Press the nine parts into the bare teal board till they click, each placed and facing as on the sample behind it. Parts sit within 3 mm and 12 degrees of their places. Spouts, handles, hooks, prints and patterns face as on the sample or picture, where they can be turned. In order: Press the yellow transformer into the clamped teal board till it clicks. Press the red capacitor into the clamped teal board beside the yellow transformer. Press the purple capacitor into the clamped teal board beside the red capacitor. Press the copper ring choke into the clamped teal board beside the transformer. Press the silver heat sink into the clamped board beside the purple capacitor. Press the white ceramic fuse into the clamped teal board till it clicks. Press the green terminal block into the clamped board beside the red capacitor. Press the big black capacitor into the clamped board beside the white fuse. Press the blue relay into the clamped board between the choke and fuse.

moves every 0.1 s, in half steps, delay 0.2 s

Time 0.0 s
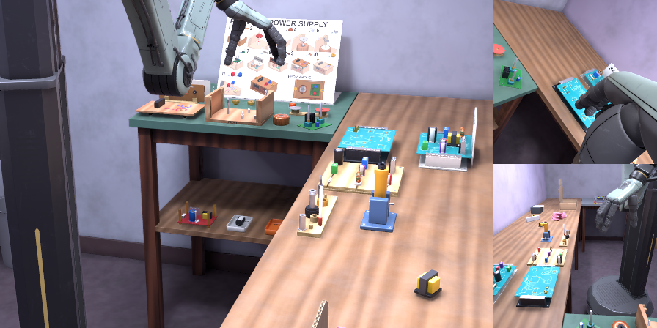C519 R505593748500600500599500514115t519487648i527625649m505626650r484626645e454587674

hold
Rm500498500
Ri497500500m500477498r500488501
Ri495500500m501448482r500451492
Ri493500499m502435455r502429465
Rm502452449r503438437
Rm502478463r503470443
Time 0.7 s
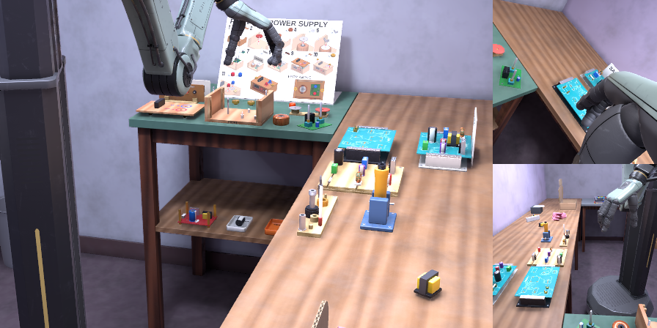C519 R505593748500600500599500514099t519487648i524625649m506587641r483594644e454587674

hold
Rm501498492r500500491
Ri499500500m500500494r500500498
Rt500503501i500497500
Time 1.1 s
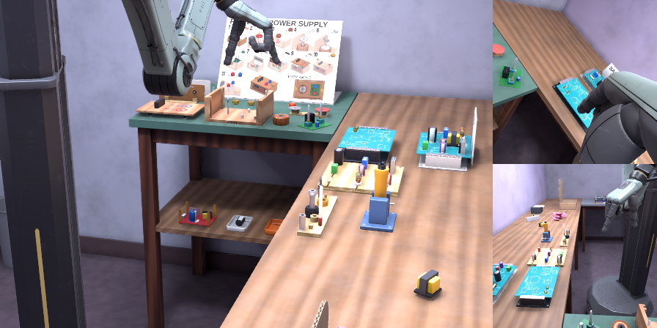C519 R505593748500600500599500514080t520487647i520621650m508553595r486548581e454587674

R502500498t500507501i500494500
R508500490t500510501i500491500
R514500482t500511501i500491500
R526500468502498500500t500511500i500490500
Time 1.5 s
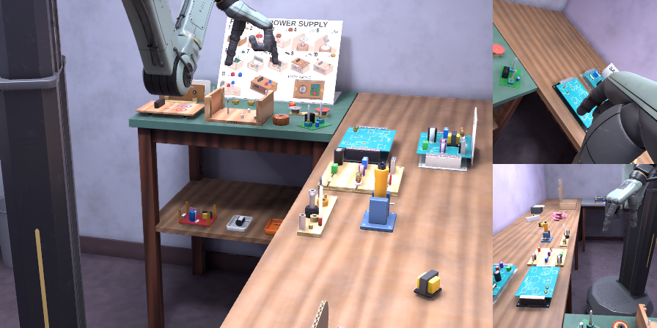C519 R505593748500600500599500514073t520492649i520615650m508553590r486548580e454587674

R535500455t500511500i500489500
R544500441504498501500t500510500i500489500
R554500429504496501500t500510500i500489500
R557500417504496499500t500510500i500489500
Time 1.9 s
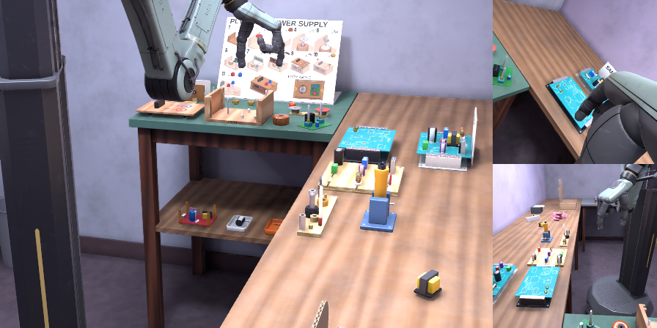C519 R511593740500600501599500515053t520506649i520602650m508553590r486548580e456589669

R558500413504496499500t500509500i500489500
R558500409504496499500t500509500i500489500
R557500407504496499500t500510500i500495500
R555500406504496499500t500510500i500494500
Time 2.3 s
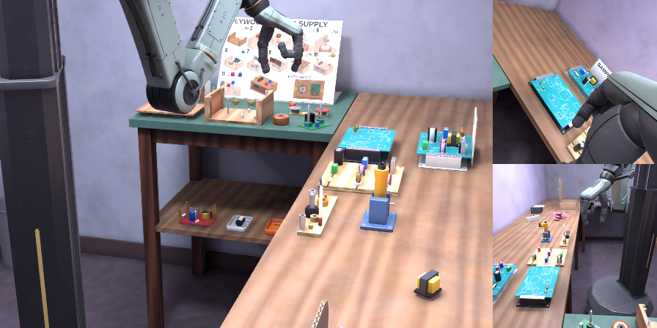C519 R524593722499600505598500518035t520517649i520589650m508553590r486548580e458593657

R552500404502498500500t500510500i500495500
R550500403502496500500t500502499i500493499m500500499r500500499
R549500401504496499500t501513497i502483496m500500497r500500497
R547500397504498499500t500502500i500499500m500499500r501500500
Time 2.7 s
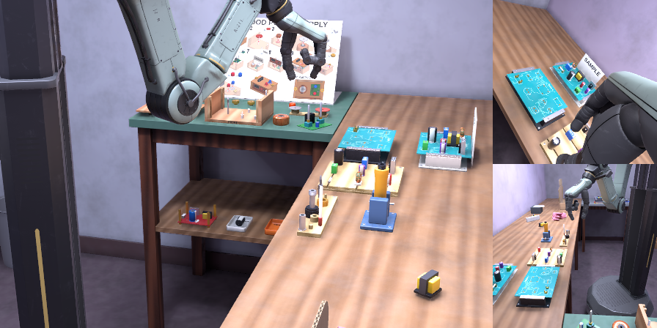C519 R536593701499600508598499521020t520528649i520582650m508553590r486548580e460595646

R544500396504498499500t500504500i500498500m500500501r500500501
R541504399502496500500t499497501i499509502
R537512401502496500500
R533528411502498500500
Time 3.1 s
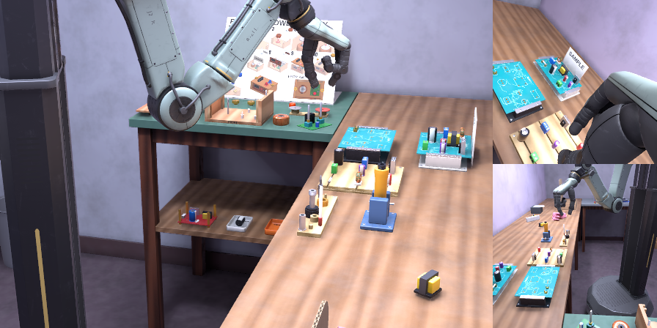C519 R546593678499599512597498524012t520533648i521576649m508552589r487548580e460597638

R526548424502498500500
R520558442502498500500
R513558458
R507546476
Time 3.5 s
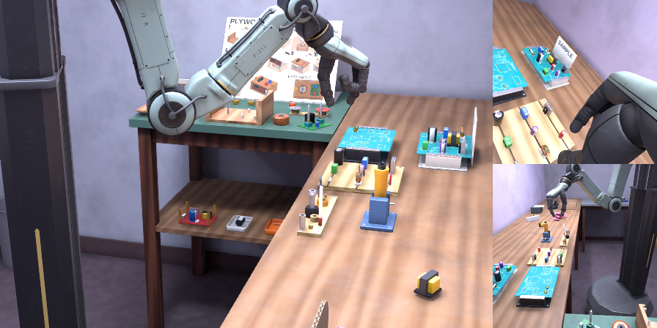C519 R553601660498599514596498527015t519532648i521581650m508553590r486548580e459597631

R504526489
R501512496
hold
hold
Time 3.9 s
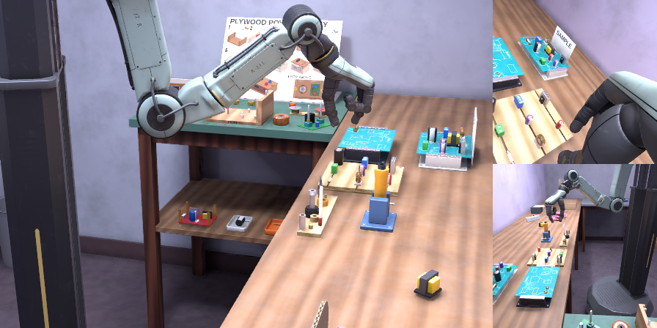C519 R555610655498599514596498527016t519532648i521581650m508553590r486548580e454598629

R500498500
R500494498t500496500i499504500
R501488496500498500500t500493500i499507500
R506478488t500490500i499510500
R509470477498498500500t500491500i499509500
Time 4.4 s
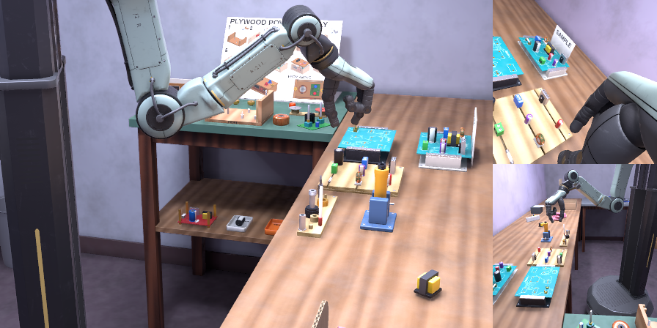C519 R555609654498599514596498527016t519531648i520581650m508553590r486548580e454598629

R514476462498496498500
R517486447498494498500
R522496432496492499500
R527498418494490499500
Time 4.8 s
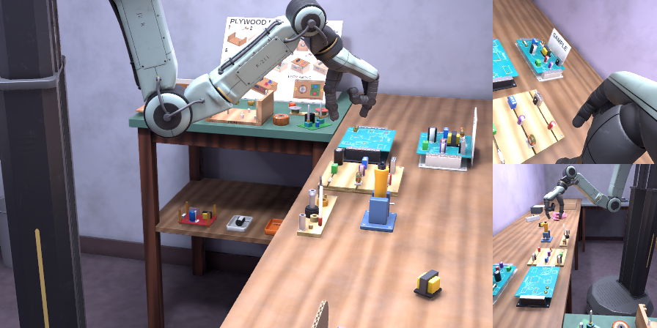C519 R557604649499599513596497529032t519521648i519592650m508553590r486548580e459597628

R530500405494488499500
R532500396493488497500
R529500393493488495500
R527500393493486495500
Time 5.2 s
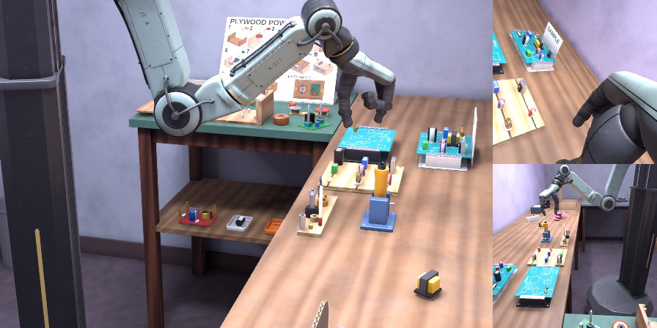C519 R562604632499600510593498537033t519520648i519593650m508553590r486548580e466595623

R525500394493486497500
R523498392493488497500
R521500395493488495500
R520500395491488496500
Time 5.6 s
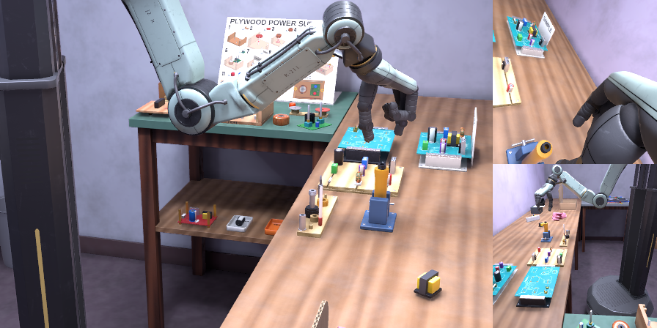C519 R569604608501600505589497546033t519520648i519593650m508553590r486548580e475591614

R518500396491486496500
R516500396493486495500
R514500396493488495500
R512502397493488495500
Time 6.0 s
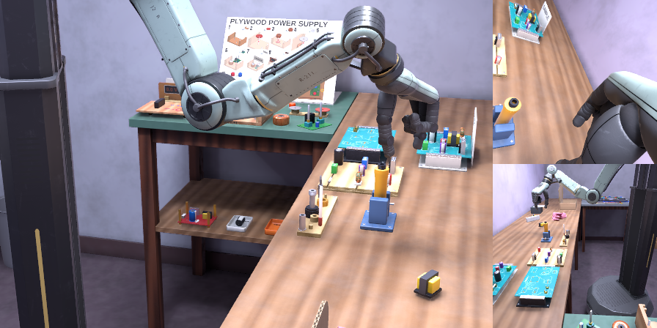C519 R573604584504600500583497555033t519520648i519593650m508553590r486548580e483586602

R510514397495488495500
R509532402495488495500
R505554413493490495500
R503570423493490495500
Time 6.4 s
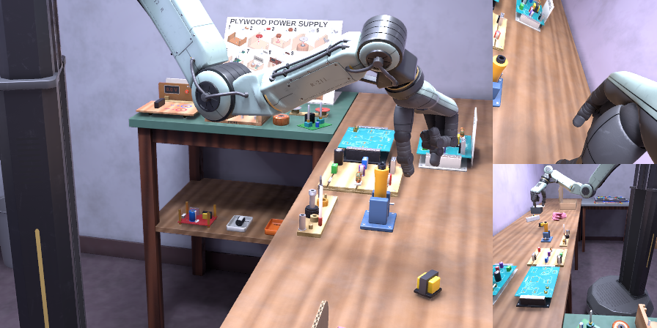C519 R576605561507600497577496564033t519520648i519593650m508553590r486548580e489577589

R502578436495492495500
R501580449495494495500
R499580461495496497500
R502578473498498498500
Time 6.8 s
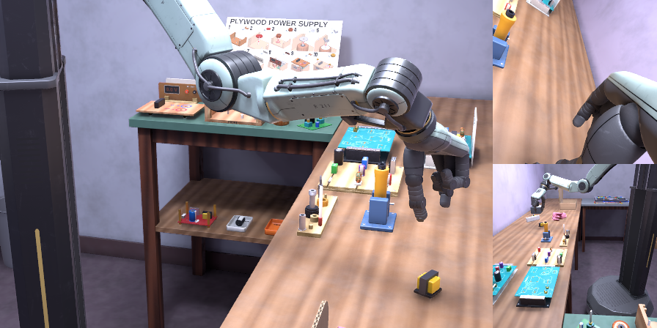C519 R578619543511599495572496570033t519520648i519593650m508553590r486548580e491570580

R503564485498498498500
R501540494
R500518498
R498506500
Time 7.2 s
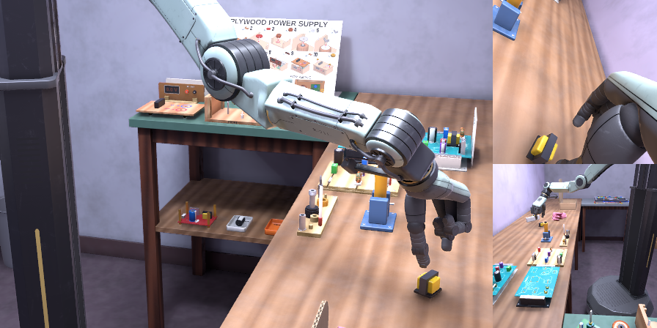C519 R578636536512599494569496572033t519520648i519593650m508553590r486548580e494564574

hold
hold
hold
R499510506
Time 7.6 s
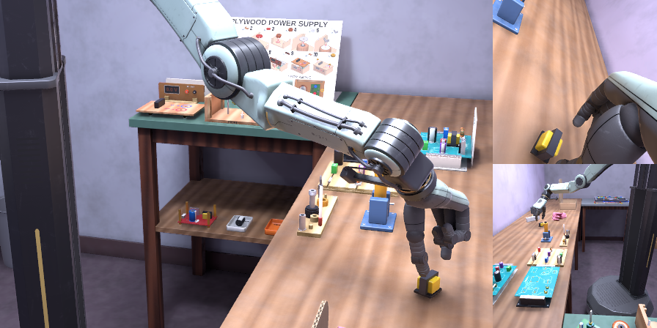C519 R578638536513599493570496572033t519520648i519593650m508553590r486548580e494564574

R496522509500502500500
R494530510
R496530509500502500500t500502500i500498500
R497526507t500506500i500494500
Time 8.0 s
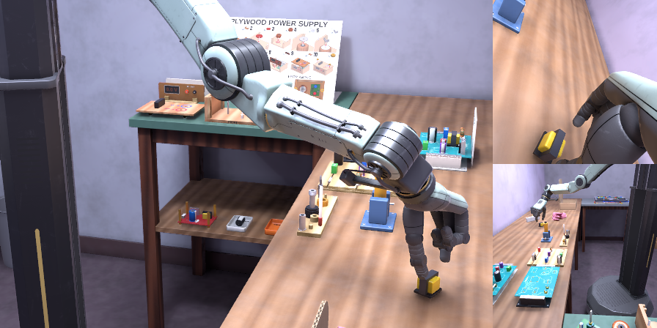C519 R577641537512599493570496571033t519520648i519593650m508553590r486548580e493565574

R498522502
R500512500i500494500
R500506500t500503500i500494500
Rt500503500i501494500
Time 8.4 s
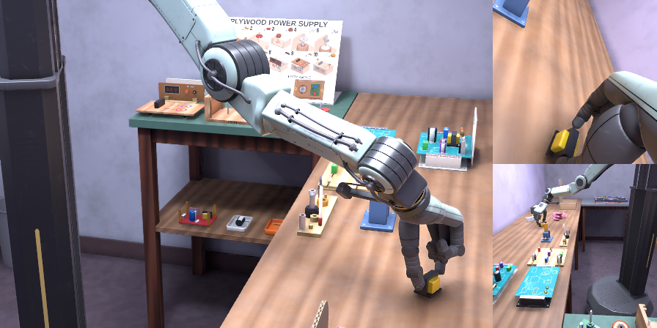C519 R577647538512599493571496571027t519524648i519588650m508552589r486548580e493565574

R500500500t500503500i501494500
Rt500501500i500497499
Rt501506499i501492498m500500498r500500498
Rt501512498i501488497m500500496r500500496
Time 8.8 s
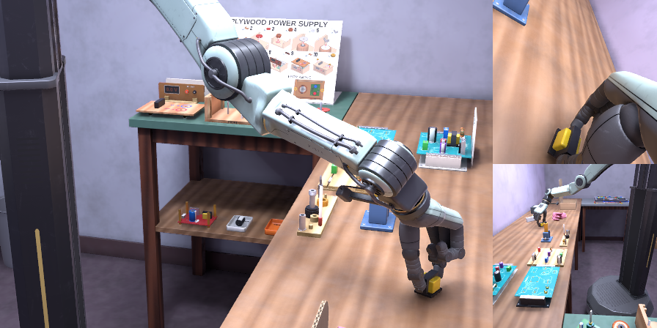C519 R577647538512599493571496571022t519526649i520584651m508552589r486548580e494564574

Rt501514497i502486497
Rt501515497m500500496r500500496
R498496502500504500500i502486497m500500496r500500497
R495490503500508500500m500500496r500500497
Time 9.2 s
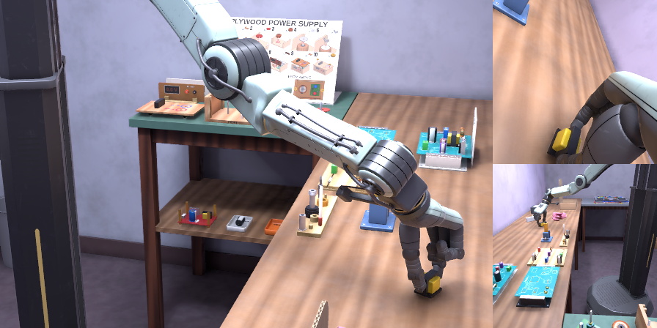C519 R577647538512599493571496571021t520527649i520582650m508553586r486548577e494564574

R489480507500512500500m500500496r500501497
R487474507500518500500
R486472509500520500500m500500496r500501497
R484470510500520500500
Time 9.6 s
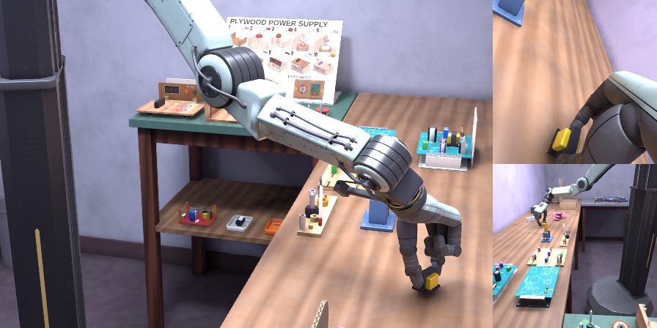C519 R575645538512599492574496567021t520527648i520582650m508553581r486549573e490570578

R480464513500524500500m500500497r500501497
R479458515500528500500m500501498
R477456515500530500500
R477454515500532500500m500501499r500502499
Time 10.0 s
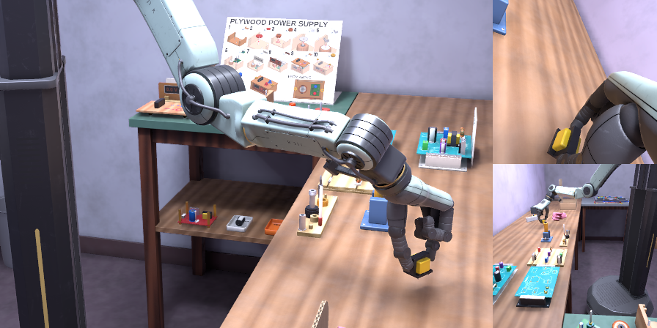C519 R572638540510599490585496553021t520527648i520582650m508553578r486550570e482580586

R473448516500536500500
R469442519500542500500
R468438522500544500500
R464430522500548502500
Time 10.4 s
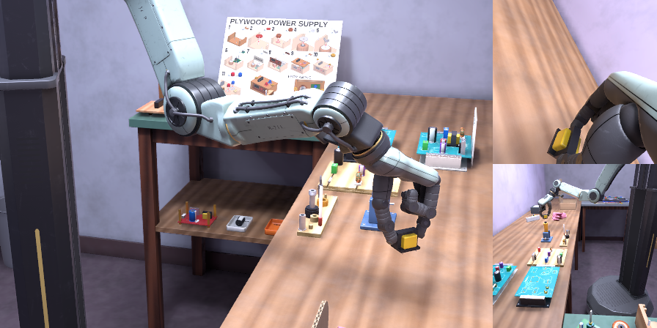C519 R566627544508599488595496530021t520527648i520582650m508554576r486552568e473588596

R460422523500554502500
R459416526500558502500
R455412527500562502500
R458418524500558502500
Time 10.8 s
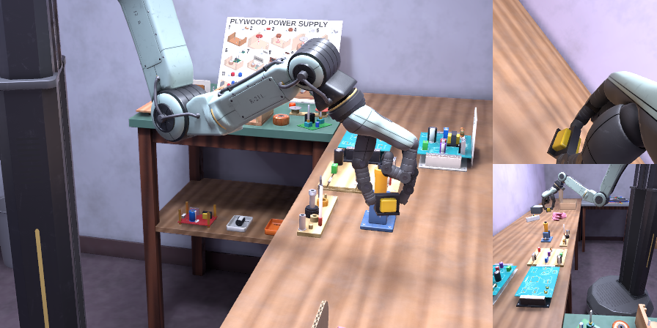C519 R558612549503599486600496493021t520527648i520582650m508554576r486552568e467593605

R466430520500548502500
R478452513500532502500
R489476507500518502500
R496492501
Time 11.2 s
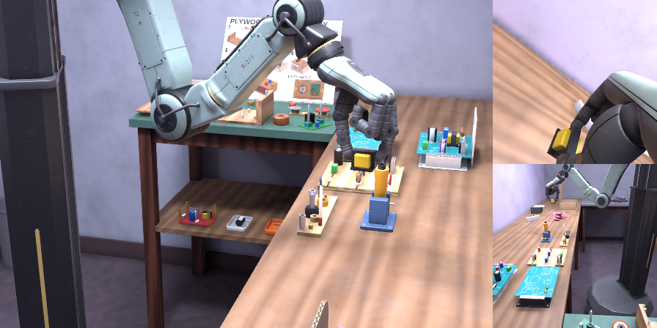C519 R548594554497599486588496452021t520527648i520582650m508554576r486552568e467594609

R500496500
hold
hold
hold
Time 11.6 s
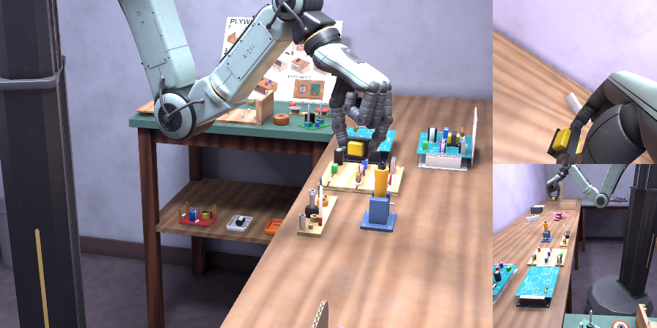C519 R546591555496599487583496445021t520527648i520582650m508554576r486552568e468593610

B500500502
B500500507
B500500514
B500500521
R500500502 B500500527
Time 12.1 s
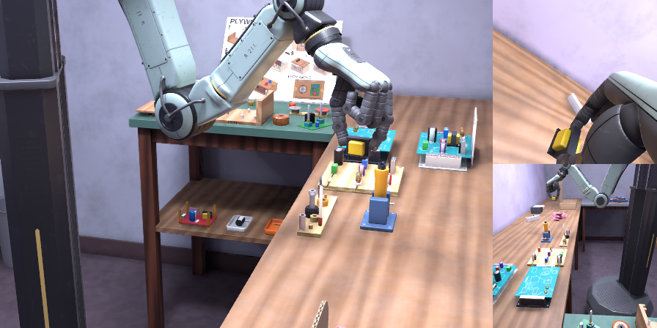C519 R547591556495599487584497446021t520527648i520582650m508554576r486552568e469593610

B500500533
R500500502 B500500538
B500500544
B500500549
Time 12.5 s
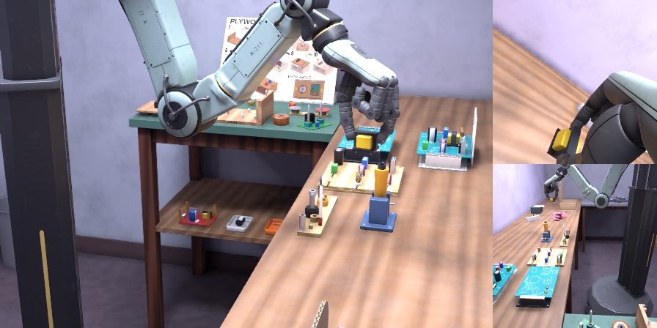C519 R552591566497599486588497453021t520527648i520582650m508554576r486552568e470593614

R500500502 B500500554
B500500557
B500500560
B500500563
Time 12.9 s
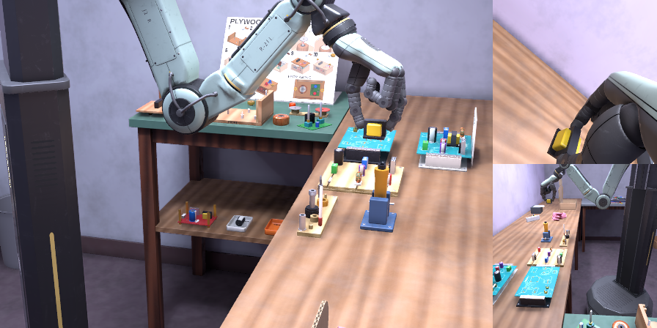C519 R560591587499599486594497466021t520527648i520582650m508554576r486552568e471593621

B500500566
B500500567
B500500567
B500500567
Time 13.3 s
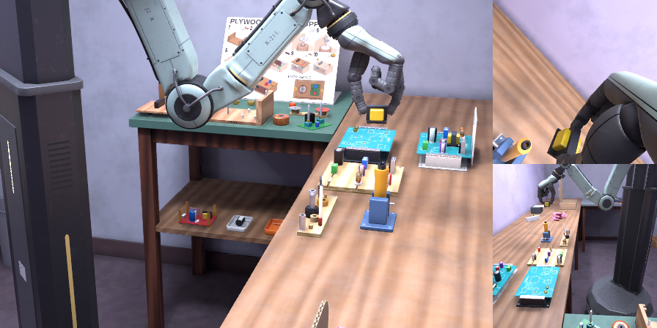C519 R565591615501599486599497485021t520527648i520582650m508554576r486552568e471593631

B500500567
B500500566
B500500564
B500500562
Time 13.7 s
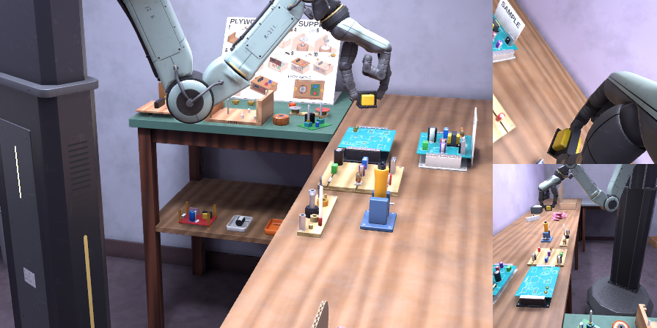C519 R564591645504599486600497506021t520527648i520582650m508554576r486552568e468593642

B500500558
B500500554
B500500550
B500500546
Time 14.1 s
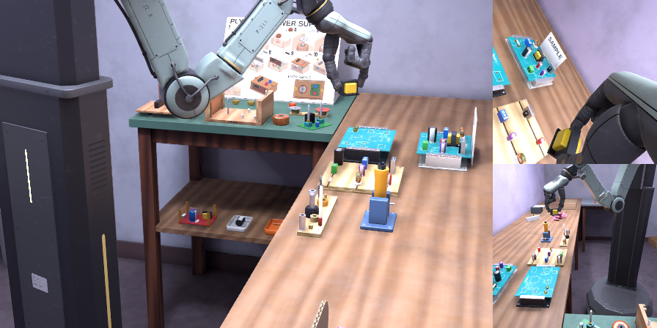C519 R557591672507599487597497525021t520527648i520582650m508554576r486552568e464593651

B500500540
B500500534
B500500528
R500498498 B500500522
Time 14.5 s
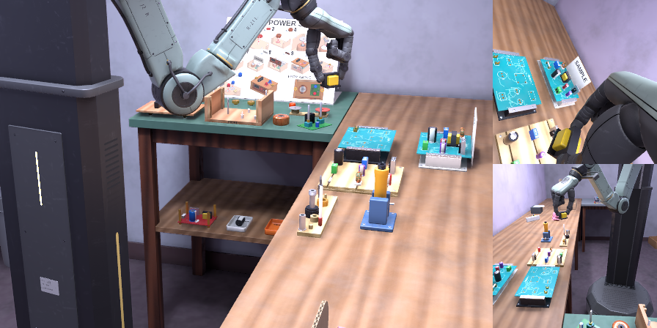C519 R549591691508599489592497538021t520527648i520582650m508554576r486552568e460593657

B500500515
R502500498t502515497 B500500508
B502500503
B511500500
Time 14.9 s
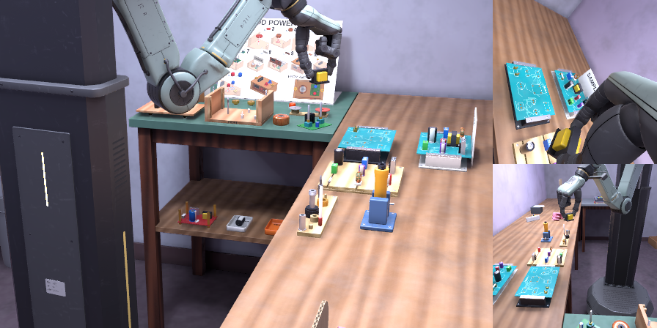C519 R544591700509599489589497545021t520527648i520582650m508554576r486552568e458593660

B524500499
B537500499
B545500500
B549500500
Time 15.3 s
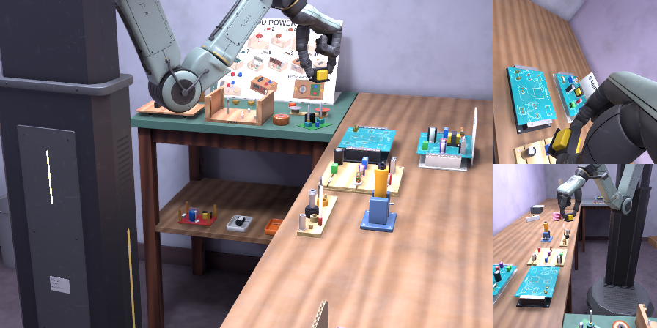C519 R546591704509599490589496545021t520527648i520582650m508554576r486552568e460593664

B548500500
B542500500
B532500500
B519500500
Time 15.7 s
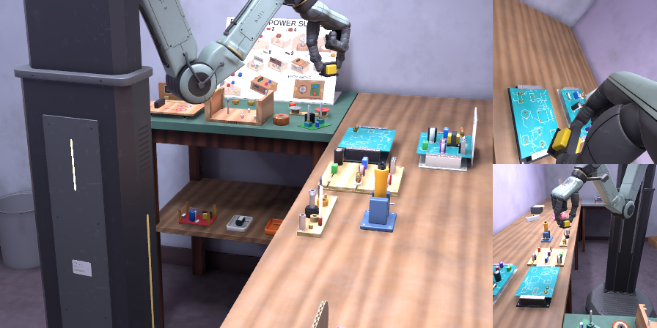C519 R554591725509599489589497545021t520527648i520582650m508554576r486552568e467593684

hold
hold
hold
hold
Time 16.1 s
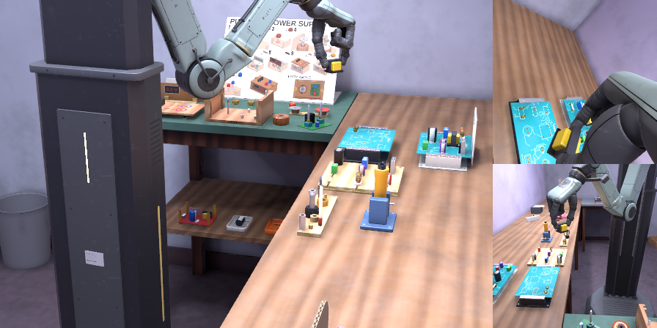C519 R558592734509599489589497545021t520527648i520582650m508554576r486552568e471593693

hold
hold
hold
hold
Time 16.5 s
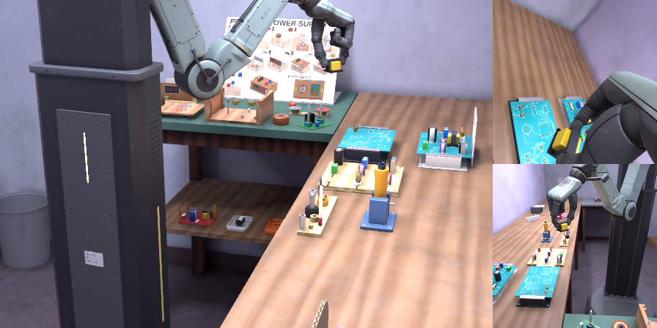C519 R557591733509599489589497545021t520527648i520582650m508554576r486552568e471593692

R502504500500498500500
R509514504500494500500
R524534507500484500500
R539554508500472500500
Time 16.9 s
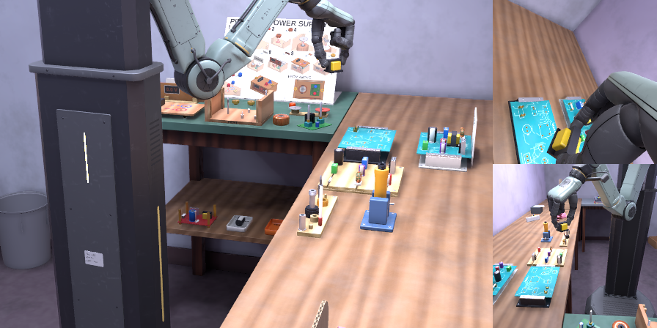C519 R557592733509599489589497546021t520527648i520582650m508554576r486552568e471593692

R549572509500464498500
R556582512502460498500
R558588514502458498500
R560588513502456498500
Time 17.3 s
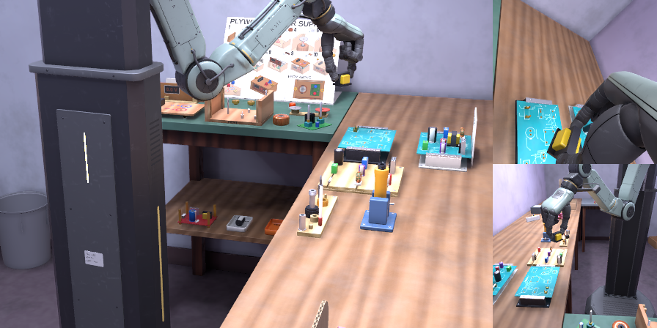C519 R565603735511599490579497562021t520527648i520582650m508554576r486552568e472593690

R558582512502458498500
R554576511502462498500
R549570509502466498500
R545564508502468498500
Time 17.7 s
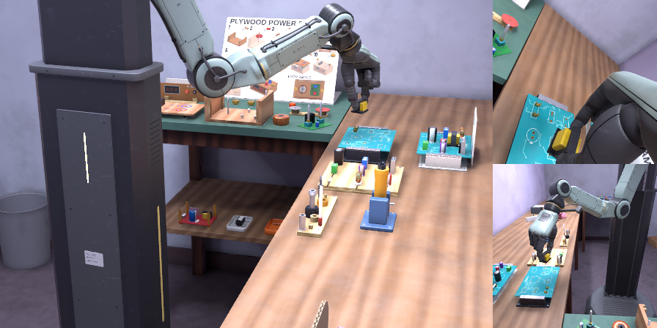C519 R578622738513599495555497583021t520527648i520582650m508554576r486552568e479591689

R532546507502476498500
R519524504502486498500
R509508502
hold
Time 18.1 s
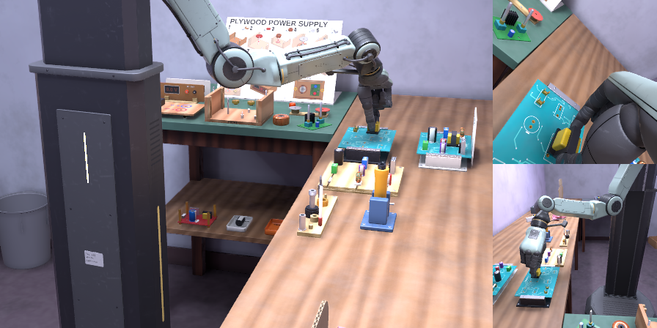C519 R587636740515599498534497594021t520527648i520582650m508554576r486552568e490585689

R498498500500500500500
hold
R500500500
R502502498498498500500
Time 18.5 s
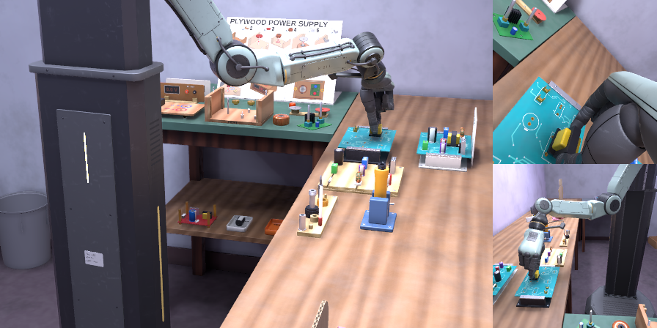C519 R588637740515599499532496595021t520527648i520582650m508554576r486552568e491584689

R501504496498496500500
R499504496498498500500
R500506498
R500508500
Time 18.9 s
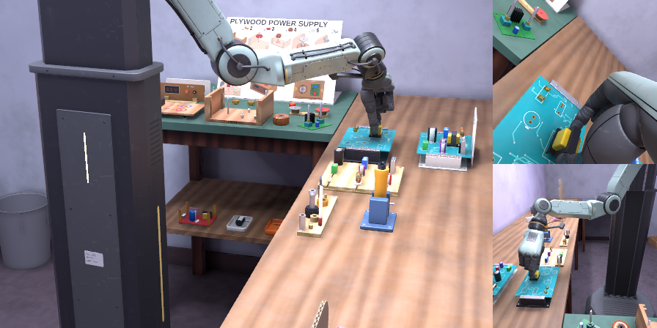C519 R589638740515599498531497595021t520527648i520582650m508554576r486552568e492584689

R500508500
R500506500
hold
hold
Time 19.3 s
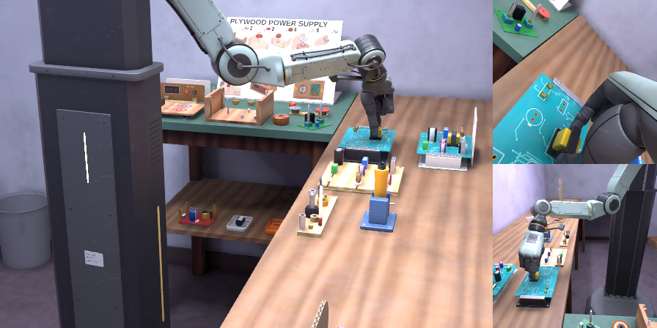C519 R589639739515599498531497595021t520527648i520582650m508554576r486552568e492584689

Rt500513497i502488497
Rt500506499i501494499
Rt500499500i499500500
Ri500501500
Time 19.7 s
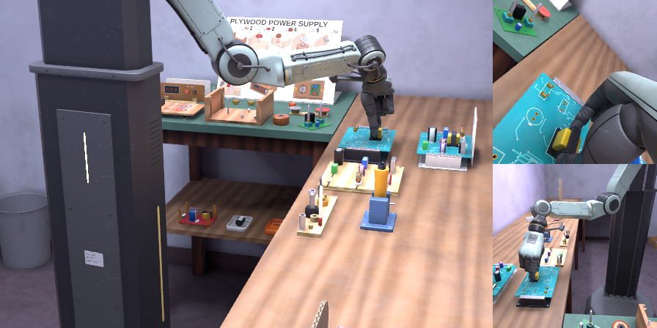C519 R589640739515599498531497595021t520527648i520582650m508554576r486552568e492584689

Rt500499500
Rt500499500i500501500
Rt501498500i500501500
Rt501495500i500504500
Rt500496500
Rt500499500i500504500m500499503r500499503
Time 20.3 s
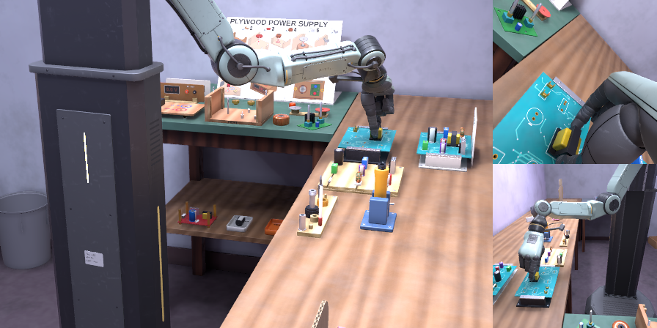C519 R589640739515599498531498595025t520525649i520585650m508554576r486552568e492584689

Rt499501500m500499508r500498506
R500494500m500498509r500499506
R498482500m500499509r500499506
R498474498m500500506r500499506
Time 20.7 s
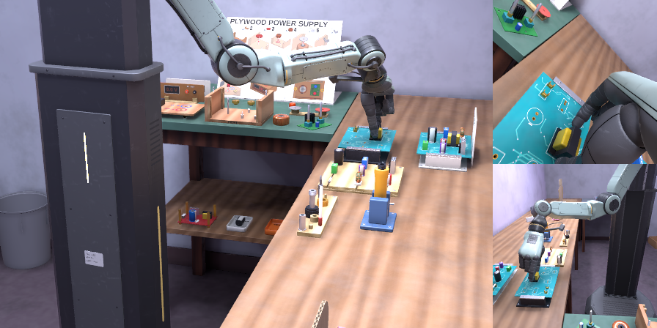C519 R589640739515599498531498595029t520522649i520589650m508553581r486551572e492584689

R498474498i500498500m500501504r500498506
R498478500t500504500i500495500
R498486500t499507500i500492500
R500494500t500510500i501490500m500500501
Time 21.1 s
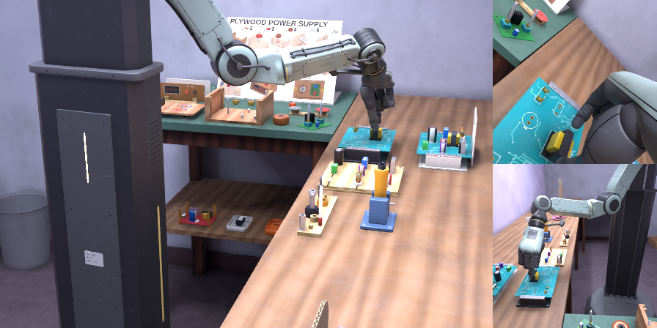C519 R588634739515599498531497595028t520523649i520589650m508552589r486549579e492584689

Rt500511500i501489500
R500500500t500510500i501488500
R500502500t500510500i501494500
Rt500499500i500498499
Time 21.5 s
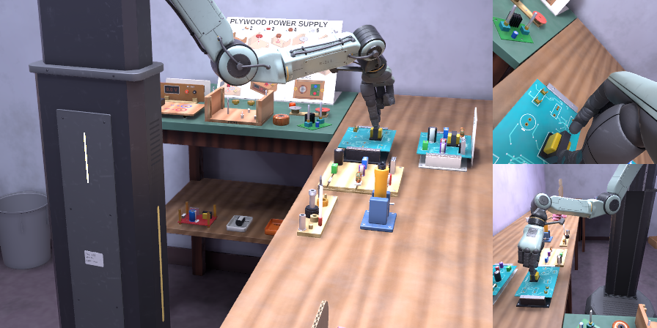C519 R588633739515599498531498595011t520534649i521577650m508552590r486548580e492584689

R500502500t500503499i501494498m500500499r500500499
Rt500501500i500498500m499500500
R500502500t500504500
R500502500
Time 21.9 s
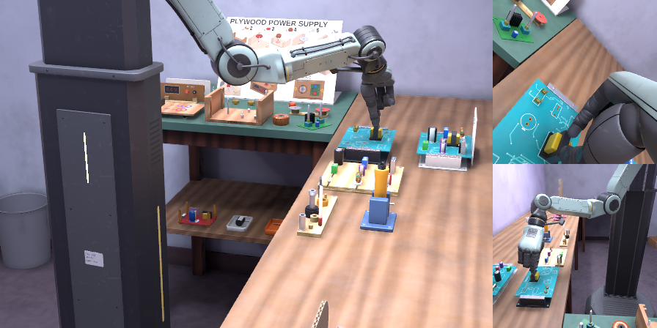C519 R588634739515599498531498595003t520539648i522570649m508553589r486549580e492584689

Rt500503499i500496499m500500499
R500502500t500499500i500499500m501500500r500500501
Rt499500500
R498506500t500504499i501496499m500500499r500500499
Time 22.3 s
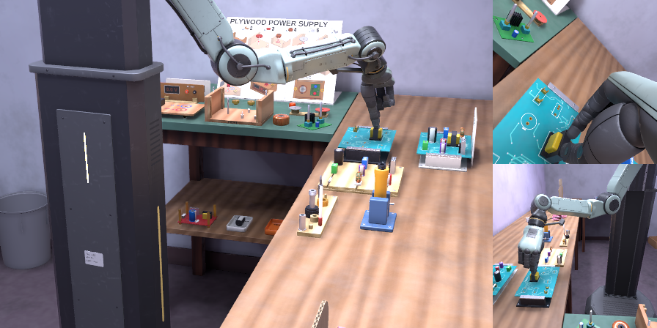C519 R588634739515599498531498595000t520542648i522568650m507553589r486548579e492584689

R498512500t501510498i502491497m500500496r500500496
R500518500t500501500i500502500m500500501r501500500
R500522500t500497501i499505501m500500502r500500501
R498528500t500495502
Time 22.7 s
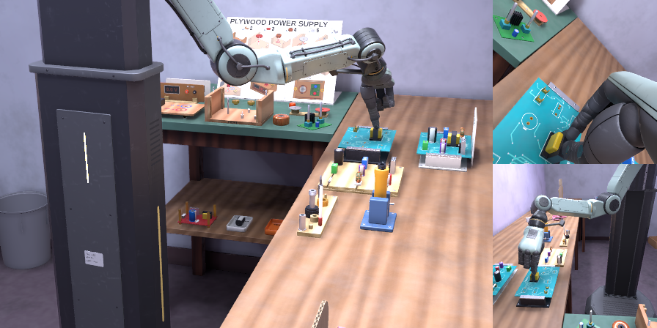C519 R588635739515599498531497595000t519546647i523563648m508553587r486549577e492584689

R498534500t500494502i498507502
R500542500t501498501i500502501m500500499
R500546500t501503499i500498499m500500496r500500497
R500548500i500497499
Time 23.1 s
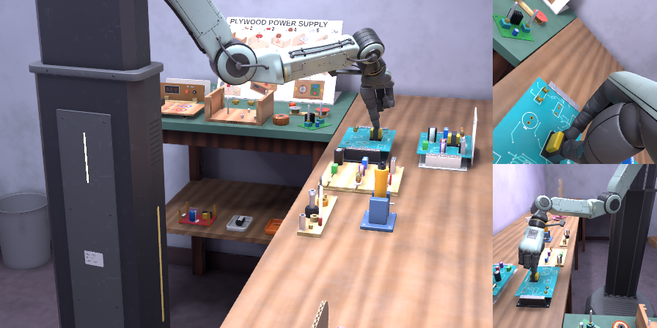C519 R588635739516599498531497595000t519546647i522566649m508553590r486549579e492584689

Rm500500496r500500496
R500548500t501505499i500495499m500500496r500500497
Rt501508498i501493498m500500496r500500497
Rm500500496r500500497
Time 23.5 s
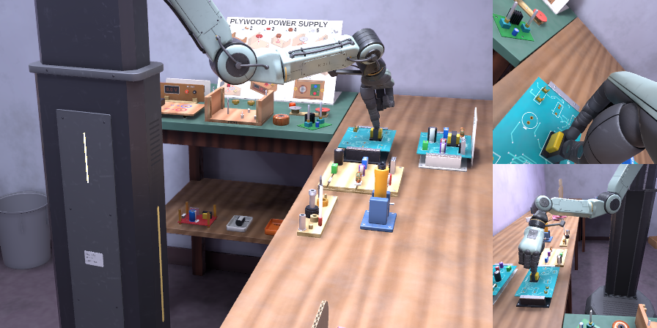C519 R588635739516599498531497595000t519546647i522565648m508553585r486549576e492584690

R500532500t502507498i501495498m500500496r500501497
R500512500t501506499i500497499r500501497
R498496498t501502500i500499500m500500497r500501497
R498486498r500501497
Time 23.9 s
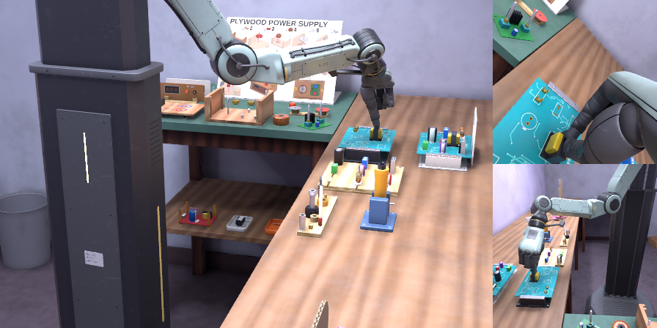C519 R588635740515599498531497595000t519548646i523563648m508553580r486549572e492584690

R497484497t501499500i500501500m500500499r500500499
R498490492500502500500t500492501i499508501m500500502r500499505
R498498480500512502500t500486502i498514502m500499509r500497508
R498502466500522502500t500486502i498514502m500499507r500498508
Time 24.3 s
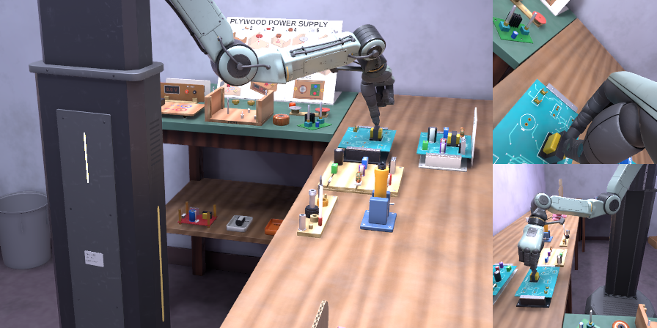C519 R588633739515599498531497595000t520547647i522565649m508553578r486550569e492584689

R496502444500534502500m500500504r500500506
R493500424503544503500t500496500i499504500m500500503
R490500408503554503500
R492500399503560503500m500500503
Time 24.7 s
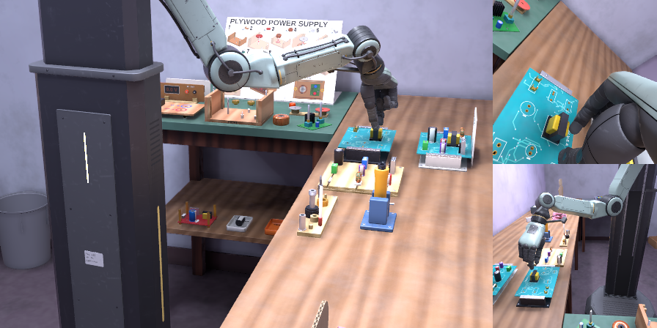C519 R587633729512599496550498587013t520533649i520579651m508552585r486548579e487587686

R491500397503562503500m500501502
R491502395503562503500
R491502395505562503500
R491500395504562501500
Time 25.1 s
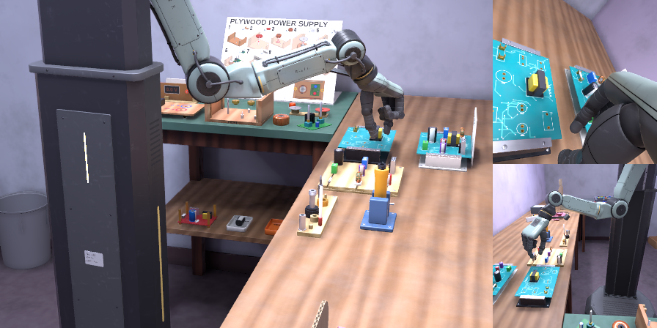C519 R585633707507600495583497556014t520533649i520580650m508552589r486548580e476592681

R493500395502562502500
R493502395502562502500
R492504399504558499500
R491508406502554500500
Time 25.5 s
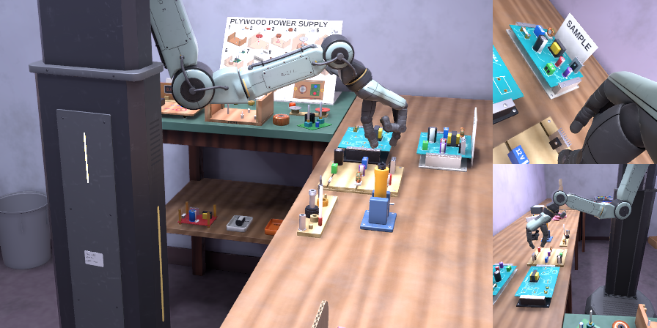C519 R583633684504600497599497512014t520533649i520580650m508553589r486548580e468595677

R493514422500546500500
R496522444500534500500
R496520466500522500500
R498514484500512500500
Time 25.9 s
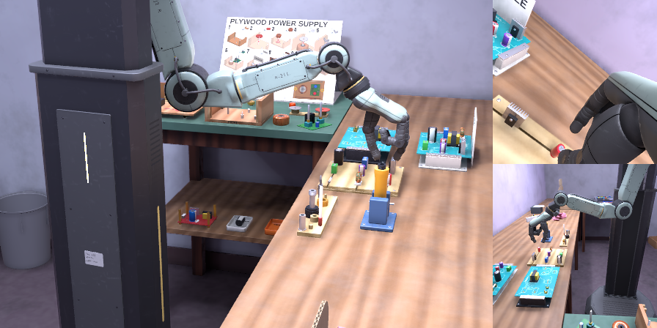C519 R582635665503600499596497474014t520533649i520580650m508553589r486548580e465596675

R499508494
R500502498
hold
hold
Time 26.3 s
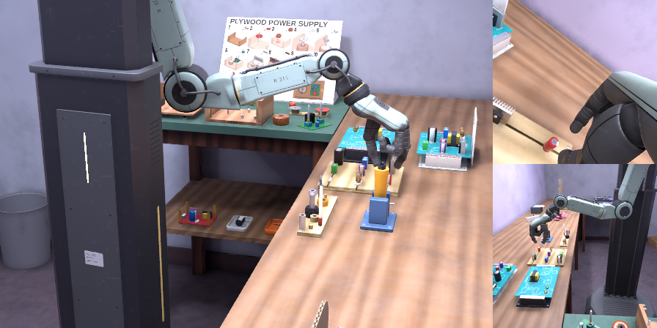C519 R581637661503600499594497466014t520533649i520580650m508553589r486548580e465596675

R505510505
R508520510498498500500
R509528512498496500500
R507532511t500502500i500497500
R504528507t500505500i501494500
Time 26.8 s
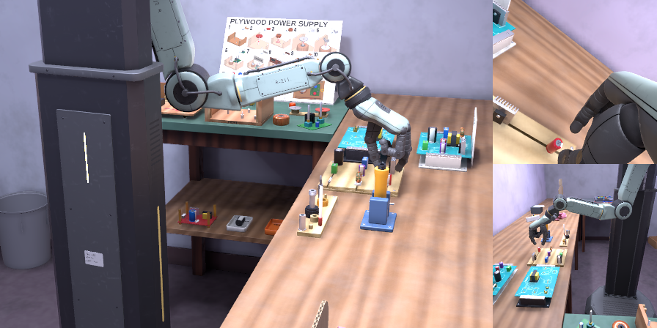C519 R583640663503600498594497467014t520533649i520580650m508553589r486548580e466596675

R503520505i501494500
R500514502t500504500i501493500
R500506500t500504500i501494500
R500504500t500504500i501494500
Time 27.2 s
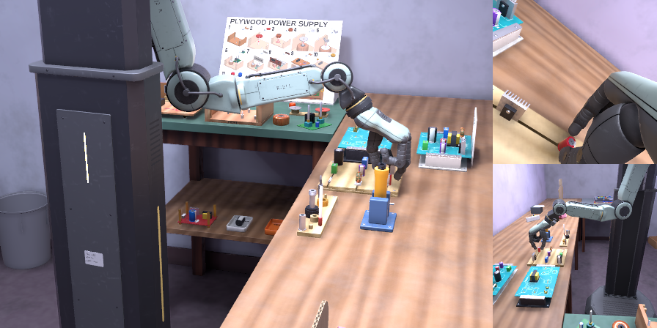C519 R584646664503600498595497468007t520537649i521575650m508553589r486548580e466596675

R500502500t500499500i501494500
Rt500502499i500496499
Rt501508498i501492497m500499498r500500498
Rt502515496i502488495m500499496r500500496
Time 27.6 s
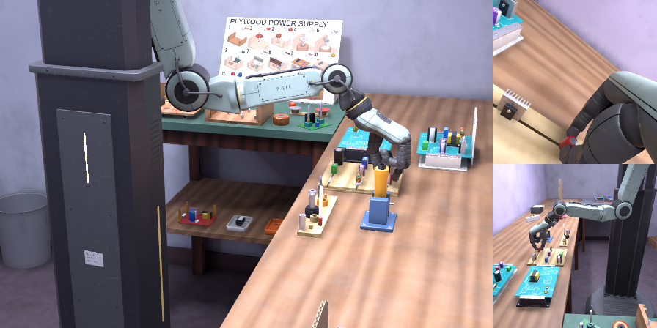C519 R584646664503600498595496468004t520538649i522569651m508553589r486548580e466596675

Rt501516495i502488495
Ri502487495m500500496r500500496
R500494500t501514496i502486495m500500496r500500497
R500484500m500500496r500500497
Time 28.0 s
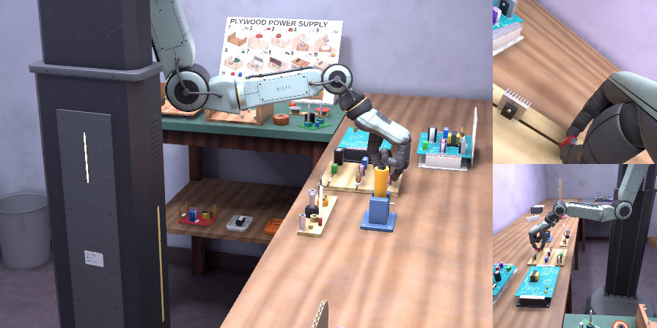C519 R583647664503600498595497468001t520540648i522569650m508552586r486549576e466596675

R499468506m500500496r500501497
R499456515
R498458537500498500500m500500496r500501497
R497470560t502512497i502488496r500501497
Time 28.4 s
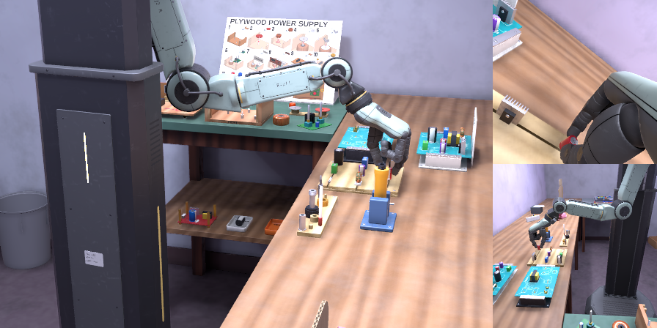C519 R583642665503600498595496468001t519540648i522569650m508552581r486549572e466596675

R496486583t502510498i502489497m500500497r500501497
R496496601t502512497i502488496m500501498r500501498
R496500610500498500500t502513496i502486495r500501498
R494500610t501514496m500501499r500501499
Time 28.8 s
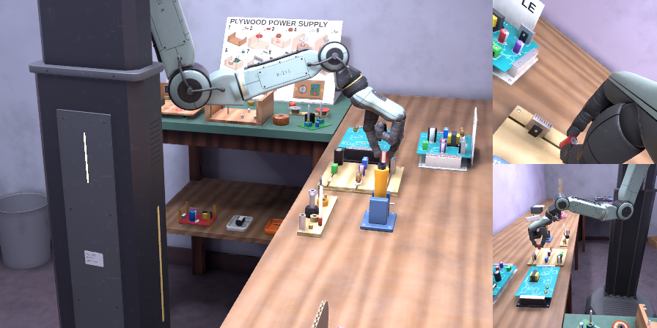C519 R583636680503600498595496469002t520540649i522569650m508552577r486550569e466596678

R494500610m500501499
R496502610500498500500t502514496
R496502610
R495502606
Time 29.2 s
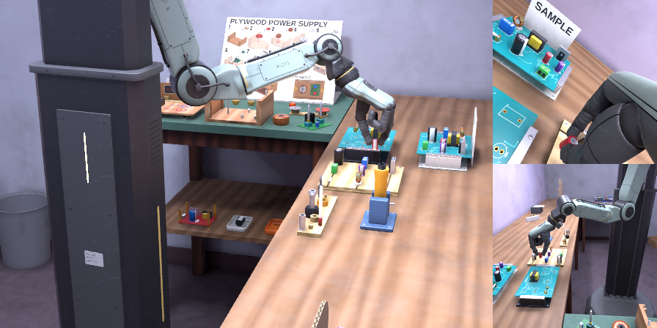C519 R581636705503600498595496470002t519540649i522569650m508554576r486551567e468595684

R495506589502498502500
R497508568
R497508542
R500506518
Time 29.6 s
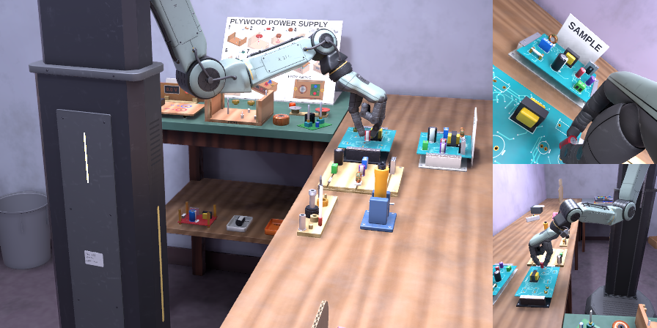C519 R580638726503600497596496471002t520540649i522569650m508554576r486551567e472593692

R499504506
hold
hold
hold
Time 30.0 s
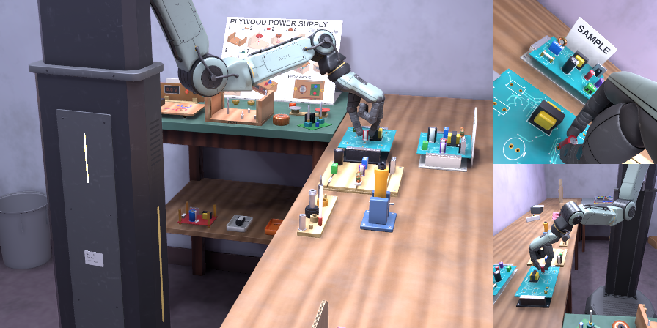C519 R580639730503600498596496471002t520540649i522569650m508554576r486551567e473592695

R500502500500500498500
R498504498499502496500
R498506498
R500506500
R500508500
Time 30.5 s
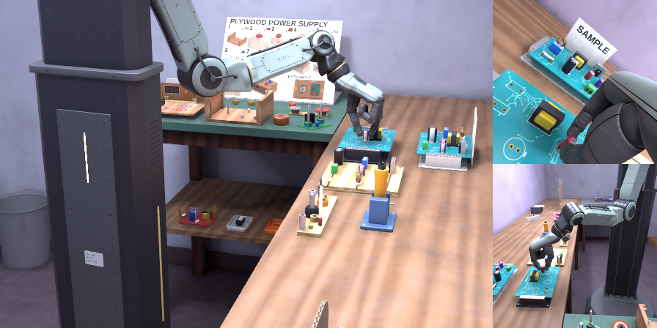C519 R580639730504600498595495470002t520540649i522569650m508554576r486551567e472592694

R500510500
hold
hold
Rt501510497i501490497
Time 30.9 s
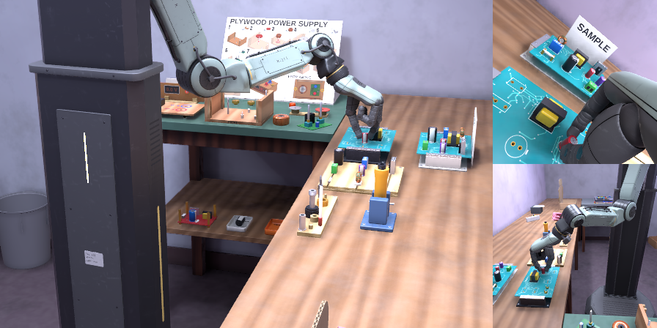C519 R580641730505600498595495470002t520540649i522569650m508554576r486551567e472592694

Rt500504499i500496499
Rt500499500i500501500
hold
Rt500499500i500501500
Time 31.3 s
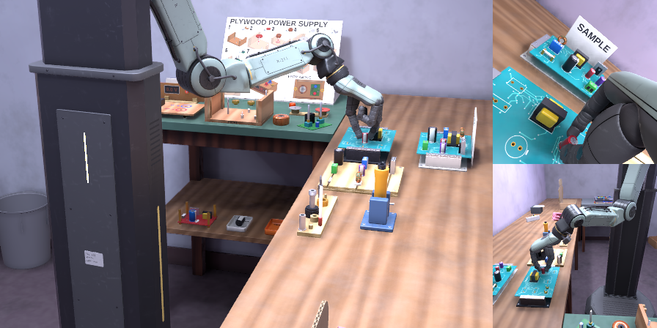C519 R580641730505600498595495470003t519539649i521569650m508554576r486551567e472592694

Rt500499500
Rt500497500i499503500
Rt500495500i499507500m500498503r500499503
Rm500499504r500499506
Rt500499500m500499509r500499507
R500498500t500502500i500501500m500500505r500499507
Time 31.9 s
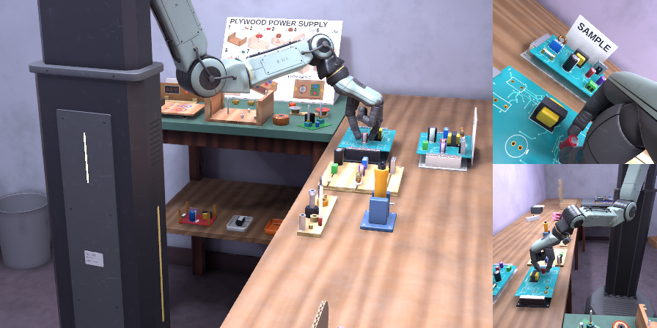C519 R580641730505600498595495470008t519536649i521573650m508554576r486551568e472592694

R500490500r500499506
R500480500m500499505r500498505
R498474500r500499503
R496474501t500502500i500497500m499500506
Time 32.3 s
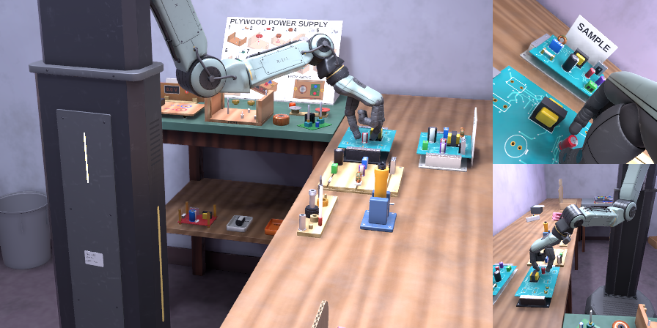C519 R580640730505600498595495470011t519535649i521577650m508553583r486550577e472592694

R496482499t500505500i500494500
R498488498
Rt500505500i501494500
R500502500t500504500i501494500
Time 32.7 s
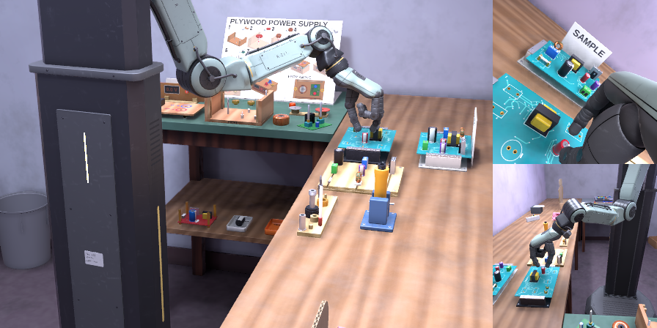C519 R579635730505600498595495470007t519537649i521575651m508552589r486549579e472592694

Rt500504500i501494500
R500504500t500504500i501493500
R500504500t500504500
R500506500t500505500i500496499
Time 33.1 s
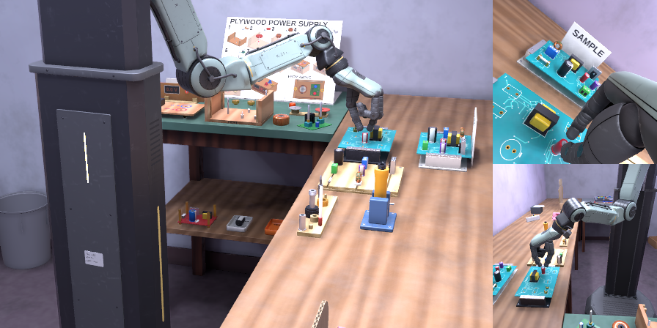C519 R579635730505600498595495470000t520543649i522568651m508552590r486549580e472592694

R500510500t500505500
R500514500t500501499i500497499
R500516500t500503499i501495499m500500498r500500498
R498522500t501508497i502490497m500500496r500500497
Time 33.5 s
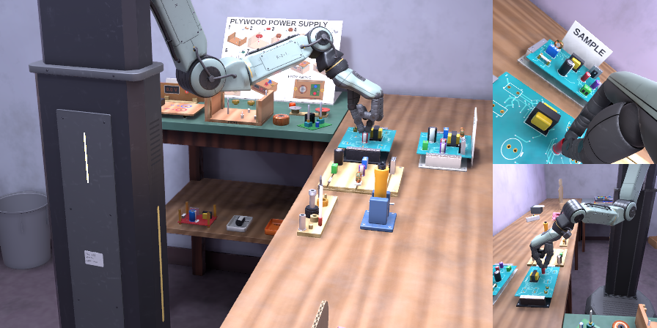C519 R579637730505600498595495470000t520547649i522563650m508552590r486549580e472592694

R498530500t502514496i503485495r500500496
R498536500t502514495m501500496r500500496
R494542499m501500496r500500497
R492546500t501513496i501488496r500500497
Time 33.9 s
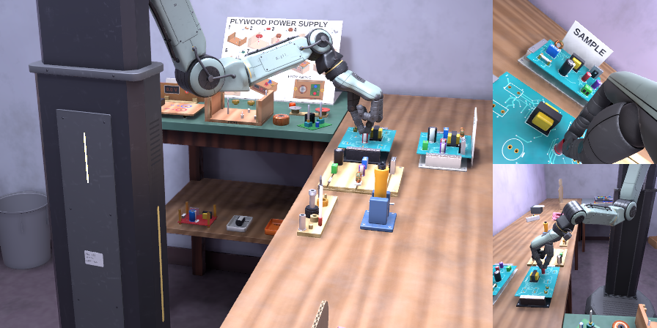C519 R580637730506600498595494470000t519547648i523562650m508552587r486549577e472592694

R498546500i501487495m500500496r500501497
R503546497
R502544498t502509498i501493498m500500496r500501497
R498546498t502509498m500501498r500501498
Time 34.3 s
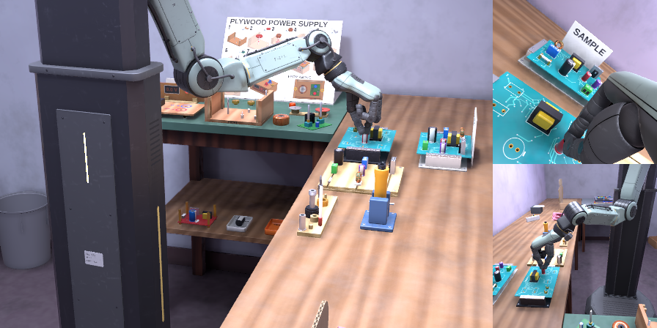C519 R579638730507600499595493470000t518548648i523561650m508552582r486549573e472592694

Ri501494498m500501500r500501500
Rt502510497i501492497r500500501
R498546498
Rt502508498i501495498
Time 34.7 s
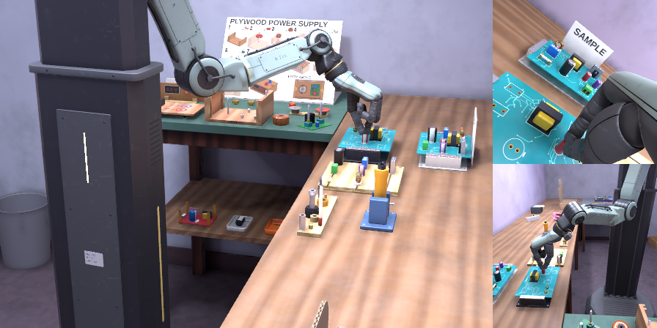C519 R579638730506600499595494470000t518547648i523561650m508553579r486550570e472592694

R498540498t502509498i501494498m500499501r500500501
R498520498
R500498498
R500486498t502506499i501496499m500500501r500500501
R498480498t501505499i500498500m500500502r500499502
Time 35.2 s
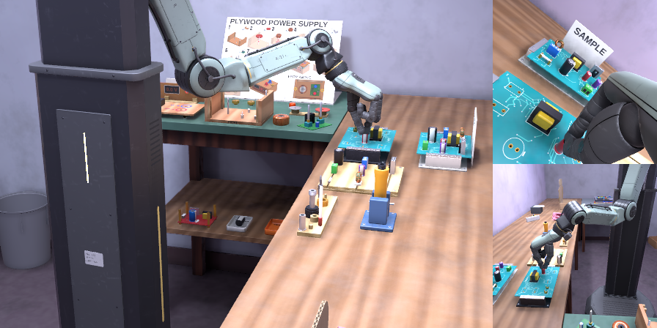C519 R579637730505600498595495470000t518547649i523561650m508553581r486550572e472593694

R496484493t501501499i499503501m500500503r500499503
R496494484t501492500i498514502m500500506r500499505
R494500462t501486500i498517500m500500507r500499506
R488502437i498518500
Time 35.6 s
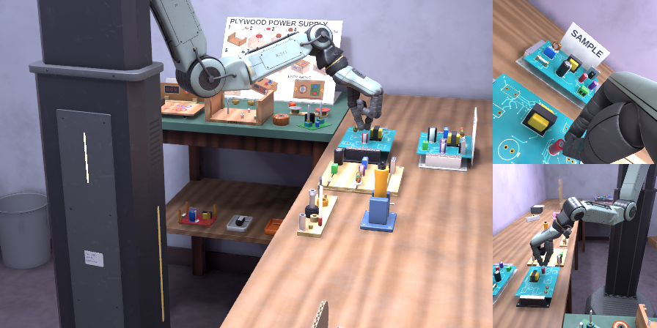C519 R579634729505600498595495470000t518547649i522563650m508552583r486549574e472593694

R481502416t500491500i498513499
R479500404502500502500i499505499
R479500398i500500499
R480502400
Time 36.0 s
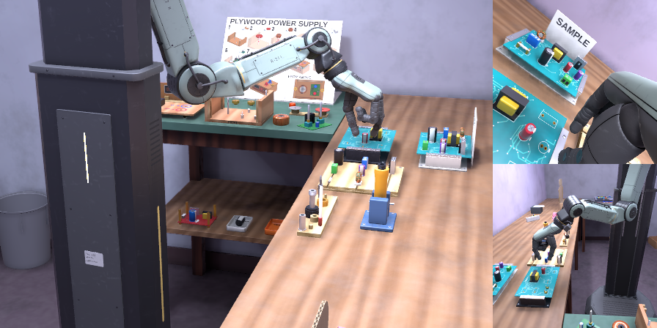C519 R576634714505600498595495470015t519533649i520581651m508553590r487548580e466595688

R480504402498502500500
R480506402
R480510412
R484514428
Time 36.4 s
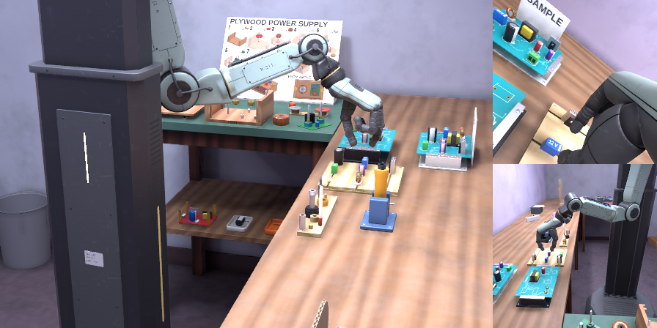C519 R571635692504600499595496470015t519532649i520580650m508553590r487548580e458598681

R489514453
R497510476
hold
hold
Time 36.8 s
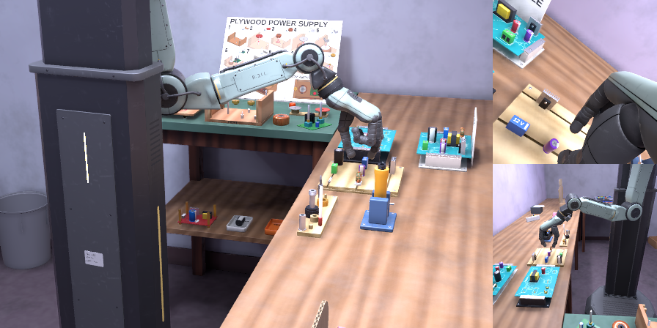C519 R569637678504600499595496470015t519532649i520580650m508553590r487548580e452598678

hold
R501510506500500502500
R505520511502498502500
R507528513
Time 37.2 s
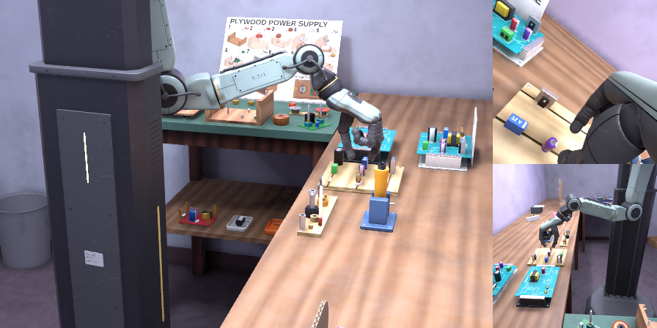C519 R569638678504600498595496469015t519532649i520580650m508553590r487548580e452598677

R507530513500498500500t500503500i500499500
R504526509t500506500i500496500
R501520506t500506500
R500514502t500506500i500495500
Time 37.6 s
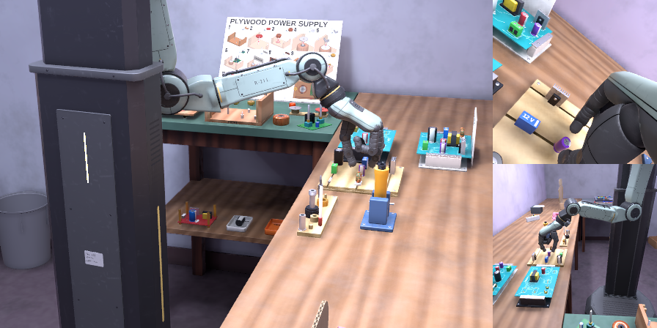C519 R570644680503600499596497471013t519533649i520579650m508553590r487548580e453598678

R500508500t500505500i501495500
Rt500505500i501495500
Rt500501500i501495500
Rt500501499i500499500
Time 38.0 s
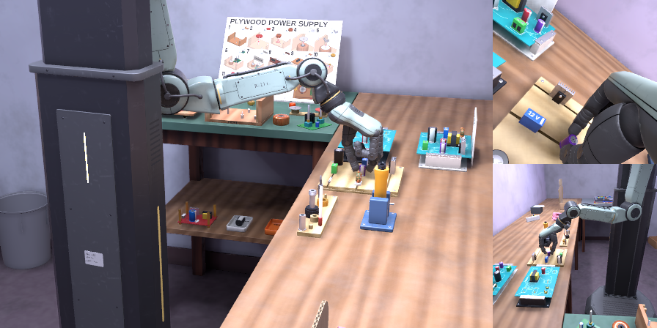C519 R570647681503600499596497471004t520540649i521573650m508553590r487548580e453598678

Rt500507498i500495498m500500499r500500499
Rt501513496i501491496m500499496r500500497
Rt501516495i502487495r500500496
Ri502487496m500500496
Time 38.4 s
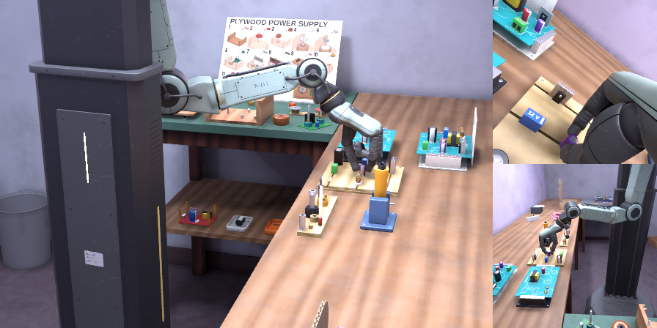C519 R570647681503600499596497471002t519541649i521572650m508553589r487548579e453598678

R500494500t502513496m500500496r500500497
R500486502m500500496r500500497
R503470512m500500496r500500497
R506456525m500500496r500501497
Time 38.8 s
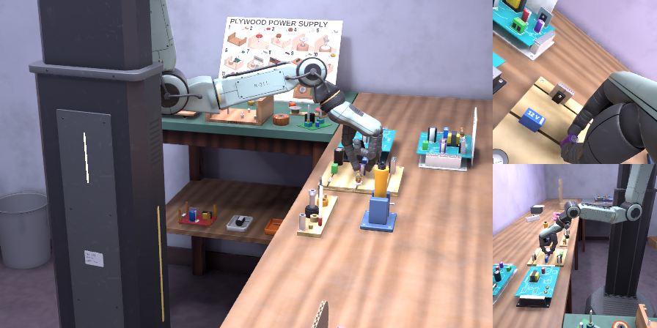C519 R570646681503600499596497471000t519542648i521572650m508552584r487548575e453598678

R510458553m500500496r500501497
R516470582500502500500
R518484600m500501497r500501497
R519494604
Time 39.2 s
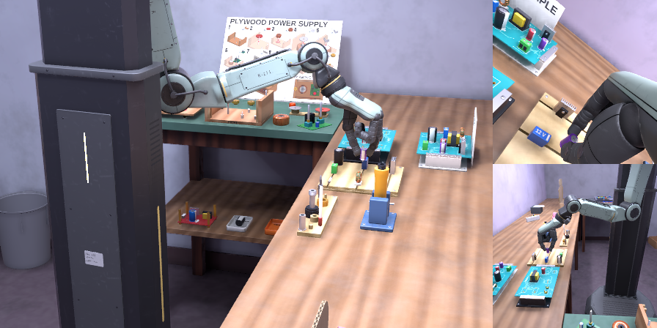C519 R572637689503600499595497471000t520542648i521571650m509552579r487549571e455598679

R519500604500502502500
R518502598m500501499r500502498
R513504577502502500500
R507508550
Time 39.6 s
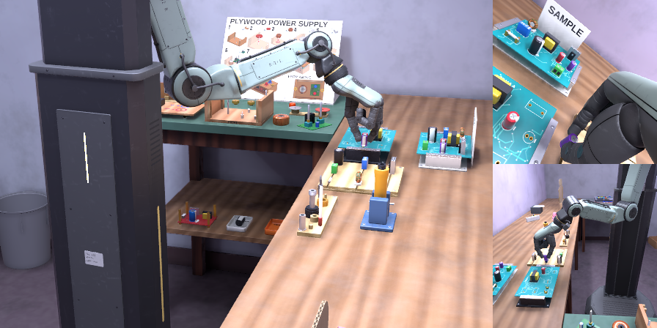C519 R576636712503600499595497469001t520542648i521571650m509553577r486550569e464596686

R503508524
R501506506
hold
hold
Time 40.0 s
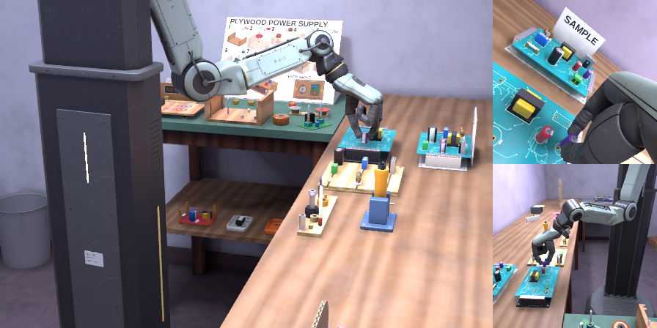C519 R577638722503600499595497468001t520542648i521571650m509554576r486552567e469594691

hold
R496504499499496496500
R492508500498492492500
R494510499
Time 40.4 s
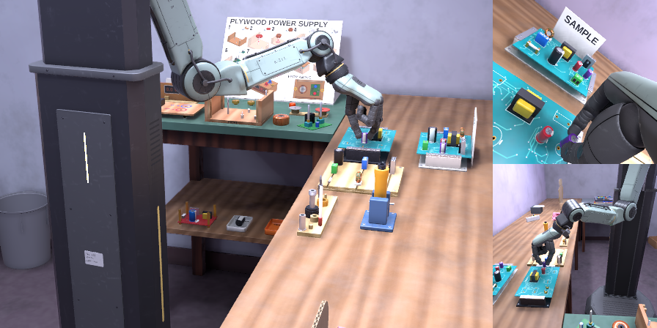C519 R577638722503600499595497469001t520542648i521571650m509554576r486552567e469594691

R498508500
R500510500
R500512500
hold
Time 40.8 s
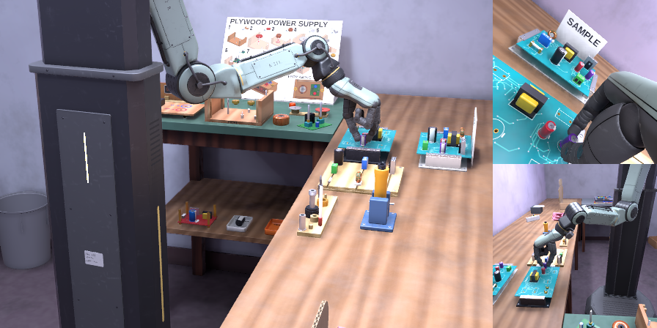C519 R577640722506600499596494472001t520542648i521571650m509554576r486552567e466595689

hold
Rt501507498i501493498
Rt500499500i500499500
Ri500501500
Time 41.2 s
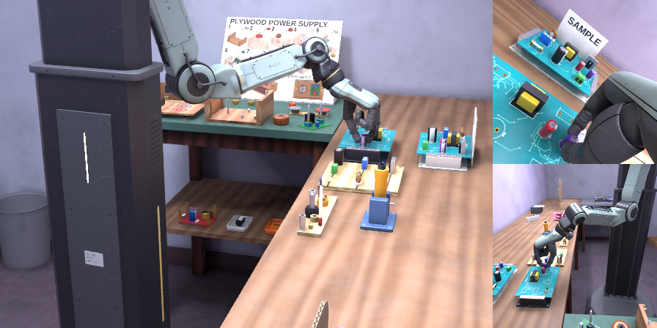C519 R577641722507600499596493472001t520542648i521571650m509554576r486552567e466595689

Rt500499500
Ri500501500
R500504500t500499500i500501500
Rt500496500i499503500
Ri499504500
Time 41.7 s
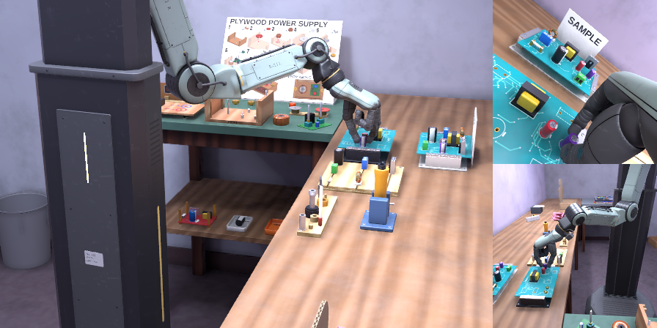C519 R577641722506600499596493472004t519541648i521573650m509554576r486552567e466595689

Ri499502500m500500501r500499501
Rt500498500m500498504r500498506
R500494500m500497507r500496508
R500484500m499500507r500498509
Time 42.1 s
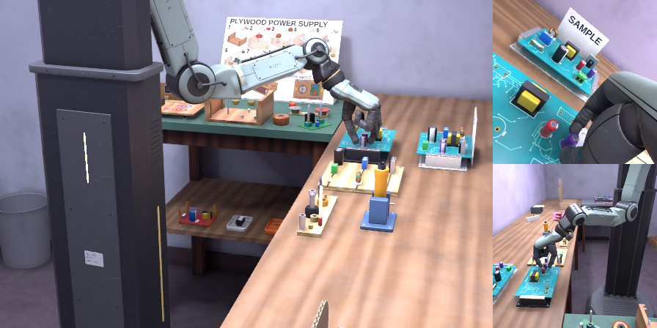C519 R577642722506600499596494472009t519537648i521577650m509554577r486551568e466595689

R500476500m499500504r500499506
R500474498m500500503r500500504
R500478498t500503500i500497500m500500506r500500503
R500484500t500504500i500495500
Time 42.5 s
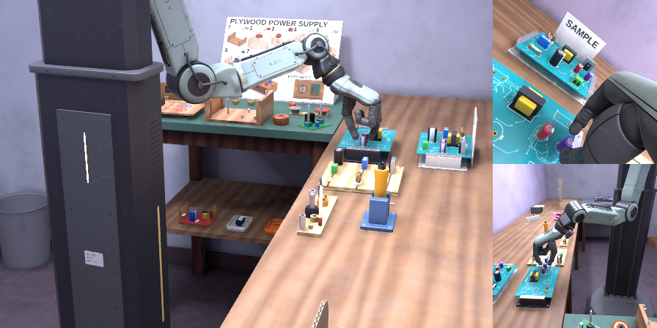C519 R577638722506600499596494472009t519536648i521577650m508552584r487548577e466595689

Rt500504500
Rt500504500i501495500
R500502500t500504500i501495500
Ri501495500
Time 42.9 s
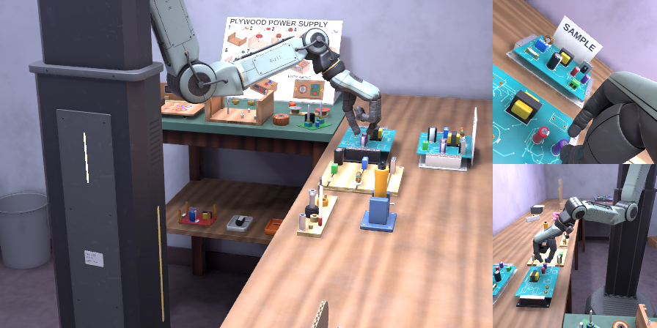C519 R577635721506600499596494472003t519540648i521572650m508552589r486548580e466595689

R500504500t500504500i500495500
R500504500t500504500i500495500
R500508500t500504500i500495500
R500512500t500504500
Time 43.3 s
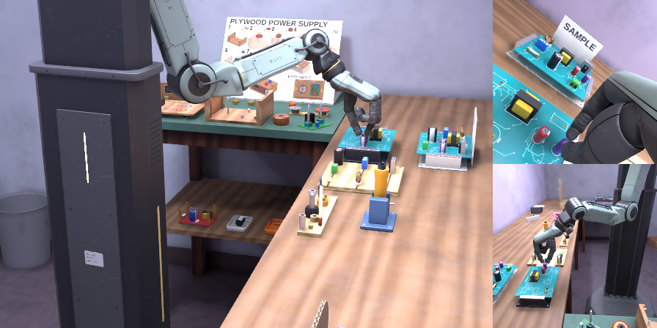C519 R577636721506600499596494472000t520544648i522566650m508552589r486548580e466595689

R500516500t500504500
R498520498t500502499i501496499
R498526498t501507497i502491497m500500498r500500498
R500534498t501512496i502486495m500500496r500500496
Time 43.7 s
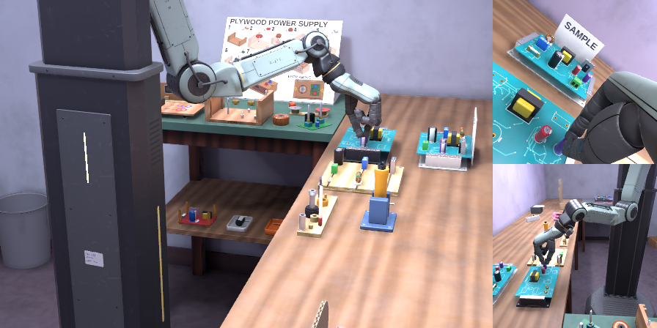C519 R577637722507600499596493472000t519547649i522563651m508552589r486548580e466595689

R496540499498500502500t502514495i503485494
R490544500m500500496r500500496
R494546499m500500496r500500497
R502546500m500500496r500500497
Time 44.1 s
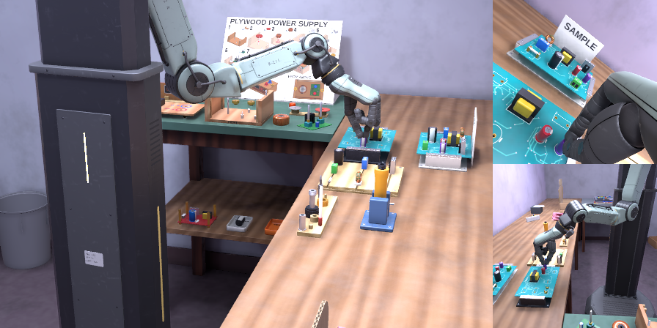C519 R577638722508600499595492471000t519548648i523562650m508553586r487549576e466595689

R502546500m500500496r500501497
R498546500
Rt501514496m500500496r500501497
R496546501
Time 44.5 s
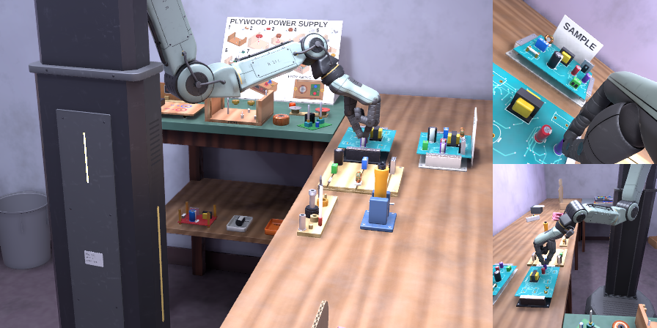C519 R577638721509600499595492471000t520547648i524562650m508553581r486549572e466595689

Rm500501497r500501497
hold
hold
R498522500m500501499r500501499
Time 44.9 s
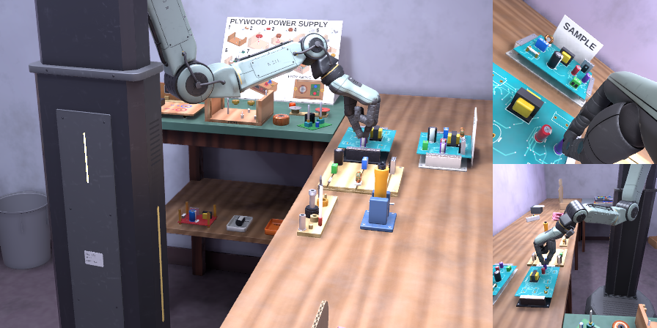C519 R577638721509600499595492471000t520548648i524562650m508553577r486550569e466595689

R500500500
R500488502
R500482500i501486495
R497484495t501506497i500492497m500499503r500499502
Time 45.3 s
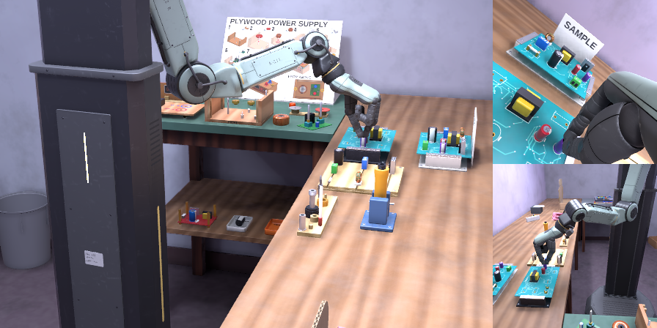C519 R577637721507600499596493471000t520549648i524562650m508554576r486551568e466595689

R495492487t500495500i498505500m500498509r500497507
R495500468t500487500i498515500m500500509r500499509
R492502446t500487501i497518501m500498510r500500508
R485502425500500502500i498512500m500500506r500499506
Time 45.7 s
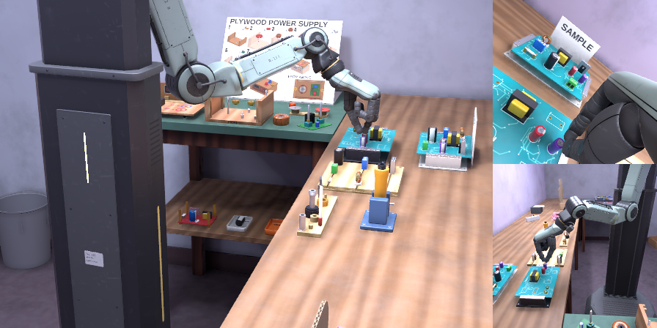C519 R576634719507600498596493472000t520546648i523563650m508553581r487549572e466595689

R480500410m500500503
R478500402t500499500m500501501r500499502
R478502402500500502500m500500501
R480502404
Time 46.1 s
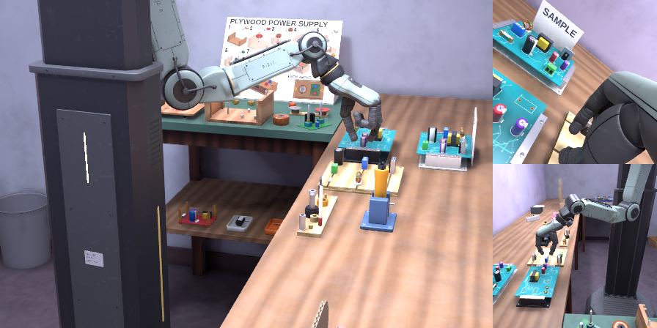C519 R573635702506600499596494472011t520535649i521578650m508553589r487548580e460597683

R480500402
R478504402498502502500
R479508406
R484512422
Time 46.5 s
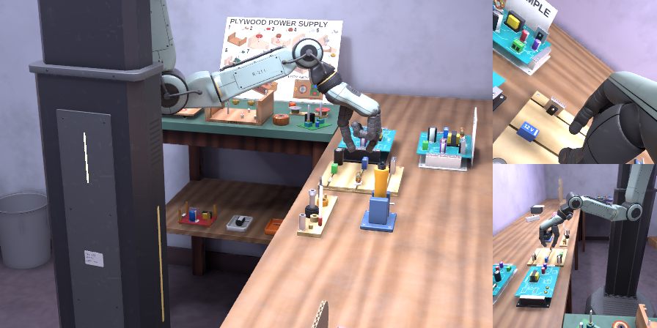C519 R568635680504600500596496472011t520535649i521578650m508552590r487548580e452598678

R488518439
R492516463
R496508482
R499504494
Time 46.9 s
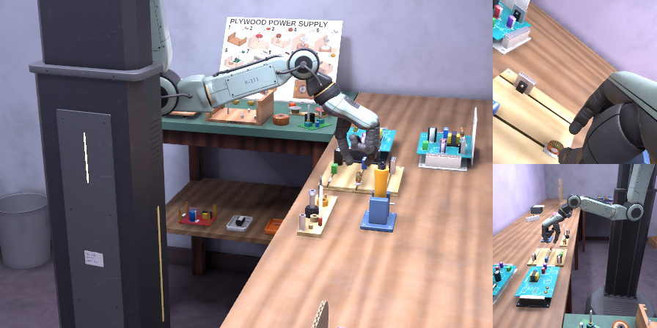C519 R565638664504600500596496471011t520535649i521578650m508552590r487548580e449599676

hold
hold
hold
R501508506500504502500
R505518511500508502500
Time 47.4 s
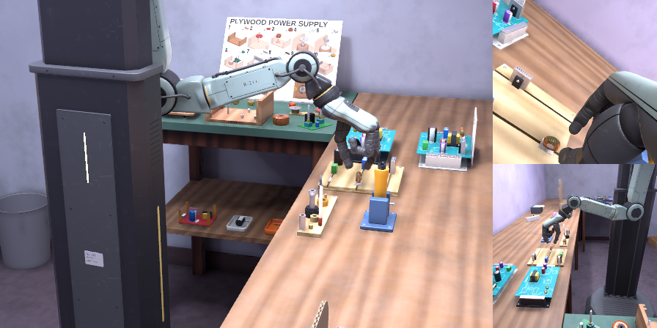C519 R564639663504600499596496471011t520535649i521578650m508552590r487548580e448599676

R507526513498508500500
R507532513498508500500t500501500i500499500
R504528509t500505500i500495500
R501520506
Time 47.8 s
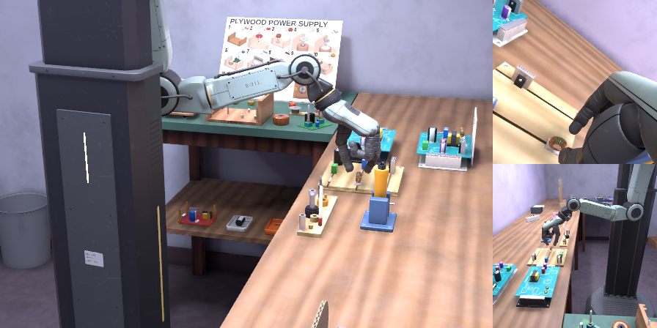C519 R565642665503600499594497467011t520535649i521578650m508552590r487548580e449599676

R500512502t500504500i500495500
R500506500t500504500i501495500
Rt500504500i501495500
Rt500504500i501495500
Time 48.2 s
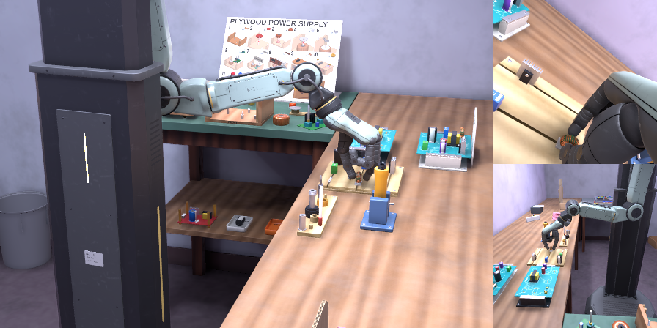C519 R566647666502600498594497465004t520540649i521573650m508552590r487548580e449599676

Rt500499500i500497500
Rt500505498i500495498m500500499r500500499
R500502500t501510496i501490496m500500496r500500496
Rt501515495i502487495
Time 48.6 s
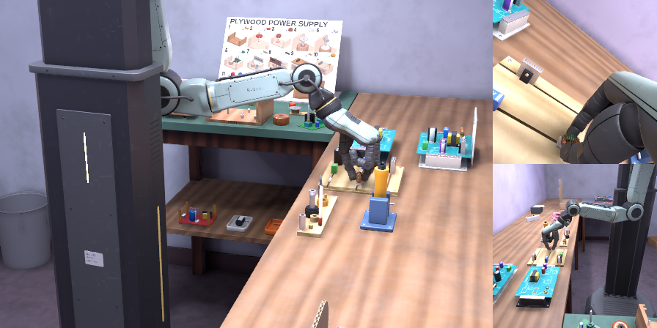C519 R566647666503600498594497465000t520541649i522569651m508552590r487548580e449599676

Rm500500496r500500496
R500494502m500500496r500500497
R501484506m500500496r500500497
R506460517m500500496r500500497
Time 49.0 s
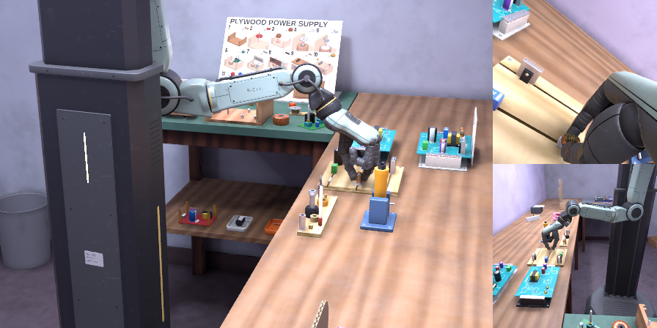C519 R566647666503600498594497465000t519543648i522568650m508553586r487548576e449599676

R510440528m500500496r500501497
R519430547
R525432564t502513496m500500496r500501497
R530450579
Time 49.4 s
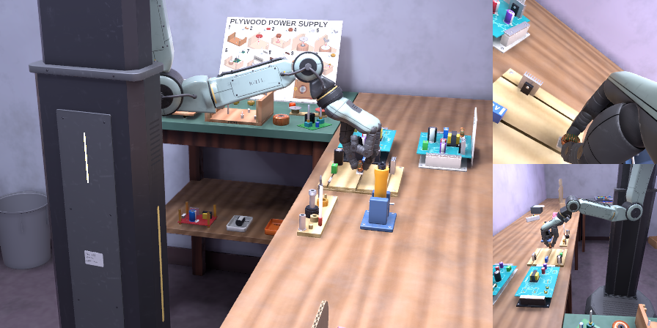C519 R567639670503600498594497465000t519543648i522568650m508553581r487549572e451599677

R535472591m500501497r500501497
R538488596
R538498596502498500500
R536500596r500502499
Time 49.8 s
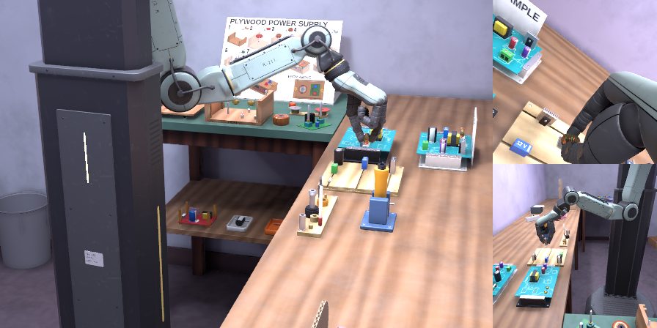C519 R574628686503600498594497465000t519543648i522568650m508553577r486550569e461597680

R536500598
R536500598
R536500598
R536500598
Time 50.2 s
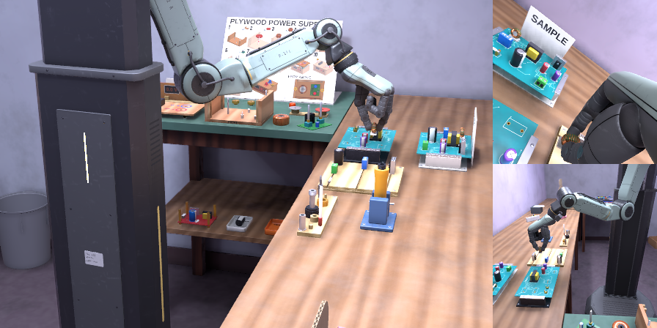C519 R582628708503600498594497465000t519543648i522568650m508554576r486552567e472593688

R536500596500498498500
R536502595
R535506593
R531520583
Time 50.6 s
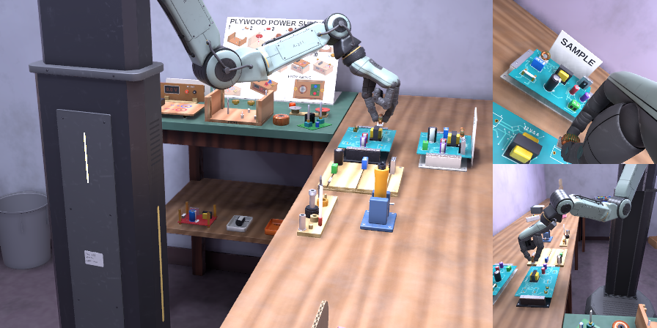C519 R590628730503600498594497466000t519543648i522568650m508554576r486552567e483587699

R526534570
R518540551
R512540534
R506530517
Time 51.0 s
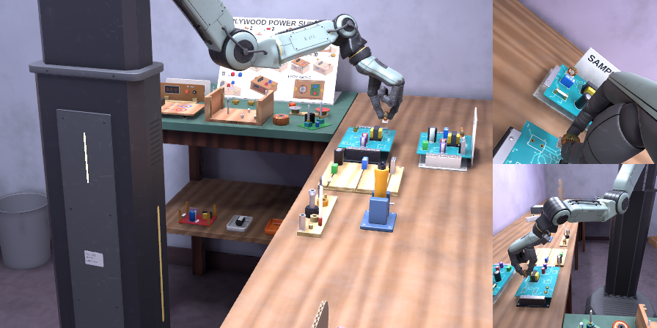C519 R597633748503600498594497466000t519543648i522568650m508554576r486552567e492578710

R504516507
hold
R500500500
hold
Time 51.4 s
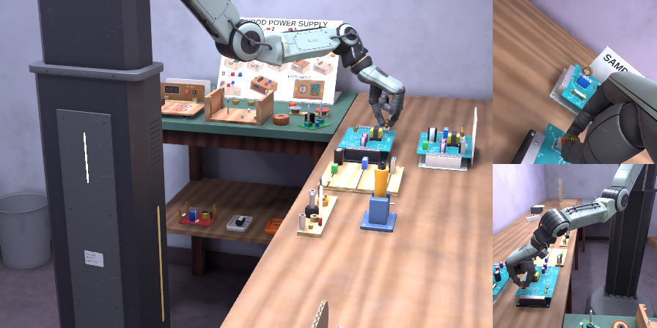C519 R599639754503600498594496466000t519543648i522568650m508554576r486552567e495574713

hold
R500502498500502498500
R498504498501504496500
R498506498
R500506500
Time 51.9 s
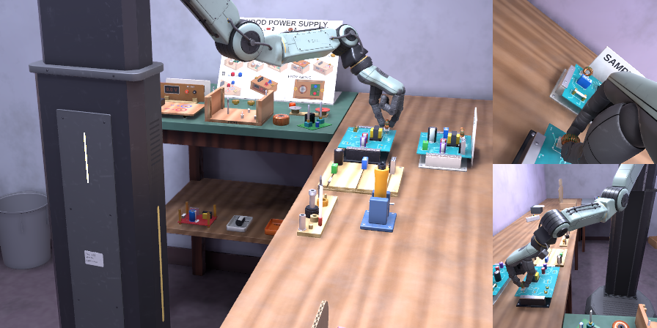C519 R599640754504600498594496466000t519543648i522568650m508554576r486552567e495575713

R500508500
R500510500
hold
R498504498
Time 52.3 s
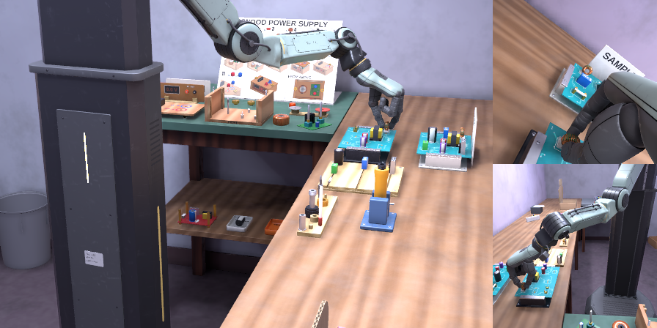C519 R599641754505600499593495465000t519543648i522568650m508554576r486552567e495575713

hold
hold
R500504500498500500500t501506498i501494498
Rt501500500i500500501
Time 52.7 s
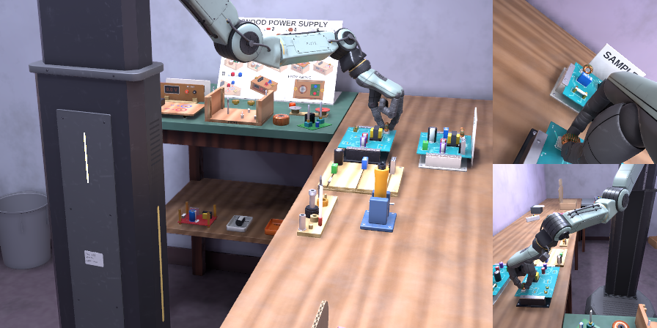C519 R598641753505600499593494465000t519543648i522568650m508554576r486552567e495575713

Rt500499500i500501500
hold
Rt500499500i500501499
Rt500499500
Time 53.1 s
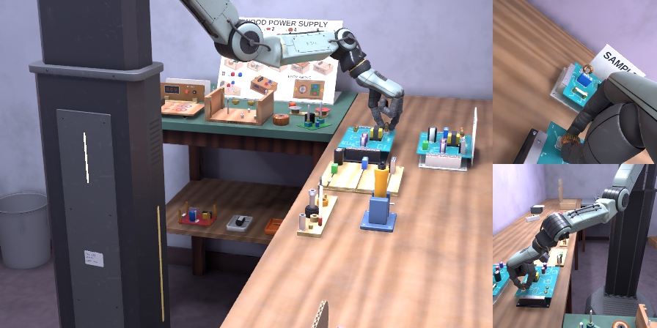C519 R599641754505600498593494465001t519542648i522569651m508554576r486552567e495575714

Rt500497500i499503500
Rt500497500i499503500
Rt500498500
Ri499503500m500498504r500498505
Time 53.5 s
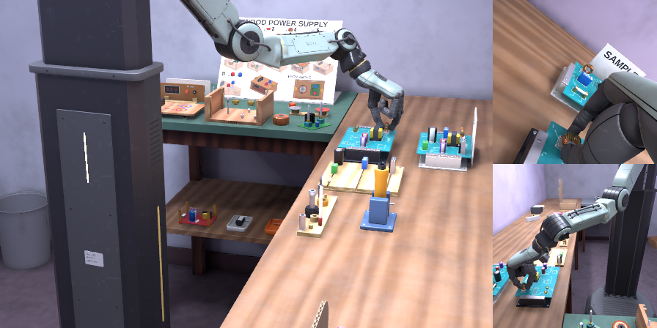C519 R598642753505600498593494465003t519540648i522571650m508554576r486552567e495575714

R500492500i500502500m500497506r500496508
R500480500m500500507r500497509
R498470498m500500504r500499507
R498466498m500500503r500500505
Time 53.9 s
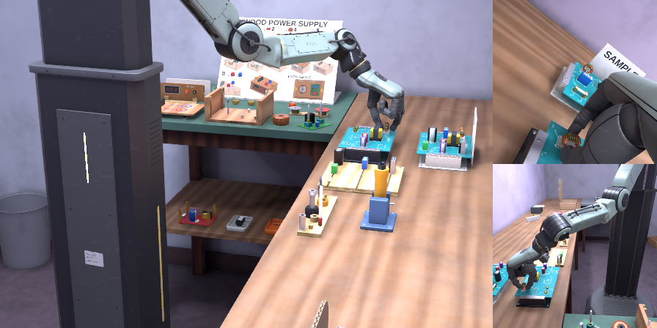C519 R599641753505600498593494465006t519538648i521574650m508552579r487550571e495575714

R498472500t500502500i500498500m500500507
R498482500t500503501i500496501
Ri500496500
Rt500504500i500495500
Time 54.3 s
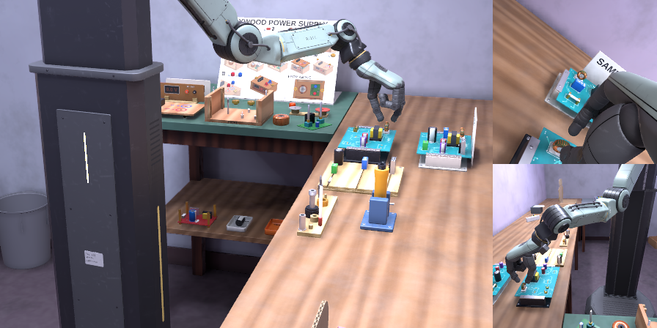C519 R598635753505600498593494465005t519538648i521574650m508551585r487549579e494576713

R500504500t500505500i501494500
R500506500t500505500
R500508500t500504500i501494500
R500514500t500505500i500495500
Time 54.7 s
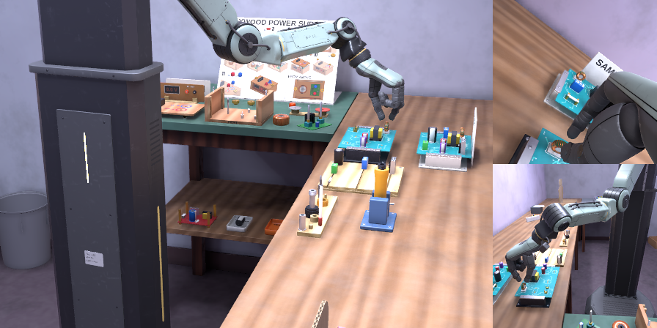C519 R598634753505600498593494465000t519543649i521569650m508552590r487549579e494576713

R500516500t500505500
R500518498t501504498i501495498m500500499
R498524498t501509497i502491497m500500497r500500497
R498530498t501508498i501494499
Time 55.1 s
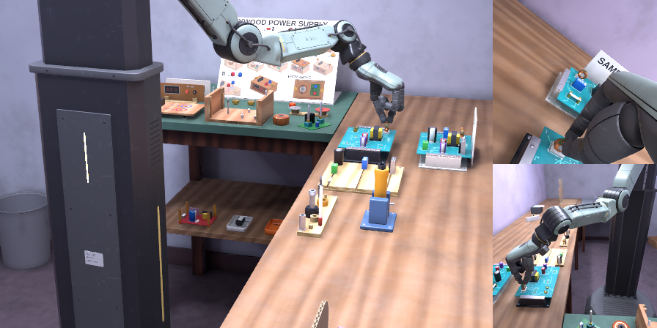C519 R598636753506600498593494465000t519547649i522564651m508552590r487549579e494576713

R496536501t501511497i501493498m500500496r500500496
R492542502m500500496r500501497
R494546499t502518495i502486495m500500496r500500497
R501546496t502514496i502488496m500500496r500500497
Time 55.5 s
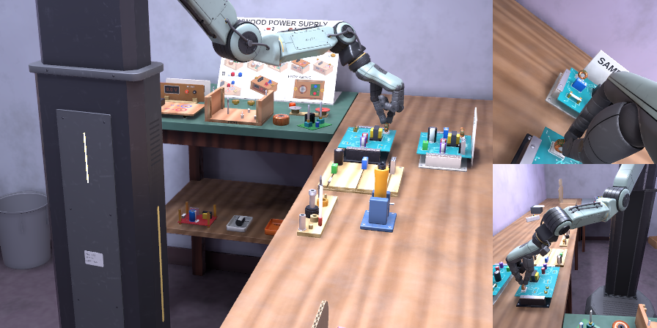C519 R598637753507600498593493465000t518547649i522562650m508552587r487549576e494575713

R503544495t502512497i501491497m500500496r500501497
R499546496t502505499i500498500m500500498r500501499
R498546498t502506499m500500502r500500502
Rt502508498i501495499m500500504r500499504
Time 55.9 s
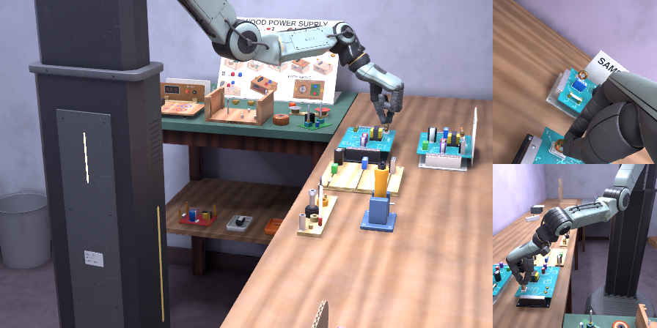C519 R598637754507600499593493465000t518547649i523561650m508553581r487549572e495575713

Rt503517494i502486495m500500501r500500501
Rt503516495i502487496m500500497r500501497
Rt502505499i500498500m500500497r500501497
R497532497t502503499i500501500m500500502r500499501
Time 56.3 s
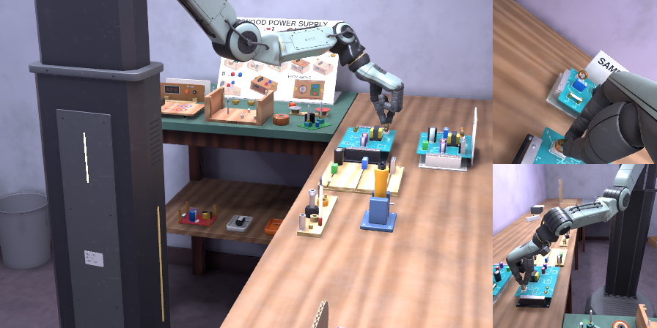C519 R598637754507600499593493465000t517547649i522561650m508552584r487549575e495575714

R497508497t503513496i502490496r500499503
R499492496t504518494i503485494m500501500r500500499
R499482496t503517495m500500496r500501497
R499478496t503514496i502488496m500500497r500500497
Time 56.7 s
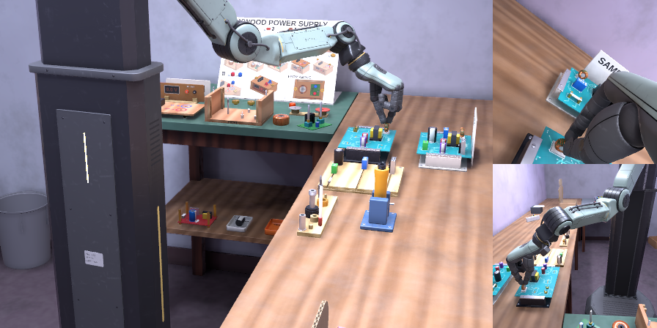C519 R598636754506600498593494465000t518548649i522563650m508552583r487549574e494576713

R496484493t502501498i499500499m500499502r500499502
R498490482t501487500i497516501m500500507r500499507
R496494464t502485500i497518501m500500508
R493494440t501485501i498515500m500500506r500500506
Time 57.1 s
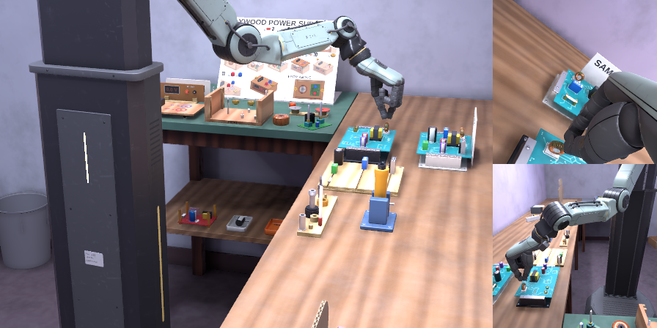C519 R598633753505600498593494465000t518549649i523563650m508552581r487549572e494576712

R487496417
R484498403500498502500
R483500397
R485502397
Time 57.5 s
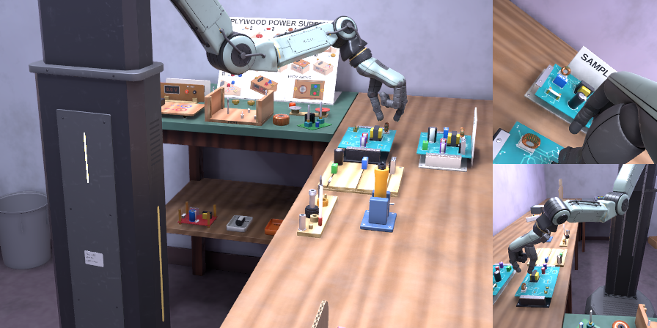C519 R596631740505600498593494465012t520534649i521579650m508552589r487549580e489582705

R485502397500500502500
R485500397
R485500397500498500500
R485504399
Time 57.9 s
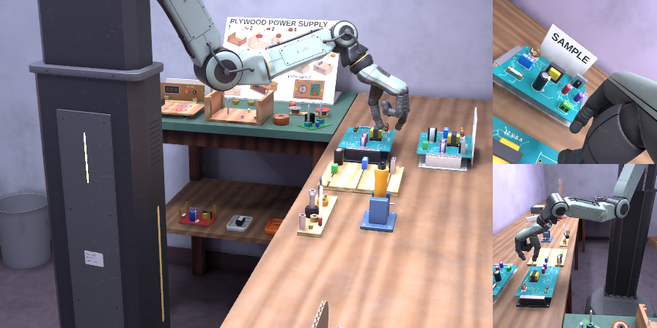C519 R593631717504600499594496466014t520533649i521580650m508552589r487549580e481589693

R484508401
R487514413498500502500
R491520432
R494520454
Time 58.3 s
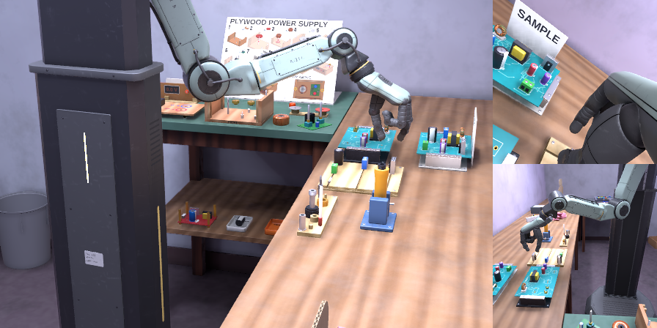C519 R590632695504600499594496467014t520533649i521580650m508552589r487549580e475593684

R497514476500500500500
R498508492
hold
hold
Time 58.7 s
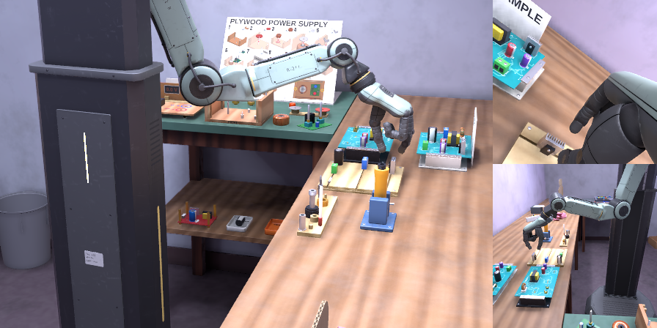C519 R588636684503600499594497467014t520533649i521580650m508552589r487549580e472594680

R500500500
hold
R502506502
R506518507
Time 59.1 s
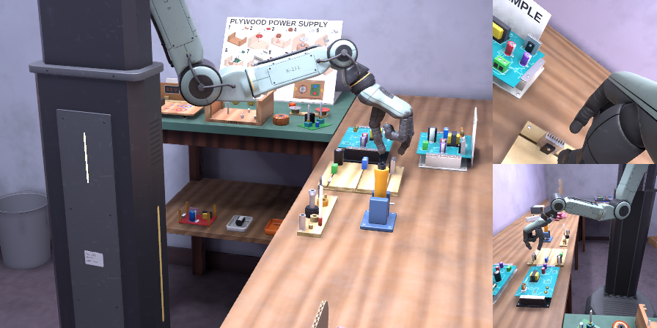C519 R588636683503600499594497467014t520533649i521580650m508552589r487549580e472594680

R507528511
R507534511
R504534509
R504530507500500498500
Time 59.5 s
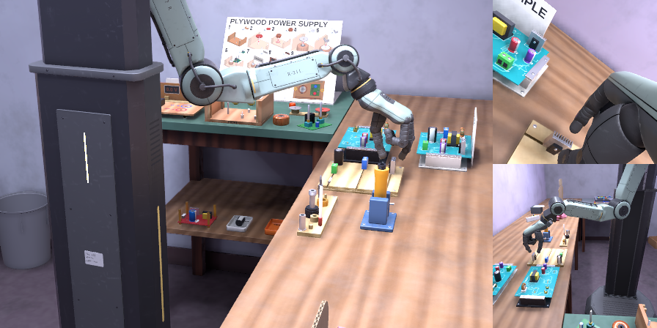C519 R589641685503600499594497467014t520533649i521580650m508552589r487549580e472594681

R501520504t500505500i500496500
R500510500t500507500i500495500
R500506500i500495500
Rt500506500i501495500
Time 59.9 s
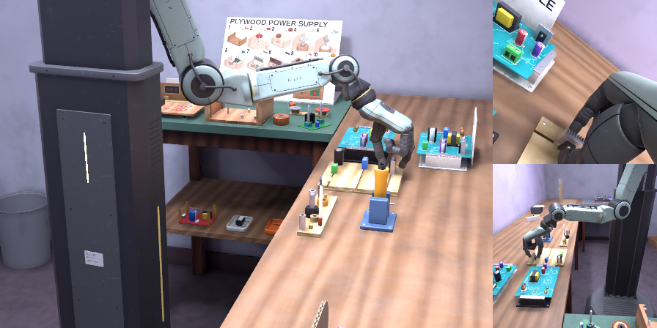C519 R590646686504600499594496467011t520535649i521578650m508552589r487549580e473594681

Rt500505500i501495500
Rt500500499i501495500
Rt500502500i500499500
Rt500507498i500495498m500500499r500500499
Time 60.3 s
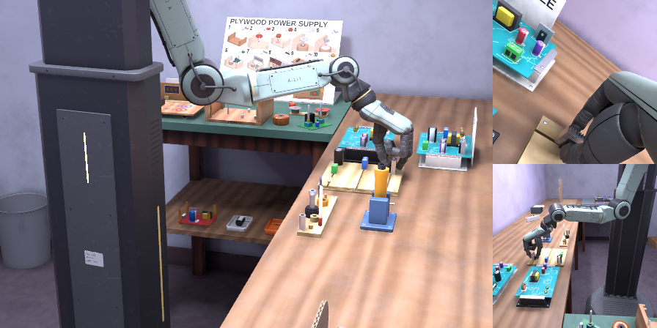C519 R590647686504600499594496467003t519540649i521572651m508552589r487549580e473594681

Rt501513496i501490496m500500496r500500496
R500496498t501516495i502486495
R500492498m500500496r500500496
R501478504m500500496r500500497
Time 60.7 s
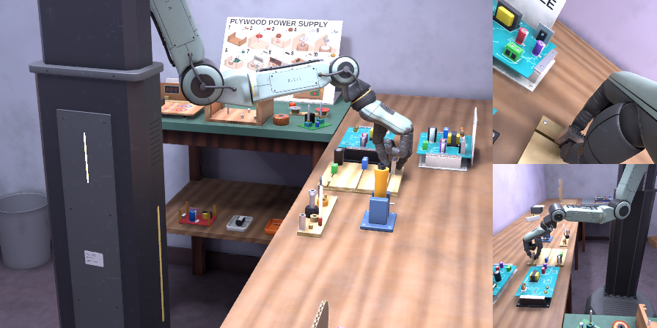C519 R590647686504600499594496467001t519542649i521571650m508552587r487549578e473594681

R500458510t502514496m500500496r500500497
R499446533m500500496r500500497
R499448562m500500496r500501497
R500462584500502500500
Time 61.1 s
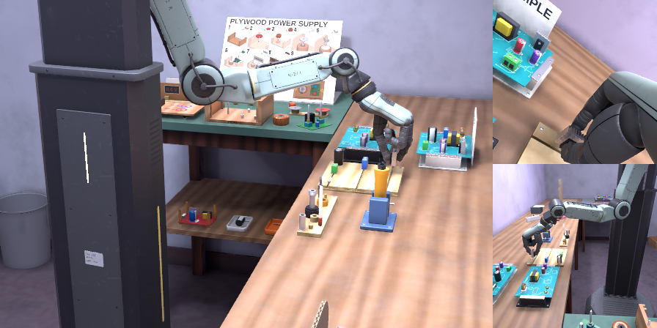C519 R590640688504600499594496467001t519542649i521571650m508552582r487549574e473594681

R499488597m500500496r500501497
R500512598
R499524595500500498500m500501497r500501497
R499522576
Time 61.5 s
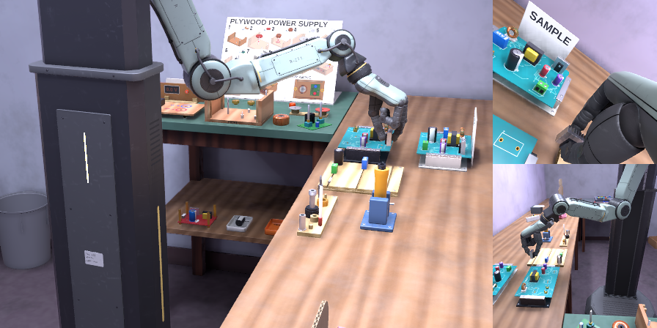C519 R590635707504600499594496466001t519542649i521571650m509553578r487550570e476592687

R499514549
R499508525
hold
hold
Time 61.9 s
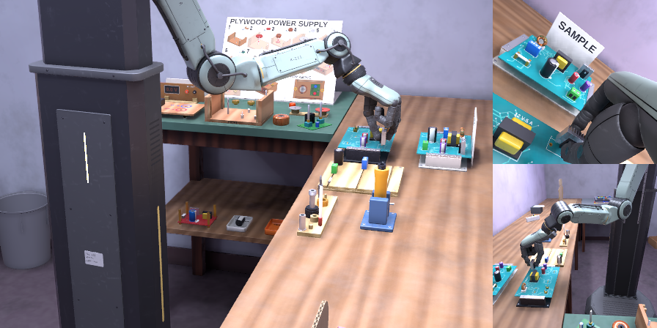C519 R589639721505600498594495466001t519542649i521571650m509553576r487551568e478590693

hold
hold
R498502500500502498500
R496506501499502496500
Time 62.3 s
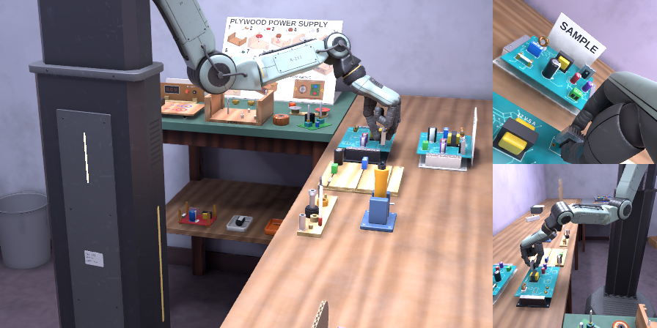C519 R590639722505600498594495466001t519542649i521571650m509553576r487551568e478590694

R496508501
R498508500
R500508500
R500510500
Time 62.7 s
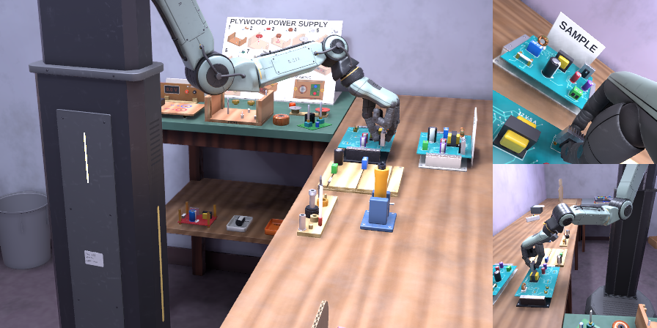C519 R589640722507600498593493465001t519542649i521571650m509553576r487551568e477591694

hold
hold
hold
Rt502510497i502490497r500501499
Rt501504499i501497499r500501500
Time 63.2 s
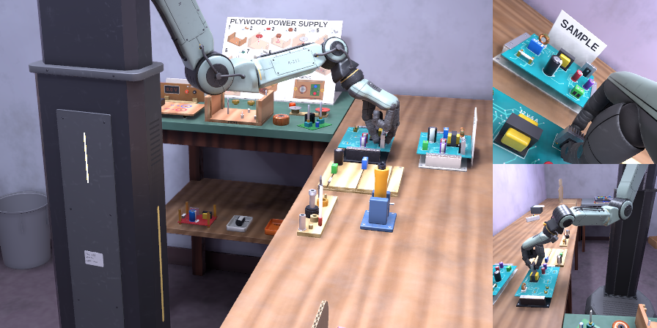C519 R589641722507600498593493465001t519542649i521571650m509553576r487551568e477591693

Rt500499500i500501500r500499500
Rr500499501
Rt500499500
Rt500499500i500501500
Rt500497500i499503500
Rt500496500i499504500
hold
Rt500497500i500501500m500499506r500499505
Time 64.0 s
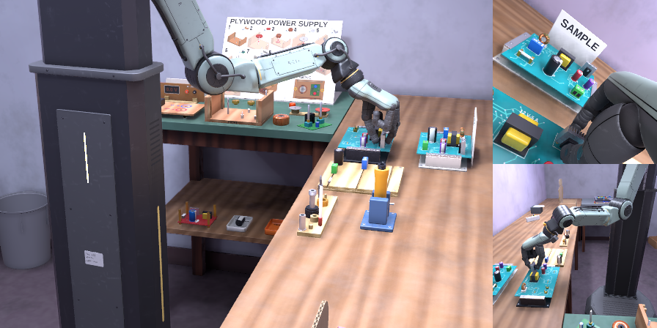C519 R589642722507600498593493465005t519540649i521574650m509553576r487550568e477591693

R500496500m500499505r500499506
R500486500m499499510r500499507
R500472500r500499506
R502464500m499501505r500499505
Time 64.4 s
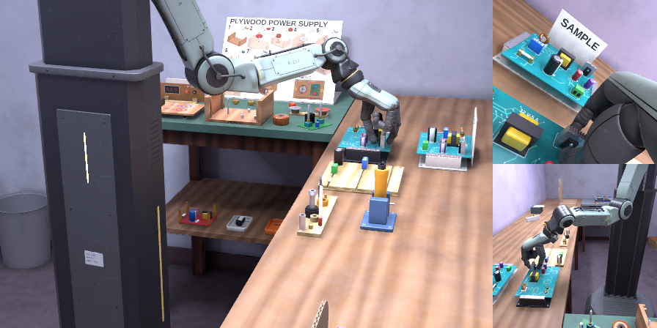C519 R589642722507600498593493465010t519536649i521577650m509552580r487549572e477591693

R502464498t501502500i500498500m500501505r500499504
R500474498t500505500i500495500r500500502
R500486500
Rt500505500i500495500
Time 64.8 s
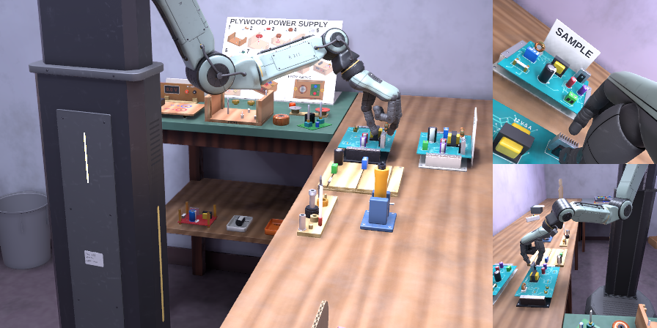C519 R589635721507600498593493465010t519536649i521577650m508553587r487548579e478590694

Rt500504500i500495500
R500502500t500504500i500495500
R500504500t500504500i501495500
R500504500t500504500i501494500
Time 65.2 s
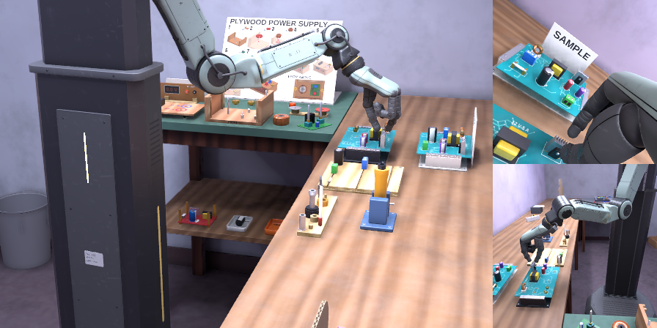C519 R589633721507600498593493465001t519541649i521571650m508553590r487548580e478590694

R500504500t500505500i501495500
R500510500t500505500
R500516500t500501500
R500518500t501505498i501493498m500500499r500500499
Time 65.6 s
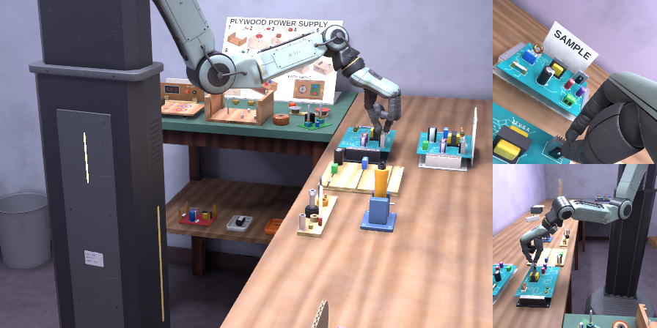C519 R589634721507600498593493465000t519546649i522564651m508553590r487548580e478590694

R498522500t501507497i501492497m500500496r500500497
R498528500r500500496
R496536501t501507498m500500496
R492540500t501507498i501493498m500500496r500501497
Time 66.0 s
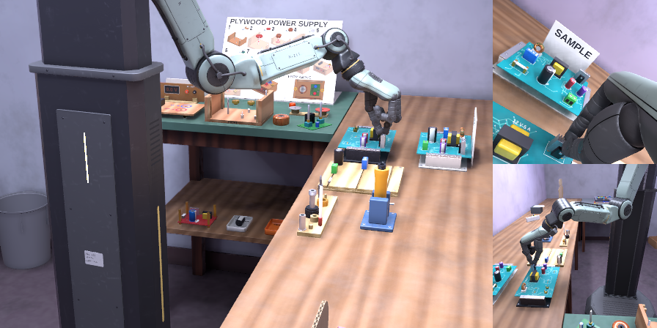C519 R590635721508600498593492465000t519547649i523562650m508553589r487548579e478590694

R490544500
R496546499t501508498i501490497m500500496r500501497
R502544498t502510497i502491497m500500497r500501497
R500544498t501509498i501494498m500500497r500501497
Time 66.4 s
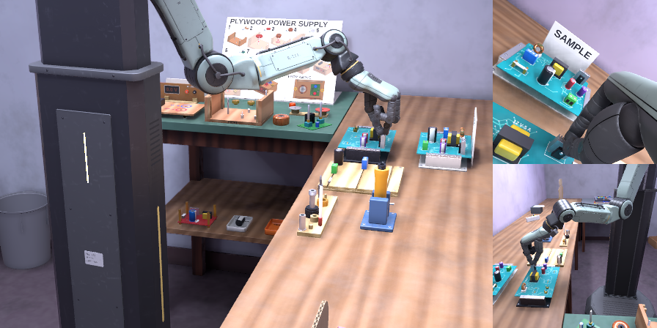C519 R590636721509600499593491465000t519548648i523560650m508553583r487549574e477590694

R496544501t501507499i500496499m500500499r500500499
hold
Rt502508498m500500502r500499502
Rt502512496i502490496m500500501r500500501
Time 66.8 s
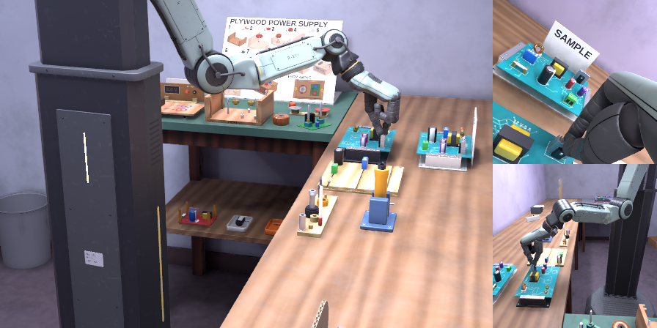C519 R590636721509600499593491465000t518548649i523560650m508553580r487550571e478590694

Rt502514495i502488495m500500499r500501499
R498542498t502515495i502487495m500500497r500501497
R498520498
R498498498m500501497r500501497
R500486500
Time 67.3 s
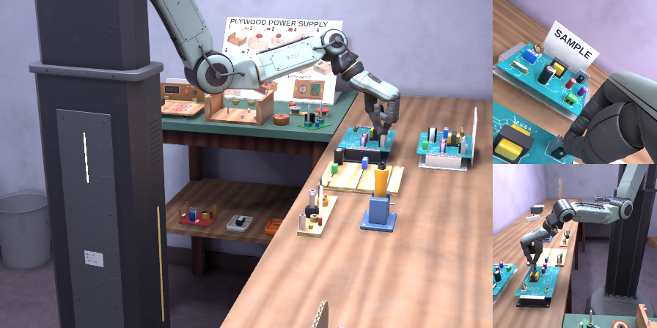C519 R590636721509600499593491465000t519550648i523560650m508553580r487551571e478590694

R498480498m500501498r500501498
R492484492t503512496
R483494481
R474504467t504512496i503486495
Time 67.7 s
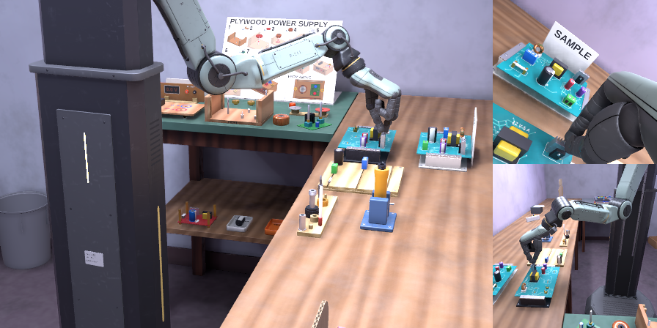C519 R590633721507600498593493465000t517551648i522562650m508554577r487552568e478590694

R466510456t504512496i502487495
R460514451
R460516451r500500501
R469514462t503506498i501492497m500501498r500501498
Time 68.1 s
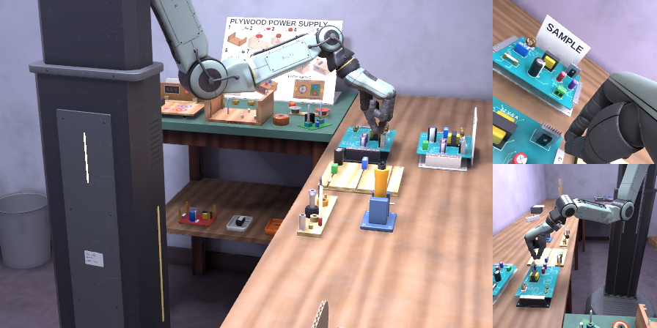C519 R584633715507600498593493465000t517550648i523562650m508554576r487552568e472593690

R481510478t503502499i501496499m500499500r499500500
Rt503502499i501497499m500499503r500499502
R498502498m500498505r500498504
R500500500t502502499m500499505r500498504
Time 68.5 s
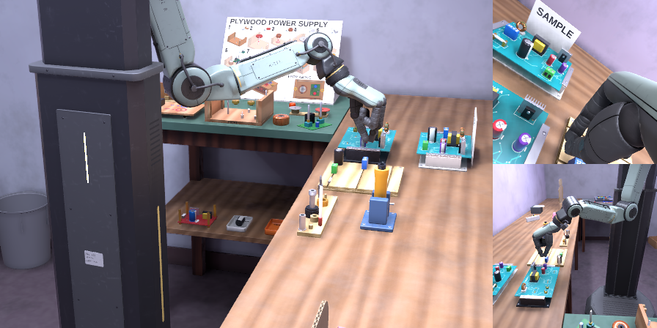C519 R577636706507600498593493465000t517550648i522563650m508555575r486552567e464596685

Rr500499503
Ri501497499
Rt501496501i499507502m500500501
Rt501476504i498529504m500500503r500500502
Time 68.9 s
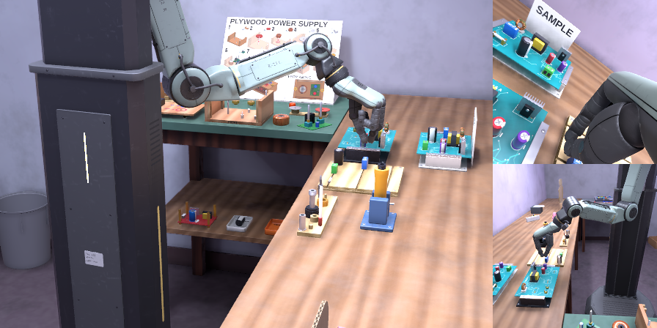C519 R577636706507600498593493465000t517548648i523563650m508552581r486550572e464596685

Rt499464504i497544502m500500506r500499504
Rt501447499i498553496m500500507r500499506
Rt501459496i499536494m500500506r500499506
Rt502472495i500523495m500500503
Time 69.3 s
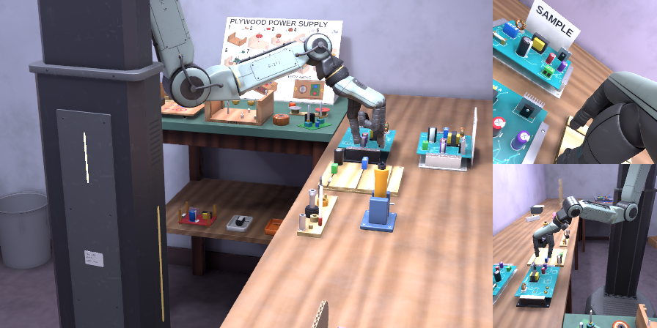C519 R577636706507600498593493465032t517522652i521596654m508552585r486549575e464596685

hold
Ri500503499
hold
Rt500501500i499499500
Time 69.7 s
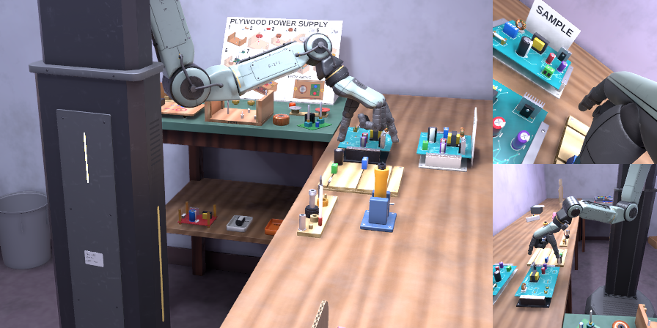C519 R577636706507600498593493465083t519487647i520626648m508552590r486549580e464596685

Rt500501500
hold
Rt500506501i500492502
Rt500510501i500489502
R498500498t500512501i500486501
R494500493t500512500i500488500
R492500490t500511500i500489500
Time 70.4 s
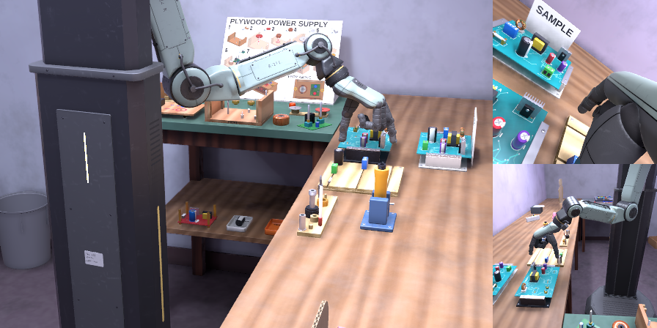C519 R577636706507600498593493465073t519493648i520618650m508552590r486549580e464596685

R488500482500500502500t500511500i500490497
R483500477500498502500t500510496i500489491
R477500470t500511489i501490485
R474500465500498502500t501511484i502491484
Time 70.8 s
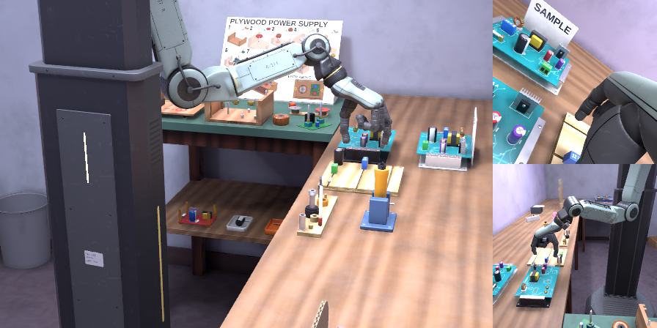C519 R575636704506600498594494465051t519507648i520603649m508552590r486549580e462597684

R473498463t502507486i503491489
R470500459500498502500t502507490i502490495
R468502460t501508495i501490499
R471500461500498502500t501510497i501490500
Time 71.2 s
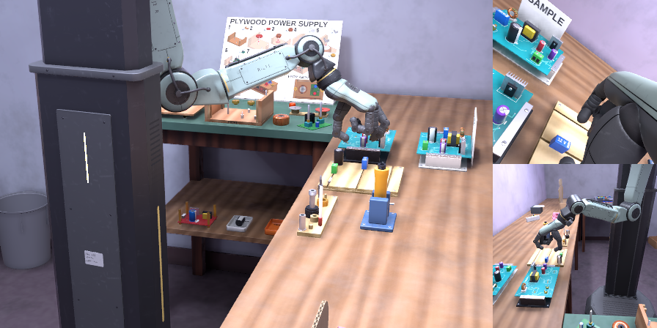C519 R570636696505600499594495467030t521521634i522589632m508552590r486549580e456598681

R471500461499498504500t500508499i500495500
R471500461i501495500
R470500459500500502500t500506500i500496500
R470500459500498502500t500503500i500499500
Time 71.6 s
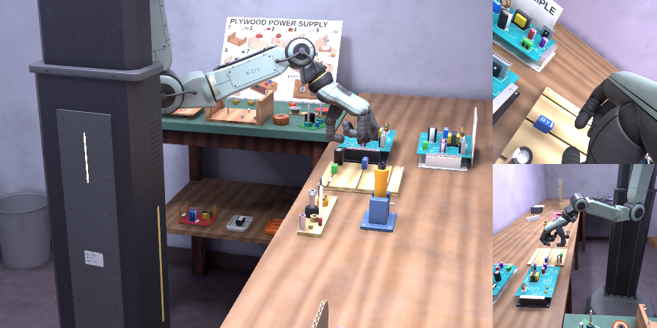C519 R563636688503600499595496468015t522531629i523578631m508552590r486549580e448599678

R470500459t500499499i500497499m500500499r500500499
R471500461500498502500t500498500i500499500m500501500r501500500
R471500463501498504500t500502500m500501500
R471504463m500500501
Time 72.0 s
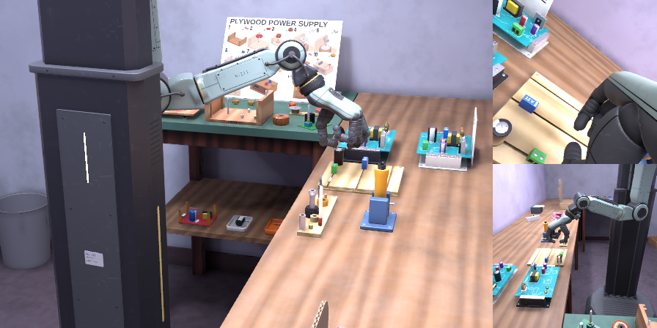C519 R556636679502600499595498469009t522535628i524575630m508552589r486549580e441599677

R477512468t500504500
R482522473t500501499i500498499m500499500r499500500
R485534481498498502500t501504498i501495498m500500496r499500497
R491538488t500501500i500501500m499500500r499500500
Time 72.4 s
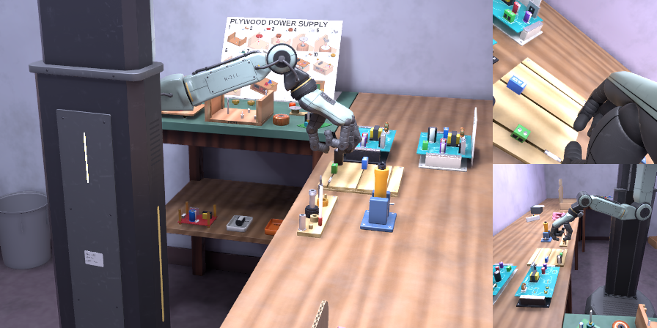C519 R551637671501600500595499470007t522537629i524574631m508553590r487549580e436599677

R494530493t500501500i500499500m500501500
R497516497t500500501i500503501m500500502r500500502
Rt500500501
hold
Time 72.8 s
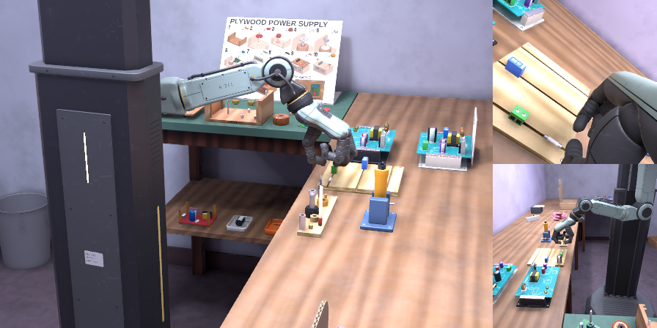C519 R548644668500600500596500471004t522539628i524573630m508552589r486548579e433599677

R500500500
Ri499500500
R500502502
R503510505502502500500
R504520509
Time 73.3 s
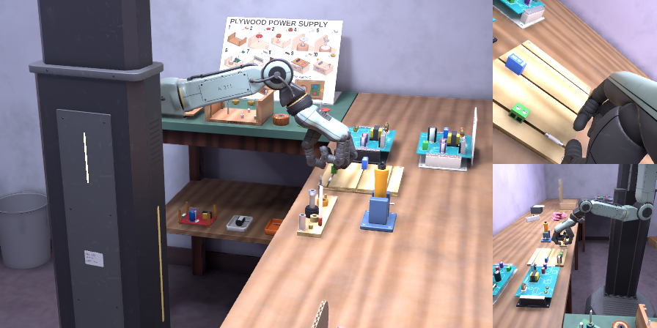C519 R548645667500600499596500471005t522539629i524574630m508552589r486549580e433599677

R505528513500502500500
R507530513500504500500
R504528507
R501522504
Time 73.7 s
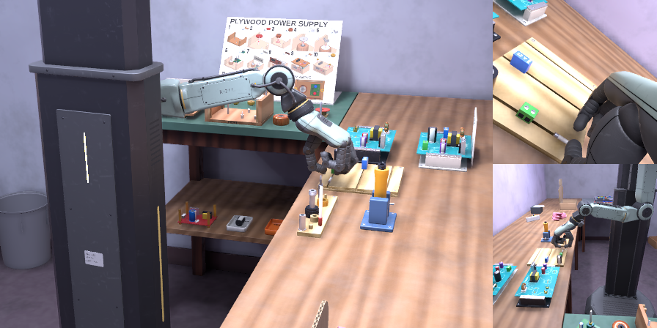C519 R549650670500600500595500469005t522539629i524574630m508552589r486549580e433599677

R498512502
R500506500
hold
R500502500
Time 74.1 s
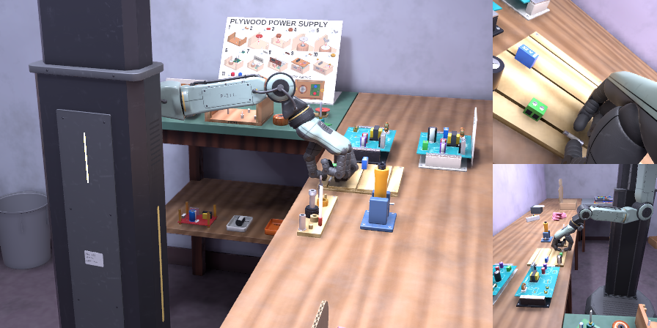C519 R549654671500600500595500469005t522539629i524574630m508552589r486549580e433599677

Rt500502500i500499501
Rt500505500i501496501
hold
Rt500504500i501495500
Rt500503500i500495500
Rt500503500i500495500
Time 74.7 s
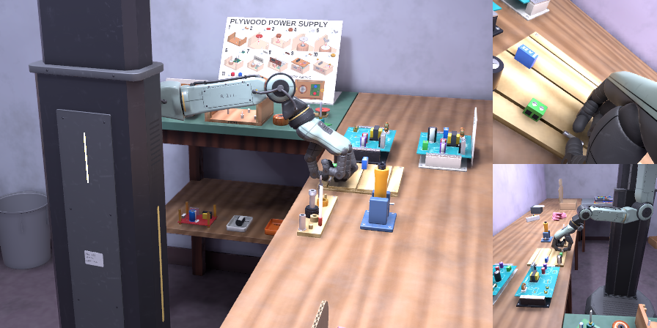C519 R550654671500600500595500469000t522543629i525571631m508552589r486549580e434599677

Rt500503500i500496501
Rt500499499i500501500
Rt500501499i500499499m500500499r500500499
Rt500502498i500498498m500500496r500500496
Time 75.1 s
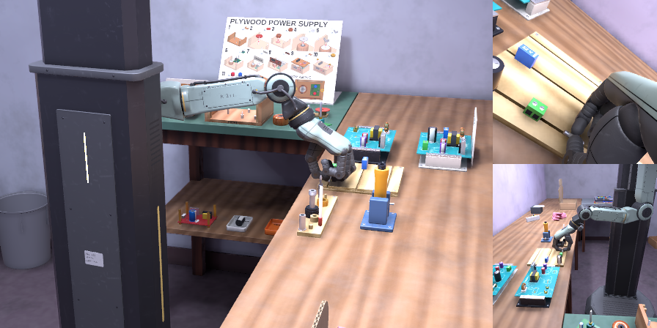C519 R550654671500600500595500469000t522545629i525565631m508552589r486549580e433599677

Rt500504499i500497499
Rm500500496r500500496
Rm500500496r500500497
R500500500m500500496r500500497
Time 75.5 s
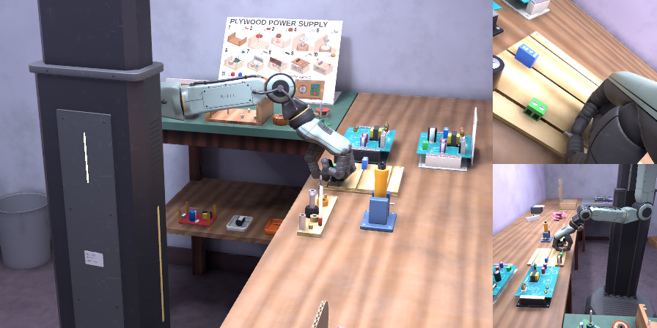C519 R550654671500600500595500469000t522545628i525566630m508552586r486549577e433599677

R500496502m500500496r500501497
R501486506m500500496r500501497
R506466517
R511450530i501496498m500501498r500501497
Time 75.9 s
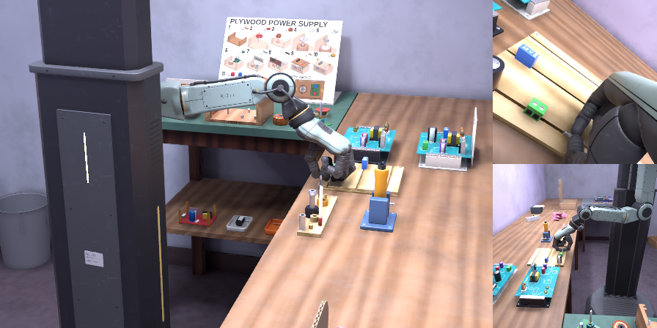C519 R549654671500600500595500469000t522546629i525566630m508553582r486549573e433599677

R517446547502498500500
R522452563
R528468578502500500500
R530486590502500500500
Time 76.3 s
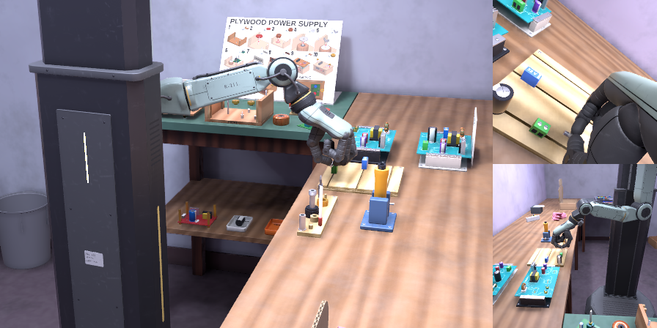C519 R552644677500600501595500469000t522546629i525566630m508553578r486550570e436599676

R532496597504498499500
R533498599
R532500597
R532500597504498499500
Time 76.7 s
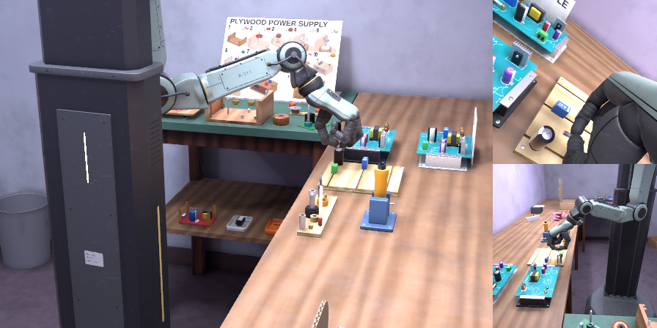C519 R558640697501600502595500469000t522546629i525565630m508553578r486550569e446599678

R533500599
R532498597504498499500
R532498597
R532498597504498499500
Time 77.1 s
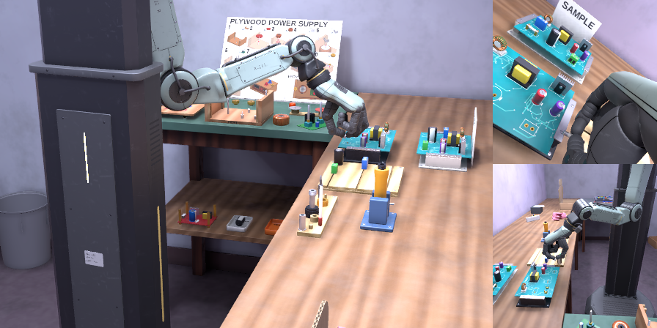C519 R565640718501600503595500470000t522546629i525565630m508553578r486550569e458597685

R532498597
R531500591504500499500
R529502582
R522506571504498499500
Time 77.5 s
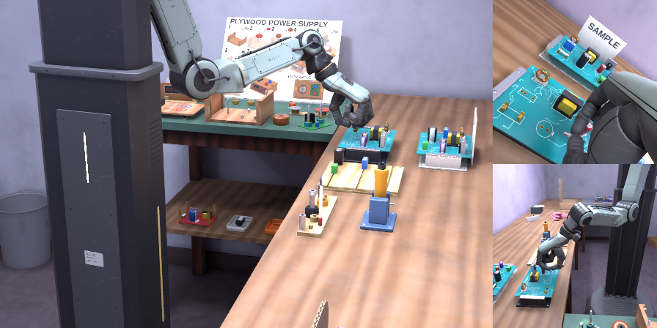C519 R572640740501600505596500471000t522546629i525565630m508553578r486550569e469593696

R516512552
R512518534
R506514519
R504508507
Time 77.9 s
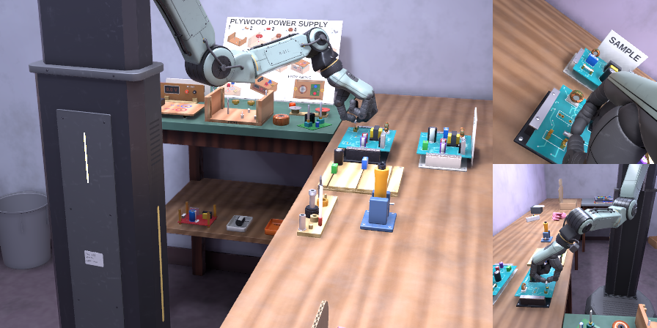C519 R577642756501600507596501472000t522546629i525565630m508553578r486550569e477588705

R500504502
hold
hold
hold
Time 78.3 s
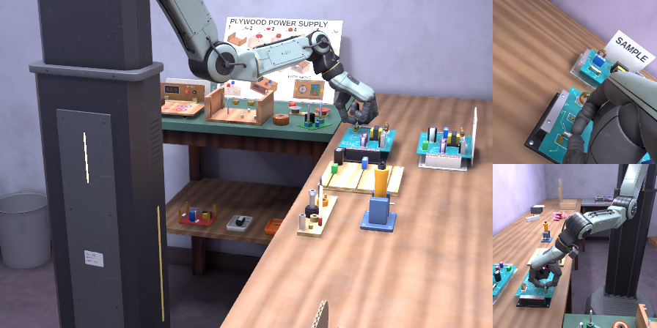C519 R578644759502600507596500472000t522546629i525565630m508553578r486550569e479586707

R498504498500504498500
R495508497500508498500
R495510497
R500508498
R502508500
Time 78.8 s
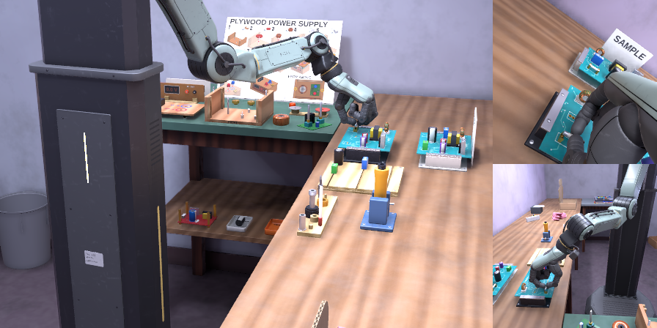C519 R578645759503600507595500469000t522546629i525565630m508553578r486550569e478587707

R500506500
R500506500
hold
hold
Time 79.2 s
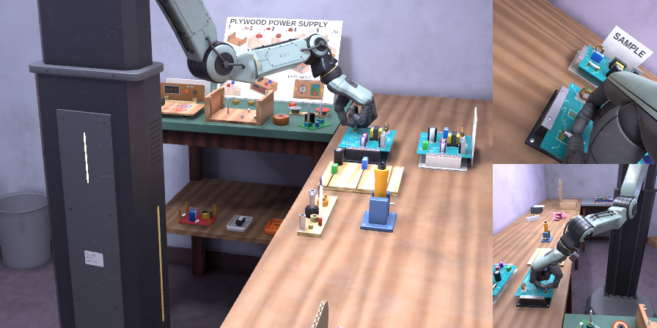C519 R578646759503600507595499468000t522546628i525565630m508553578r486550569e478587707

R500508500t501504499i500495498
R500512500t502508497i501492496
R500516500t502510495i502490494m500500499r500501500
R500520500498500502500r500501499
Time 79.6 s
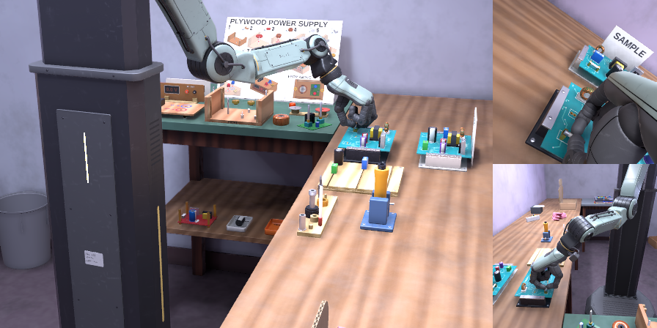C519 R578646759503600507595499469000t522546628i525565630m508553578r486550569e478587707

R500522500t502508497i502492496
R500522500
R500516500
R500506500t501507498i500494497r500500501
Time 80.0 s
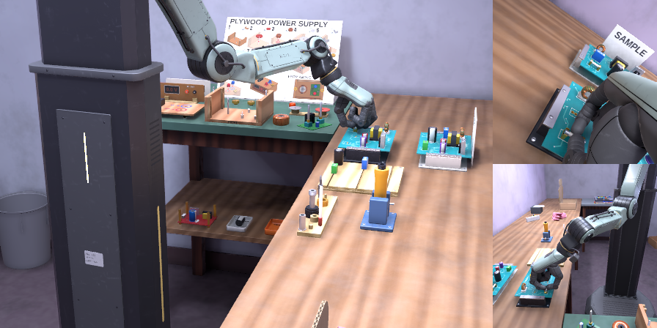C519 R578647759503600507595499469000t522546627i526565630m508553577r486551568e479586707

R500502500t501506499i500495498m500500501r500499501
R500498500
R500498498m500500502r500499502
hold
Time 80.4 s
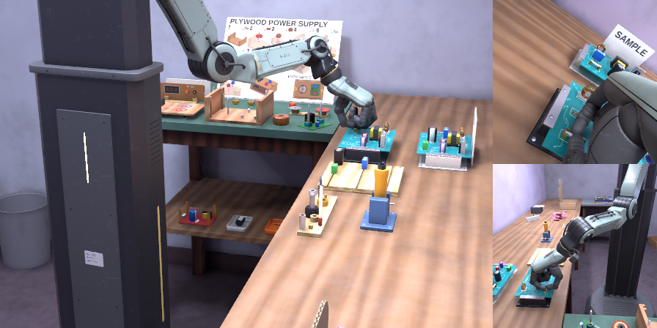C519 R578647759502600507595500468000t522546628i525565630m508553578r486551569e479587707

Rt501506497i501494496
Ri501493496
Rt501505497i501494497
Rt500502499i500498499
Rt500499500i500501500
hold
Rt500499500i500502500
Rt500499500
Rt500496500i500504500
Rt500492501i499507500m500499503r500499502
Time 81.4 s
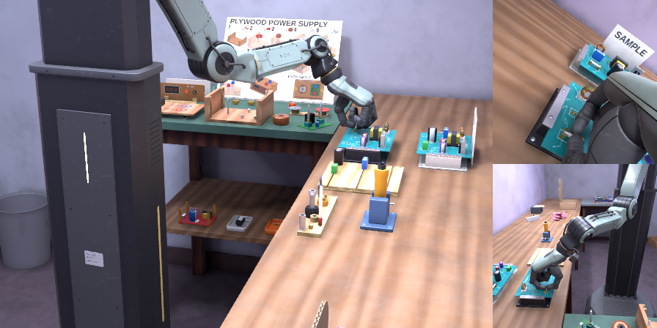C519 R578647759502600506595500468000t522545628i525566631m508553579r486550571e479586707

Rt500493500m500499506r500499505
Rt500497500m500500507r500499506
Rm500500506r500499506
Rm500500504
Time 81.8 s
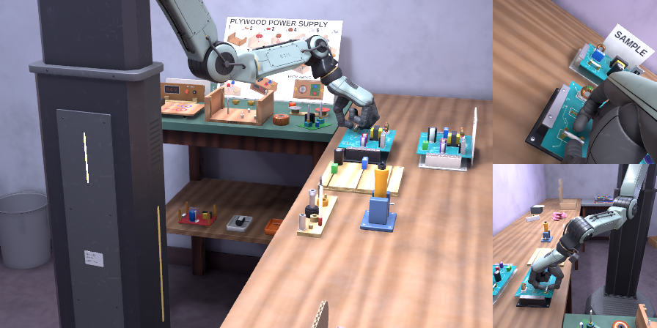C519 R578647758502600506595500468005t522538629i524573631m508552583r486549574e479586707

R500498500m500500503r500500503
R498494500
R498484498r500500501
R496464491
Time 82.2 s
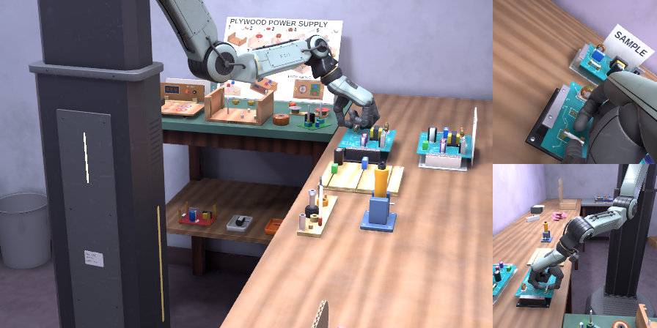C519 R578647758502600506595500468005t522539628i524574631m508552589r486549579e479586707

R493448479
R486446456
R480454437
R476474428
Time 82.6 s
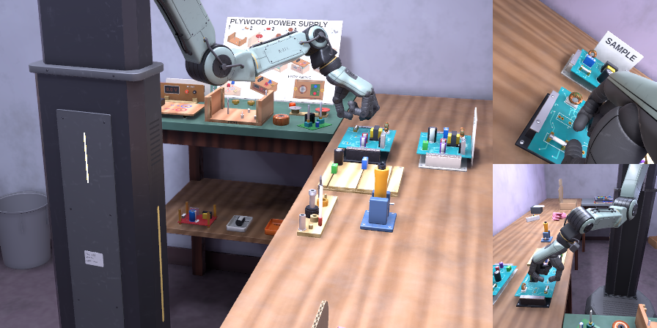C519 R577638755503600507595500468005t522539628i524574631m508553589r486549580e477588705

R476490430
R482500447
R491502467
R496500484
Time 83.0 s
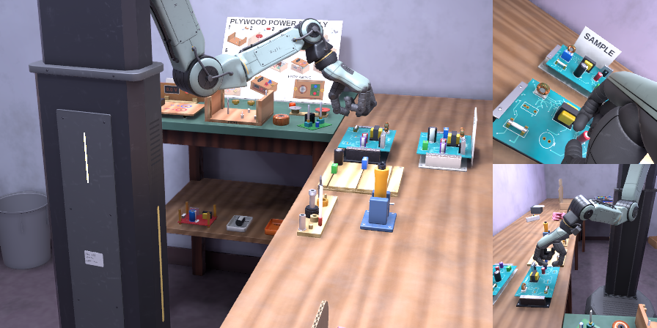C519 R571633740502600507595500469005t522539628i524574631m508553589r486548580e470593696

R499500496
hold
hold
hold
Rt500497505i498505507
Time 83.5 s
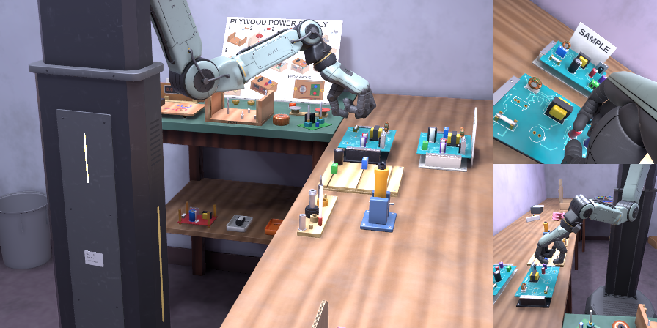C519 R571633737502600506595500469005t522539628i524574631m508553589r486548580e468594694

Rt500483516i496521517
Rt501463520i495539518
Rt499459514i498540510
Rt499469505i500530501
Rt497481499
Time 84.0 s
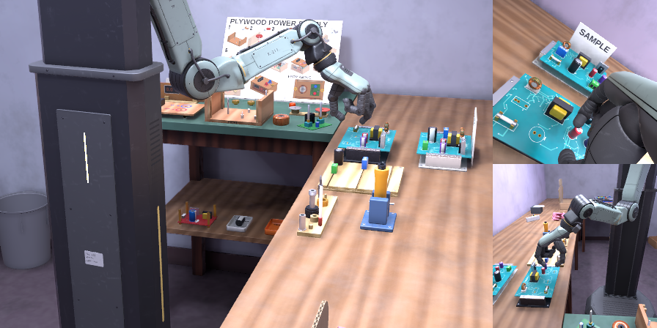C519 R571633737502600506595500469032t523523644i520595648m508553589r486548580e468594694

hold
hold
hold
Rt500499500
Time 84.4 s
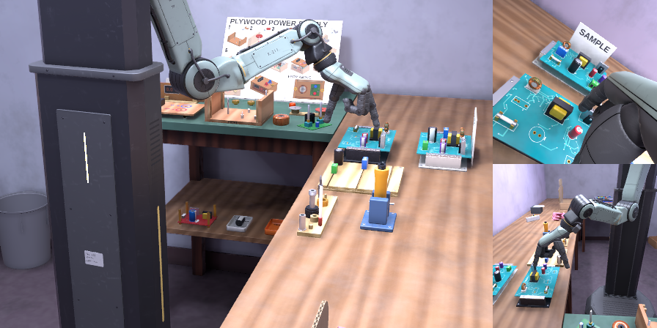C519 R571633737502600506595500469081t520488648i520625648m508553589r486548580e468594694

hold
hold
R500500498t500503501i500492502
R499500496t500506501i500489501
R496500491t500509501i500487501
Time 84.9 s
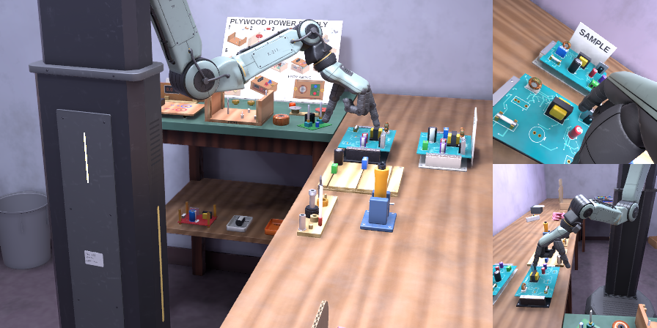C519 R571633737502600506595500469083t520487647i520625648m508553589r486548580e468594694

R492500483t500511500i500489500
R490500472t500511500i500490500
R485500460498502500500t500511500i500489500
R483500451t499511500i499489500
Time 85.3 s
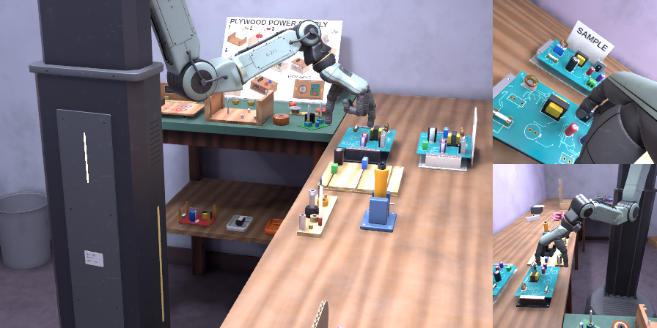C519 R570633734502600506595500469063t520498649i520609650m508553589r486548580e466594693

R480500447498500498500t499511500i499489500
R481500443496500499500t500511500i500489500
R479500441t500511500i500489500
R479500441498502500500t500510500i501489500
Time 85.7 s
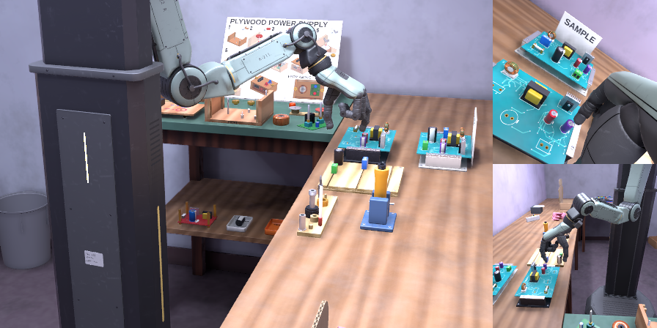C519 R566633723503600505595499468043t519511649i519595650m508553589r486548580e461596688

R481500441498502500500t500510500i501489500
R481500441496502501500t500510500i500495500
R479500441496502499500t500510500i500495500
R479500441t501500500
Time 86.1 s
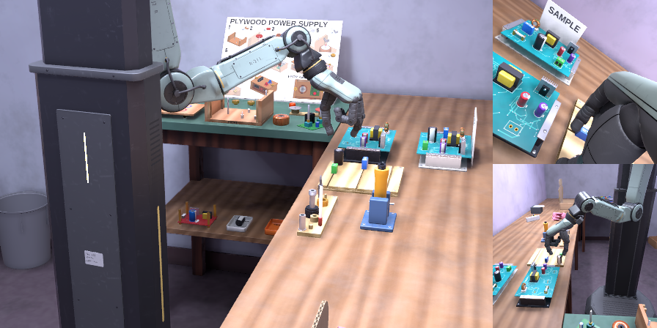C519 R561633710503600503594499467024t519524649i520582650m508553589r486548580e454598682

R479500441496500501500t501505499i502490498m500500498r500500498
R479500443t500501500i500499500m499500500r501500500
R479502445496502499500t500505500m500500501r501500500
R483508451t500502500i499500500m500500501r500500501
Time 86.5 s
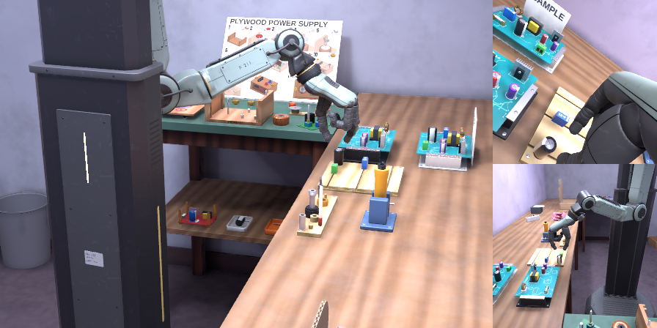C519 R557633697503600501594498467015t520530648i521575649m508553588r486549579e446599678

R485512458t500510498i501491498m500500497r499500497
R489520470t500501500i500501500m499500500r499500500
R493526479498500500500m500500501
R497520486
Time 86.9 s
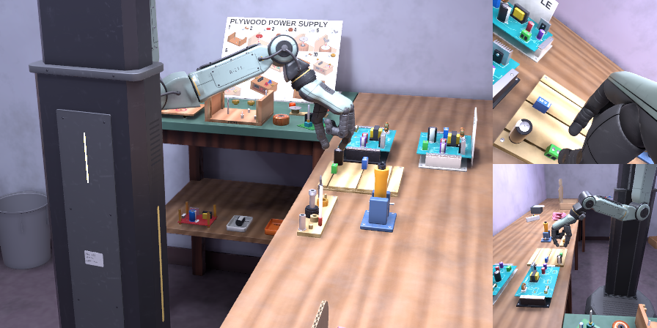C519 R553635686504600500594497466007t520536648i521573649m508553588r486549578e440599677

R499510494
hold
R498502500
hold
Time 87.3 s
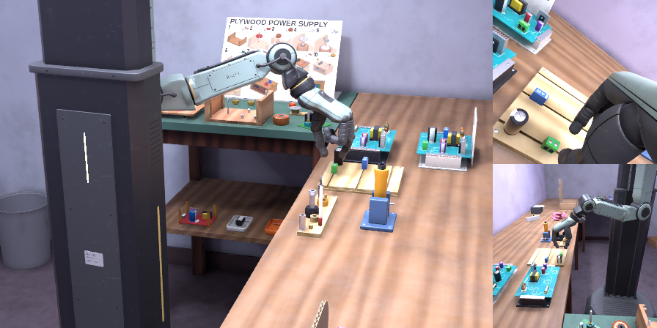C519 R552639684503600499594496466012t520534649i521578650m508553590r486548579e437599676

hold
R503510505
R508520508
R508528510
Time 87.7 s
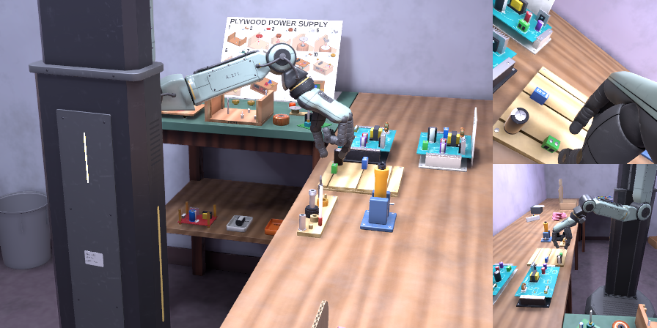C519 R552639684503600499594496466012t520534649i521578650m508553590r486548579e437599676

R507530511t500502500i500499500
R504526509t499505500i500496500
R503520505
R502514502t500504500i501496500
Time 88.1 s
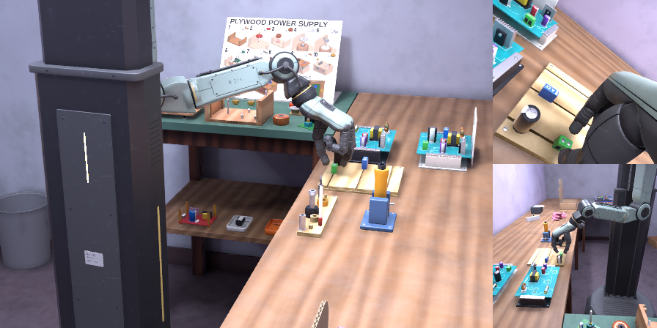C519 R554645686503600499594497466011t520534649i521578650m508553590r486548579e438599676

Rt500504500i500496500
Rt500504500i500496500
R500500500t500504500i500496500
Rt500499500i500495500
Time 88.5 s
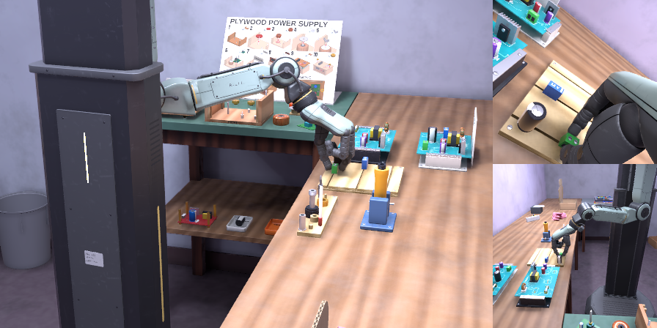C519 R554648687503600499594496466003t519540649i521573650m508553590r486548579e438599676

Rt500502499i500497499
Rt501508497i501493497m500500497r500500498
Rt502515496i502490496m500499496r500500496
Rt502515496i502489496
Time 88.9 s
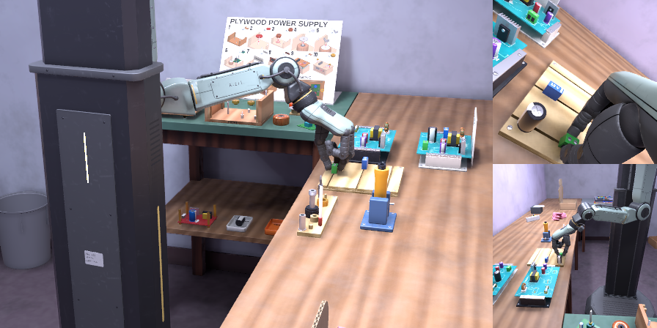C519 R554648687503600499594496466002t519540649i521570650m508553590r486548579e438599676

R500494500m500500496r500500496
R500484500i502488496m500500496r500500497
R501466506m500500496r500501497
R505450515m500500496r500501497
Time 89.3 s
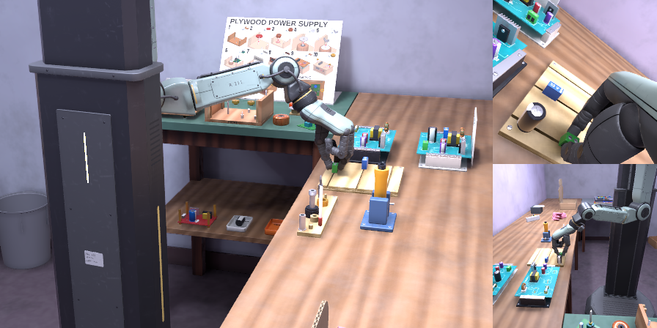C519 R554647687503600499594496466000t520543648i522570650m508552585r486549575e438599676

R513444540
R521450567m500500496r500501497
R529470586
R534490595m500500497r500501497
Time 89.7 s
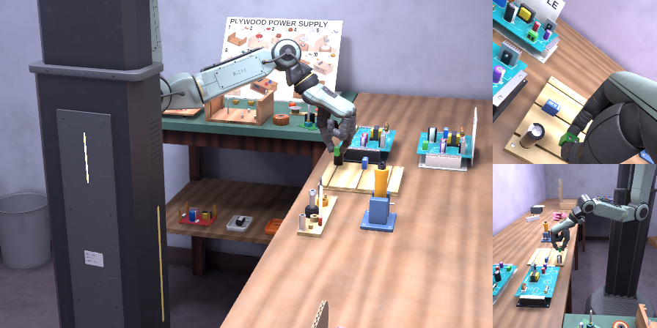C519 R556636693504600499594496466000t520543648i522570650m508553580r486550571e442599677

R533504599
R531512600m500501498r500501498
R529522592
R526526580
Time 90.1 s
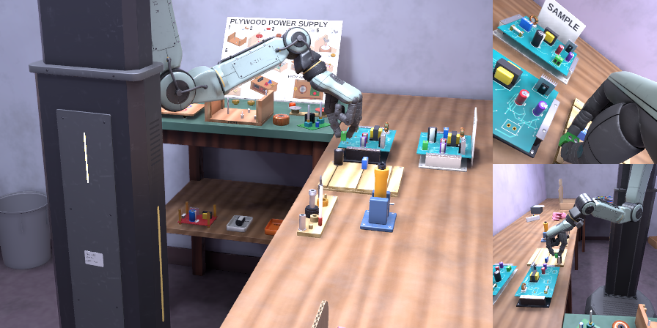C519 R563635714503600498594496466000t520543648i522570650m508553577r486551568e454598683

R519520555
R510510528502500498500
R504504509
hold
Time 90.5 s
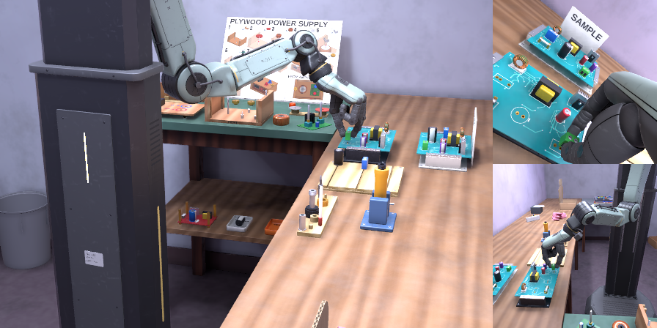C519 R568639729503600498594496466000t520543648i522570650m508553576r486551567e463595691

R498500500
hold
R500500500
hold
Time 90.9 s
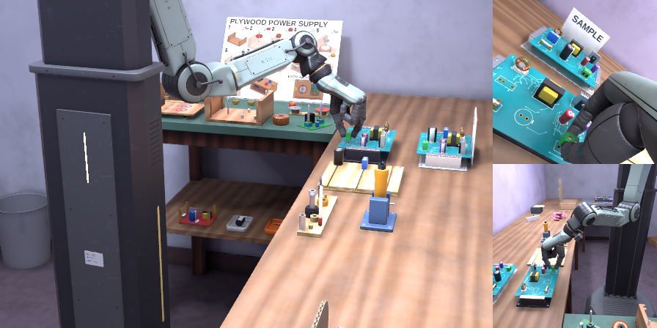C519 R568640730504600499594496466000t520543648i522570650m508553576r486551567e464595691

R498500498500502500500
R496504499
R496508501500502500500
R498508500
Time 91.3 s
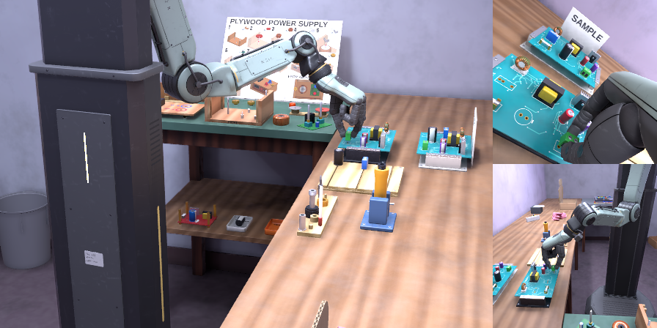C519 R568640730504600499594496465000t520543648i522570650m508553576r486551567e464595691

R500508500
R500510500
R500508500
hold
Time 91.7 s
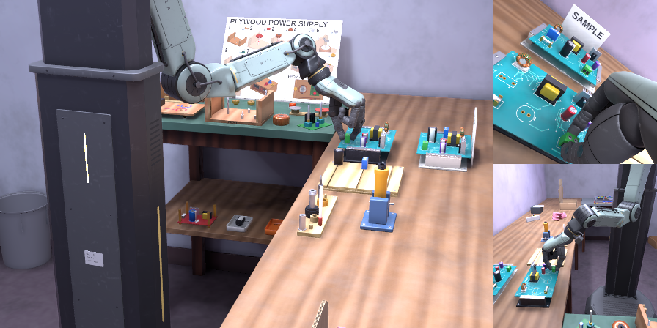C519 R568642730504600499593496464000t520543648i522570650m508553576r486551567e463595691

hold
Rt501506498i501494498
Rt501500500i500499500
Rt500499500i500501500
hold
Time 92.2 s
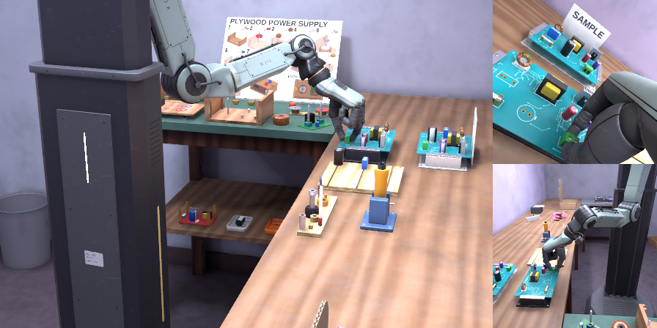C519 R568642730504600499593496464000t519542648i522570650m508553576r486551567e463595691

Rt500499500i500501500
Ri500501500
Rt500497500i499503500
Rt500497500i499503500
Rm500500501r500500501
Rm500497504r500498506
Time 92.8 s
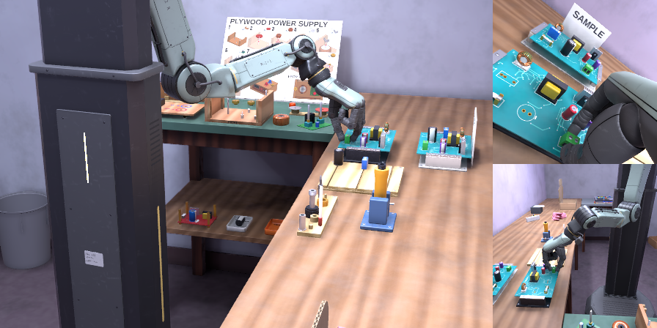C519 R568642730504600499593496464004t519540649i522572650m508553576r486551567e463595691

R500494500t500499500i500501500m500499509r501497508
R500484500m500500506r501497508
R500478500m500500504r500499506
R500476500m500500503r500500504
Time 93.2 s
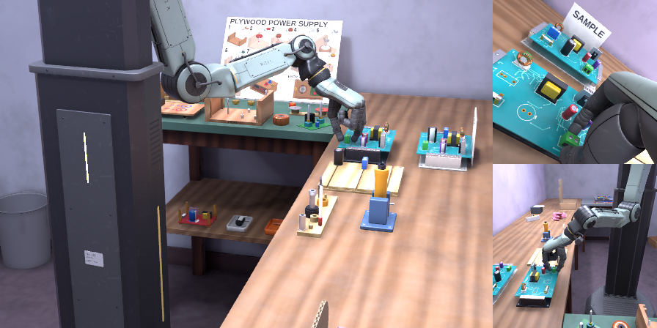C519 R568642730504600499593496464006t519538648i521575650m508551580r486549572e463595691

R500478500t500503500i500497500m499500506r500500503
R498486498t500505500i500496500r500500502
hold
R500500500t500504500i500496500
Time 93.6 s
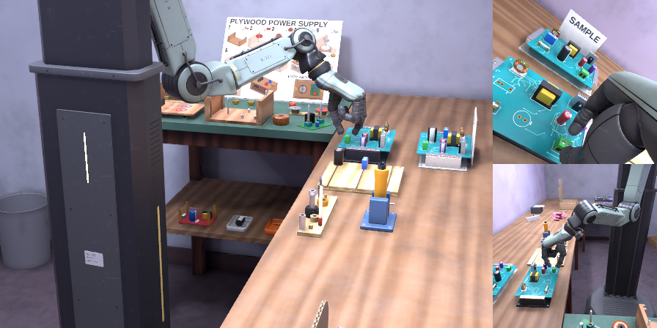C519 R568637730504600499593496464007t519537648i521575650m508552586r487548579e464595692

R500502500t500504500i500496500
R500504500t500504500i500496500
R500504500t500504500i500495500
R500504500t500504500i500495500
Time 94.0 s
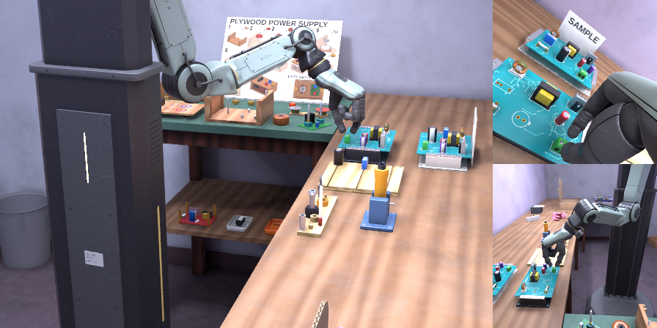C519 R567637730504600499593496464000t519543649i521570650m507552589r487548580e463595692

R500506500t500504500i501495500
R500512500t500504500i501496500
R500516500t501503499i501496499
R498518500t501509497i501490497m501500497r500501497
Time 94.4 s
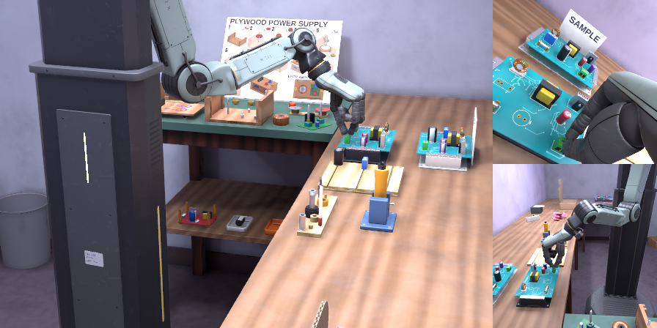C519 R567638730504600499593496464000t519547649i522565650m507552589r487548580e463595691

R498526500t501514495i502485495m501500496r500500496
R498532500t502515495i503484494
R496538501m500500496r500500497
R492544502498500502500t502515495m500500496r500500497
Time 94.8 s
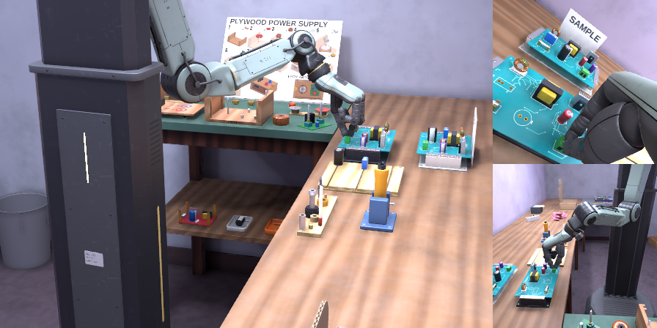C519 R568639730505600499593495464000t519548648i522563650m508552587r487549577e463595691

R494546501m500500496r500500497
R502546500m500500496r500500497
R504546499m500500496r500501497
R500546500
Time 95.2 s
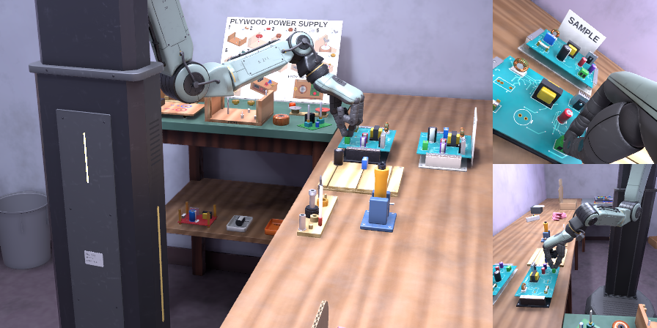C519 R567639730507600499593493464000t519549648i523563650m508552582r487548574e463595691

R498546500m500501497r500501497
hold
hold
R498522500m500501499r500501498
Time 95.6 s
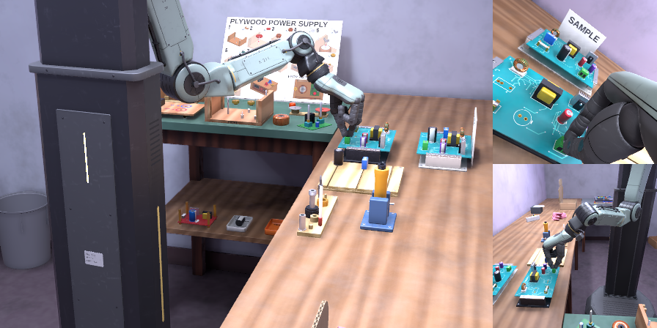C519 R568639730506600500593494464000t519549648i523562650m508552578r487550570e463595691

R500500500
R500488502r500502499
R498480500498502500500
R494482491500508500500t501505498i500494498m500499503r500500503
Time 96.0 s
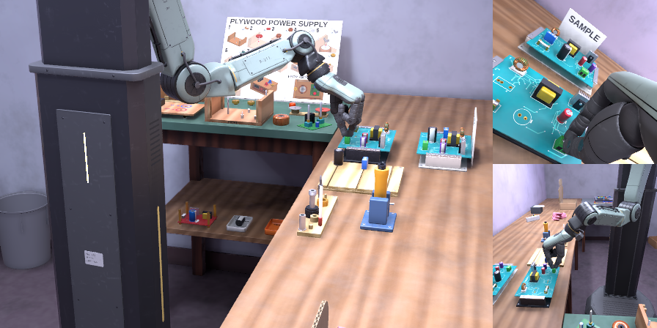C519 R568639730505600499593495464000t519549648i523563650m508554576r487551568e463596691

R491490479500518500500t501490500i498512501m500500507r500499506
R483496459500540500500t501482501i497519501m500499512r500496509
R474496440500560502500t501481501i497520500m500498509r500497508
R468496429500570502500t500486500m500500506r500499506
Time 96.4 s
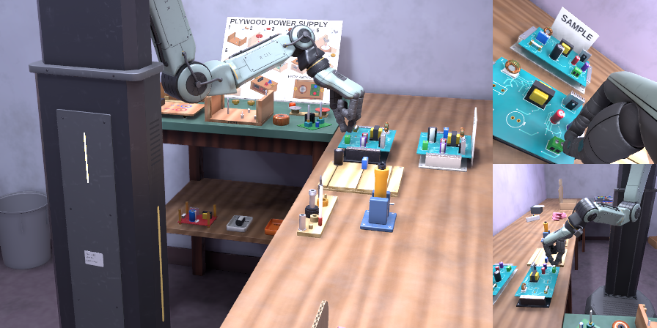C519 R566635728505600498590495458000t519548648i523564650m508553579r487551570e464595692

R465498426498574502500i499506499r500500504
R465500428498572502500m500500502
R471500435498566502500r500500501
R479500451498548502500
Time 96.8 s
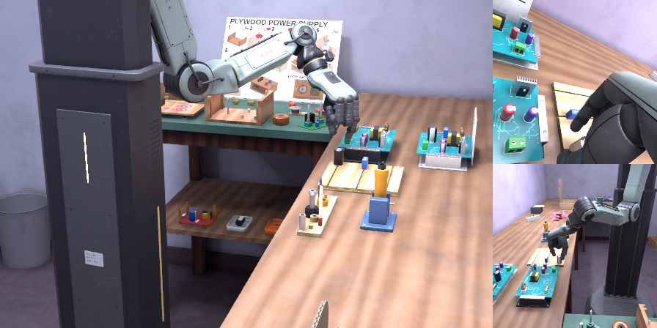C519 R560635713503600498559496419019t520529649i520583650m508553589r487548579e465595692

R488500472498528502500
R493500487498514502500
hold
R500500500500500500500
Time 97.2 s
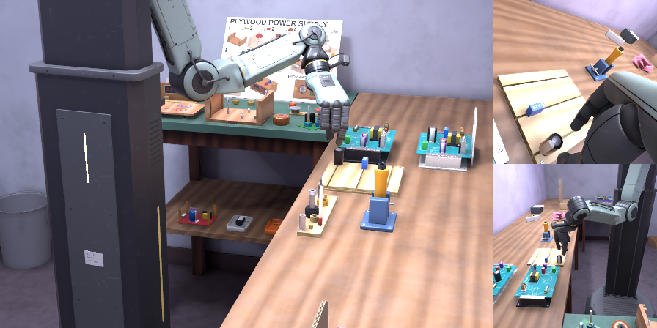C519 R555635702501600497526497404020t520529648i520584650m508552590r487548580e468594692

hold
R502502502
R507510503
R513520501
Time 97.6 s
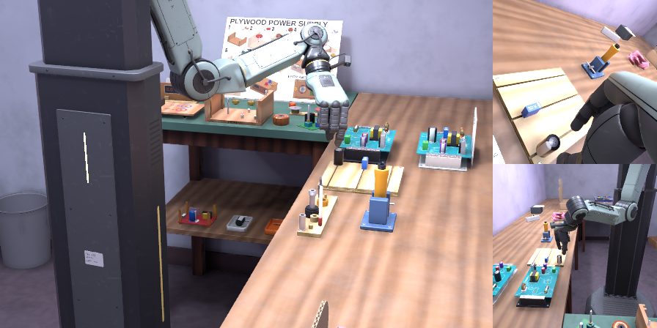C519 R555635702501600497524497403020t520528648i520584650m508552590r487548580e468594692

R515530501
R515532503t500501501i500498500
R511528502t499504500i500494500
R504520501
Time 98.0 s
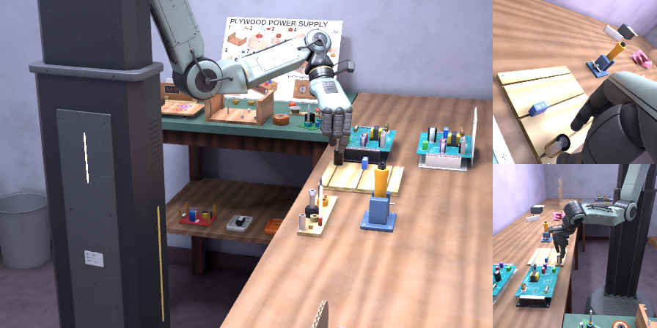C519 R557640702500600497524497403020t520528648i520584650m508552590r487548580e470593693

R500514500t500505500i501494500
R500508500t500504500i501494500
Rt500504500i501494500
Rt500504500i500494500
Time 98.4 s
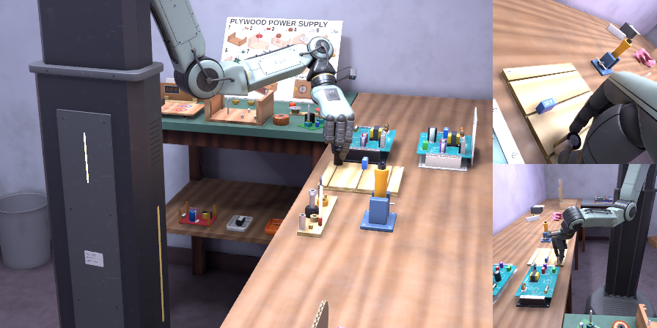C519 R558644702501600497524497403013t519533649i521578650m508552590r487548580e471593693

Rt500502499i500497499
Rt501507498i501493497m500500498r500500498
Rt501512497i502488496m500499496r500500496
Rt501514496i502487496
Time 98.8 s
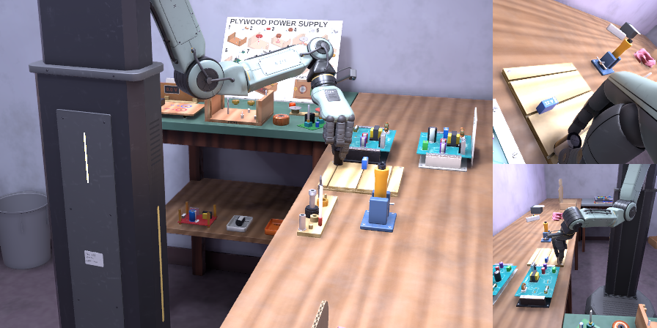C519 R559644702501600497524497403009t519534649i521574650m508552590r487548580e471593693

R500498500m500500496r500500496
R500492502500498500500t501514496i502487496m500500496r500500497
R501484504500492500500m500500496r500500497
R502466508500482500500m500500496r500500497
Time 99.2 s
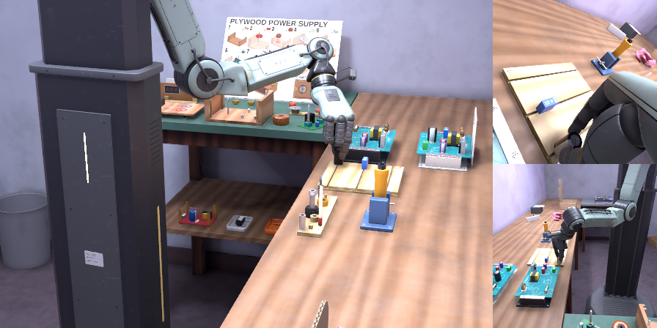C519 R559644702501600497524497403007t519536648i521573650m508552585r487548575e471593693

R505448513500470500500
R510444524500452500500m500500496r500501497
R511452532500436500500
R514472536500424500500m500500497r500501497
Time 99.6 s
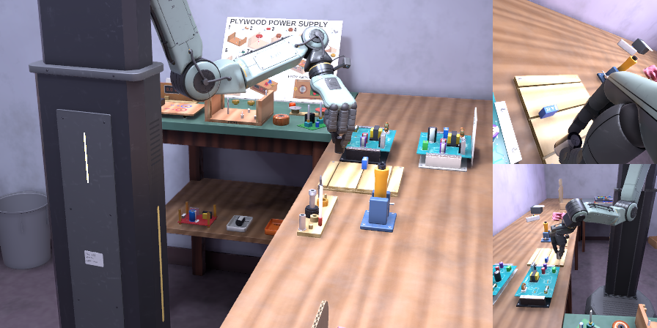C519 R560635705501600497542497409007t519536648i521573650m509552581r487548572e468594692

R517488541502416500500
R515498540502418500500t502513497m500501498r500501498
R515500538502422498500
R514500536502424498500
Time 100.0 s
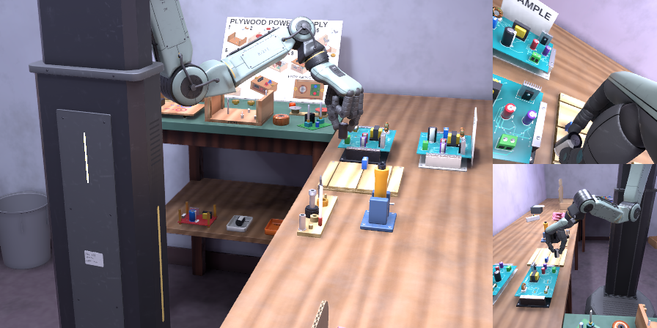C519 R563630714502600498585497448007t519536648i521573650m509552577r487550569e461596688

R514500534502428500500m500502499r500502499
R514500534502432500500
R514502534502434500500
R513502532502432500500
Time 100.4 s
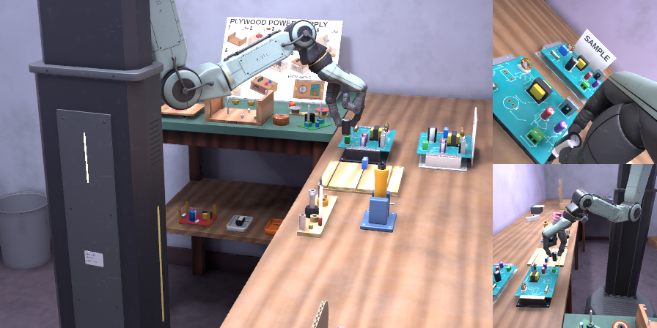C519 R566629722503600499600497502008t520536648i521573650m509554576r487551567e458597685

R513500532502432502500
R514500534502432502500
R514500536502430502500
R514502536502430502500
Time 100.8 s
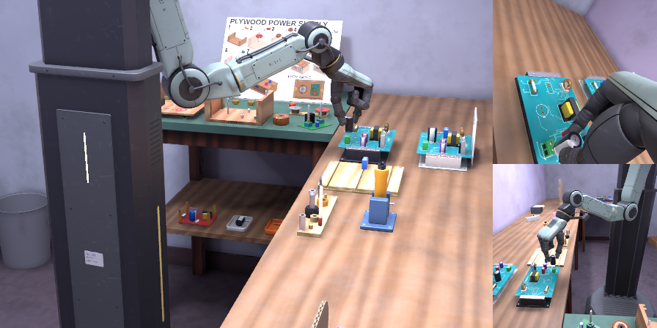C519 R569629729503600500586498551009t520536648i521573650m509554575r487552567e463596684

R516502535502428502500
R517500537502422502500
R517500537500420502500
R514504536500426502500
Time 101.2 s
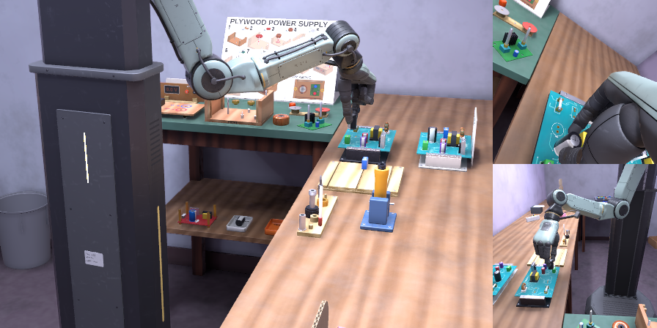C519 R572630737502600502546497589009t520536648i521573650m509554575r487552567e477592686

R512510534502434502500
R510516526500446502500
R508524519500460500500
R505522513500474500500
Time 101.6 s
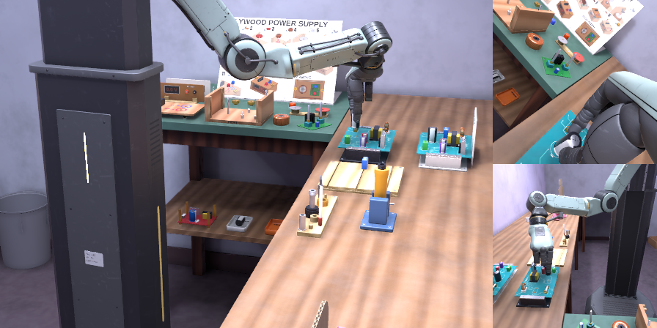C519 R575632745501600503494497600009t520536648i521573650m509554575r487552567e497581691

R501514506500486500500
R500506502
hold
hold
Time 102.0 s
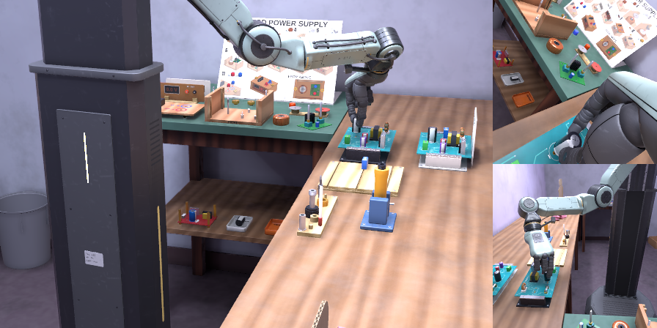C519 R576636747500600502476498597009t520536648i521573650m509554575r487552567e505573694

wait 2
R500504498
R500508498
R500508498
R500506500
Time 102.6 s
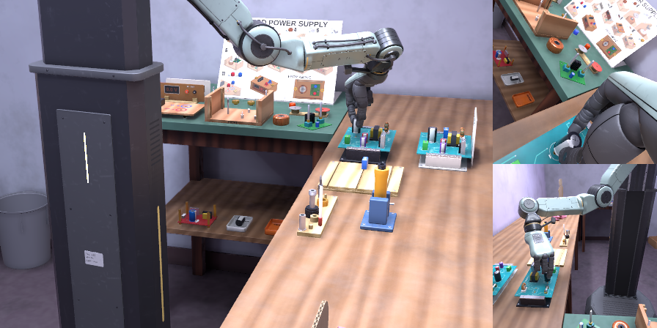C519 R576636747500600503476498597009t520536648i521573650m509554575r487552567e505573694

R500508500
R500510500
hold
hold
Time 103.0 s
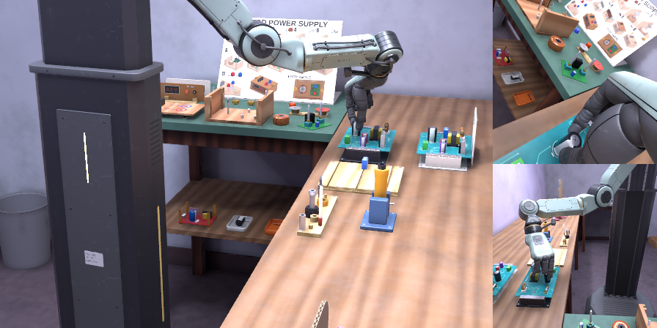C519 R576638747500600503477498597009t520536648i521573650m509554575r487552567e506573694

Rt501510497i502490497
Rt500503499i500497499
Rt500499500i500501500
hold
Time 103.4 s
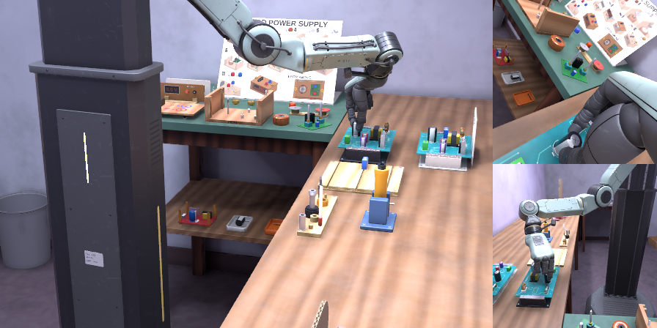C519 R576638747500600503477497597009t520536648i521573650m509554575r487552567e506573694

Rt500499500i500501500
Rt500499500
Rt500497500i499503500
Rt500496500i499504500
hold
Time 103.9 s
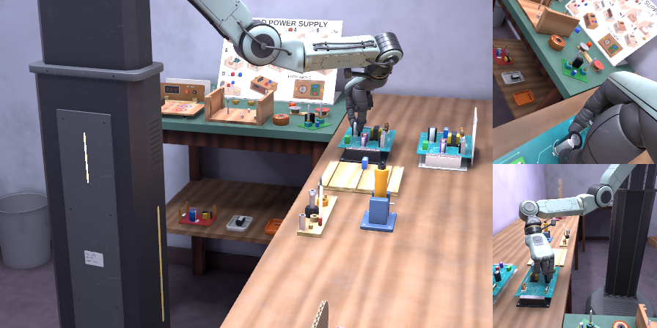C519 R576639747500600503477498597012t520534648i521575650m509555576r487552567e506573694

Rt500499500i499503500m500501504r500498505
R500498500t500501500i500502500m499499507r500498506
R500488500m499500507r500499506
R500478500m500499506r500499507
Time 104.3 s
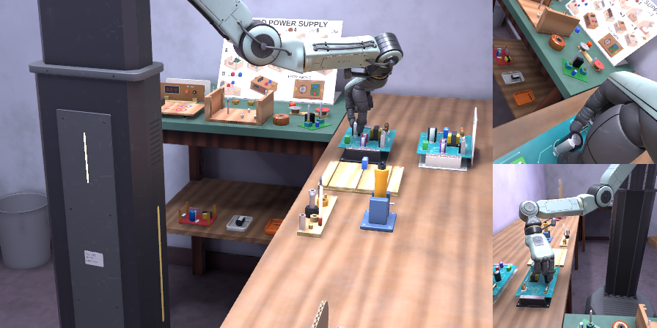C519 R576639747500600503477498597018t519530648i520580650m509555577r487551569e506573694

R500472500r500499506
R502472500t500501500i500498500m500498507r500498506
R502480498t500504500i500495500r500499503
R503488497
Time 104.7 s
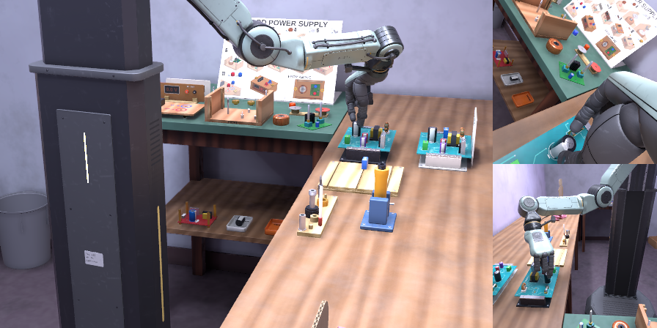C519 R576634747500600503477498597017t520531648i520581650m508553585r487549578e505574694

Rt500504500i500495500
R500500500t500503500i501495500
Rt500503500i501495500
R498502500t500503500i501495500
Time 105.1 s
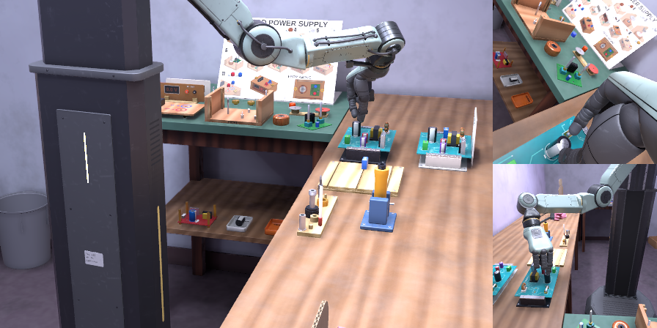C519 R577632746500600503477498597009t520535648i521576650m508552590r487548580e506573694

R500502500t499503500i500495500
R500502500t499503500i500495500
R500502500t500503500i501495500
Rt500504500i500495500
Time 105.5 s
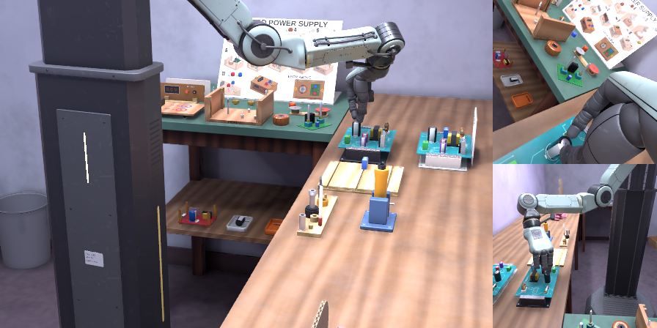C519 R576632746500600503477498597002t519539648i522570650m508552590r487548580e506573694

R500502500t500504500i500495500
R500504500t500504500i500496500
R500508500t500504500
R500514500t500504500
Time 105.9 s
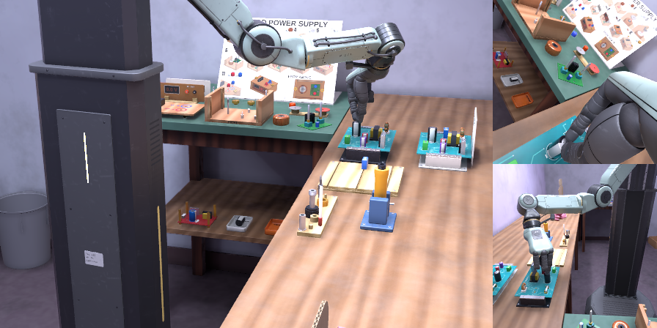C519 R576633746500600503477498597000t519543648i522564651m508552590r487548580e506573694

R500520500t500504500
R500526498500500500500t500504500
R500532498t500502499i500497499
R500538498t501506498i502491497m500500498r500500498
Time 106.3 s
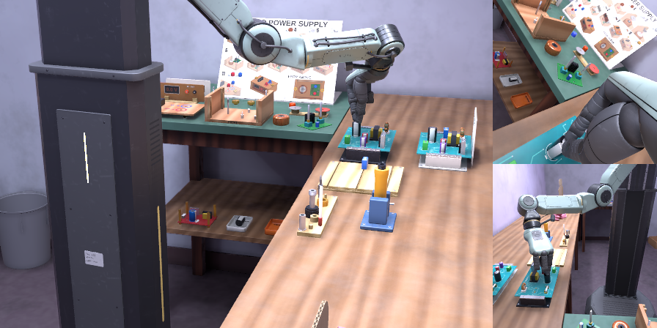C519 R576633747500600504476497597000t519547649i522563651m508552590r487548580e506573694

R496544499t501511496i502486495m500499496r500500496
R493550497t502514495i503484494
R499550496m500500496r500500496
R505550493m500500496r500500497
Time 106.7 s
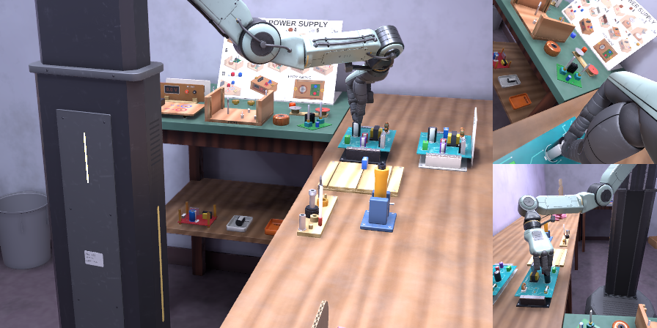C519 R576634747501600505476495597000t520545649i523560650m508552587r487549577e506572694

R501550494m500500496r500500497
R497550497t501516495m500500496r500500497
hold
Rm500500496r500501497
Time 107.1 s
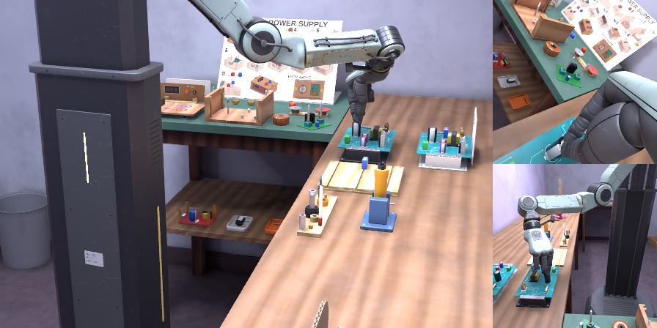C519 R576634747500600505476495597000t520545649i523560650m508551582r487549573e507572694

hold
Rm500501497r500501497
R497546495
R499528494m500502498r500501498
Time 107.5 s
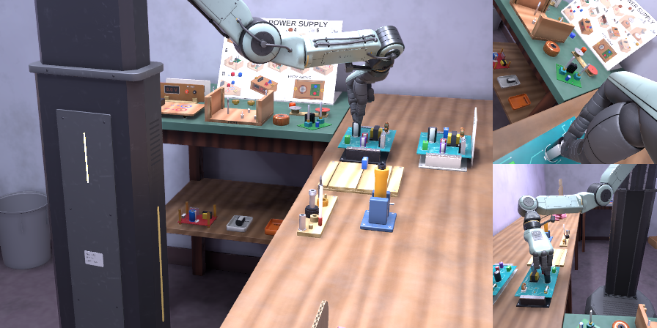C519 R576634747500600505477495597000t520545649i523560650m508551578r487549570e507572694

R499506494
R499494496
R499486496t501514495r499501500
R498486492t501506497i500496498m500500503r500500502
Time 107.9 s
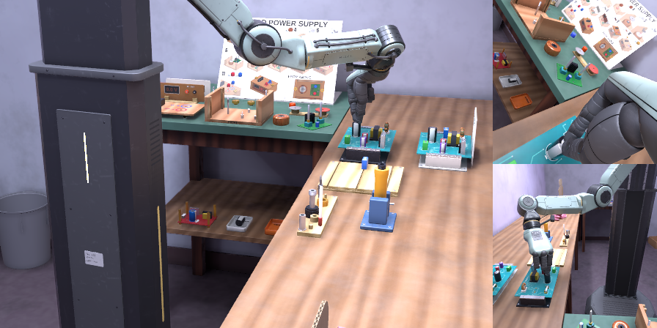C519 R577633747500600504477496597000t520547649i523560650m508554576r487550568e506573694

R498494484500504500500t500490500i497513501m500498508r500499506
R499500461500512500500t500479501i497522501m500499509r500499506
R502502438500520500500t500479501i497523500m500500507r500497508
R502502416500526500500t500486500i498516499m500501505r500499506
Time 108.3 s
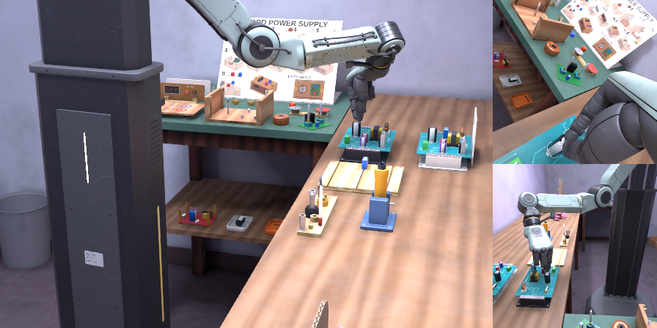C519 R576631744500600503479497598000t519544648i522565650m508552581r487550571e505574693

R499500404500530502500i499507499r500499505
R500500400500532502500t500499500m500500503
R502504399500532500500
R502512399498530500500m500500502
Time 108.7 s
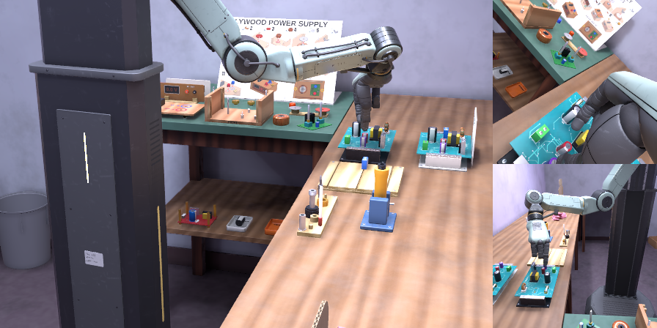C519 R577631725500600504500496600024t519526648i520585650m508553588r486548579e498581684

R501520403498530500500m500500501
R501526414500528500500
R500528428500522500500
R500522453498514500500
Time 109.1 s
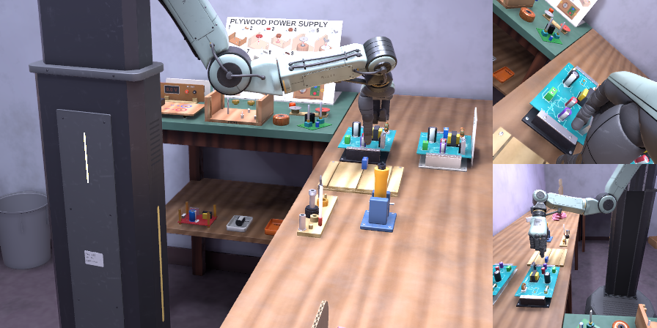C519 R577634703501600504523496597024t519526649i520586650m508553589r486548579e490586675

R501512477498508500500
R501506494
R500502498
hold
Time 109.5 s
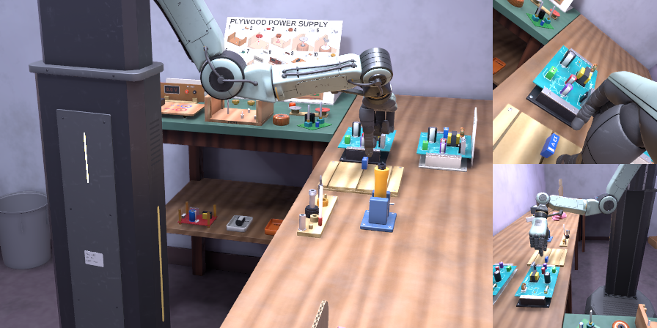C519 R577638694501600504533496594024t519526649i520586650m508553589r486548579e487588671

hold
R495510503
R489520507
R488528509
R489530507t500503500
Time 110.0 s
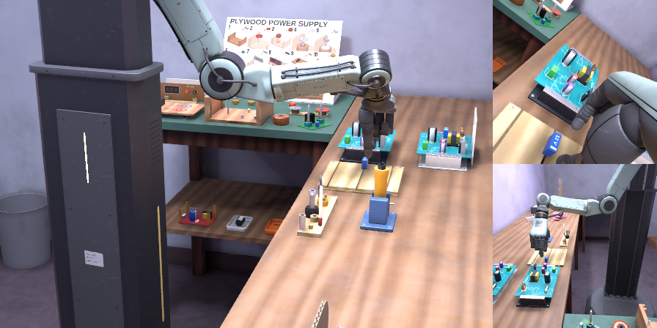C519 R577640694501600504533496594024t519526649i520586650m508553589r486548579e486588671

R493526504t500506500i500496501
R497520503
R498514502t500505500i500495500
R498508502t500505500i501494500
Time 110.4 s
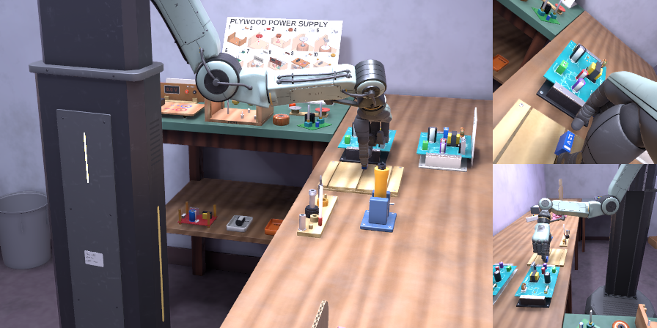C519 R575646695501600504533496594020t519530649i520585650m508553589r486548579e484589672

Rt500505500i501493500
Rt500505500i501494500
Rt500502499i500496499
Rt501507497i501492497m500500498r500500498
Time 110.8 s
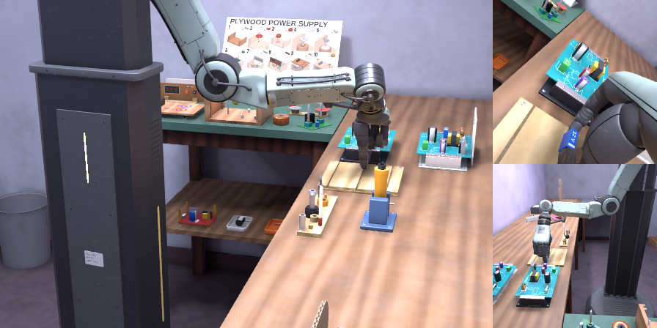C519 R575647696501600504533496594012t520534649i520579651m508553589r486548579e483589672

Rt501513496i502487496m500500496r500500496
Rt501515496i502487496
R500498500m500500496r500500496
R501490504m500500496r500500497
R503476514m500500496r500500497
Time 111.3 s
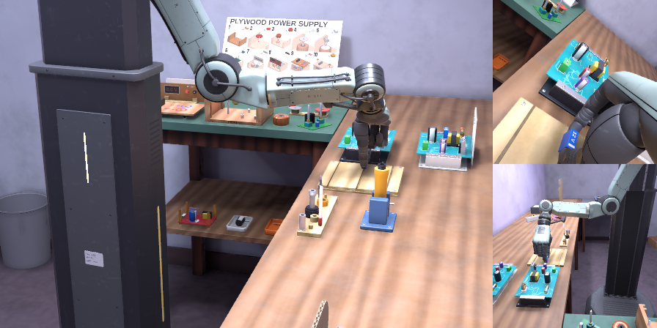C519 R575647696501600504533496594011t520535648i521577650m508553586r486548576e483589672

R508454535m500500496r500501497
R513438559
R520430582m500500496r500501497
R524430597500500502500
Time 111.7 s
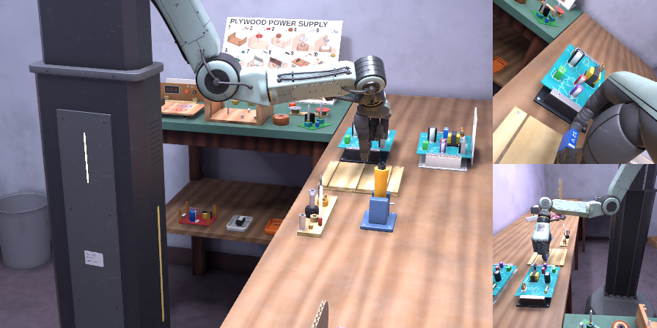C519 R575642699501600504533496594011t519535648i521577650m508553582r486549572e484589673

R525442603m500500497r500501497
R524460605m500501497
R524480605
R524494605t502514497r500502499
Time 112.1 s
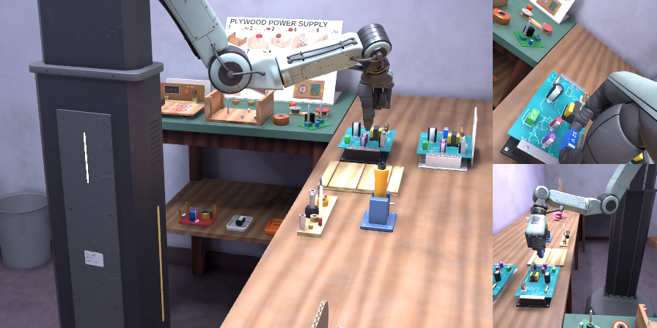C519 R580627720500600503533497594011t519535648i521577650m508553578r486550569e490586681

R523504601502500500500
R524514597
R520530580
R513546557
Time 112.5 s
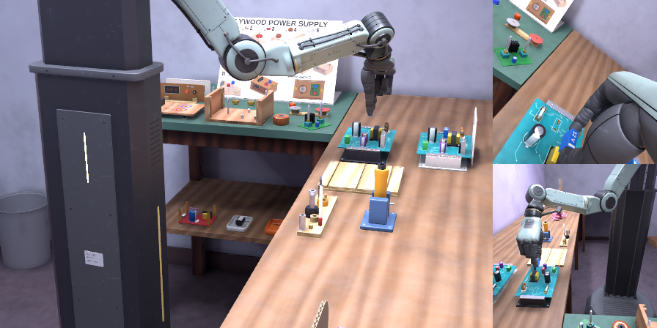C519 R585625743500600503532497595011t520535649i521577650m508554575r486552567e498580690

R507554529
R503552512
R500538500
R502520498
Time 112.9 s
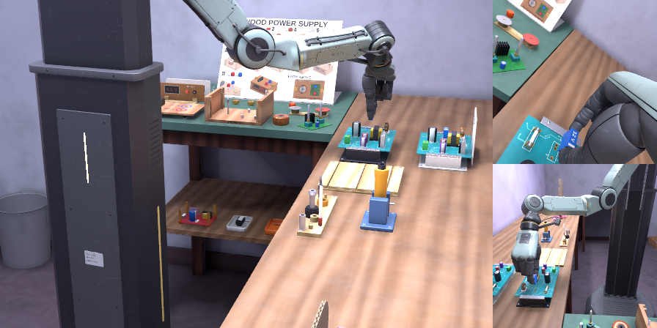C519 R588634757499600503532497595011t520536649i521578650m508554575r486552567e502576697

hold
R500502498
hold
hold
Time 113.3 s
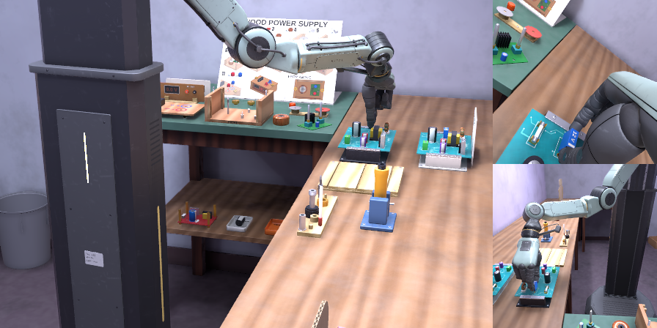C519 R589639757500600504532496595011t520536649i521578650m508554575r486552567e502575697

R500504498498500500500
R500506498496500501500
R500506500
R500508500
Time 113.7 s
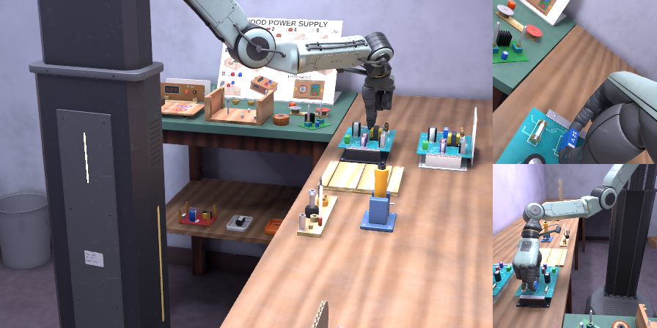C519 R588640756500600503533497595011t520536649i521578650m508554575r486552567e502575697

R500508500
R500508500
hold
hold
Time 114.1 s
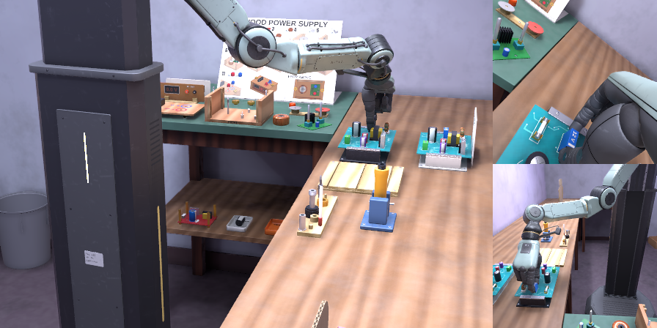C519 R589641756500600502533498595011t520536649i521577650m508554575r486552567e503575697

R500504500t501510497i502490497
Rt500503499i500497499
Rt500499500i500501500
hold
Rt500499500i500501500
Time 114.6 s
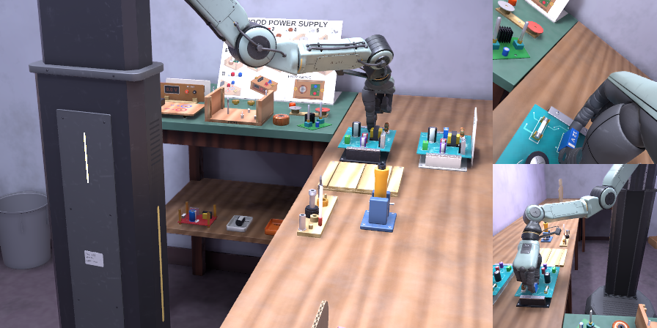C519 R589642756500600502533498595012t520535648i520578650m508554575r486552567e503575698

Rt500499500
Rt500497500i499503500
Rt500496500i499504500
hold
Ri500501500m500499506r500498505
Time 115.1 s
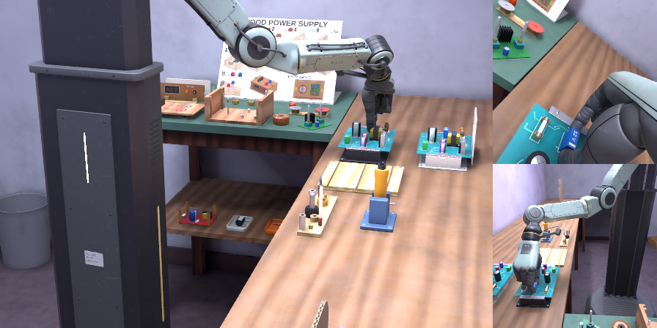C519 R589642756500600502533498595016t520532649i520581650m508554575r486552567e503575698

R500498500m500498509r500496508
R500488500m500499510r500497509
R500478500m499500507r500499507
R500474500m499500505r500500505
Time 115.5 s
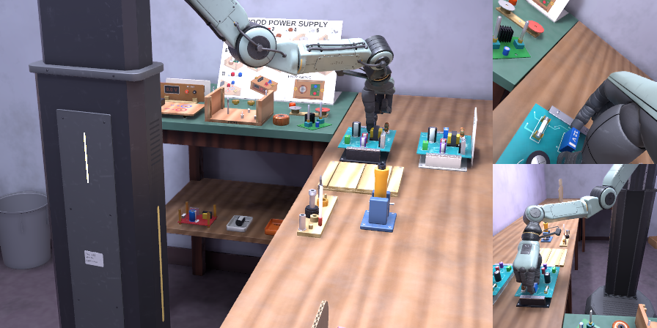C519 R589642756500600502533498595018t520530649i520583650m508552582r486549573e503575698

R498476500t500501500i500499500m500500504
R498482500t500505500i500495500m500500503
R500490502t500508500i501492500
Rt500511500i501489500
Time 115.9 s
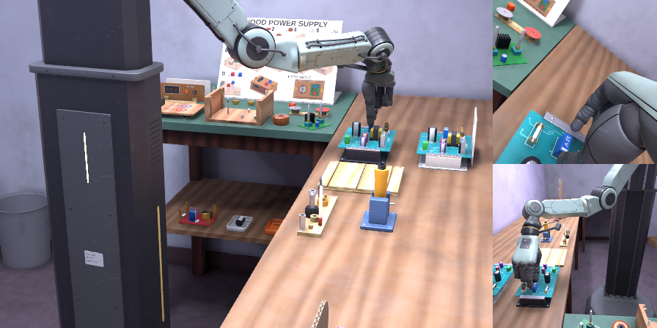C519 R588636756500600502533498595018t520530649i520583650m508552589r486549579e502575697

R500500500t500501500i500499500
Rt500505499i500495499m500500498r500500499
R500502500t499500500i500498500m500501500r500500501
R500504500t500503500i501496500m500501500
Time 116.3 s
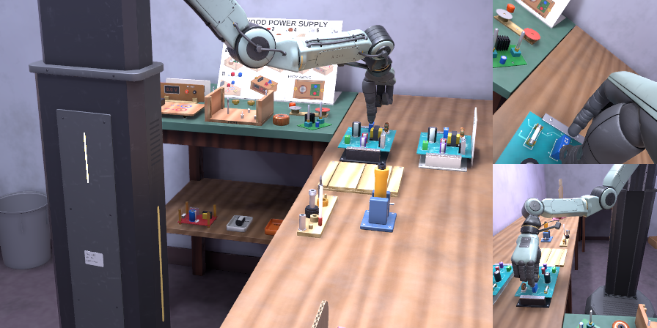C519 R589636757500600502533498595006t520538649i521575650m508552590r486549579e502575697

Rt500503501i500497501m500500501r500500501
R500502500t500503499i500497499r500500499
R500504500t501509497i501491497m500499497r500500497
R500508500t500501500i500499500m500499500r500500499
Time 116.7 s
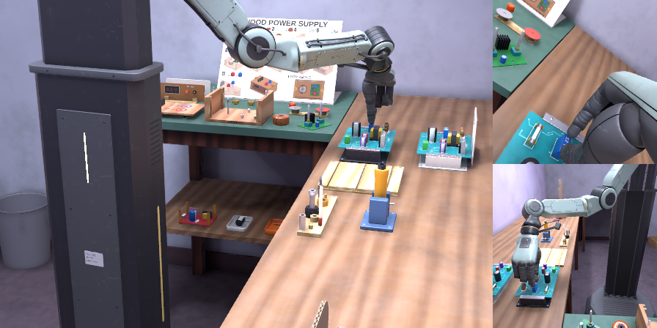C519 R589636757500600502533498595001t520541649i521571650m508553590r486549580e502575697

R500514500i500502501m500500501r500500501
R500516500t499496502i499505502m500500502
R498524498t499499500i500501500m500501500r500500501
R498530500t500504499i501495499m500500497r500500497
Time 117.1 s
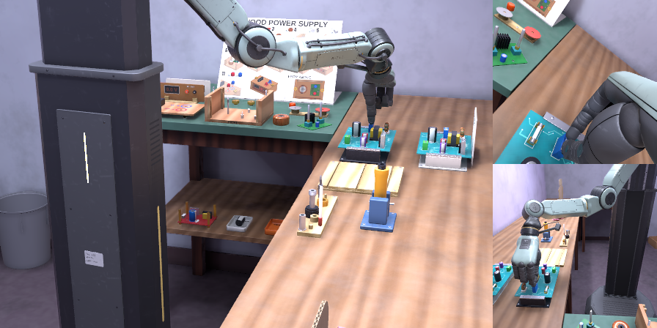C519 R589637757500600502533498595000t520546648i522567649m508552589r486548579e503575698

R498538500498500502500m500499496
R494542501t499503499i500496499m500500496r500500496
R492548500t499502499i500498499m500500496r500500497
R496548499t499501500i500500499m500500496r500500497
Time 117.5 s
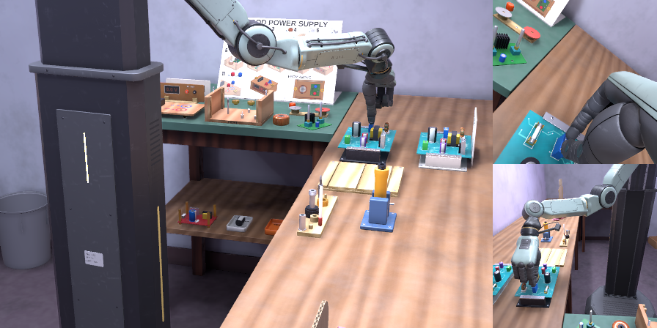C519 R589637757500600503533497594000t521546648i522566649m508552587r486549577e504574698

R501548496i500501500m500500496r500501497
R500548498t499503500i500498500
R494548501t499506499i501494499m500501497r500501497
Rt498509498i501492498m500501497r500501497
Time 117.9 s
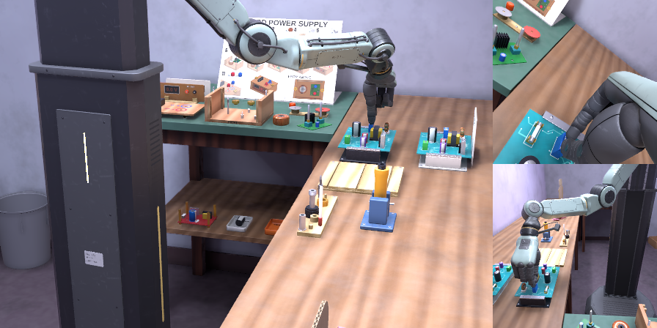C519 R589637756500600503533498594000t522546647i522566649m508552582r486549573e504573698

Rt499507498i501494498m500500497r500501497
Rt498504499i500498499m500501497r500501497
Rt498501500i500501500r500501498
R494544501t497499501i499503501m500500501r500500501
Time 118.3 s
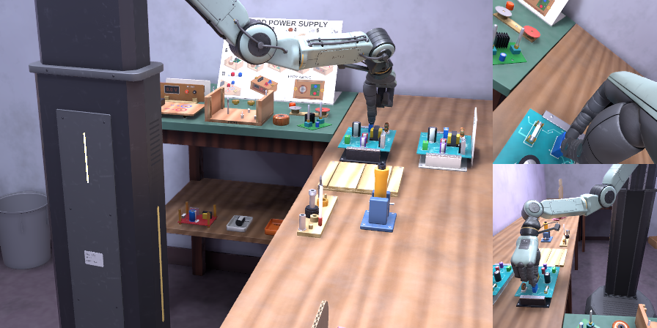C519 R589637756500600502533498594000t522547647i523563648m508553578r486550570e504573698

R494526501i499504501m500499503r500499503
R494504501m500500502
R497494503t498496501i499504501m500500502r500499504
R498486500500504498500t499494501i499506501m500500503r500499506
R492484500502516498500t499493501i499506501m500497506r500499507
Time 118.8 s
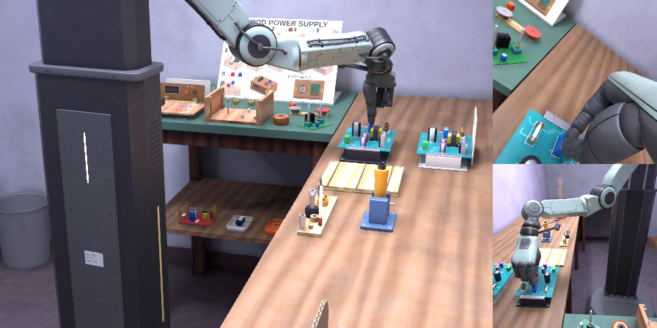C519 R589637756499600502533499594000t521548647i522565649m508553579r486550571e503575698

R486492501502528500500i499505501m500498506r500499506
R484500504500542500500m500499505
R483502508500552498500
R479502507502558498500t500501500i500499500m500501503
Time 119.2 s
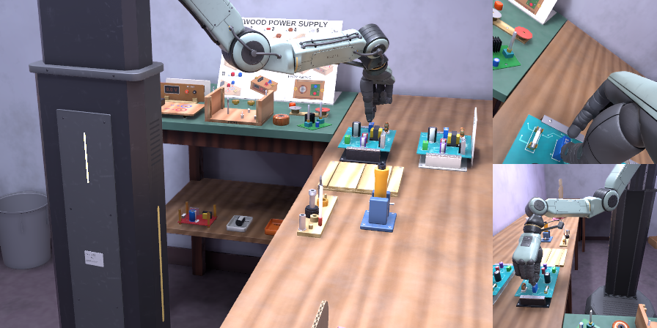C519 R587635757499600502544498590001t519541649i521572650m508551585r486549578e498579697

R479502505502558498500t500505500i500495500
R479502505500556498500t500506500i501494500
R481502506500556498500i501494500
R481504506500556498500t500505500i501493500
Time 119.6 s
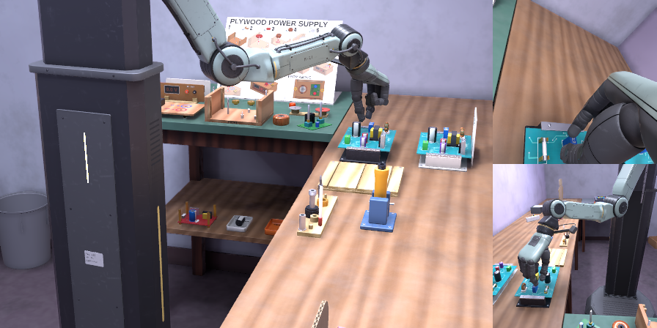C519 R583635758501600503577497564001t519541649i521571651m508552589r486548580e485587697

R481510506498552500500t500505500
R483512506498546500500t500505500
R491512504500528498500t501504499i501495499
R498510500500510500500t501504498i501494498m500500497r500500497
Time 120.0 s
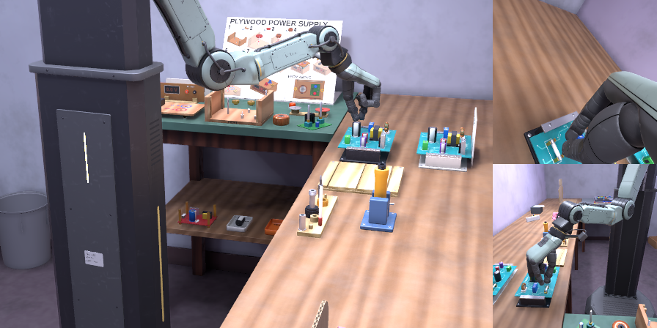C519 R579636759503600502596497527000t519547649i522564651m508552589r486548580e477589700

Ri501495499
Rt500504499i500498499
Ri500499500
R498500500t500506499i500496499m500500499r500501499
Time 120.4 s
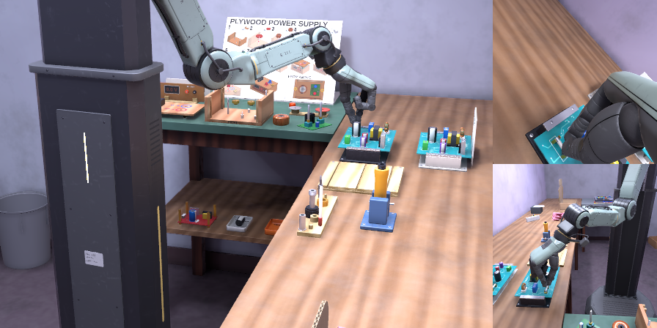C519 R578638759503600501599496515000t519546649i523561650m508552587r486548577e476589701

R498502500m500500498r500501498
R500512502498500498500m500500497r500501497
R500520502t501502499i501498499m500500499r500500499
R500520502i500499500m500500501r500499501
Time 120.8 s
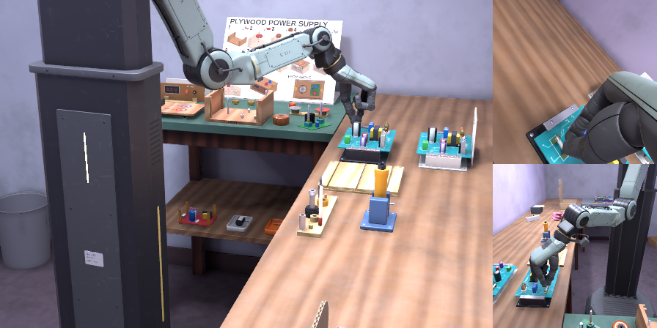C519 R578638759503600501599497515000t519548649i522563651m508552585r486549576e476589701

R500520500t500502499m500500503r500499503
R500520498t500503499m500500503r500500503
R498526498t500508497i501495498
R498534498t501513496i502491497m500500498r500501498
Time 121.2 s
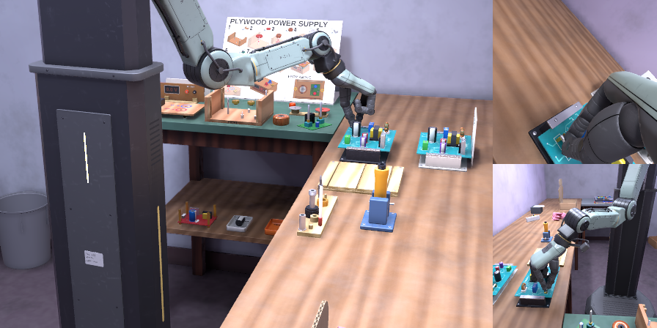C519 R578641760504600500599496515000t520547649i522561650m508552585r486549576e476589701

R498542498t500512496i502490496m500500496r500500497
R498548498t499510497i501494498r500500497
R496554499m500500497r500500497
R498552498t499511497
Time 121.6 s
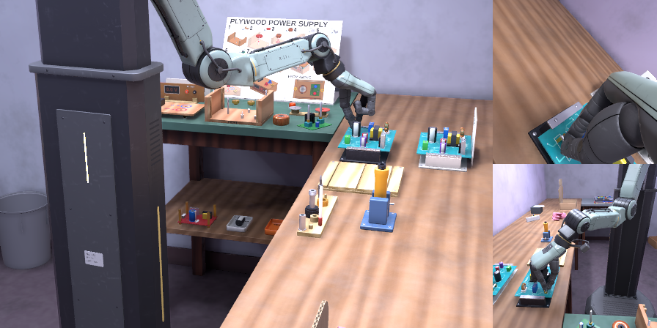C519 R578642760506600501599494515000t521546649i523559649m508552585r486549576e476589701

Rr500500499
hold
hold
R496524499
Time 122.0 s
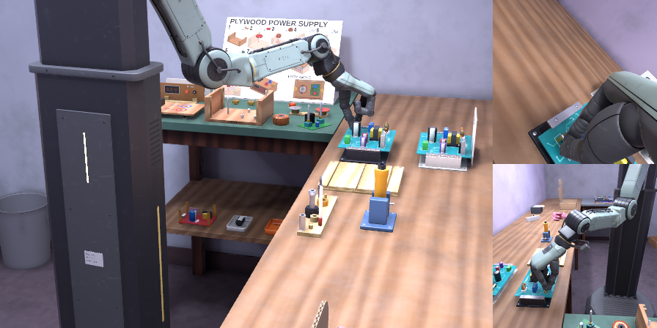C519 R579642760506600502599494515000t522545649i523557649m508552582r486549573e476589701

R496500499m500500501
R498490500
R498482498
R497474497t500501499i500504501m500500502r500500502
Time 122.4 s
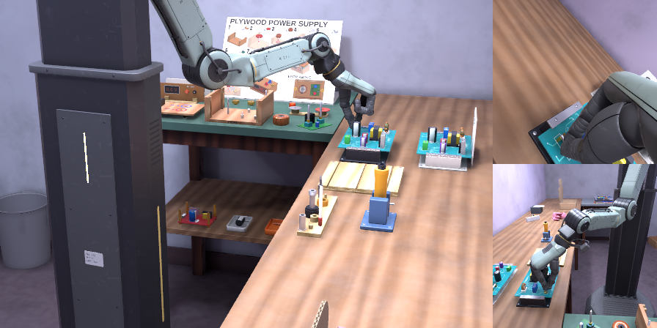C519 R578641760504600501599495515000t521545649i523559649m508552582r486549573e476590701

R500470492500498500500t499483500i497522502m500500504r500499505
R504456481t500474500i497534501m500500506r500499506
R505440468t500473500
R506430456500496500500i499519498
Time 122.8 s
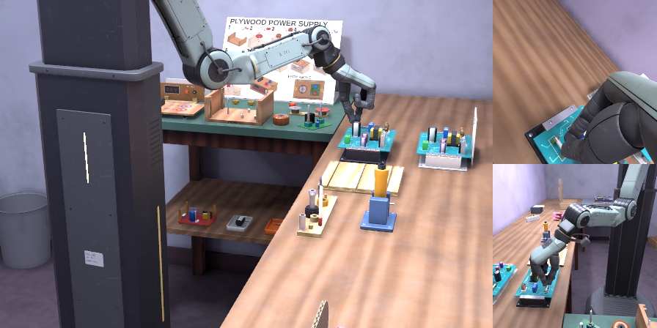C519 R578636759504600500599496515000t520543649i522564651m508552585r487549575e476589701

R506430445
R505440441498496502500
R507456441498494502500
R509476441
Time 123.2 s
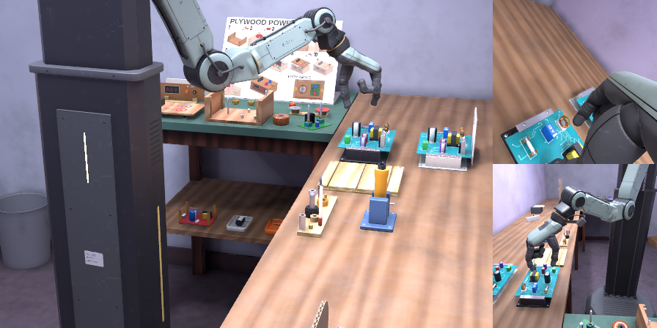C519 R579622749504600501598495517037t520517649i520595650m508552589r487548579e476590698

R509492441500496500500
R507500441500496500500
R508502443498496500500
R507500451
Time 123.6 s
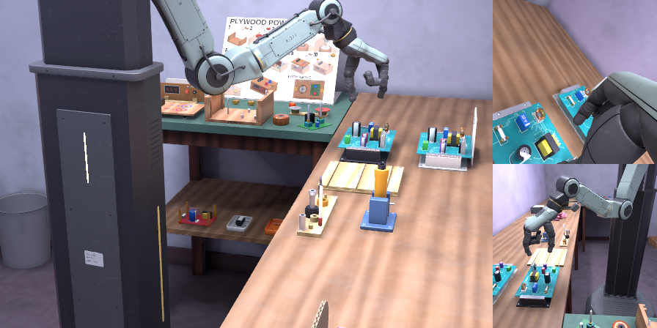C519 R581615736504600501598496521038t520516649i520595650m508552589r487548579e477591693

R506500464500498500500
R503500477500498500500
R500500490
R499500496
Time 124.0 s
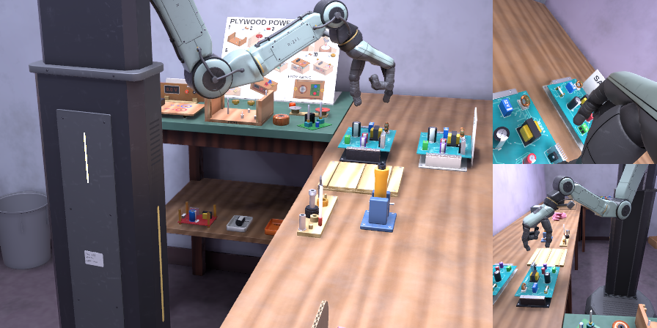C519 R583616725504600500597496523038t520516649i520595650m508552589r487548579e476592689

hold
hold
hold
hold
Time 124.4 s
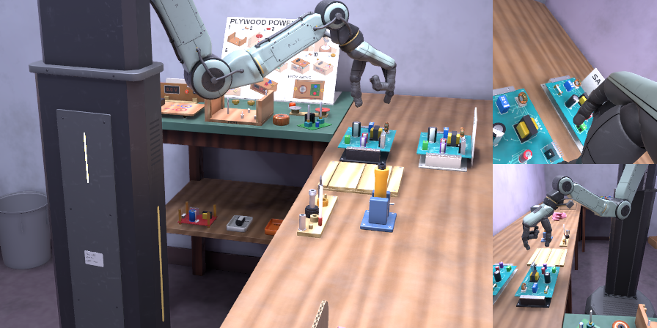C519 R583616724504600500597496524038t520516649i520595650m508552589r487548579e476592688

hold
hold
hold
hold
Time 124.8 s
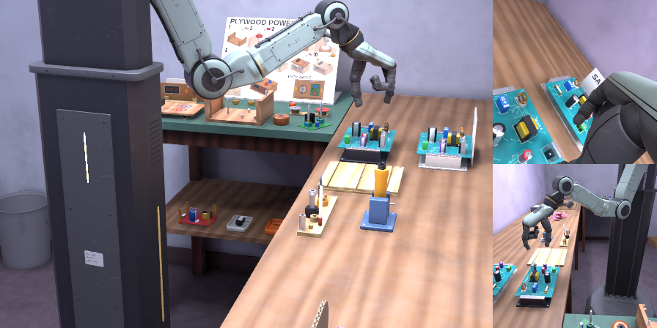C519 R583616724504600500597496524038t520516649i520595650m508552589r487548579e476592688

hold
hold
hold
hold
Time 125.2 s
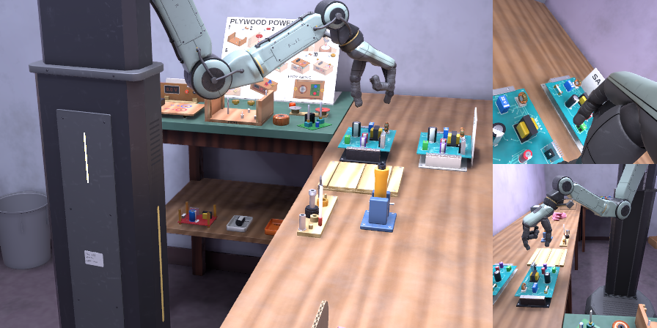C519 R583616724504600500597496524038t520516649i520595650m508552589r487548579e476592688

done
